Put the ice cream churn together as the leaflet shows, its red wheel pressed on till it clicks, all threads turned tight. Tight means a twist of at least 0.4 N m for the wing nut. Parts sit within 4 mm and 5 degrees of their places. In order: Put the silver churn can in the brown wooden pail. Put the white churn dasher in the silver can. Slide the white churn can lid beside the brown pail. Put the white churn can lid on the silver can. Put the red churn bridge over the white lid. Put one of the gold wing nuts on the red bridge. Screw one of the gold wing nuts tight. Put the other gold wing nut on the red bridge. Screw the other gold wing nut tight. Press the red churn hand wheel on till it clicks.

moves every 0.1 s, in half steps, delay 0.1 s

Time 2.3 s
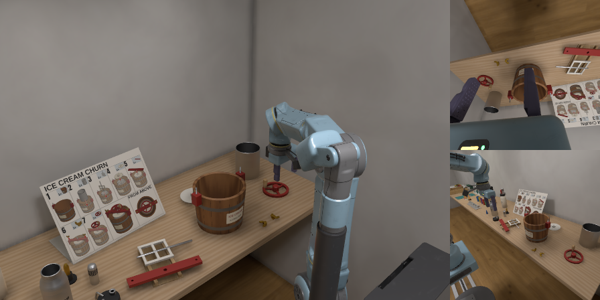C527 R537668534500600500426500433072e558607456

hold
B500497500
B500490500
B500479501
B500468501
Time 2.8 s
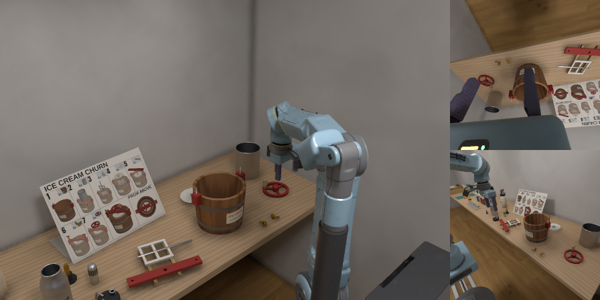C527 R538668535500600501426500433072e560607457

B500459501
B500451501
B500445501
B500441502
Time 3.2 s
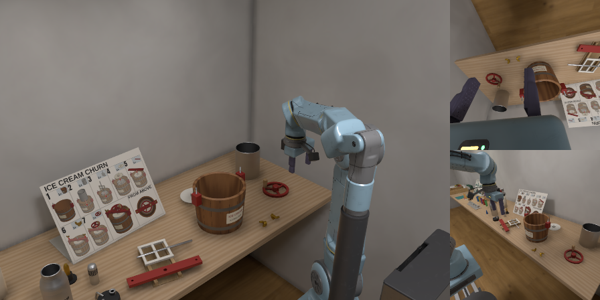C527 R553668549500600501426500433072e572607469

B500437502
B500435502
B500436501
B499437502
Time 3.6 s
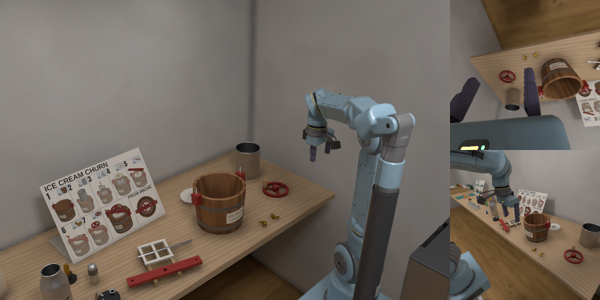C527 R570668565500600500426500432072e592607487

B499441502
B500447501
B500453501
B499461501
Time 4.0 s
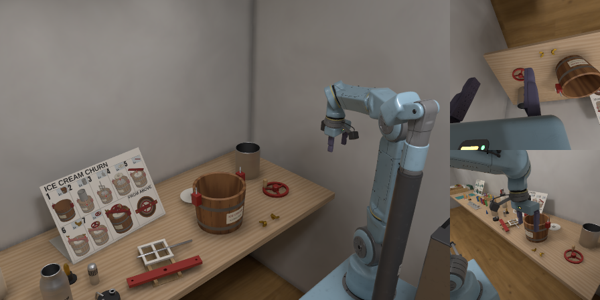C527 R591668584500600500427500432072e612607504

B499470501
B500481501
B500491500
hold
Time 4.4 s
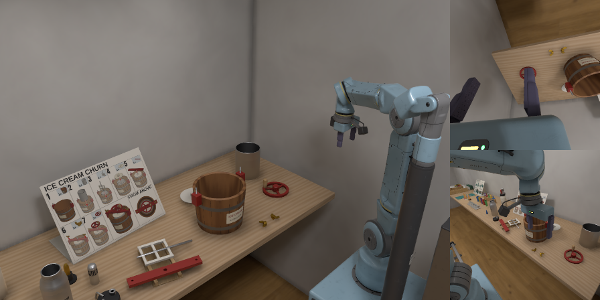C527 R599668592500600500427500432072e622607513

hold
hold
hold
R480510523500498500500
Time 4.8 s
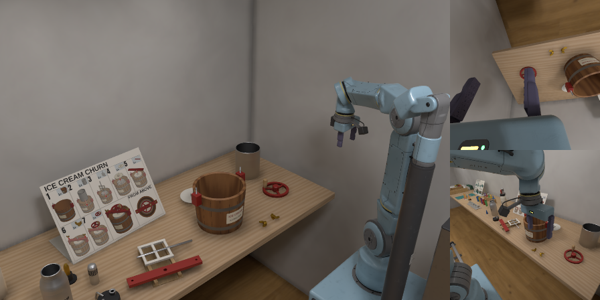C527 R599668591500600500427500432072e622607514

R459520547503494500500
R441532572504488502500
R431536582507482502500
R424542589510476502500
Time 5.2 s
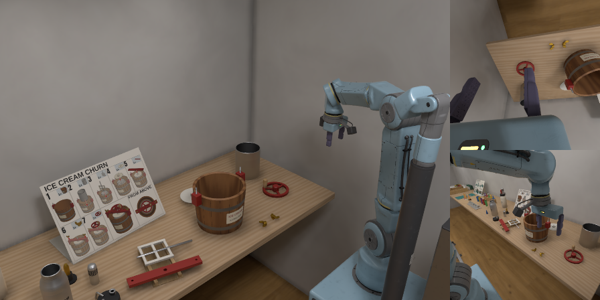C527 R590673603499600503432501427072e619607524

R422546590511470501492
R424546589513468499500
R422548590514468501484
R424548589514466501500
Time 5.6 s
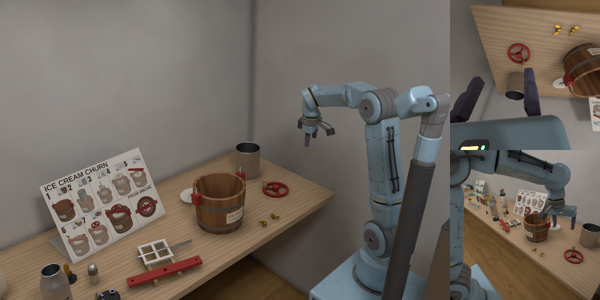C527 R573683623498599510449508414059e610612544

R427546589516466500491
R424548592514466498500
R425548590514468498488
R424548592516468497500
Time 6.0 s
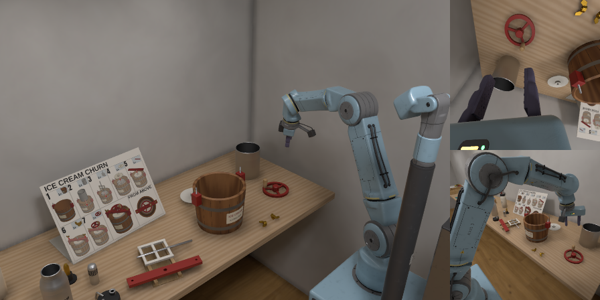C527 R557693642496598519473517405045e601621562

R424546592517466495490
R424546592516466494500
R424548589516468494500
R425552588516468494500
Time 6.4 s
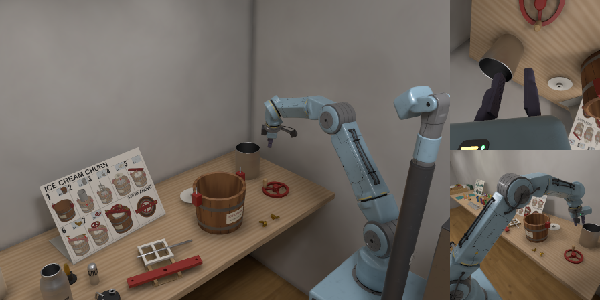C527 R541704662494596528497528404031e590636579

R433552581515470492500
R451550562512476495500
R469544541509486498500
R488524519504494499500
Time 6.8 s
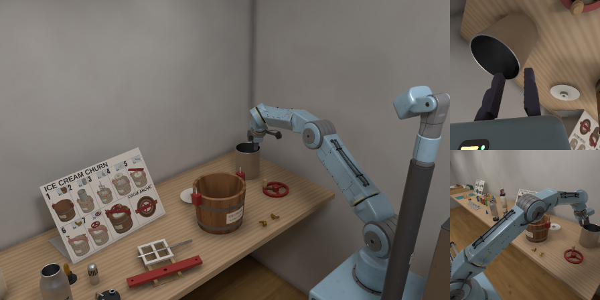C527 R529714676493594535516535408031e579657592

hold
hold
hold
R492520509503500500500
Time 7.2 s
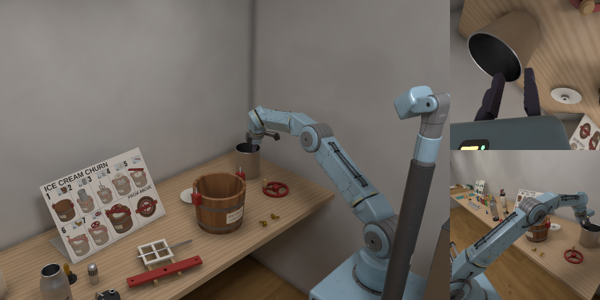C527 R528717679492593536519537409031e577661593

R485540516
R485548516503498500500
R494542511
R498536507
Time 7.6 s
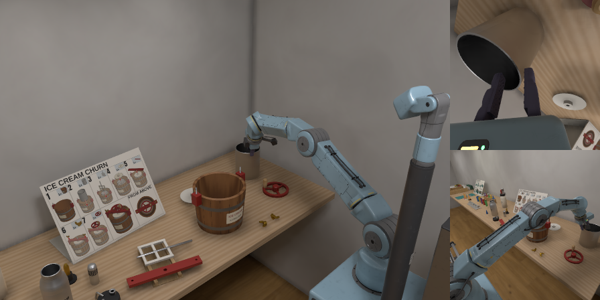C527 R525725681492592538520539410031e575667595

R500534506
R500518503
R501506501
hold
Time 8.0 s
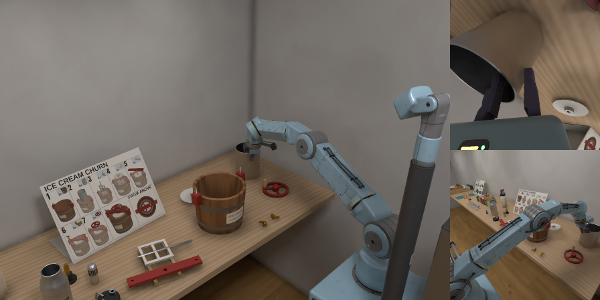C527 R525730682492592538520539410031e575670597

R500500500500500500487
hold
hold
hold
R502500496497500500492
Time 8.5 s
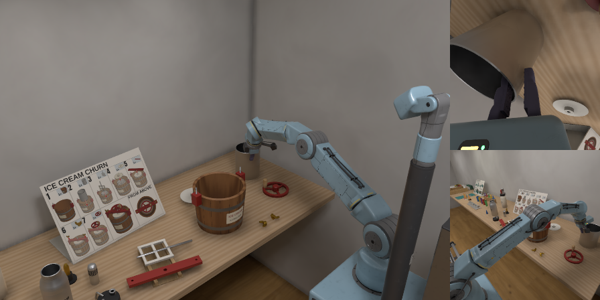C527 R525730682492592538520539410017e575670597

R503500489493500498500
R504502483490500498486
R503502482489500497500
R504504483489500497500
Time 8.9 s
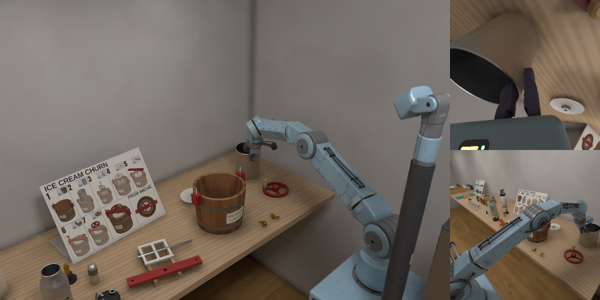C527 R525730680493594533520534408010e575670597

R504502483490500498500
R504500483492500499500
hold
hold
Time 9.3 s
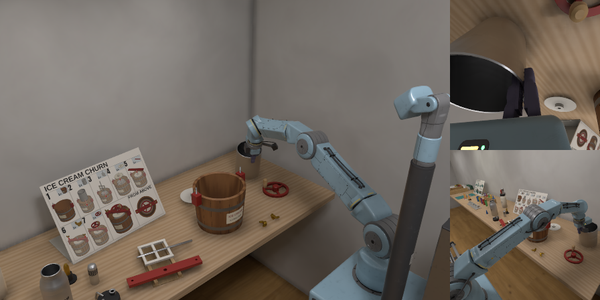C527 R526730676494596526520526406004e575670597

hold
R499474499
R495442494
R477410480505502506500
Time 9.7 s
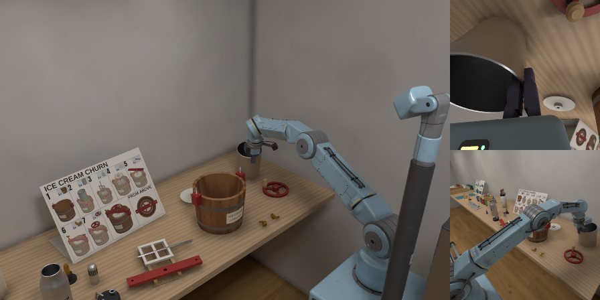C527 R526729676495597524521525405003e575670597

R457398458509504508500
R444402434509506510500
R441416421506506510500
R444424413504506510500
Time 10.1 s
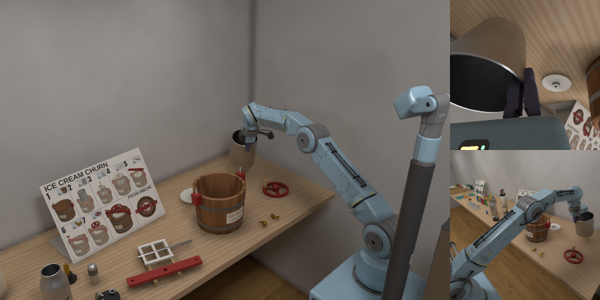C527 R518710667491596528516529406003e573658589

R445428407501506507500
R449432403498508507500
R451438399497508505500
R455442395493510504500
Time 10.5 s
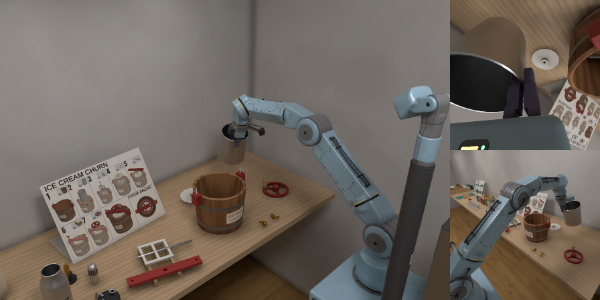C527 R507696650487595528511530405003e571645575

R457444391489510502500
R459450387487512501500
R460458383486516499500
R463474380480522496500
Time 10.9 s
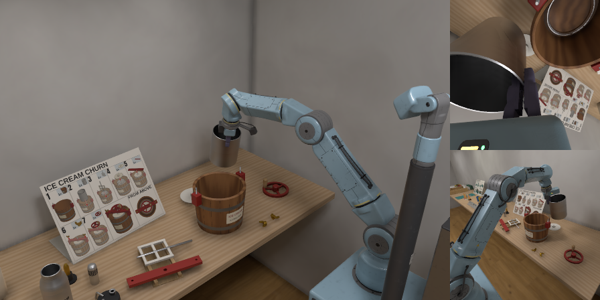C527 R496683623487597521501521402003e568637563

R465494382478528493500
R468534398478534490500
R471574419481536490500e471518488
R479606452488530492500
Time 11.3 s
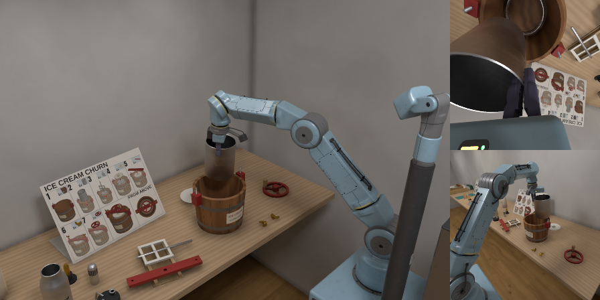C527 R489681601493599508484507402003e562637555

R487614479495520494500
R496598493499510496500
R499574499500504497500
R500538500
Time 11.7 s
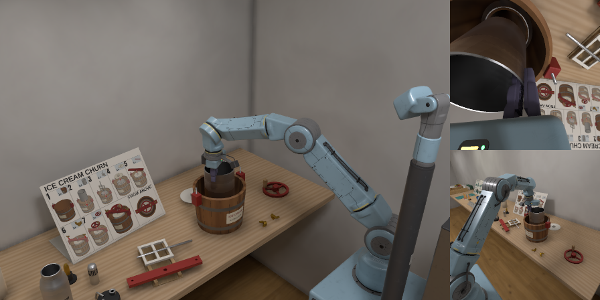C527 R485706592499600499465499406003e557642556

hold
hold
hold
R500518497504500499500
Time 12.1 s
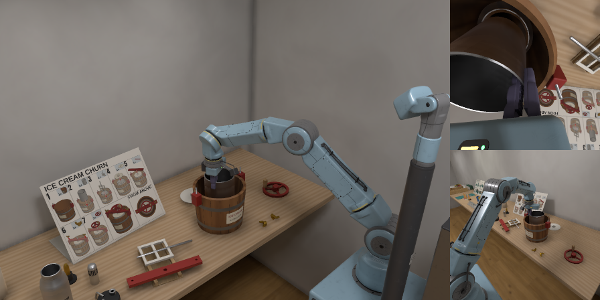C527 R485711591499600499464499407003e556643556

R500542497
R499552496
R500548497503500500500
R501536499
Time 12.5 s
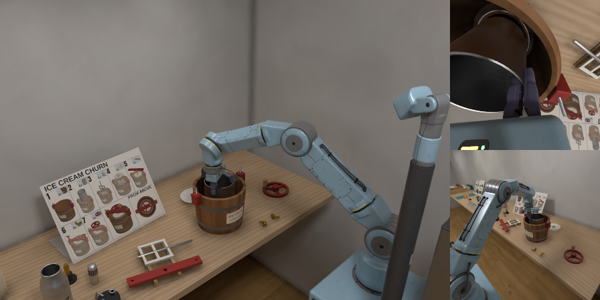C527 R484719591500600500464500407003e555645557

R501522499
R501510501
hold
hold
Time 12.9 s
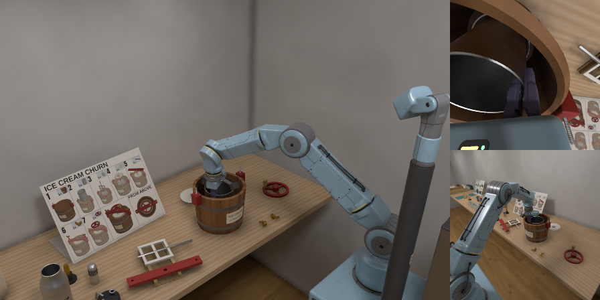C527 R485725591499600501464501407003e554646557

R500500500501500499510
R500500500501500499503
R500500500501500499517
R500500497
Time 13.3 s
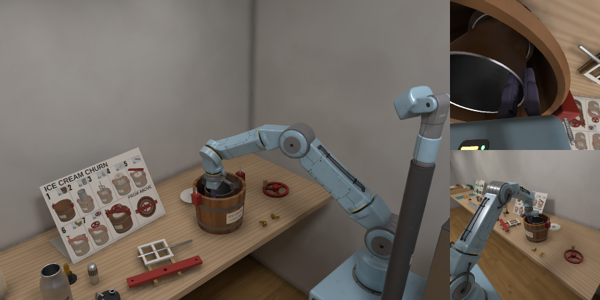C527 R485725591500600501464501407009e554646557

R498500494
R499500496
hold
hold
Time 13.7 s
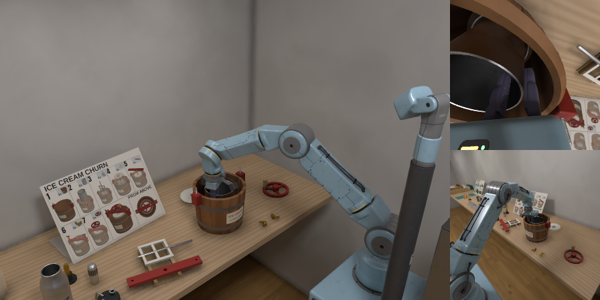C527 R484725590500600502464502407022e553646557

hold
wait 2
R499472499
R496442493499498501500
R492430473501488504500
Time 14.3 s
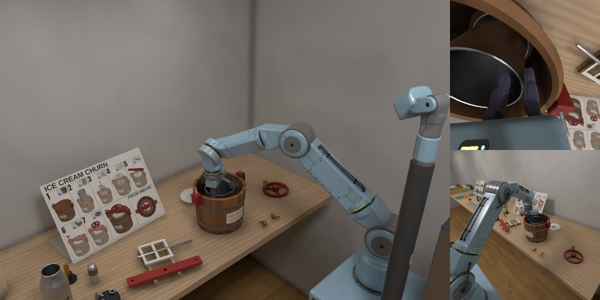C527 R484721590500600501464501407022e554645556

R482440447505476506500
R469468417511462509500
R458500401513454512505
R449534406513452512500
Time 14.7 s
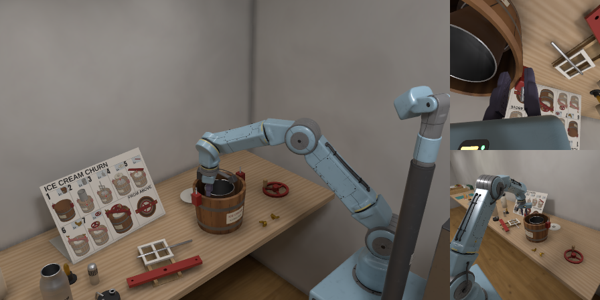C527 R479711576493600506485505401022e557639549

R440558420511452512507
R434578438505454512500
R433590458500456516500
R435598472496460517500
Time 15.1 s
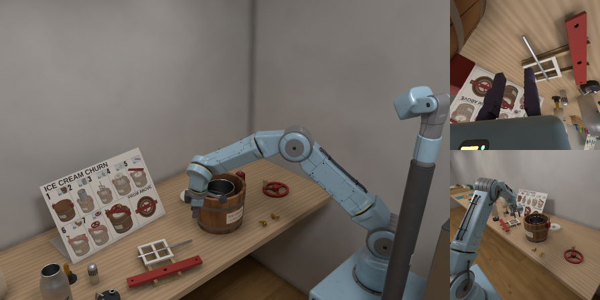C527 R465725560482598508520512403029e550642544

R444596483493464517500
R461582492495476512500
R480564499497488508500
R492534499498494504500
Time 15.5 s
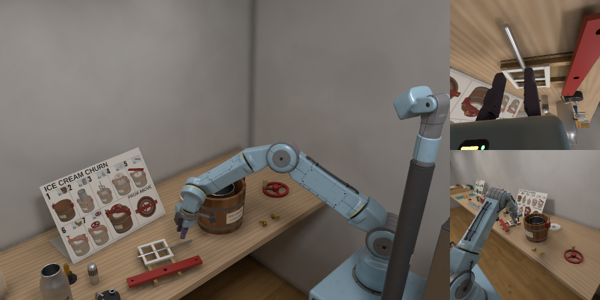C527 R455744557471596500541512409029e542656550

R499512501
hold
hold
R505522514
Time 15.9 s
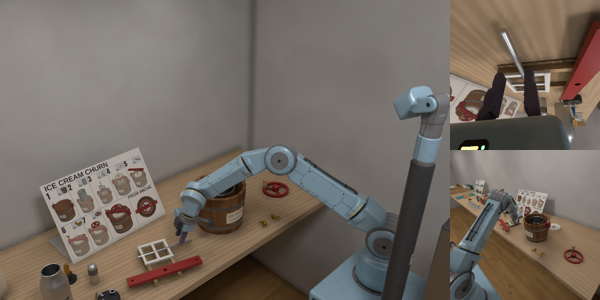C527 R454747557470595499542512410029e541659551

R510546523501500501500
R506554519
R498542507
R497524503
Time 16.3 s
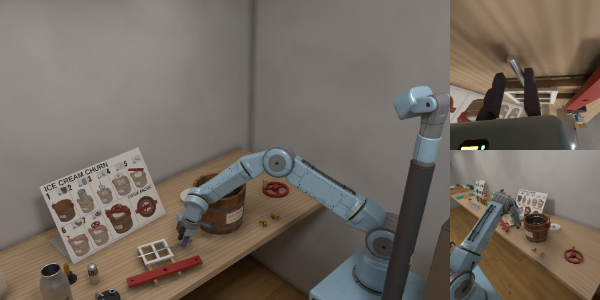C527 R455756560470595499542513410029e540663554

hold
hold
R500500500500502500471
R500500500
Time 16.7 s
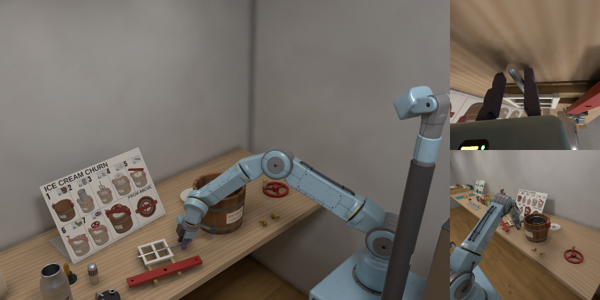C527 R455758560470595499542513410029e539665554

R500498500500500500500
hold
R500500500
hold
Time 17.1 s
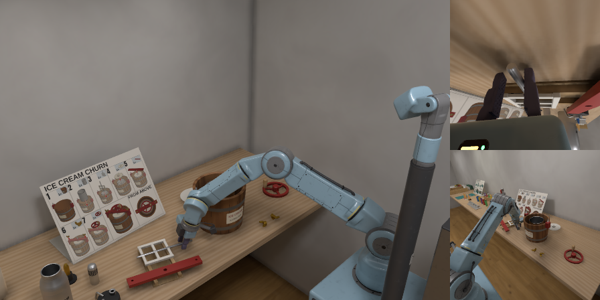C527 R455757561470595500542513410026e539664554

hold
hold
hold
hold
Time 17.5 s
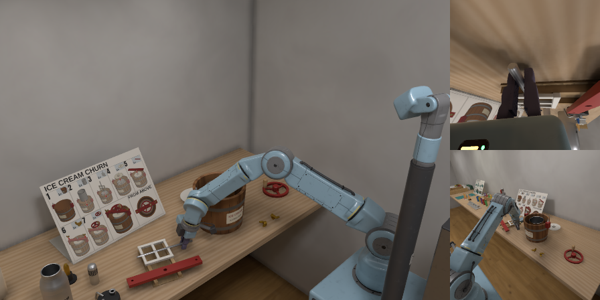C527 R455757560470595500542513410009e539664554

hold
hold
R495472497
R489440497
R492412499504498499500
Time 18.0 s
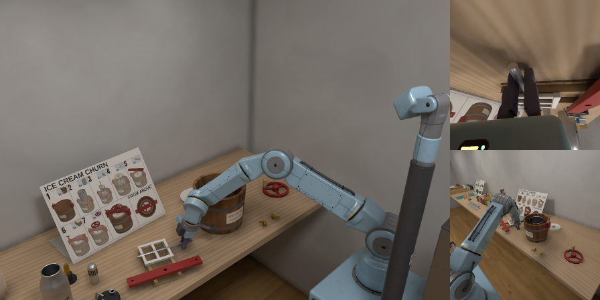C527 R455756560470595499542513410009e539664554

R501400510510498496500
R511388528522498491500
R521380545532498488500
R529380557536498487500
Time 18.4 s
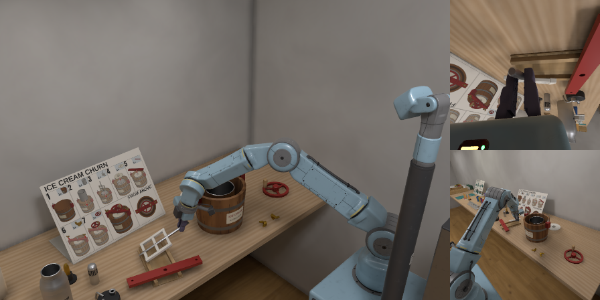C527 R455734563473596508543519412010e543653549

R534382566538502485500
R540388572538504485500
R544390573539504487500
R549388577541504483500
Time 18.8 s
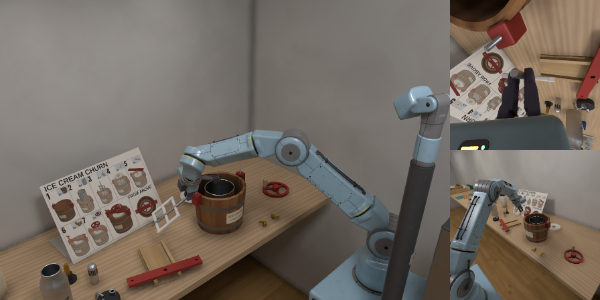C527 R463709576484593533546537419009e548643541

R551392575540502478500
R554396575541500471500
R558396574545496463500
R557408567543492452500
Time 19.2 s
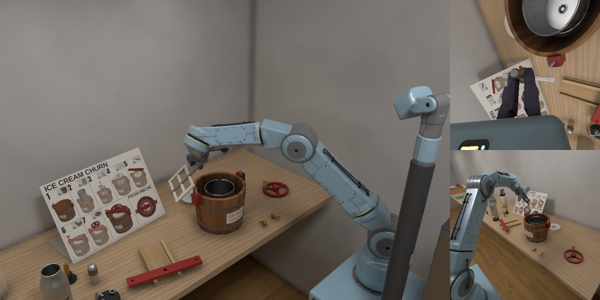C527 R474685592499580559552551432009e552638536

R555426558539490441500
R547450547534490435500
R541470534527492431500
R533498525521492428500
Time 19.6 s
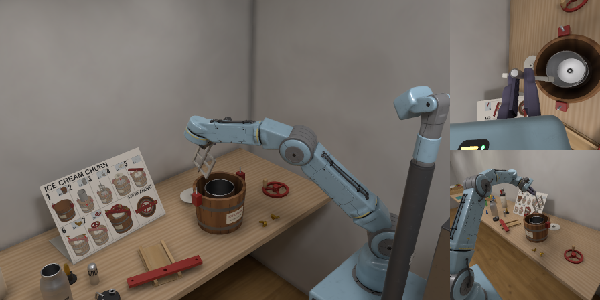C527 R486668604523556580576541449009e550639532

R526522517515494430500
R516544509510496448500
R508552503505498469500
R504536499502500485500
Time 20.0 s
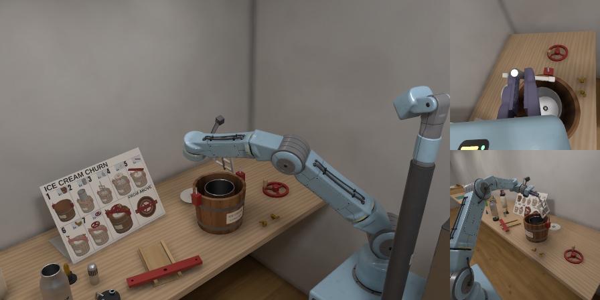C527 R492672608540531586590506456009e544645529

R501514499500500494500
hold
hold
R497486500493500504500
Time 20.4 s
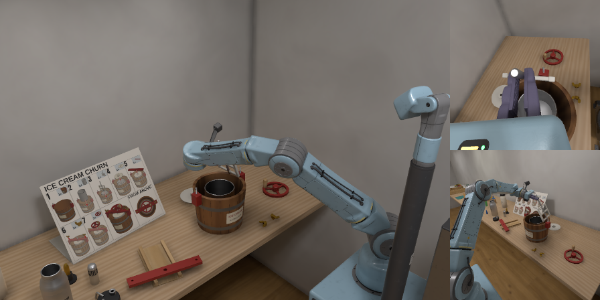C527 R493676608542528586590500456009e543646528

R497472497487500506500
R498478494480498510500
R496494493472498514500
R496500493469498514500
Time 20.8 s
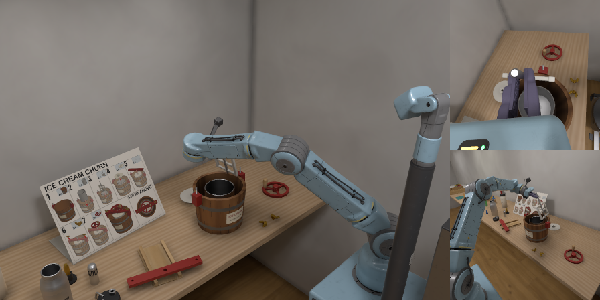C527 R492673607540538583590500457009e545644530

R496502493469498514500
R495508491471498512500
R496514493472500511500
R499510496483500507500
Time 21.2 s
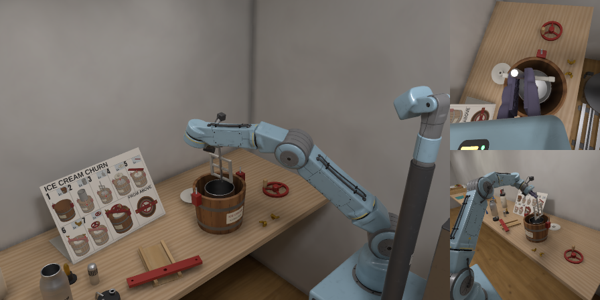C527 R491674606534560573591500458009e548642535

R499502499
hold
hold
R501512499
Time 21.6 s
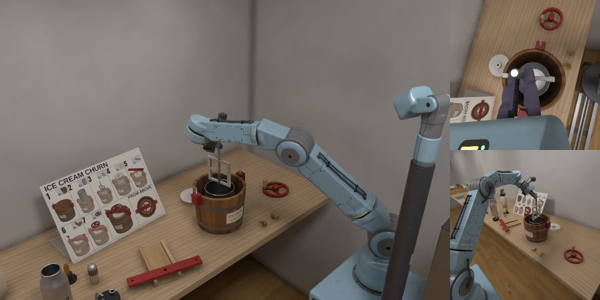C527 R491675605531567568591499458009e549641537

R500526497
R497540497
R499550499e499502508
R501560499
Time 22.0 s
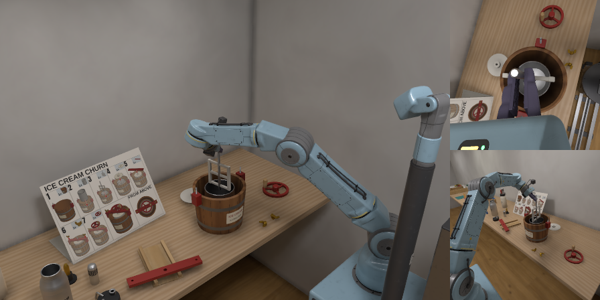C527 R491680605532566568591499458009e548642536

R503568500
R500576500
R503578503499500501500
R507572507494500505500
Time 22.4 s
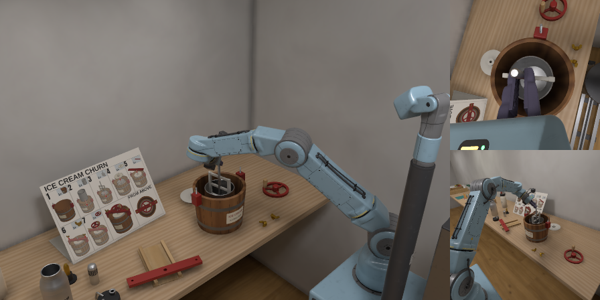C527 R491695605532566568591499458009e547643538

R511560512491500508500
R509548510493500507500
R504536504
R501520501499500501500
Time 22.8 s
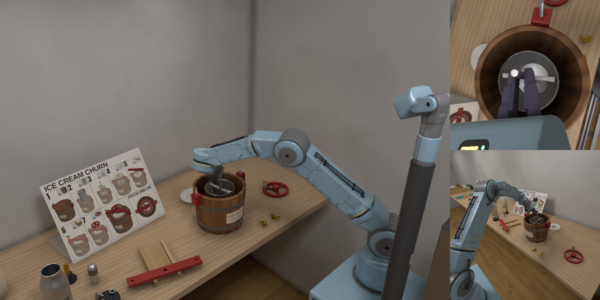C527 R492709607529571565591501458009e547645542

R501508501
hold
hold
R500504500500500500510
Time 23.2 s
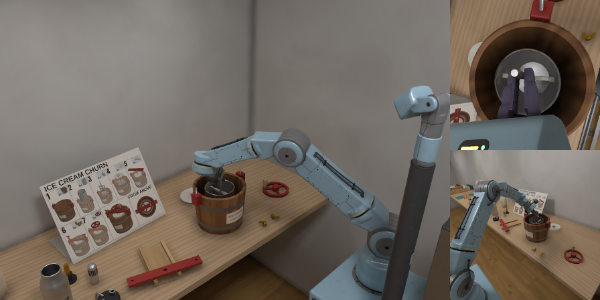C527 R493711607528571564591502458009e547645542

R500504500500500500509
hold
hold
R503498500500500500512
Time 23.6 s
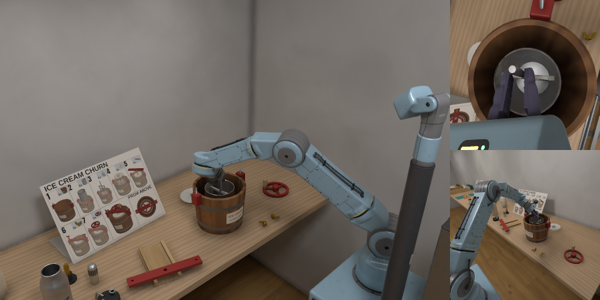C527 R492712607528571564591502458018e547645542

R504498499
R506492495500500500516
R506482489
R507476483500500500506
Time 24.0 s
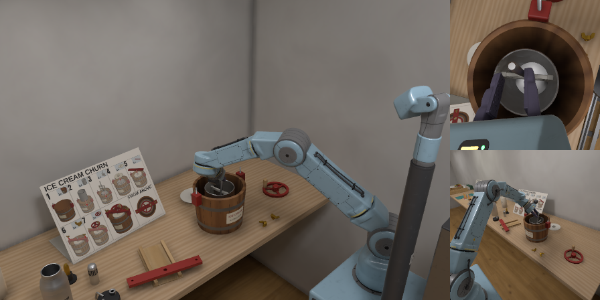C527 R493711606528571564591502458034e548644542

R504476480
R501482483
hold
hold
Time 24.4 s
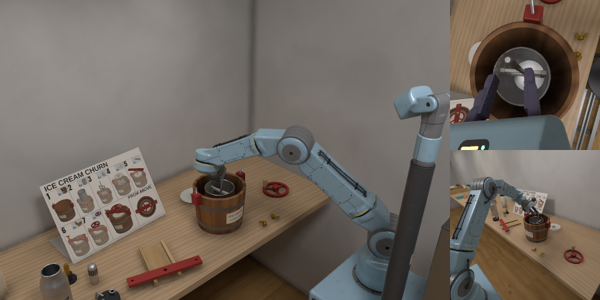C527 R494707603528571564591502458040e550641539

hold
R491480487498502504500
R482462476496508514500
R478466487490520533500
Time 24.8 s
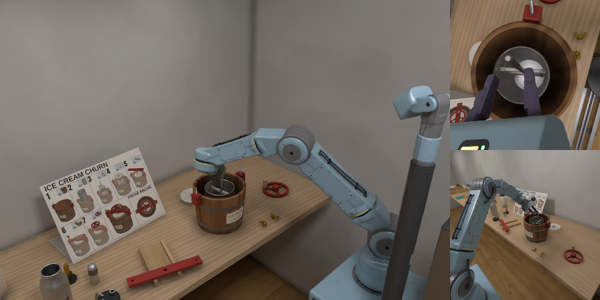C527 R493705602528572564591503458040e550641539

R477480510484530551500
R479492524481538557500
R482498524480542555500
R483504529476544554500
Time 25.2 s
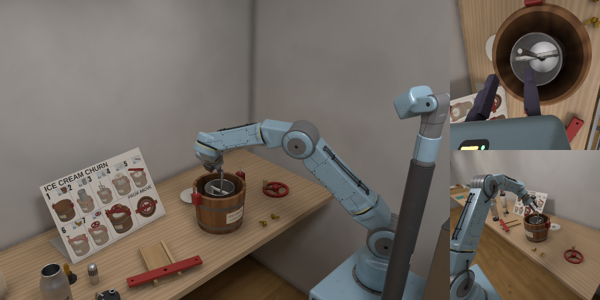C527 R489699602516583554579523443040e554638543

R485504532474546552497
R487506533473548548500
R487510533470550545493
R490512533468550542500
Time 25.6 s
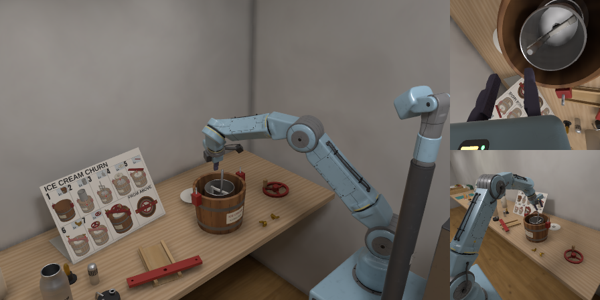C527 R485700609493594534537534414037e559638553

R491512535466552541497
R491514535465552536500
R492516536463552533496
R495518537461554529500
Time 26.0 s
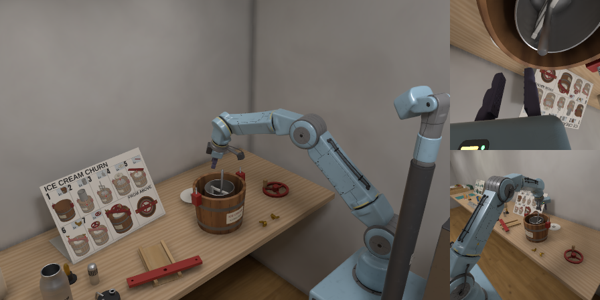C527 R483702615476595519497519402030e563641563

R496518535459554526496
R496522535457554524500
R498522540458554522497
R498522537456552517500
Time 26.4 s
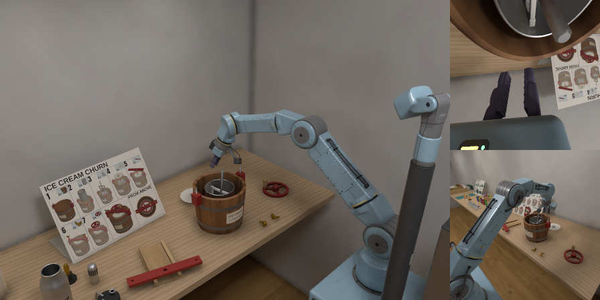C527 R482707624458591502452480414022e566646573

R498524534454552517496
R499528533454554514500
R501528534451554511497
R499530533450552510500
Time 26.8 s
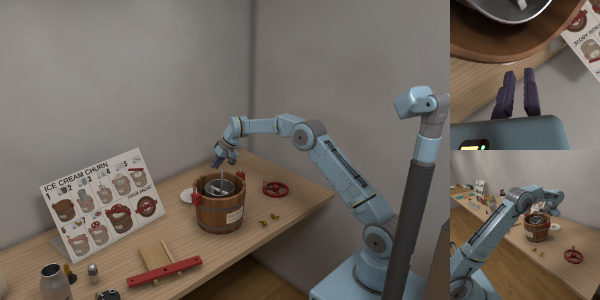C527 R482712632445583492429449451015e568653581

R501532534450552510497
R499532533450550507500
R498534531449548505500
R498536528447548504500
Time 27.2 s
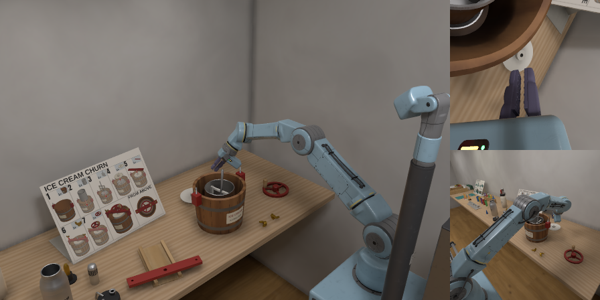C527 R482718638436576486424435498007e569662588

R501538528446550502493
R500540527445548504500
R497542524445546504500
R496544522443544502500
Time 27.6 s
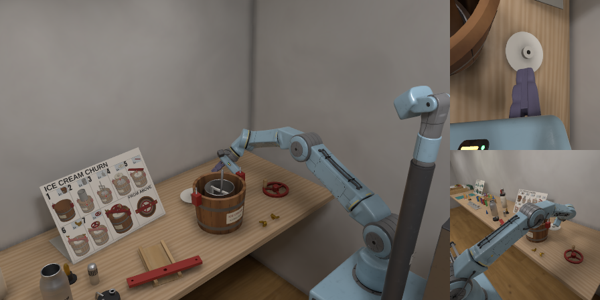C527 R482727645427565482438445556000e569672594

R493546522443544502500
R490554519442542501500
R488560516445540501500
R482560510456530502500
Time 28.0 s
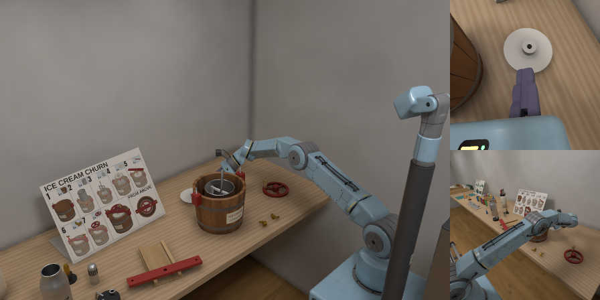C527 R480738650419556481463477590000e568683598

R483552505470520502500
R489532499484510500500
R497510500
hold
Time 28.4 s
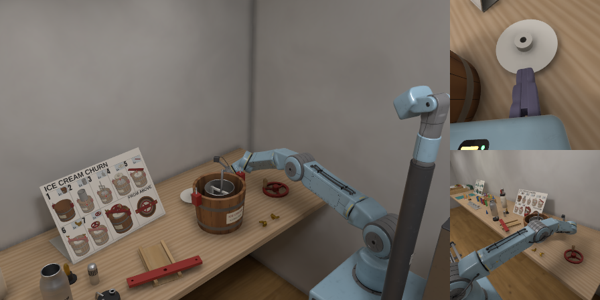C527 R477748651416550482479500598000e566695599

hold
R487510498
R476520494
R474528491
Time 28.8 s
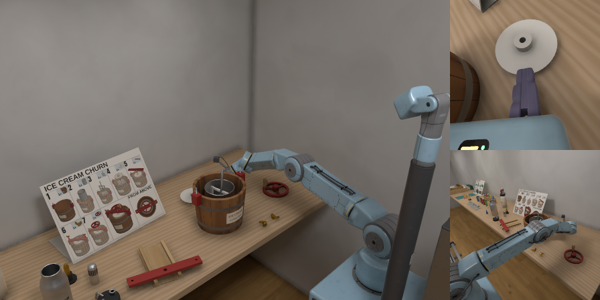C527 R477749651416550482479500598000e566696599

R479526495
R487526498
R494522500
R499512499
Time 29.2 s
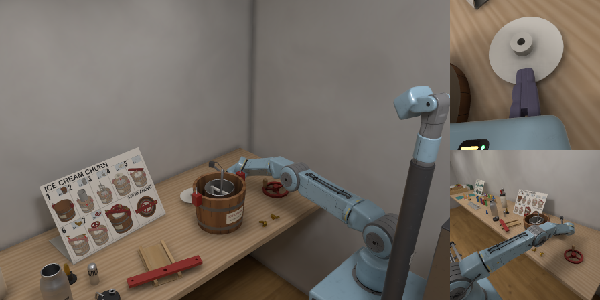C527 R472754650416551482479500598000e563705598

R499514499501500499500
hold
hold
R521514500
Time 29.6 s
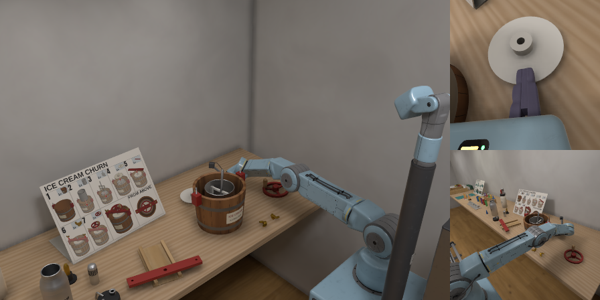C527 R472755650415550482479499598000e563706598

R543512500
R558512499
R557512498
R560512498
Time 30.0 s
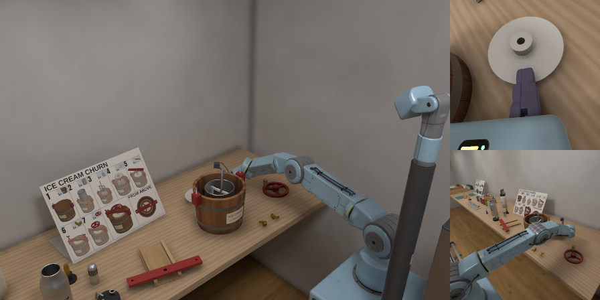C527 R477755650415549482479499598000e568696600

R560512498
R560512498
R560512498
R560512498
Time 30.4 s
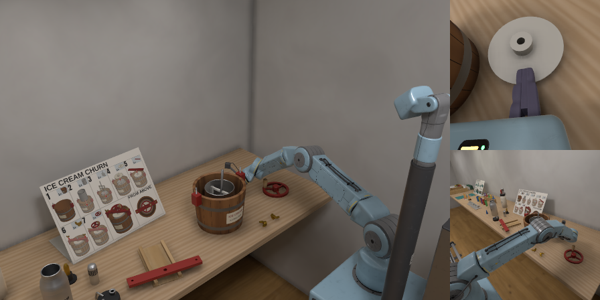C527 R490755650415549483479499598000e576687603

R561512499
R558512499
R552508499
R534488499
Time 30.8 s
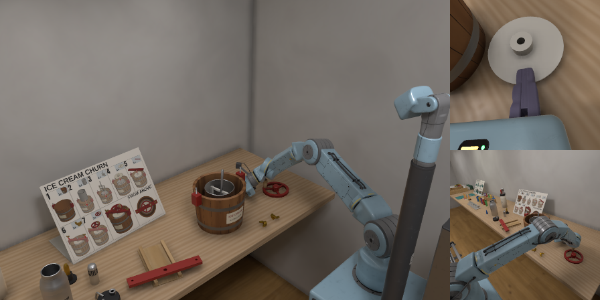C527 R502755649415549483479499598000e584681605

R518464500
R518442503
R524442506
R518466505
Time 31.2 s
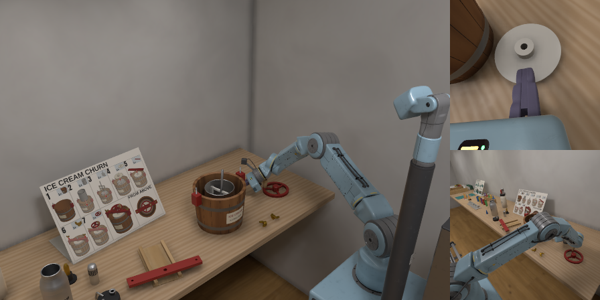C527 R508748649415550482479499598000e588674604

R506488500
hold
hold
hold
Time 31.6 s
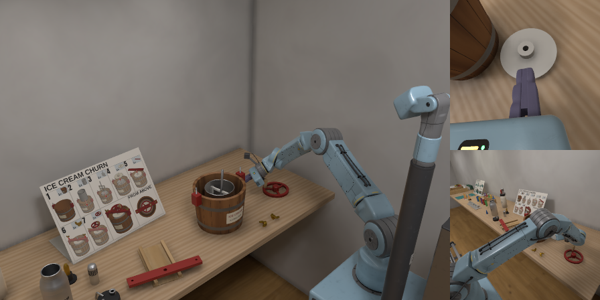C527 R511744650416551482479499598000e589670603

hold
hold
R500502500
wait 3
R483496505502500485500
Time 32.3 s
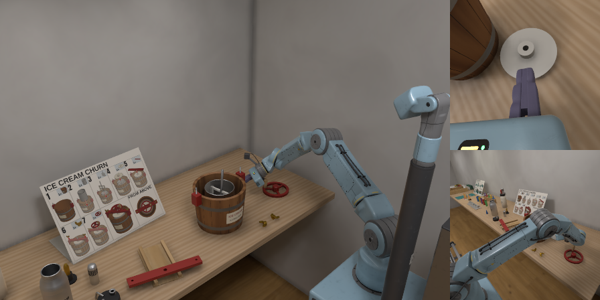C527 R511744650416551482479499598000e589670603

R467492508506500471515
R463492506506500468500
R472500511504500472531
R474502513504500475500
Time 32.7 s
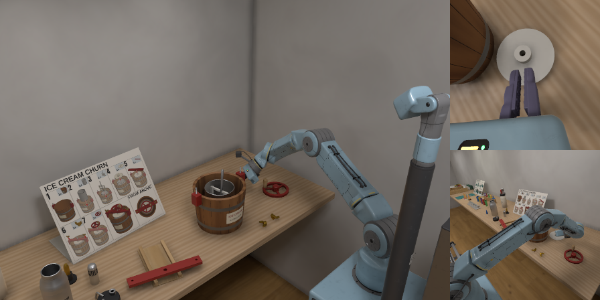C527 R505743651425565484479500598013e580669599

R473502508504500475523
R473498505506500473500
R474500504506500473513
R474506501509500474500
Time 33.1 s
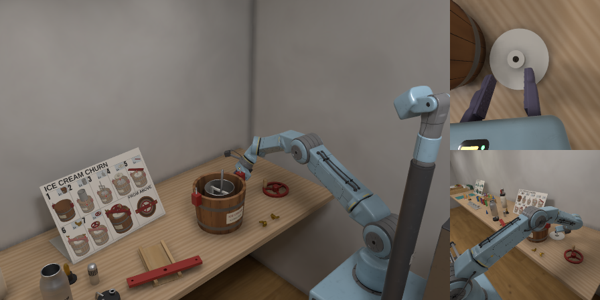C527 R500743653437577485479501598045e569674595

R476510500509500474500
R483508499507500483500
hold
hold
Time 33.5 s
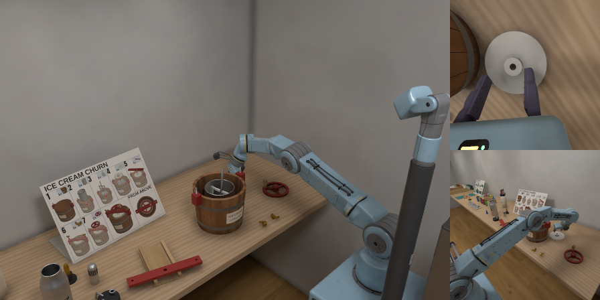C527 R495744653454588490479500598052e561681592

hold
hold
R498524491
R494548484499502499500
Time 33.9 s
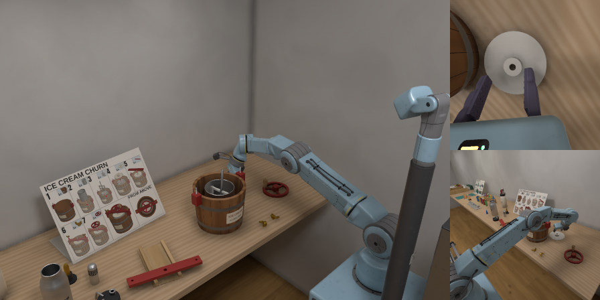C527 R495745653454588491479499598052e561680591

R492554485
R493542493
R497524497
R499508499
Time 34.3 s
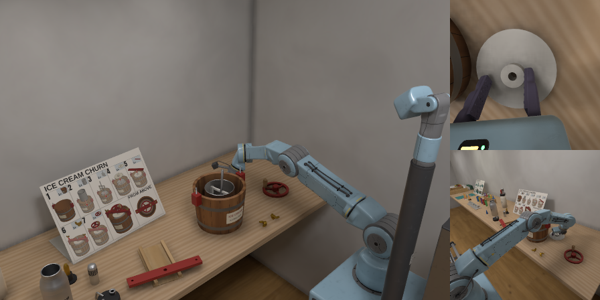C527 R493755651455589490480500598052e559684591

hold
R500500500500500500460
R500500500500500500460
R500500500500500500460
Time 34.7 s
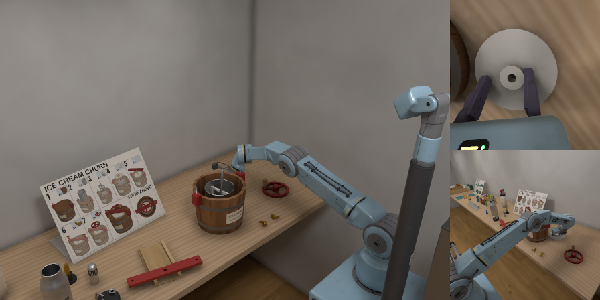C527 R493755651455589490480500598052e559684591

R500500500500500500460
R500500500500500500465
hold
hold
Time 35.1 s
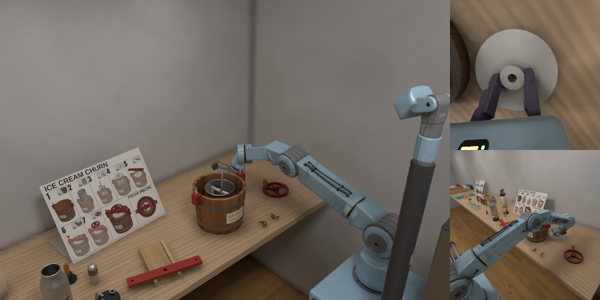C527 R493755651455589490480500598034e559684591

hold
R500468503
R501434504501500501500
R506402516501500504500
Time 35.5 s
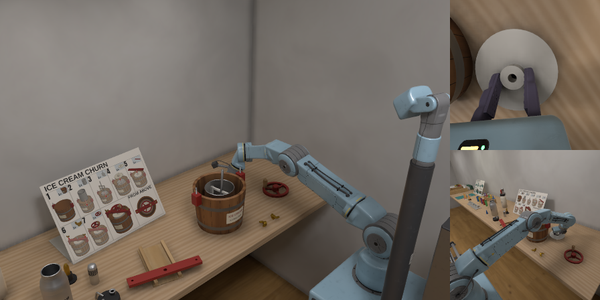C527 R493751651454589490480500598034e559683591

R508388527502500506500
R508376527501502507500
R508370515498502510500
R502376485494502508500
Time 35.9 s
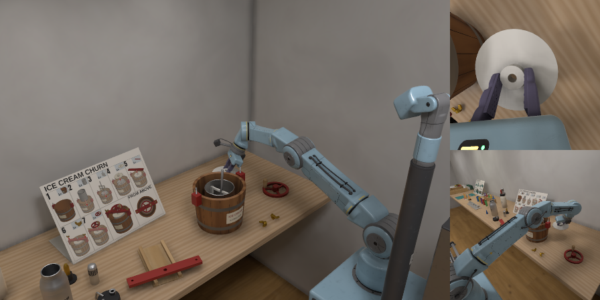C527 R495726656450586492481498598034e563675591

R494384454490502504500
R485398420489500499500
R479416401489498497500
R477432387492496497500
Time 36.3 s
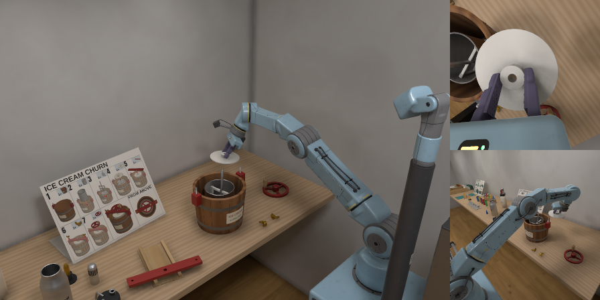C527 R493702644448584486481505598034e565661585

R477446384496494496500
R474458381502492493500
R476470385509492492500
R481496410512492495500
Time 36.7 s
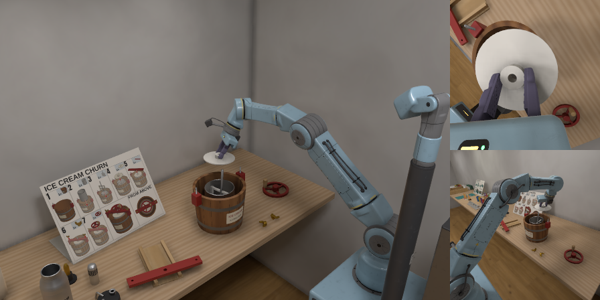C527 R487691618452586483477506597034e564643567

R488514441513492497500
R493516474
R498504491501498499500
hold
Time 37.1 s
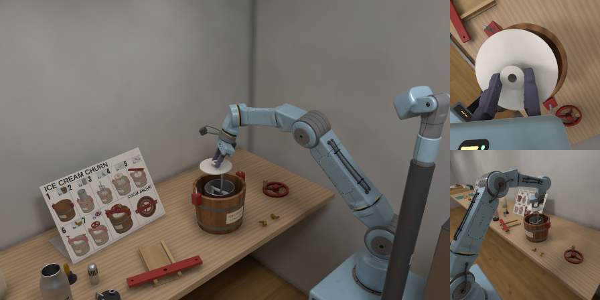C527 R485693607455588488473500596034e564635556

hold
R512506511
R526510523499500501500
R530510527
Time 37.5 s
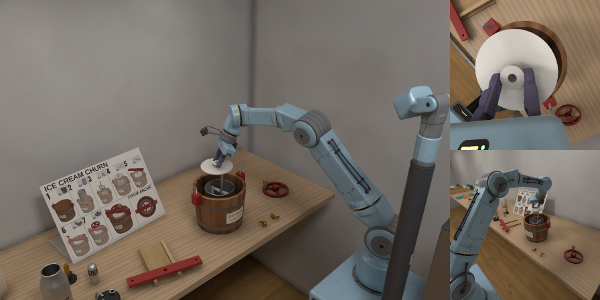C527 R487693608455588487473500596034e564636556

R527512524
R515518514
R505524503
R498532494
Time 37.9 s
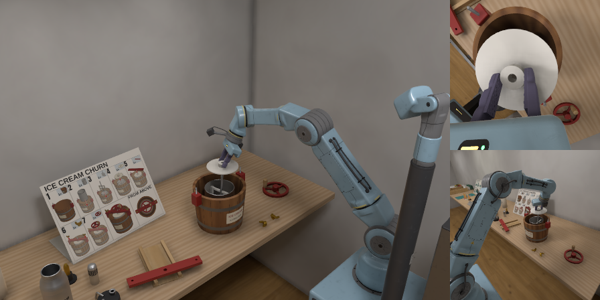C527 R491696613455588487473500596034e566635559

R494536490
R488542484
R486544481
R490550485
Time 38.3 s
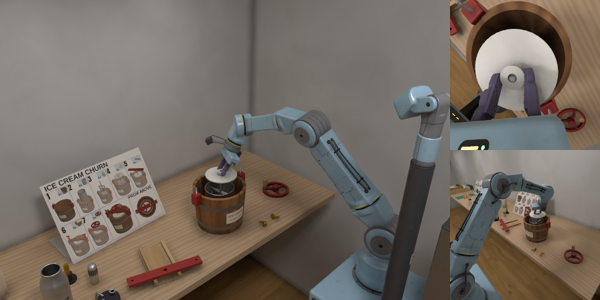C527 R490704611455588487473501596034e565637559

R495552494
R497544497
R500528500
R501514499
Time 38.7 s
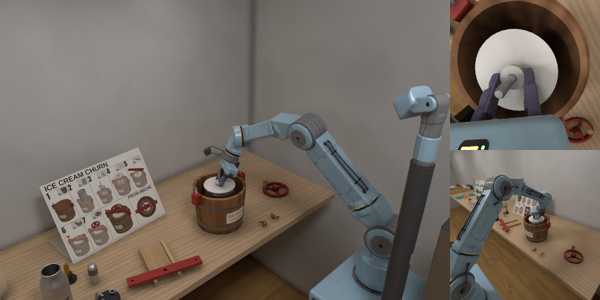C527 R488715609455588487473500596034e562639559

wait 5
R501498501
hold
hold
hold
R500500500500500500510
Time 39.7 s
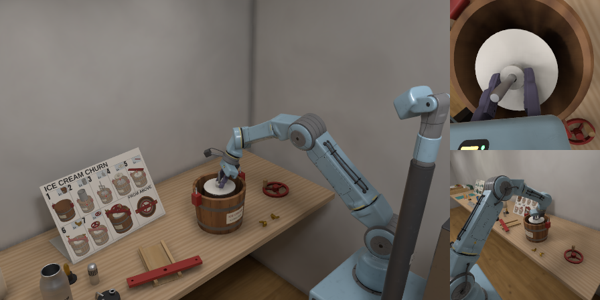C527 R488716609455588487473501596034e562640560

R500500500500500500505
hold
hold
R500500500500500500509
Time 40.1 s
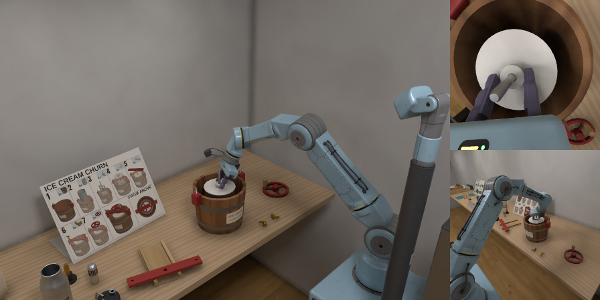C527 R488716609454588487473501596039e562640560

R498500504
hold
R500500503
hold
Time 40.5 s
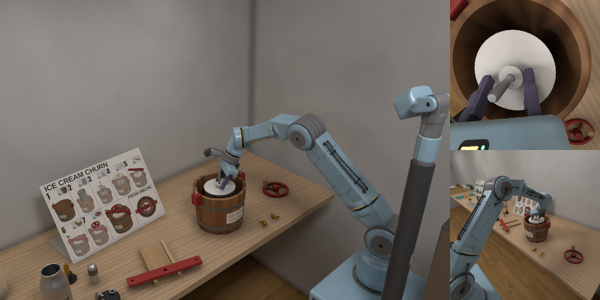C527 R488716609454588487473500596048e562640560

hold
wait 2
R499470501
R499438501
R493416493501498499500
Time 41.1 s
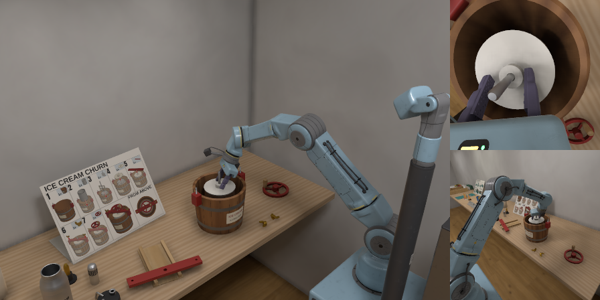C527 R488714609455588487473501596048e562640560

R483416481503498497500
R465446443506496495500
R453484408509492492500
R451518391509492489500
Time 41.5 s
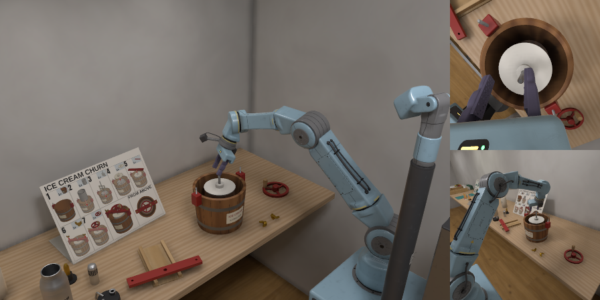C527 R484698604457589488471499596048e563635554

R457538388506494489503
R464546390502494490500
R466552389501494492504
R464554393501496492500
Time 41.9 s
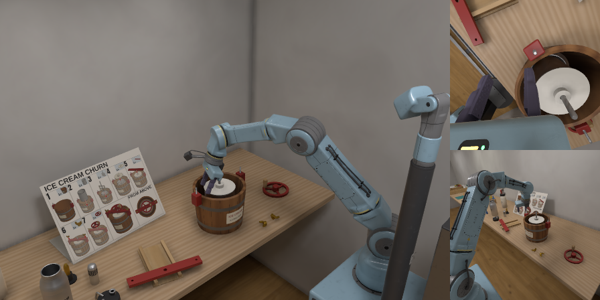C527 R474705580464593490466497594051e556635540

R460556391502496490500
R454558394502496490500
R449558401501496492500
R440560409501496492503
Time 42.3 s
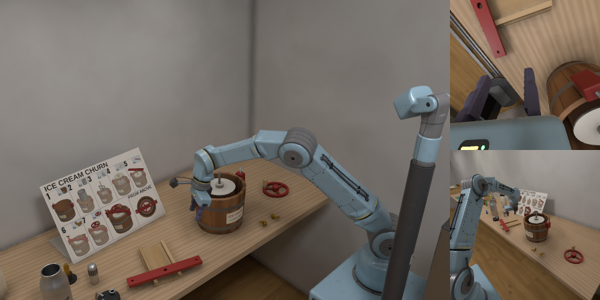C527 R465717556471595490463499593052e548640528

R434562417502494490500
R429566426503494492500
R427570439503496492500
R443566460503496495500
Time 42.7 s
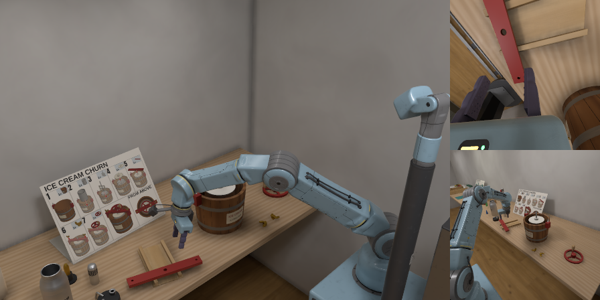C527 R450730538478597490459500591055e535656519

R464558478
R485530492
R496510498
hold
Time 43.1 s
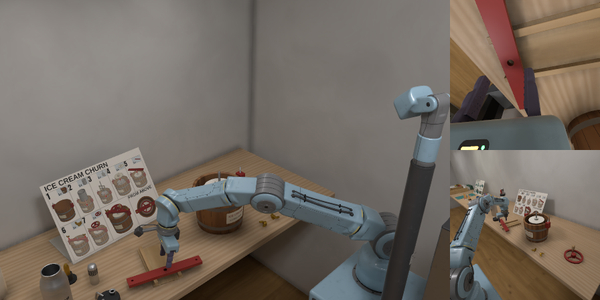C527 R441742531481598491458500591055e527671517

hold
R500526494501498499500
R502550487
R501556486500498500500
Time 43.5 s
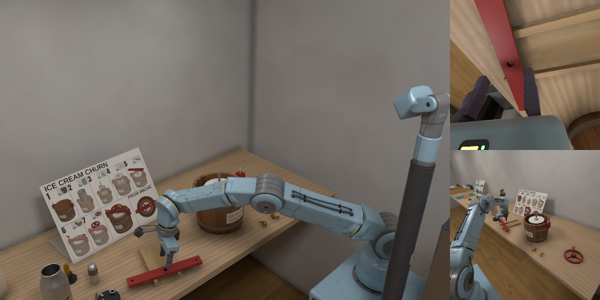C527 R442744531481598491457500590055e527672517

R501542492
R500524494
hold
hold
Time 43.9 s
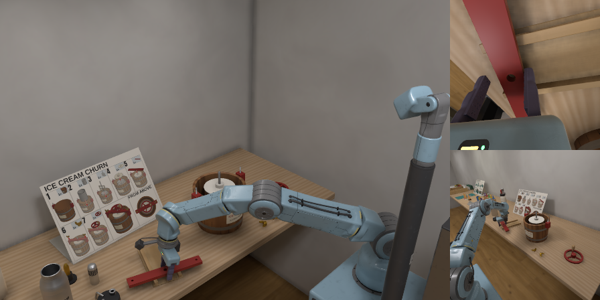C527 R441754529481598491456500590055e526676516

R501500501500500500460
R500500500500500500460
R500500500500500500460
R500500500500500500460
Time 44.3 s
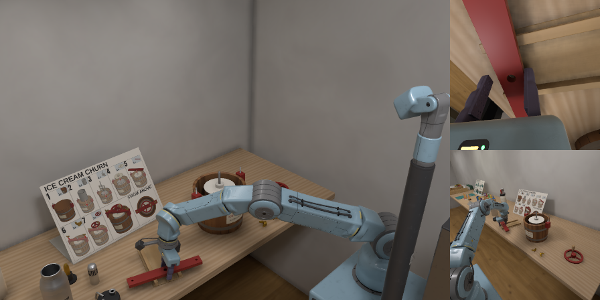C527 R442754529481598491456500590045e526675516

R500500500500500500464
hold
hold
hold
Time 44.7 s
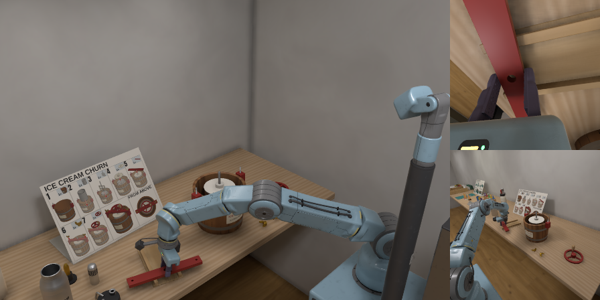C527 R442754529481598491456500590036e526675516

R501470501
R504440507501500499500
R518414524500500497500
R536410546500500494500
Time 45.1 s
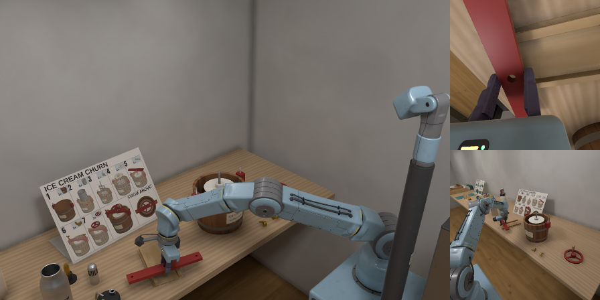C527 R442747530482598492456499590036e527672516

R551408570500500494500
R559414581500498494500
R563422586500496494500
R564424590502494493500
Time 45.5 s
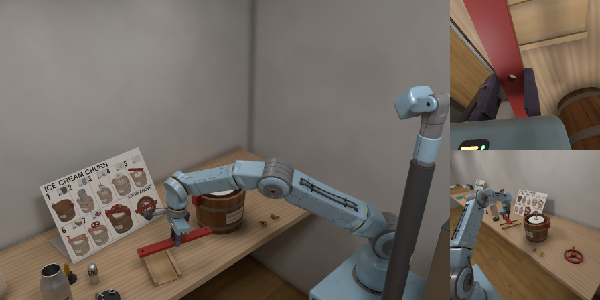C527 R452729542485599492455501590036e534657521

R564426593500492494500
R560432594499492499500
R561436599497490500500
R561438599499486501500
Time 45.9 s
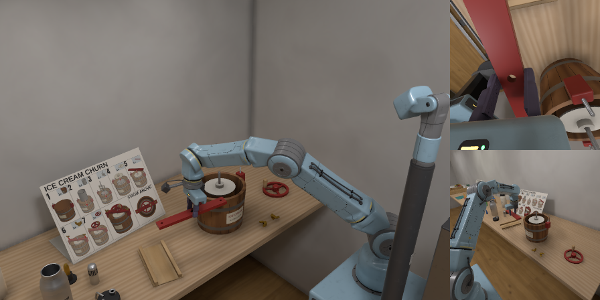C527 R464715559489599492451502587036e543646531

R559444603498484504500
R559448605497484505500
R557456607497484505500
R556464603497484505500
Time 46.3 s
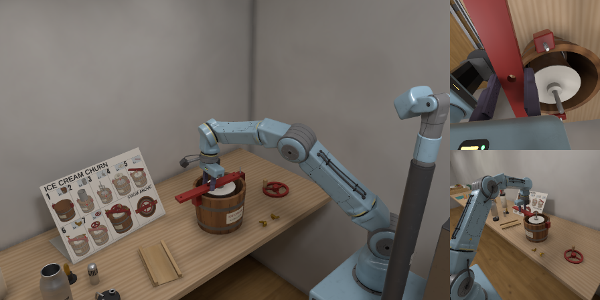C527 R479701584487599489441501581036e552640543

R546480582498488504500
R533496561500492503500
R515502529
R505500509
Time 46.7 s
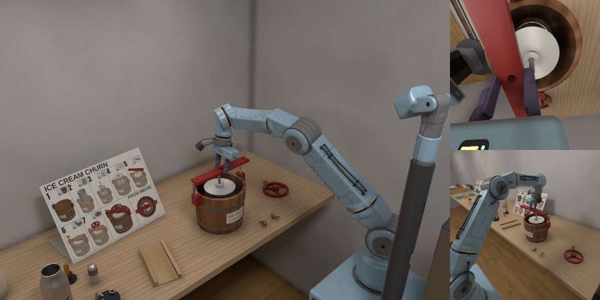C527 R489697602485598486433500574036e557641555

hold
hold
R488504516499500501500
R477512528
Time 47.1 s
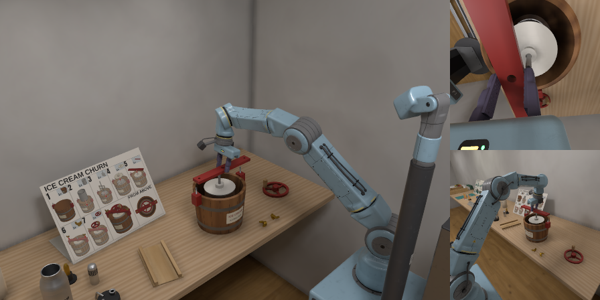C527 R490697603485598486433500574036e558641555

R483522523
R494524505501500501500
R499528499
R497534500
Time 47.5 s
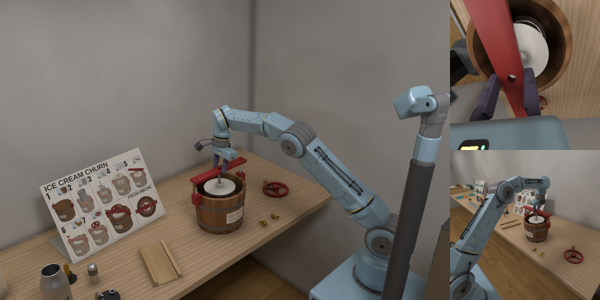C527 R487701607484598486433499574036e555646559

R500532500
R501528499
R500530500
R500534500
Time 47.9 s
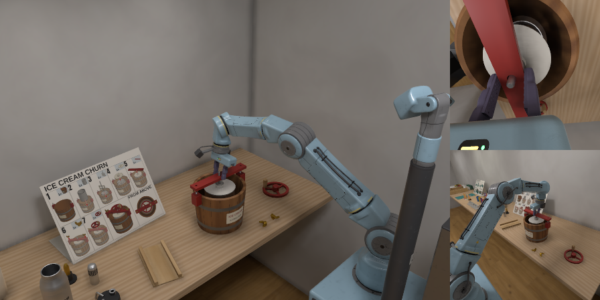C527 R486707608484598487433499574036e554647559

R501522499
hold
hold
R500498500499500501500
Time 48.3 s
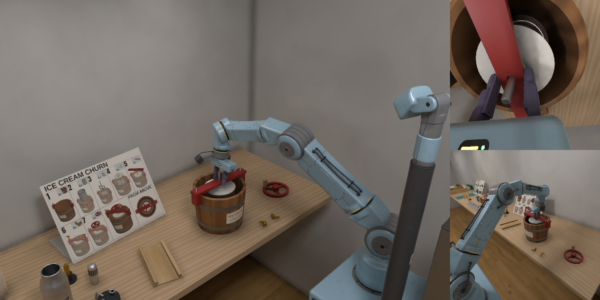C527 R486713607484598487433499574036e553648560

hold
R500500500500500500510
R500500500500500500505
hold
hold
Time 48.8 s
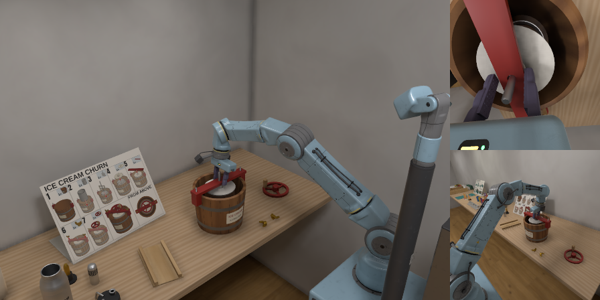C527 R486713607484598487433499574041e553648560

R500500500500500500509
R499500501
R496500504
hold
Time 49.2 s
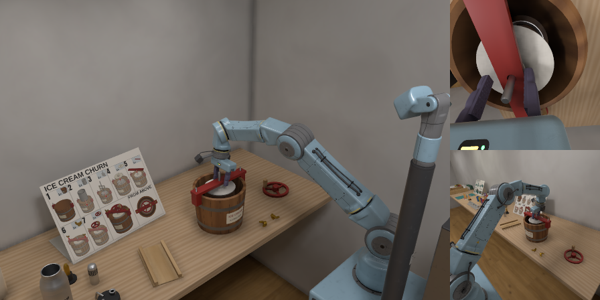C527 R486713608484598487433499574050e553648560

hold
hold
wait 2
R499472501
R501444504499500501500
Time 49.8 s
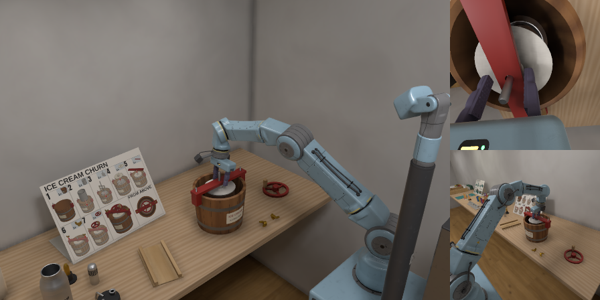C527 R486713608484598486433499574050e553649560

R523438514498506507500
R545450524498512510500
R569478524496514514500
R584504516493516517503
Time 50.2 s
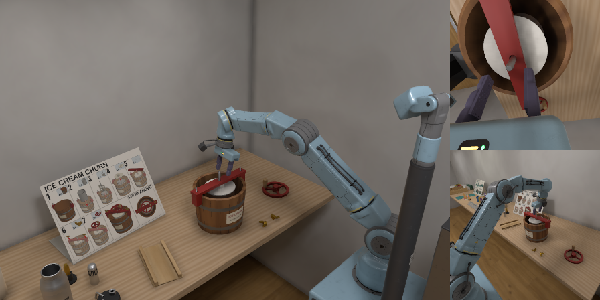C527 R489703610481597486435498576050e558643560

R595524507493516517500
R597538492492516515500
R593554479489514512500
R585568470487514512500
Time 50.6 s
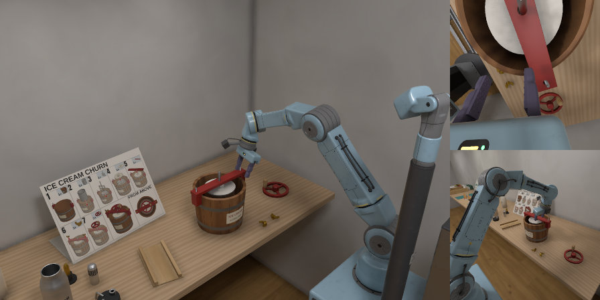C527 R510706612466593485446494584053e573630558

R573584465487514512500
R557592465487512512500
R544602471487512512500
R532608482489512512500
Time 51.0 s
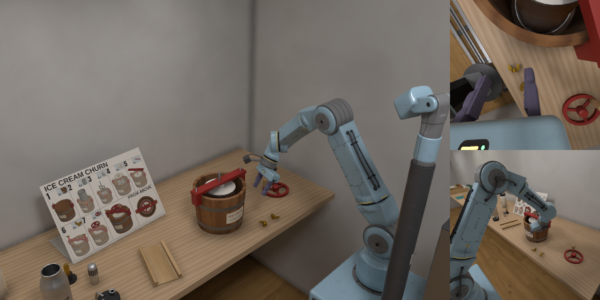C527 R526723605455587481456497590053e582627561

R520596490492508509500
R510578494494504505500
R504552499497502503500
R500522500
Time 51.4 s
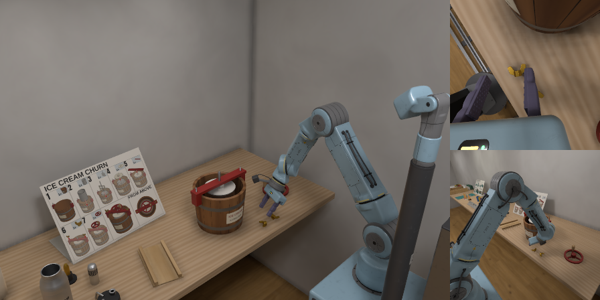C527 R531744602448582478462500592053e582635573

R500504500
hold
hold
R496524496500498500500
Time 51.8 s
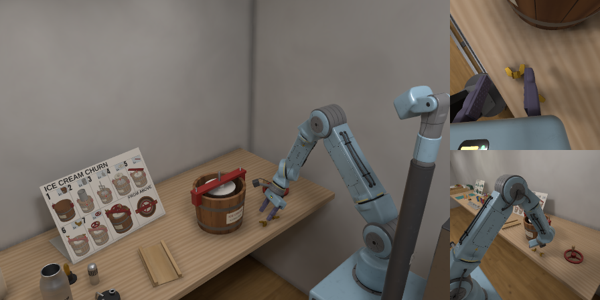C527 R531747602447582478462500592053e581637575

R491548492500494500500
R489552491
R492540491
R498522494
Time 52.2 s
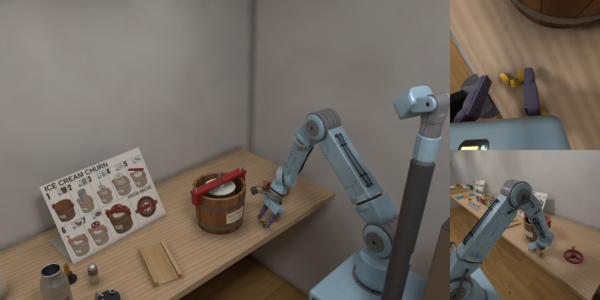C527 R529756600448582477459500591053e579642579

R499508499
hold
R500500500500500500460
R500500500500500500460
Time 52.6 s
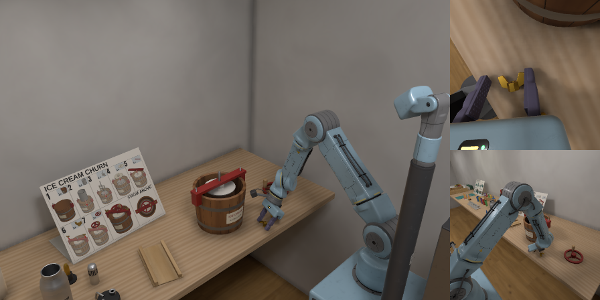C527 R529758600448582477459500591053e578644580

R500500500500500500460
R500500500500500500460
R500500500500500500490
R500500500500500500490
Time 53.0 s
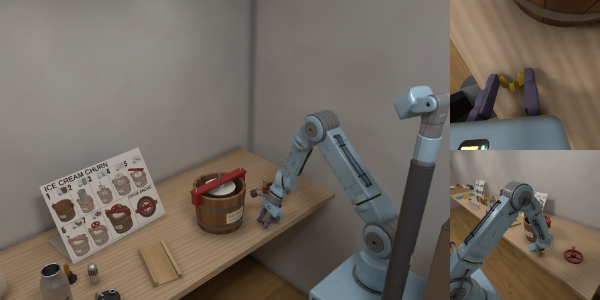C527 R529758600448582477459500591038e578644580

R500500500500500500490
hold
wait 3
R499474501500500503500
R497446505499502508500
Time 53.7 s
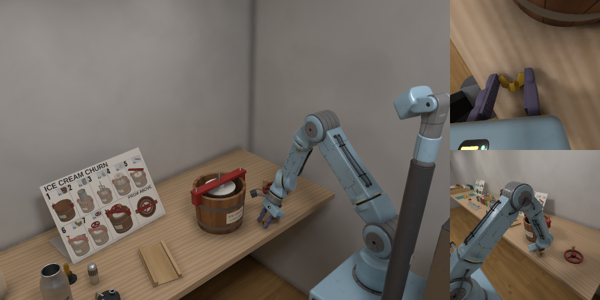C527 R529758600448582477459500591038e578644580

R496430517500510527500
R493426528499518547500
R494420538495522558500
R492416536492522563500
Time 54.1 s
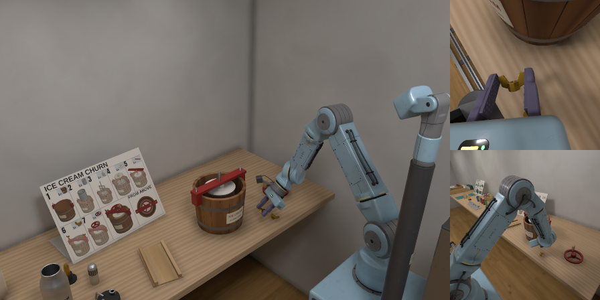C527 R528742604427567482469492595038e588638580

R492410539488520564500
R492406539486518563500e567514537
R488402540485518564500
R486402545483516566500
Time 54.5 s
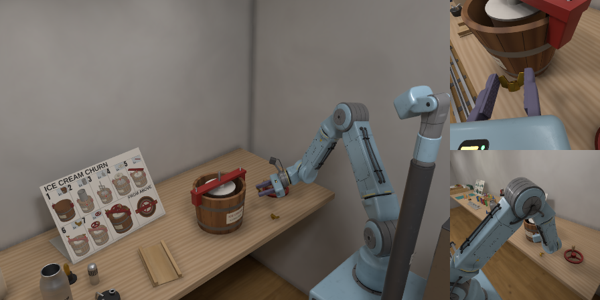C527 R526722612404525491488490599038e604639587

R476410548485512567500
R470422553488510567500
R464438556490508567500
R464456556493508565500
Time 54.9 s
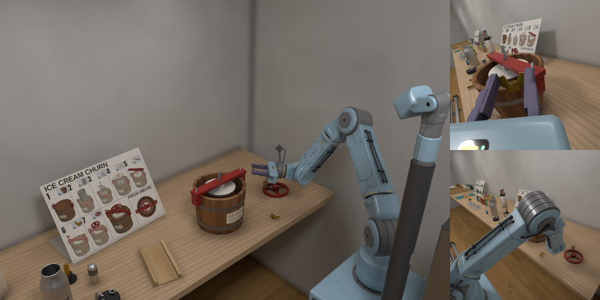C527 R521704623403476499500497600038e611648596

R470480551495508555500
R479498537499506541500
R489504518500502521500
hold
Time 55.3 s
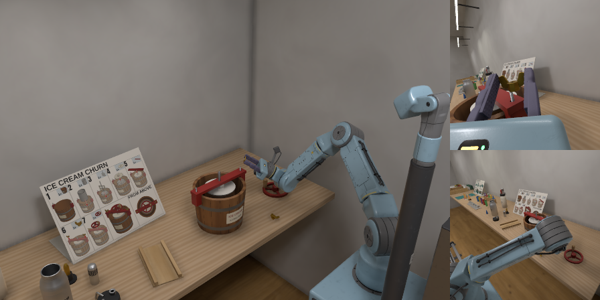C527 R516700632416445504505500600038e610668608

R500500500
R500502500500500500500
R496502498
R481504485499500499500
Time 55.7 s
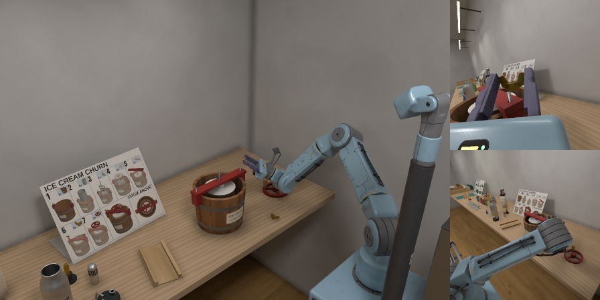C527 R515700632418443504505500600038e609670609

R469508474497500497500
R476512479497500497500
R492516494
R500512500
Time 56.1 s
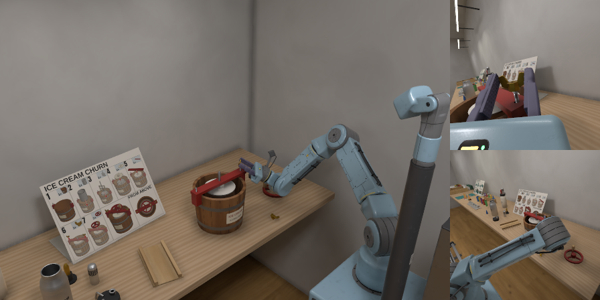C527 R510702628417444505505501600038e606671608

hold
R500500500
hold
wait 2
R500506500
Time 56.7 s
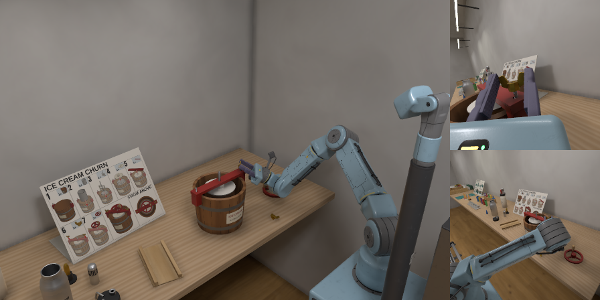C527 R510704629417444505505501600038e606672609

R500512500500500497500
R500510500
hold
hold
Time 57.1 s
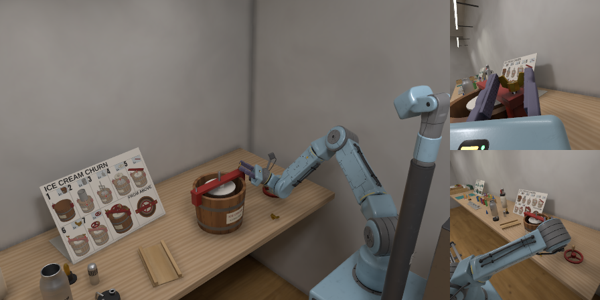C527 R510705629416445505505501600038e605673609

R500500500500500500510
R500500500500500500504
R500500503500500500508
R500500506
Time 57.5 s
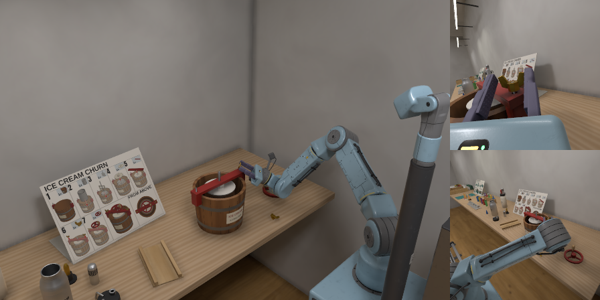C527 R510705629416445505505501600042e605673609

R498502507499500487500
R497502503499500463500
R496500498498498440500
R499504499497498428500
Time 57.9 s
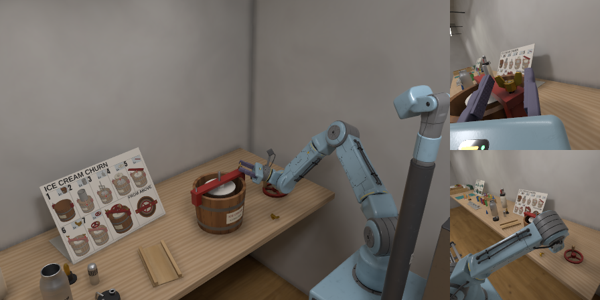C527 R510706630408462504505501600048e604666606

R500504500498500422500
R500502500497500425500
R500502500497500428500
R500506503497502433500
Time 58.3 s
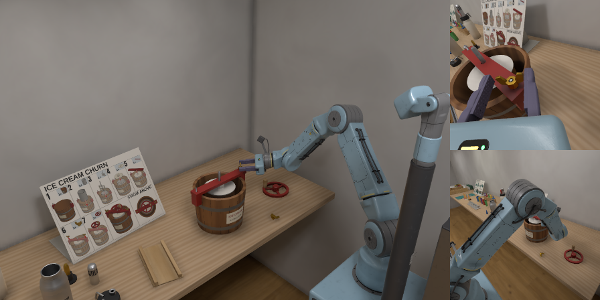C527 R510706629402517504504501600048e599641587

R500504503499502439500e455460431
R499504501499500442500e436472431
R499500499498500443500
R499502499496500445500
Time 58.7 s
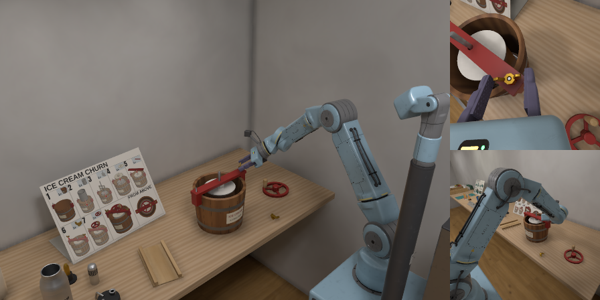C527 R510707630419559504504500600048e589631572

R497504500496500445500
R492504499498500443500
R492504499498500440500
R490504501497500439500
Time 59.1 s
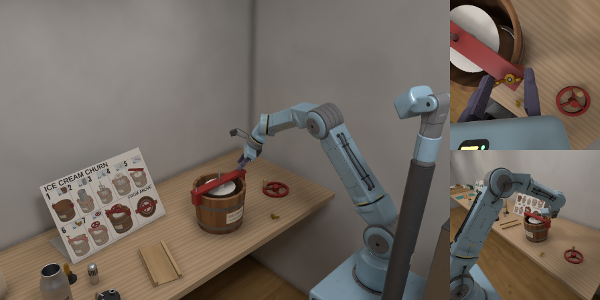C527 R509706630450586502504500600048e576632564

R489504499498502438500
R489504494498502443496
R490502482497500454500
R493502480499500469500
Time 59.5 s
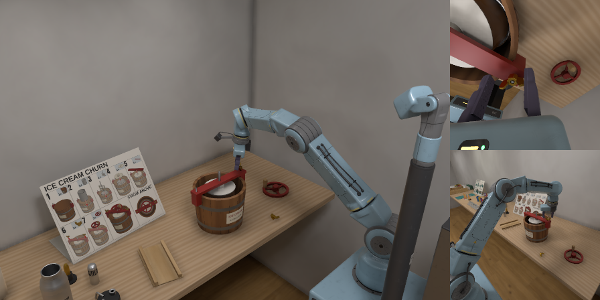C527 R507706629491600501505500600045e559644563

R495502486500500484500
hold
hold
hold
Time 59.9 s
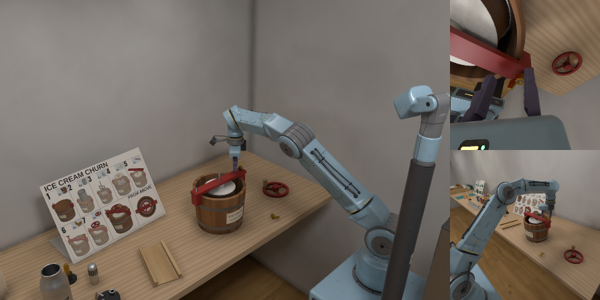C527 R506707627501600500505500600044e554648562

hold
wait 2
R517502501499492501500
R534502499499486501500
R546498497500480503500
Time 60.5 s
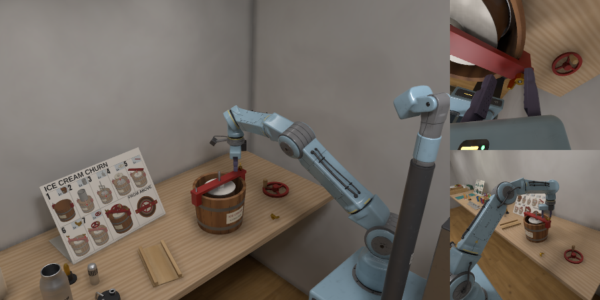C527 R507707627501600500502500600044e555648562

R547498490500476500500
R540498478500474500500
R519500464500474500500
R498500459499476499500
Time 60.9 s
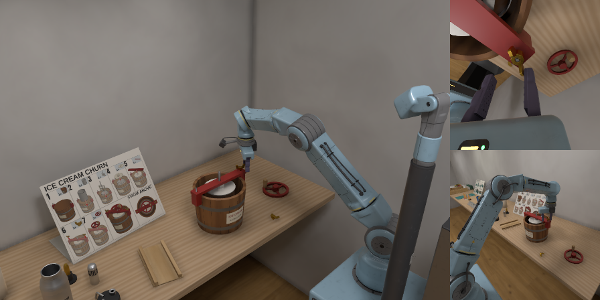C527 R516707625500600500488500599044e561639559

R481500461499474499500
R462500475500474500500
R454500490500474500500
R457500512500474500500
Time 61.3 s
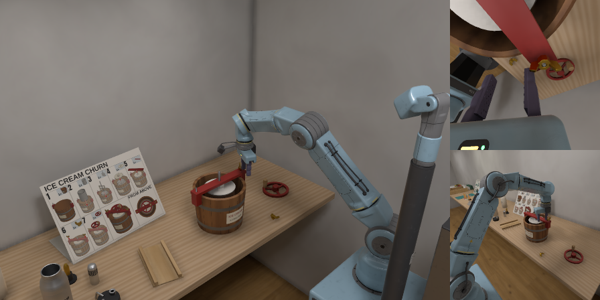C527 R513707617500600500467500594044e562637555

R470502529500474500500
R492500542500476500500
R510500545499476501500
R530500537500474500500
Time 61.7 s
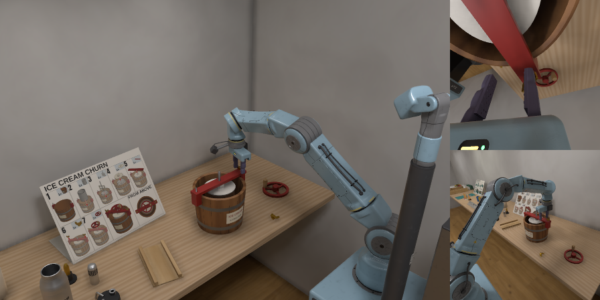C527 R507707622500600500449500586044e559643561

R544500525500474500500
R548500506500474500500
R541500485501474501500
R525500465501476499500
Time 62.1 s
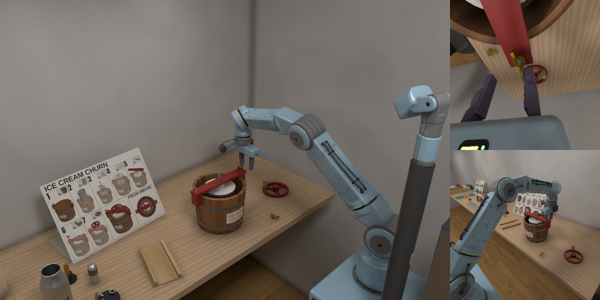C527 R514707627500600499433501574044e563641564

R507498456501476499500
R481500458500474500500
R468500467500474500500
R460500485499474499500
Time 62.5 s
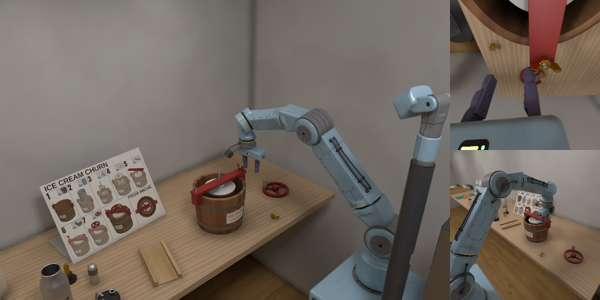C527 R516707619500600500420500560044e567635559

R458500507499474499500
R468502531499474501500
R483502542499476501500
R504502547500476500500
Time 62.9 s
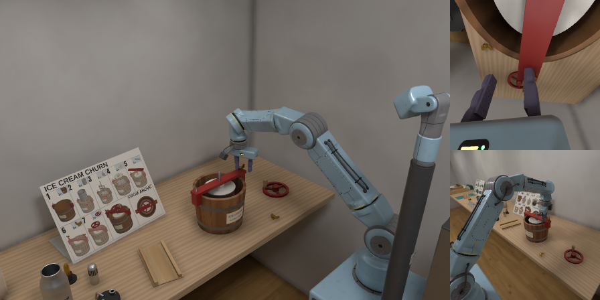C527 R508707620500600500410501543044e563640562

R521502545501474501500
R538500531501474501500
R545498511500474500500
R539498484501476499500
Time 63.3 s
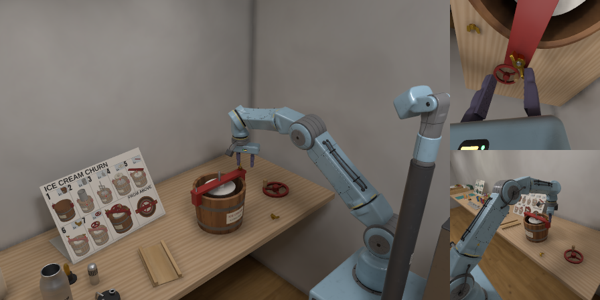C527 R512707628500600499403500525044e565643568

R530500468501476499500
R510500457500474500500
R491500454500474500500
R474500464500474500500
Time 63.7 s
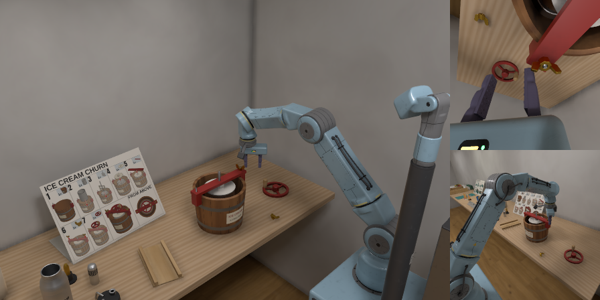C527 R517707623500600500400500506044e570636564

R461500481500474500500
R457500506500474500500
R460500525500474500500
R478500541499476501500
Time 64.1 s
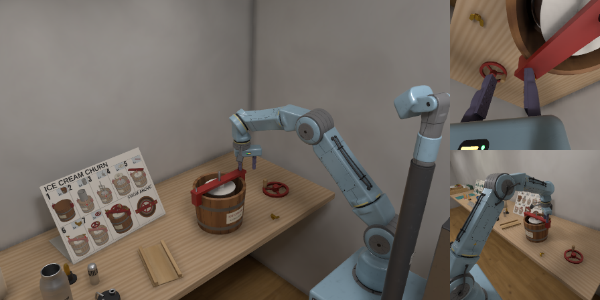C527 R510707619501600501401501486044e567637563

R496502549499476501500
R516500545500474500500
R532502533500474500500
R541500509501476501500
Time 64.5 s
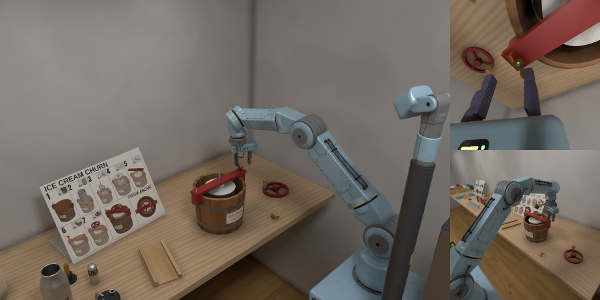C527 R509707627501600500406500467044e566644570

R546500494503476500500
R534498469500474500500
R518498457500474500500
R498498456500474500500
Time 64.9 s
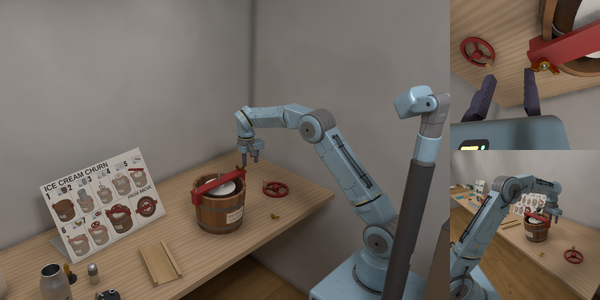C527 R517707626500600500414500450044e572638569

R478500463500474500500
R461502481499474499500
R456500499499476499500
R462500518500478500500
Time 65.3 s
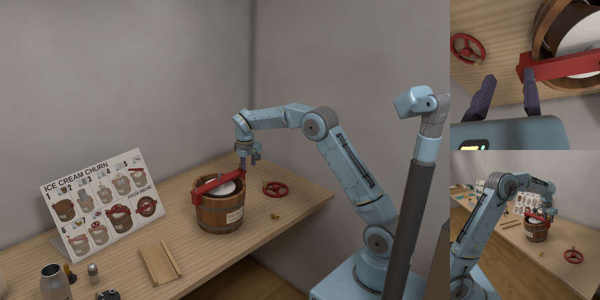C527 R513707619500600500425500434044e572636566

R473502530501478501500
R484502530501482501500
R494502524500488500500
R501500513500494500500
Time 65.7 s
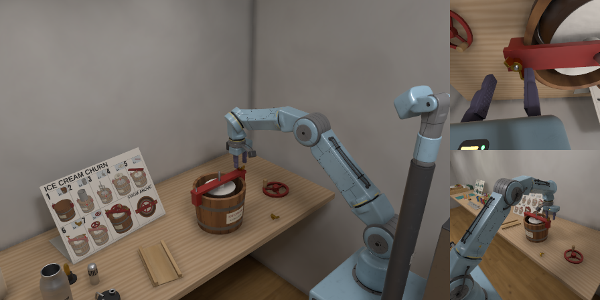C527 R507707624500600501437501422044e567643571

hold
hold
hold
R498500491501500501490
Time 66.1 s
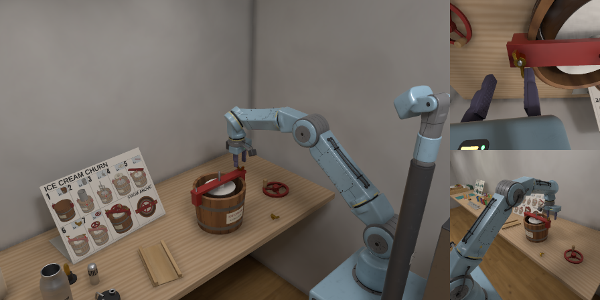C527 R507707625500600500439501421044e567644572

R497502481503500503483
R504510480
R512518489500500500488
R511516498
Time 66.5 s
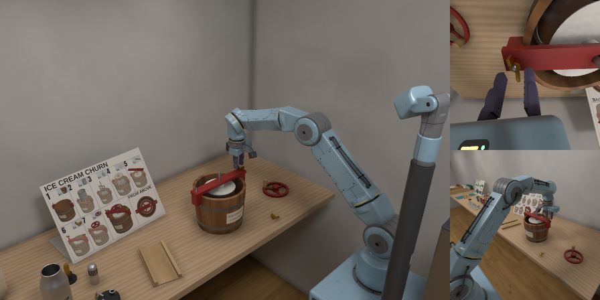C527 R507708622499600502439501421027e568641570

R507508502500500500479
R504504502
hold
hold
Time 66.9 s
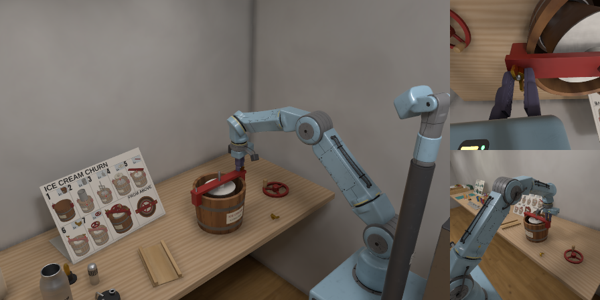C527 R509710623499600502439501421016e569641570

R500502500500504500500
R500502500500524500500
R499502501500546500500
R497502503500562500500
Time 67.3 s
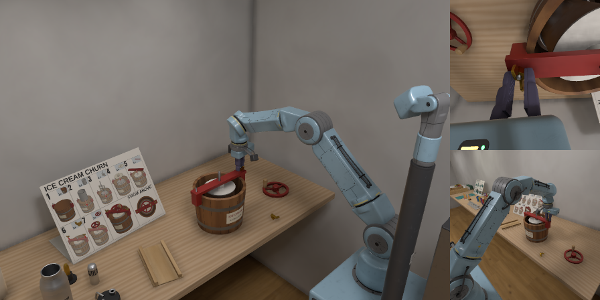C527 R509710623499600502436501423015e569641569

R497502503500574500500
R497502503500580500500
R498502504500580500500
R498502504500578500500
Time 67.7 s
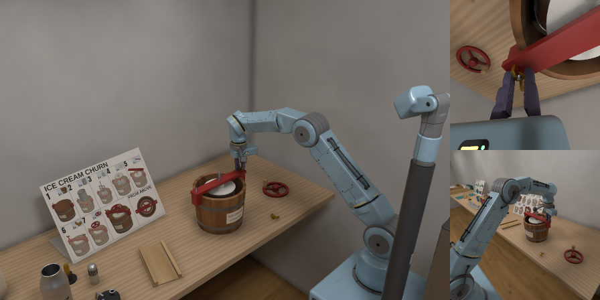C527 R509710624500600502405501469015e566642567

R498502504500580500500
R498502504500580500500
R498502504500580500500
R498502504500582500500
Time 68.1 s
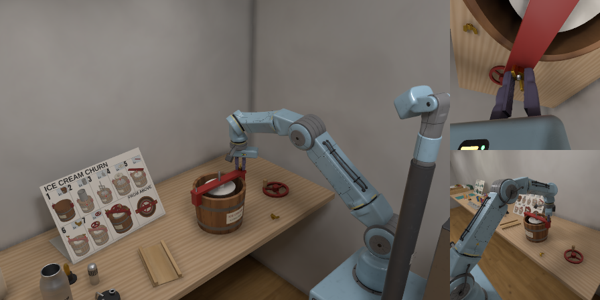C527 R509710625501600502403500526015e562643565

R498502504500580500500
R500502503500576500500
R500502503500570500500
R500502503500566500500
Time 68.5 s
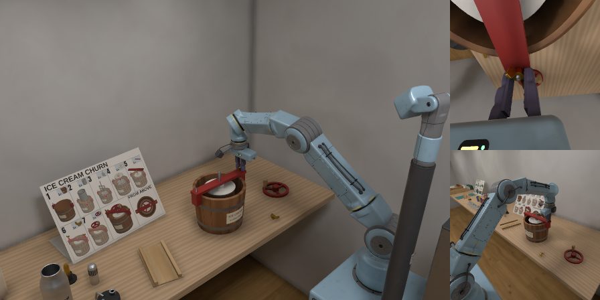C527 R509710625502600501429501570017e559644563

R501502504500564500500
R500502503500542500500
R499502501500518500500
hold
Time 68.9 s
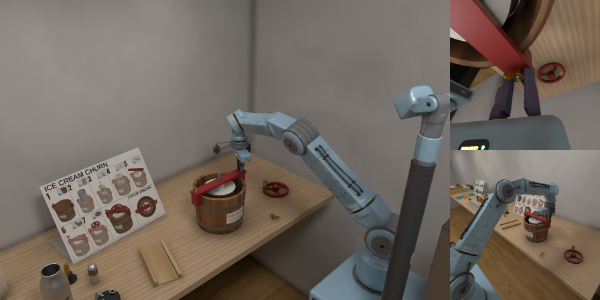C527 R510710626502600500467501594016e557645562

hold
R496502501501492501510
R496502501501480501511
R494502505500486500500
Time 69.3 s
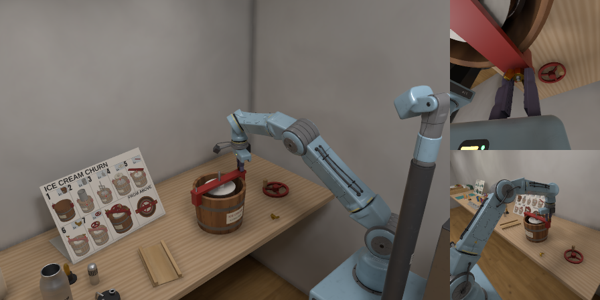C527 R510710626502600500465500594016e557645562

R497500508
R498500504500500500500
hold
R500500500
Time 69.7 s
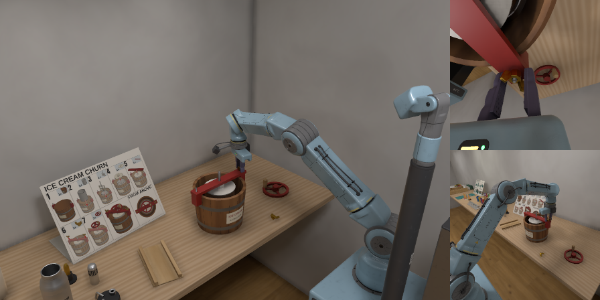C527 R509711627502600500459501591028e557646563

hold
hold
hold
R500470500
R504444499499494501500
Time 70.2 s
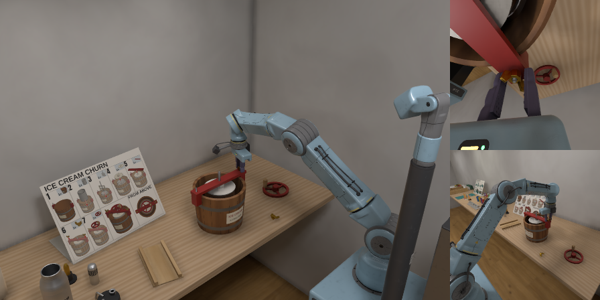C527 R509710627502600500459501591028e557646563

R519446494497470503500
R533466489497446503500
R539482487496434504500
R541492485497430505500
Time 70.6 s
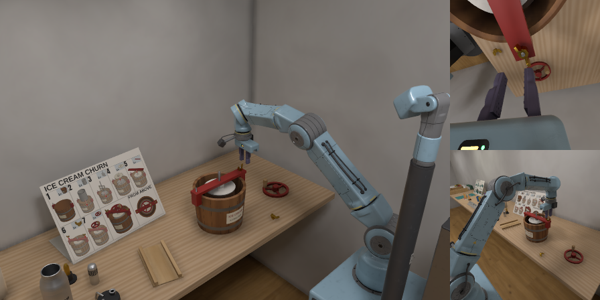C527 R514700625500600499435501576028e563641562

R538502485497430505500
R536506484497430505503
R538512485497430505500
R536518487498430507506
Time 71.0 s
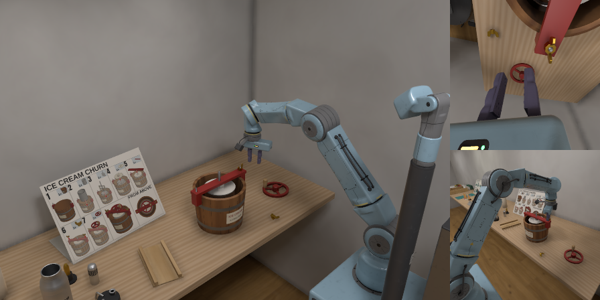C527 R522701622497600496405499533029e572633561

R532522485498430507500
R531526483498430507503
R531528483499430508500
R529530485499432508504
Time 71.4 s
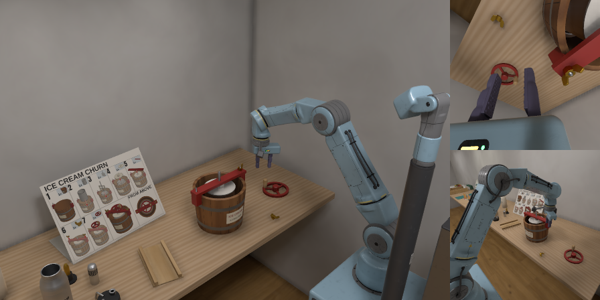C527 R530706618495600493402493480037e580629562

R526534485501430510500
R525538486501430510503
R525540486501432510500
R525540486501432513503
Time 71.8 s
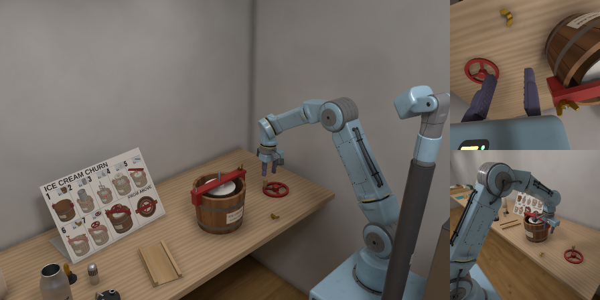C527 R535714615492599490427487433044e587627565

R524540484501432513500
R524542484503430513504
R522542486503430513500
R523538487505432514503
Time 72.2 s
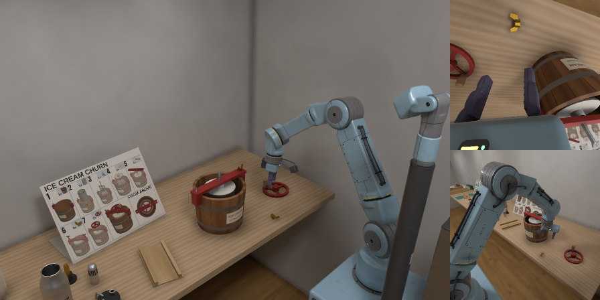C527 R540723612489598486472484405051e592628569

R523538487505432514500
R525540486505432514500
R525540486505432514500
R526540487506432516500
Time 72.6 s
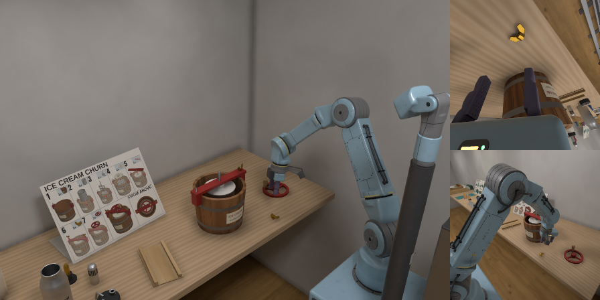C527 R545731609487598484517486402054e599630575

R526544487506432516500
R526548487506434516500
R520548490505450514500
R515546492504466510500
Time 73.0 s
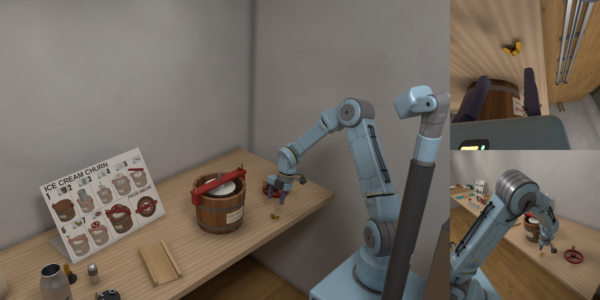C527 R551742606484597481568497427054e606634582

R509530495501482504500
R501510499
hold
hold
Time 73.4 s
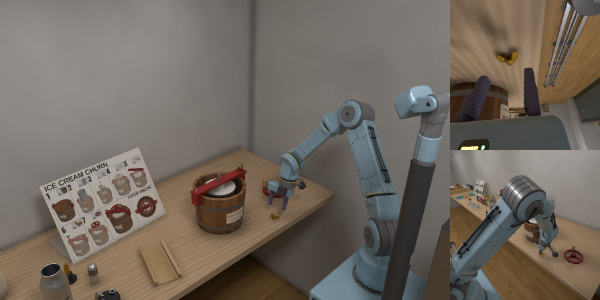C527 R553747605483597480576500435054e608638587

R496526504501500501500
R490552506501498501500
R488558505
R493544501
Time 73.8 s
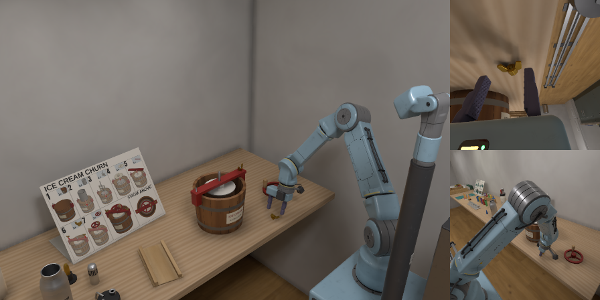C527 R552753606483597480577500436054e606641590

R496524498
hold
hold
R501500501500500500460
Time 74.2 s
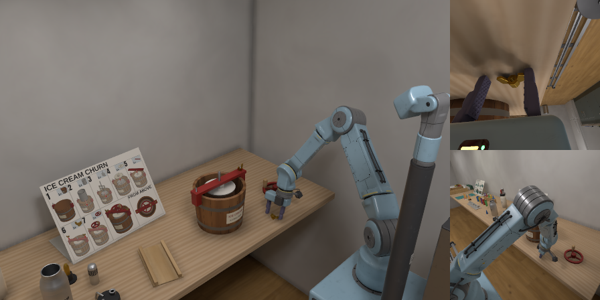C527 R550759606483597480577500436054e604646593

R500500500500500500460
R500500500500500500460
R500500500500500500460
R500500500
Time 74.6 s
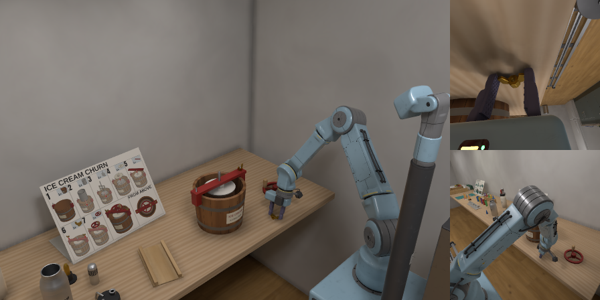C527 R550759606483597480577500436039e604645593

hold
hold
hold
R500468500
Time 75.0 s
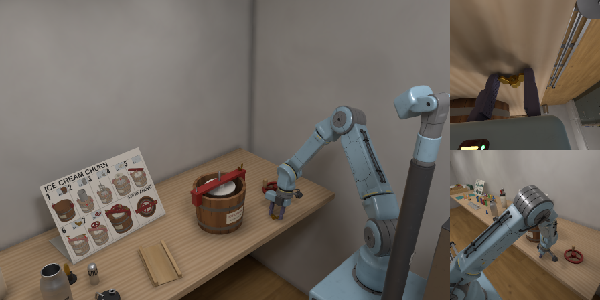C527 R550759606483597480577500436038e604645593

R496434498504500499500
R485406489517498495500
R469394480530494492500
R458394473539494487500e462420384
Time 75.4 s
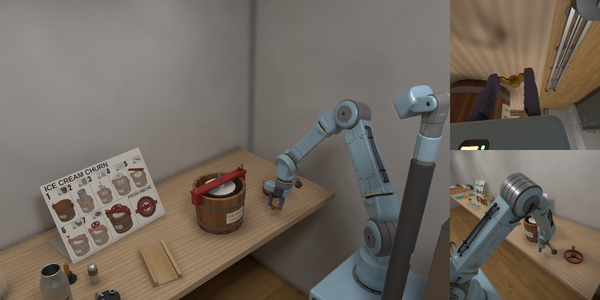C527 R548744605485598489577504437038e604636585

R451402472543494486500e456434384
R445412474546492483500e457452394
R441420472546492483500e456468411
R438430475546492483500e452482425
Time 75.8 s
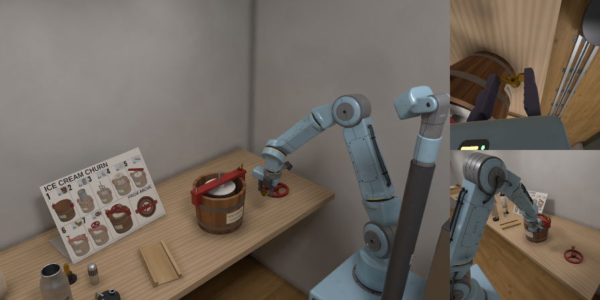C527 R537723599497598521582515444038e595622560

R428436476547492480500e444494437
R423442477547492477500
R412448479547492474500
R397452477550492472500
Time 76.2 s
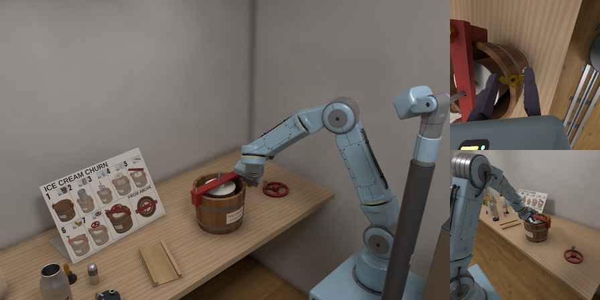C527 R524710594507587549586519453038e583620546

R384462478550492469500
R377468479550492466500
R379476479547494466500
R382484479543494467500
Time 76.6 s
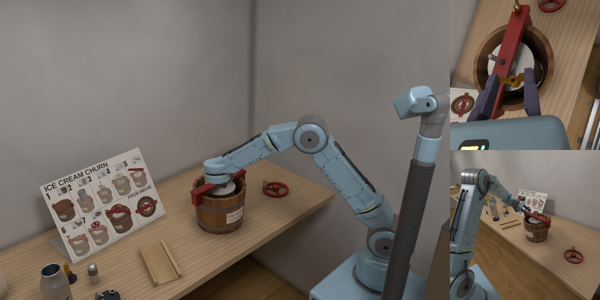C527 R496700589522557579593512465038e560631537

R392492481539496468500
R417502485531498475500
R443510490521498481500
R473508497510498491500
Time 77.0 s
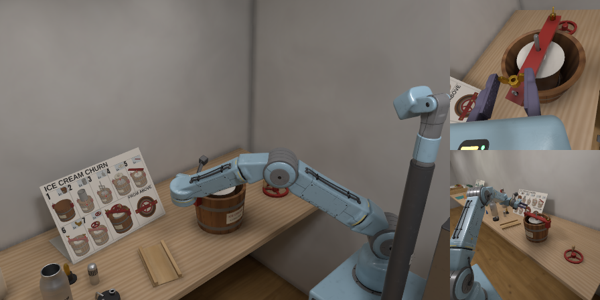C527 R475698585529529591595502469038e537653525

hold
R500502503
hold
R500506500
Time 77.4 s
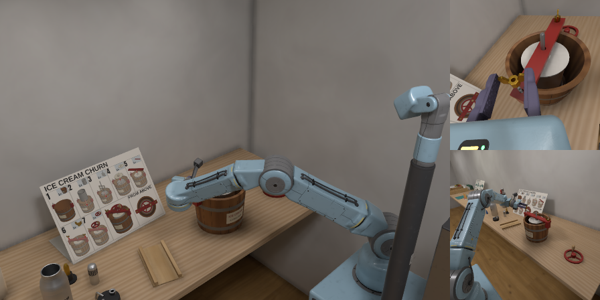C527 R473699585529526592595501470038e534658523

R501514501
R500522500499500501500
R500522500
R500520500
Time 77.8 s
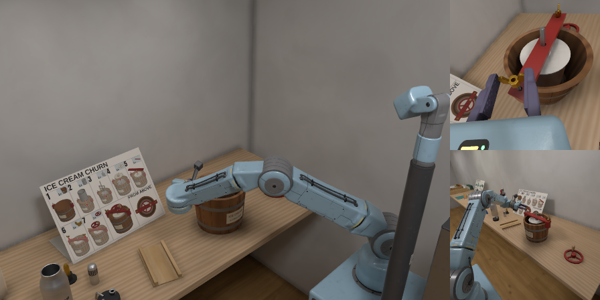C527 R473702585529527592595501470038e533659524

R500520500
R500520500
hold
hold
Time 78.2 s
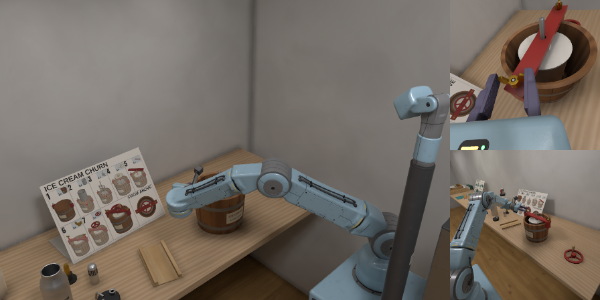C527 R473706585529527592595501470038e532661524

R501502501500502500510
R501502501500502500504
R500502503500500500507
R503500500
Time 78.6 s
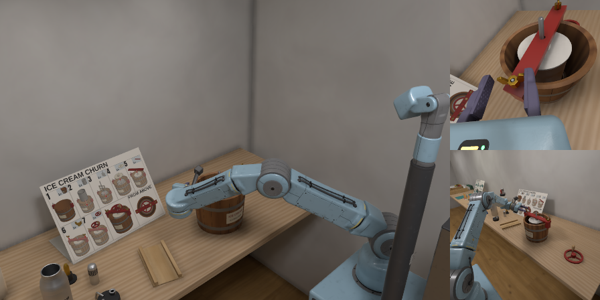C527 R473706585530526592595501469048e532661524

R506500498
R506502498484500506500
R503502497462500512500
R501498501445500517500e535456560
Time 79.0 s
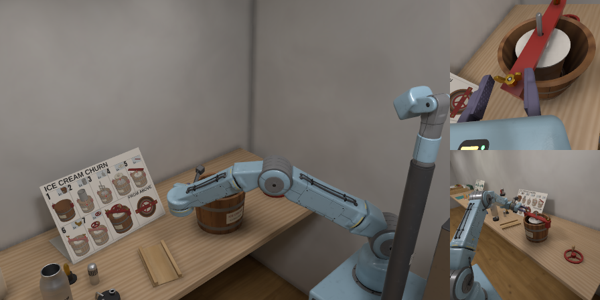C527 R474706585529535589595501469048e533659525

R500500500435500520500
R500502500429502523500
R500502497426500523500
R498500491426500523500
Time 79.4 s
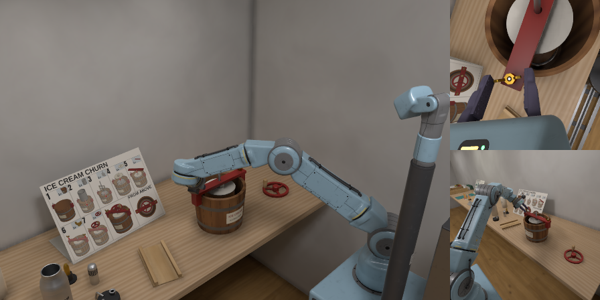C527 R474707584520576561595501469048e542651539

R495500486426500523500
R488500481429500523500
R484500479435502520496
R474500486455500513500
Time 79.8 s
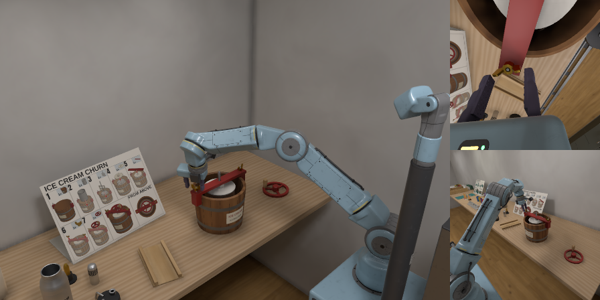C527 R473707582506598520595500469048e549649554

R463500498480500504500
R469502501
hold
hold
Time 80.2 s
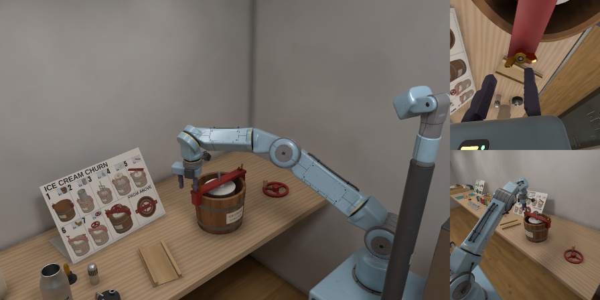C527 R467707580500600500595499469044e545657559

R500502500
hold
R490502501501502501500
R478504506503504503500
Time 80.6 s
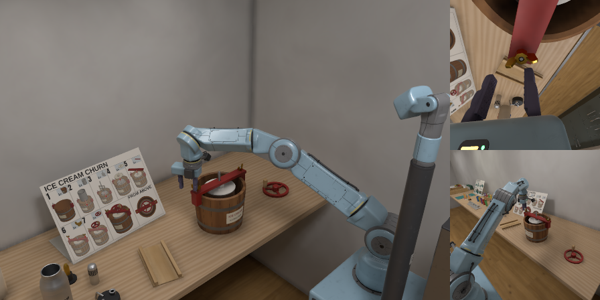C527 R467707580500600500595500468044e545658558

R474504515501504501500
R478502530500504500500
R491502538500506500500
R512502540500506500500
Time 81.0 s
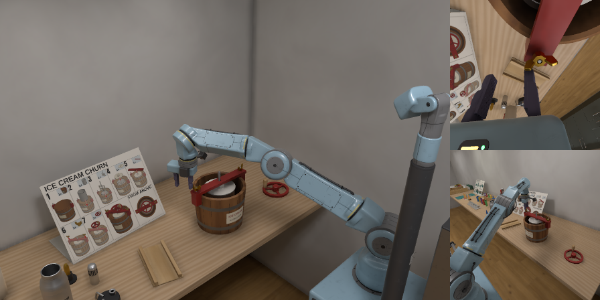C527 R462707585499600501594501465044e539667557

R529500539501506501500
R540498524501506501500
R543498500500506500500
R536498474500506500500e549438513
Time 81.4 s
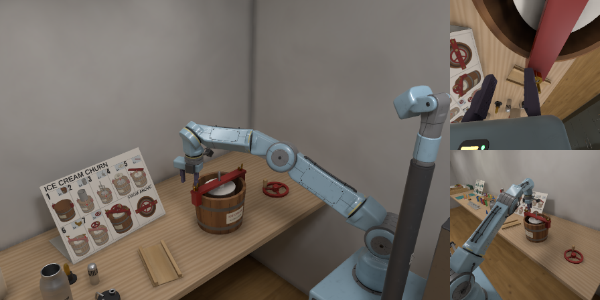C527 R468707591499600501592502461044e544663562

R524498457500506500500
R499498450500506500500
R474498453500506500500
R458500471499506499500
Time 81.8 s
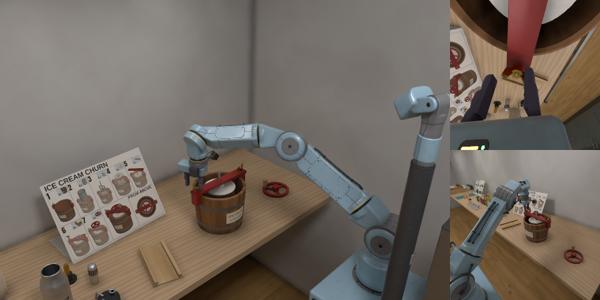C527 R470707583499600502590502456044e550653562

R453502499499506499500
R463504525500506500500
R479502540500506500500
R503500546500506500500
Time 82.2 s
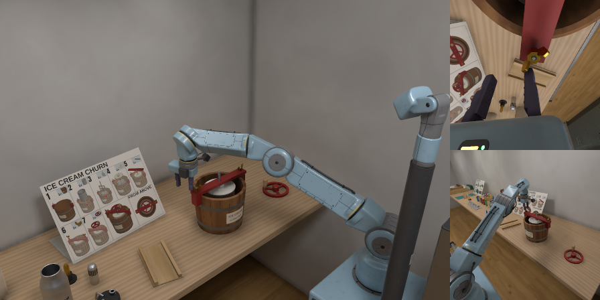C527 R462707584499600501588501452044e540665557

R523502544500506500500
R539498529501508501500
R545498506501508501500
R540498478500506500500
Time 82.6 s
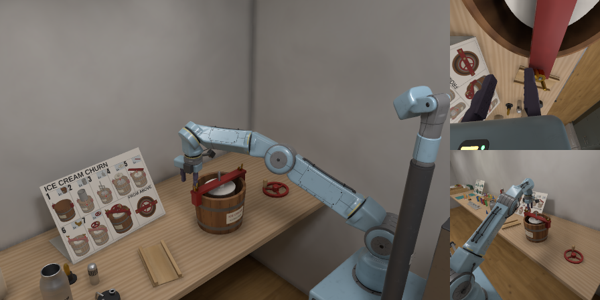C527 R468708591499600501585501448044e543665561

R525498459500506500500
R504500451500506500500
R480500453500506500500
R459500466497506500500
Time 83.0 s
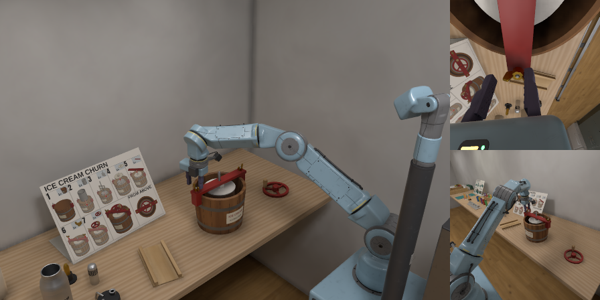C527 R471707583499600502583502444044e550653561

R454500493499506499500
R461502519500506500500
R475502538500506500500
R496502547500506500500
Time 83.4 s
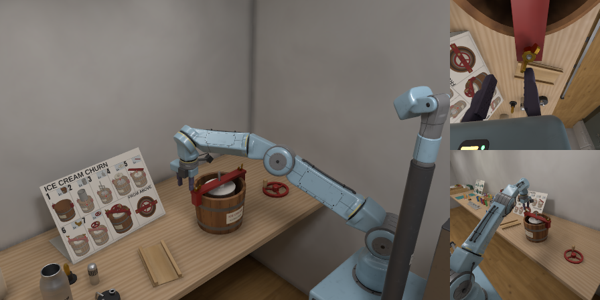C527 R463707583499600501580501440044e541664557

R517502544500506500500
R538498533500506500500
R546498513501506501500
R545498490501506501500
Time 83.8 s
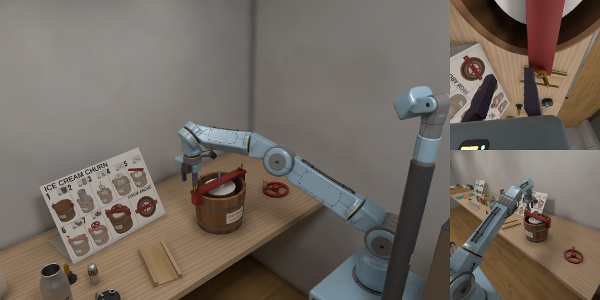C527 R467708591499600501577501436044e542666560

R529498463500506500500e542444505
R510500451499508499500
R483500454500508500500
R461500462500506500500
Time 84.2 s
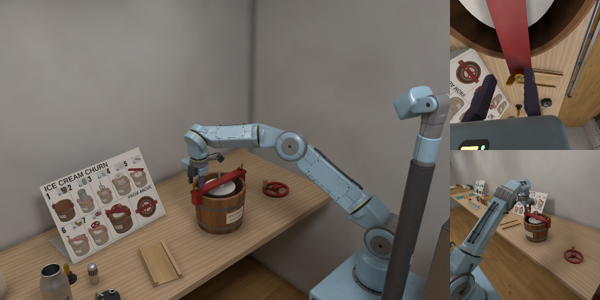C527 R472708584499600501573501432044e551653562

R454500485500506500500
R458502510500506500500
R471502531500506500500
R488502543500506500500
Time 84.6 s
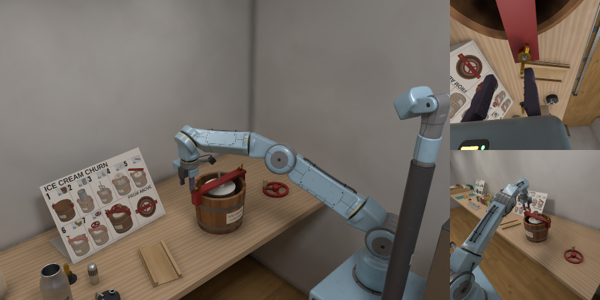C527 R463707583499600501570501429044e542662557

R510502547500506500500
R529500536500504500500
R540498521500504500500
R545498500500506500500
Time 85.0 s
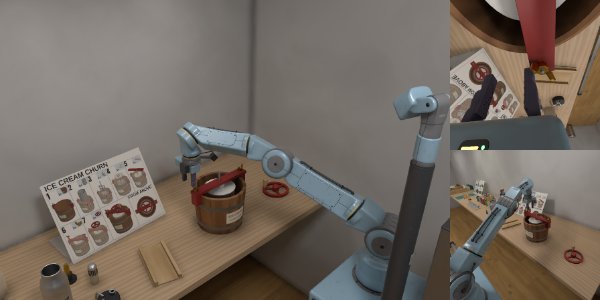C527 R466708591499600501567501426044e540668560

R541498477500508500500
R521498457500506500500
R497498452500506500500
R476500457500506500500
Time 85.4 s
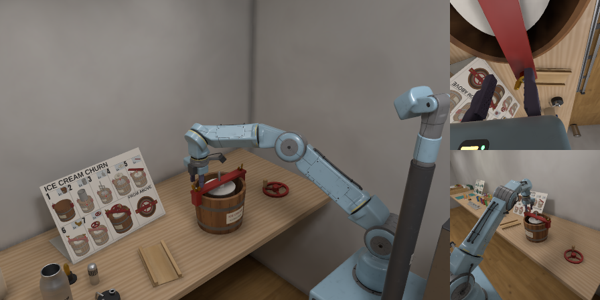C527 R472708586499600501563501423044e550654562

R465500472500506500500
R465502488
R476502500500502500500
R490500504
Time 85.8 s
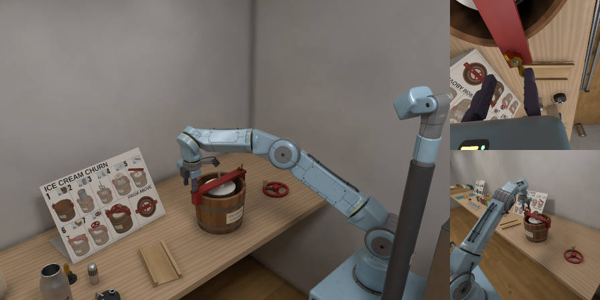C527 R466708581500600502560502420044e545658558

R496500501
hold
hold
R511500498499500499490
R523502499496500498483
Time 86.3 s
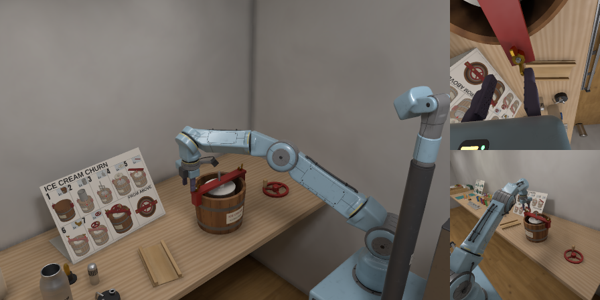C527 R465708581499600502560502420044e543660557

R524510506
R515518511500500500487
R505516509
R501508507500500500479
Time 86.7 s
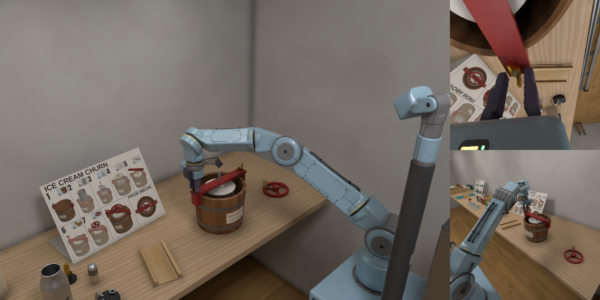C527 R469710582500600500560500420021e547656560

R500504506
hold
hold
R501502501500504500500
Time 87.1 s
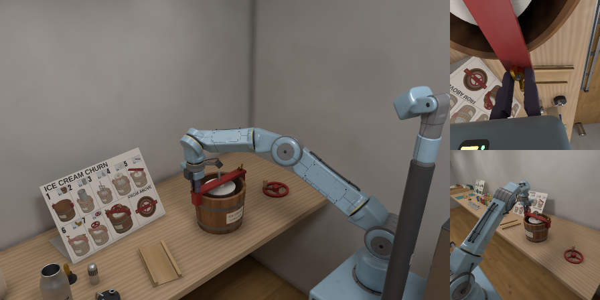C527 R469711583500600500560500420016e547656560

R500502500500524500500
R499502499500548500500
R499502499501564499500
R497502497501574499500
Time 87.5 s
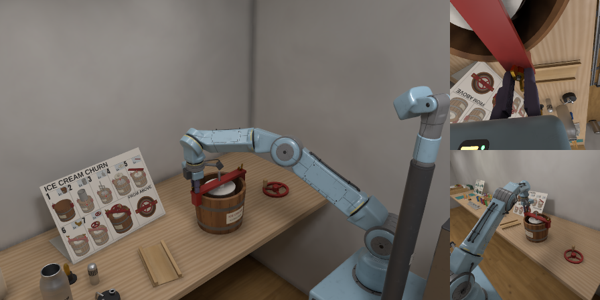C527 R469711583500600500545500411015e547656559

R496502498499580499500e493506495
R496502498499580499500
R496502498499580499500
R497502497499580499500
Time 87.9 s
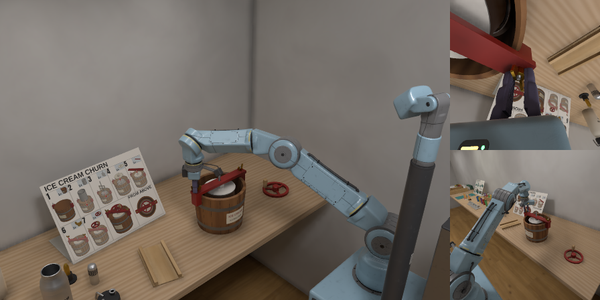C527 R467711583500600500490500400015e545657558

R497502497499580499500
R496502498499582499500
R496502498499582499500
R496502498499582499500
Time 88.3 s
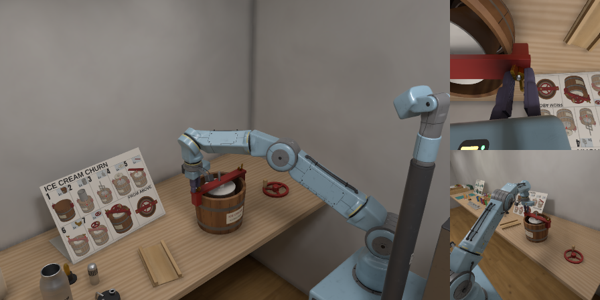C527 R467711584500600500437500423015e543659556

R497502500499576499500
R497502500500570500500
R497502500500568500500
R497502500500564500500
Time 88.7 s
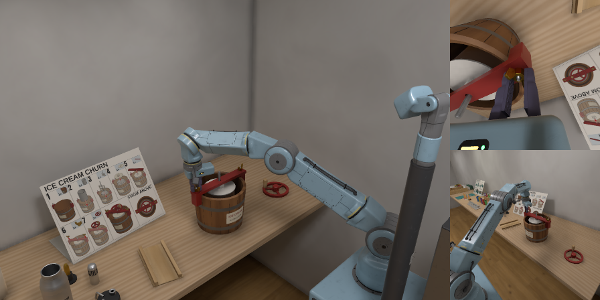C527 R466711585500600500406500467016e542660554

R497502500499544501500
hold
hold
R496502496499492501510
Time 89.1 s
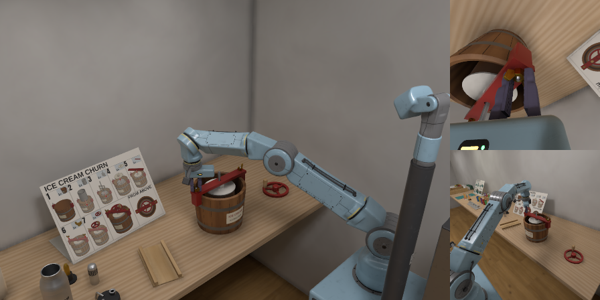C527 R466711585501600501400501495016e541660554

R496502496499480501511
R493502495499486501500
R493500498
R494498500500500500500
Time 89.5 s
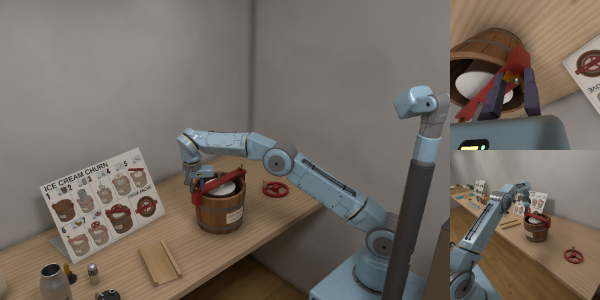C527 R466711585500600500401500485027e541661554

R497500500
hold
hold
R501470501
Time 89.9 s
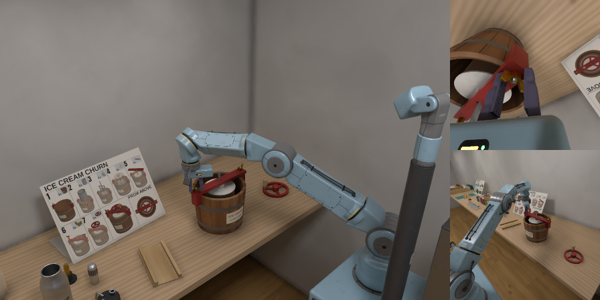C527 R465711585500600500401500485028e540662554

R507442507
R533438535500502500500
R560450567501504499500
R578464588503504497500e555454544
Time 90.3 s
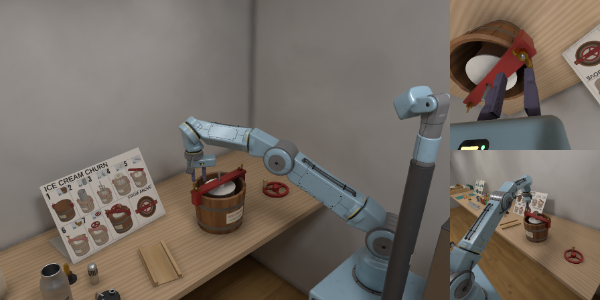C527 R470700590500600500401500486027e542660555

R585476593503504497503
R586486594501504499500
R589494595501504499505
R588506593501504499500
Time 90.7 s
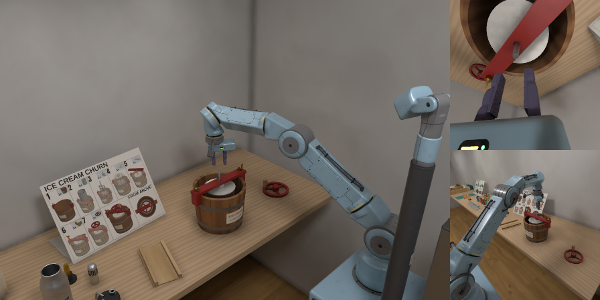C527 R489695610502600502401502489032e555650564

R589514595501504499504
R589524592501504499500
R588534587501504499504
R584544580501502501500
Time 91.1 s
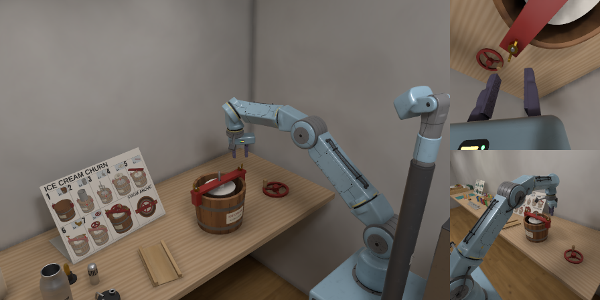C527 R508700630503600503400503492039e566646573

R586556579500502503504
R584566570
R580574563499502501500
R577582557499504501503
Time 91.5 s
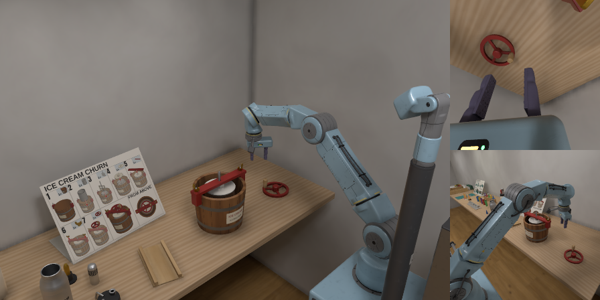C527 R527713646501600503400502493046e576647581

R573590553499504501500
R567598545499502501500e535536549
R557602537499502501500
R540590524499502501500
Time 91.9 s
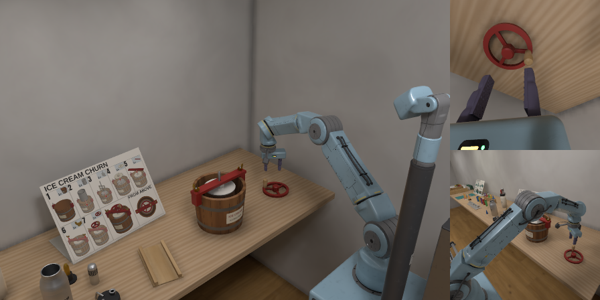C527 R541730656500600501400500495049e584653591

R521570511
R507538505
hold
hold
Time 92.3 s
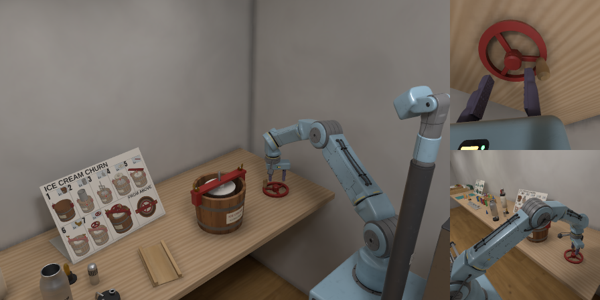C527 R547746659500600500400500496049e586660597

hold
R503526503
R507552505500502497500
R507556505
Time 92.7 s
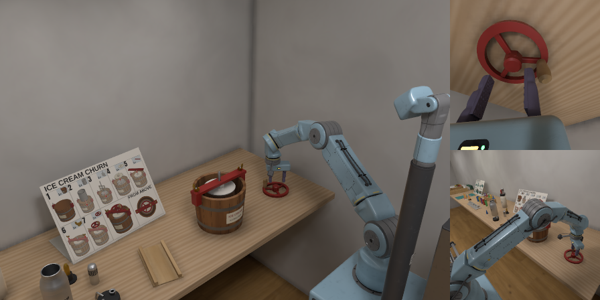C527 R547747659500600501400500496049e586661597

R503542500
R503524500
hold
hold
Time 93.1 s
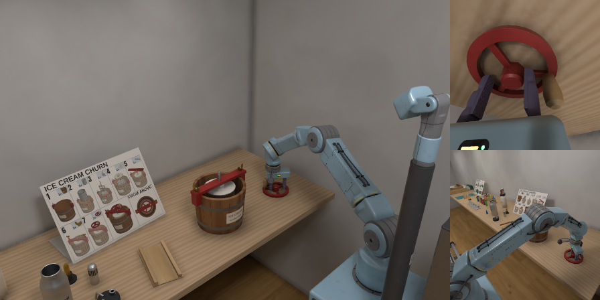C527 R548757660501600500400501497049e585666600

R500498500500500500460
R500500500500500500460
R500500500500500500460
R500500500500500500461
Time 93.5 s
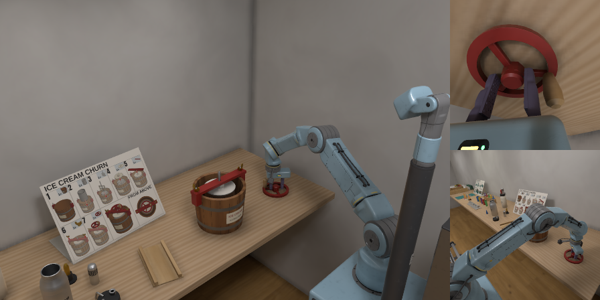C527 R548757660501600500400501497039e585666600

hold
hold
hold
hold
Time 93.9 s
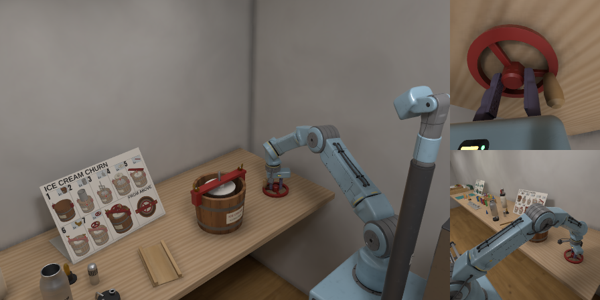C527 R548757660501600500400501497032e585666600

R499470499
R499438499503498500500
R492406494504496502500
R481390488503494500500
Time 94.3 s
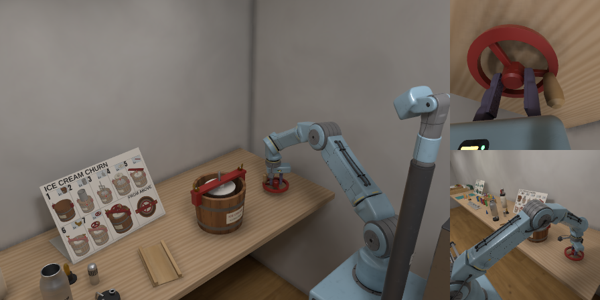C527 R548748660501600502400501496032e586662598

R469382480501492501500
R458386471498492504500
R446394463493494504500
R435402456490494504500
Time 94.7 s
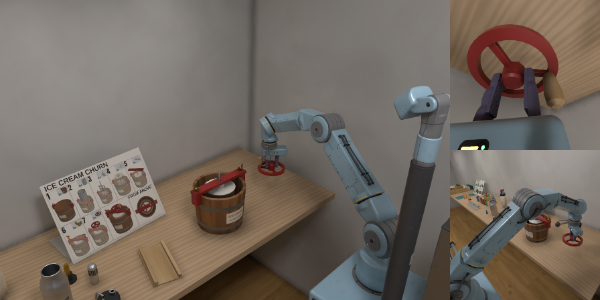C527 R540723655498600502400499491032e585650590

R428410449487496503500
R424414442487498503500
R420428437487500503500
R415436431486504502500
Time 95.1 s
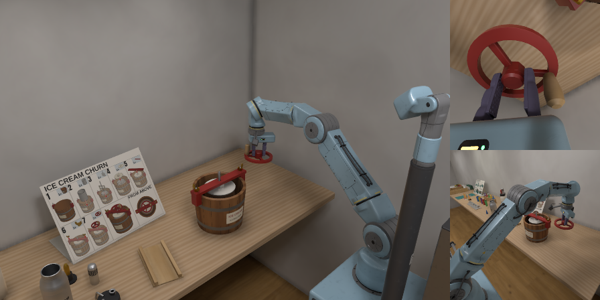C527 R524704643496600493401495489032e579648584

R414446427489506499500
R413456423494506500500
R413466417499506499500
R417478413503508497500
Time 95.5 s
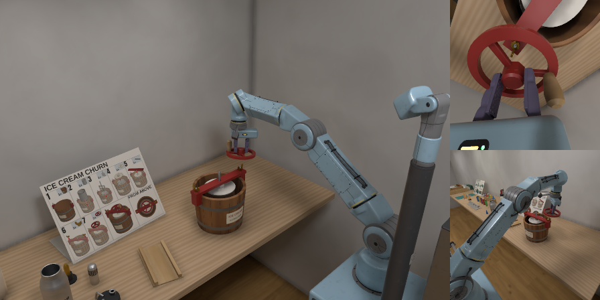C527 R507693629495599486400494493032e567651578

R420494410510510494500
R427506412516510494500e465484443
R447522432517508495500e480480453
R470528457514506498500
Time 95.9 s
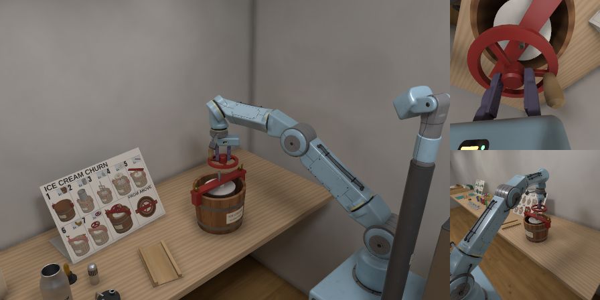C527 R488692608499600495400499500032e557650567

R488520481509502498500
R496506496
R500500500500500500500
R500500500
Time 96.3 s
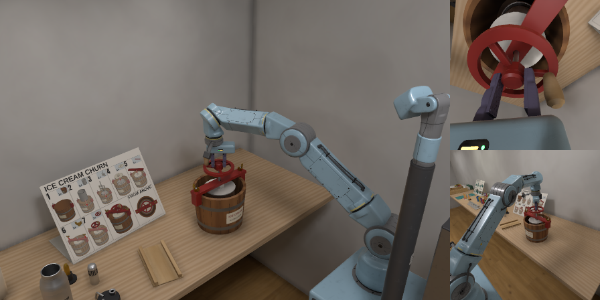C527 R485696604500600500400500502032e555648562

hold
R501500501
R503506503499500499500
R503510503
R503518503
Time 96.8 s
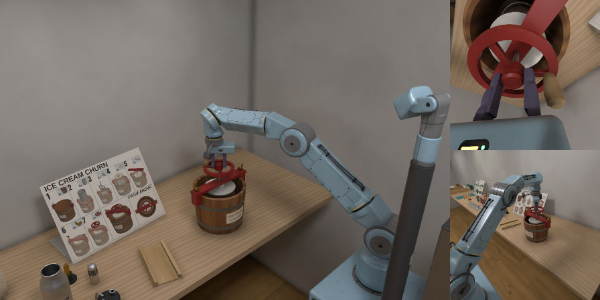C527 R486696604500600500400500502032e555648563

R503524500
R501526499
R500528500
R500526500
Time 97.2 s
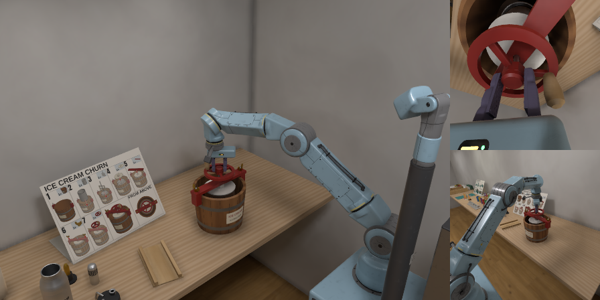C527 R486701605500600500400500502032e556648563

R500522500
hold
hold
R499520501
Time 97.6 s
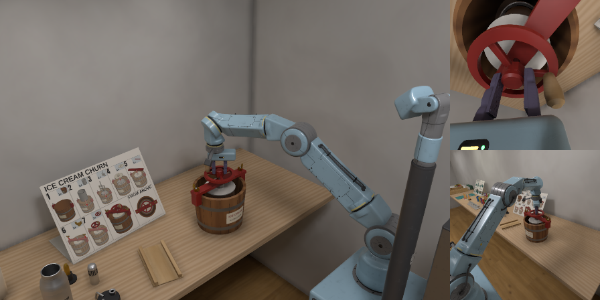C527 R486703605500600500400500502032e556648563

hold
R499518501
R499504501
R500488500
R500474500
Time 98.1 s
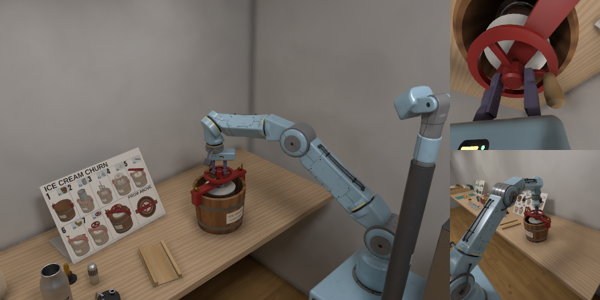C527 R486703605501600500400501502031e556648563

R501466499
R500480500
hold
hold
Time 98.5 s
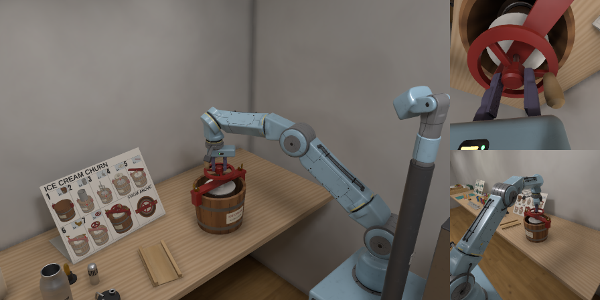C527 R486700605501600499400501502032e556648563

R500502500
R500514500
R500522500
R501522499
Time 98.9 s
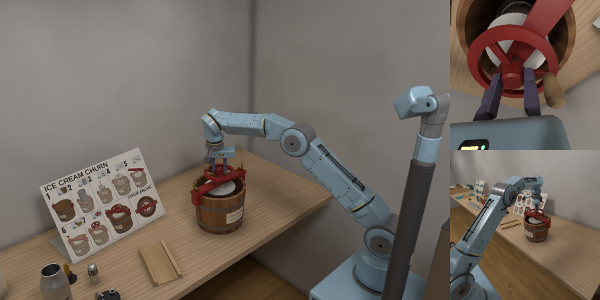C527 R486702605500600500400500502032e556648563

hold
hold
hold
R500502500499500499510
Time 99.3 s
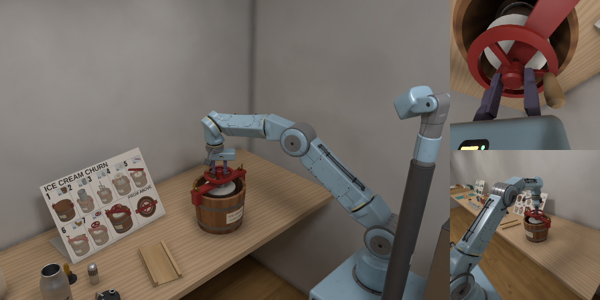C527 R486703605500600500400500502031e556648563

R500500500499500499517
R497500500
R494494500500500500506
R494470500
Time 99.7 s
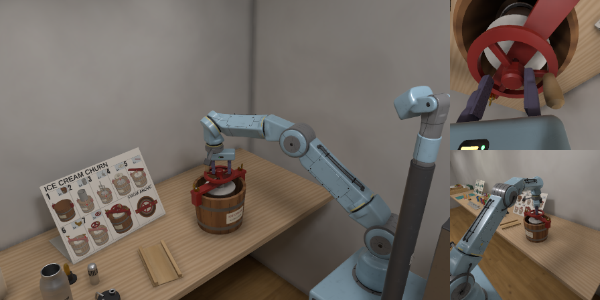C527 R486703605501600499400501502050e555649563

R500440497500500500506
R510416491
R518408487500500500504
R519414486
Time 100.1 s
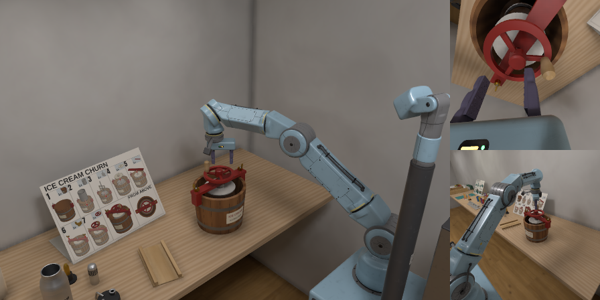C527 R486689603501600500400501502058e555648562

R516430488
R507462493
R501490499
hold
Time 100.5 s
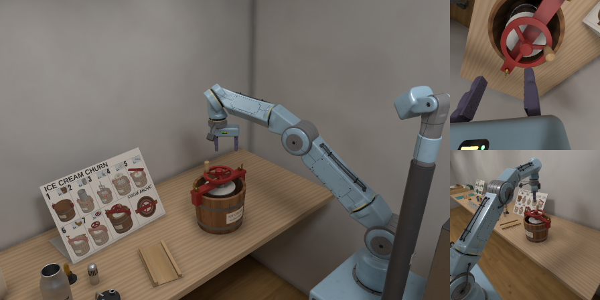C527 R489677601500600500400500502060e556645559

hold
hold
R500500500
hold
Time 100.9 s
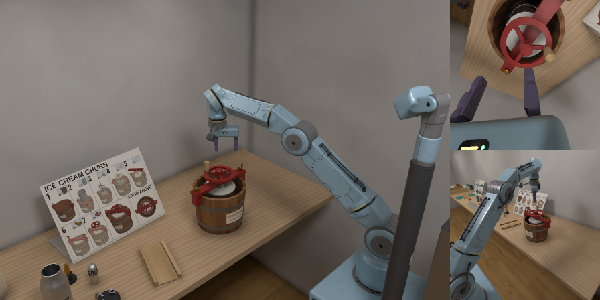C527 R489677601501600500400501502060e556645559

hold
hold
hold
hold
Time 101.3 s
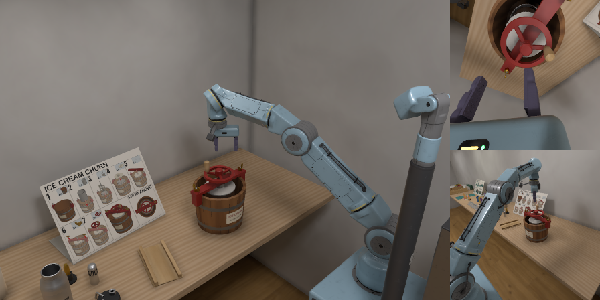C527 R489677601501600500400501502060e556645559

done
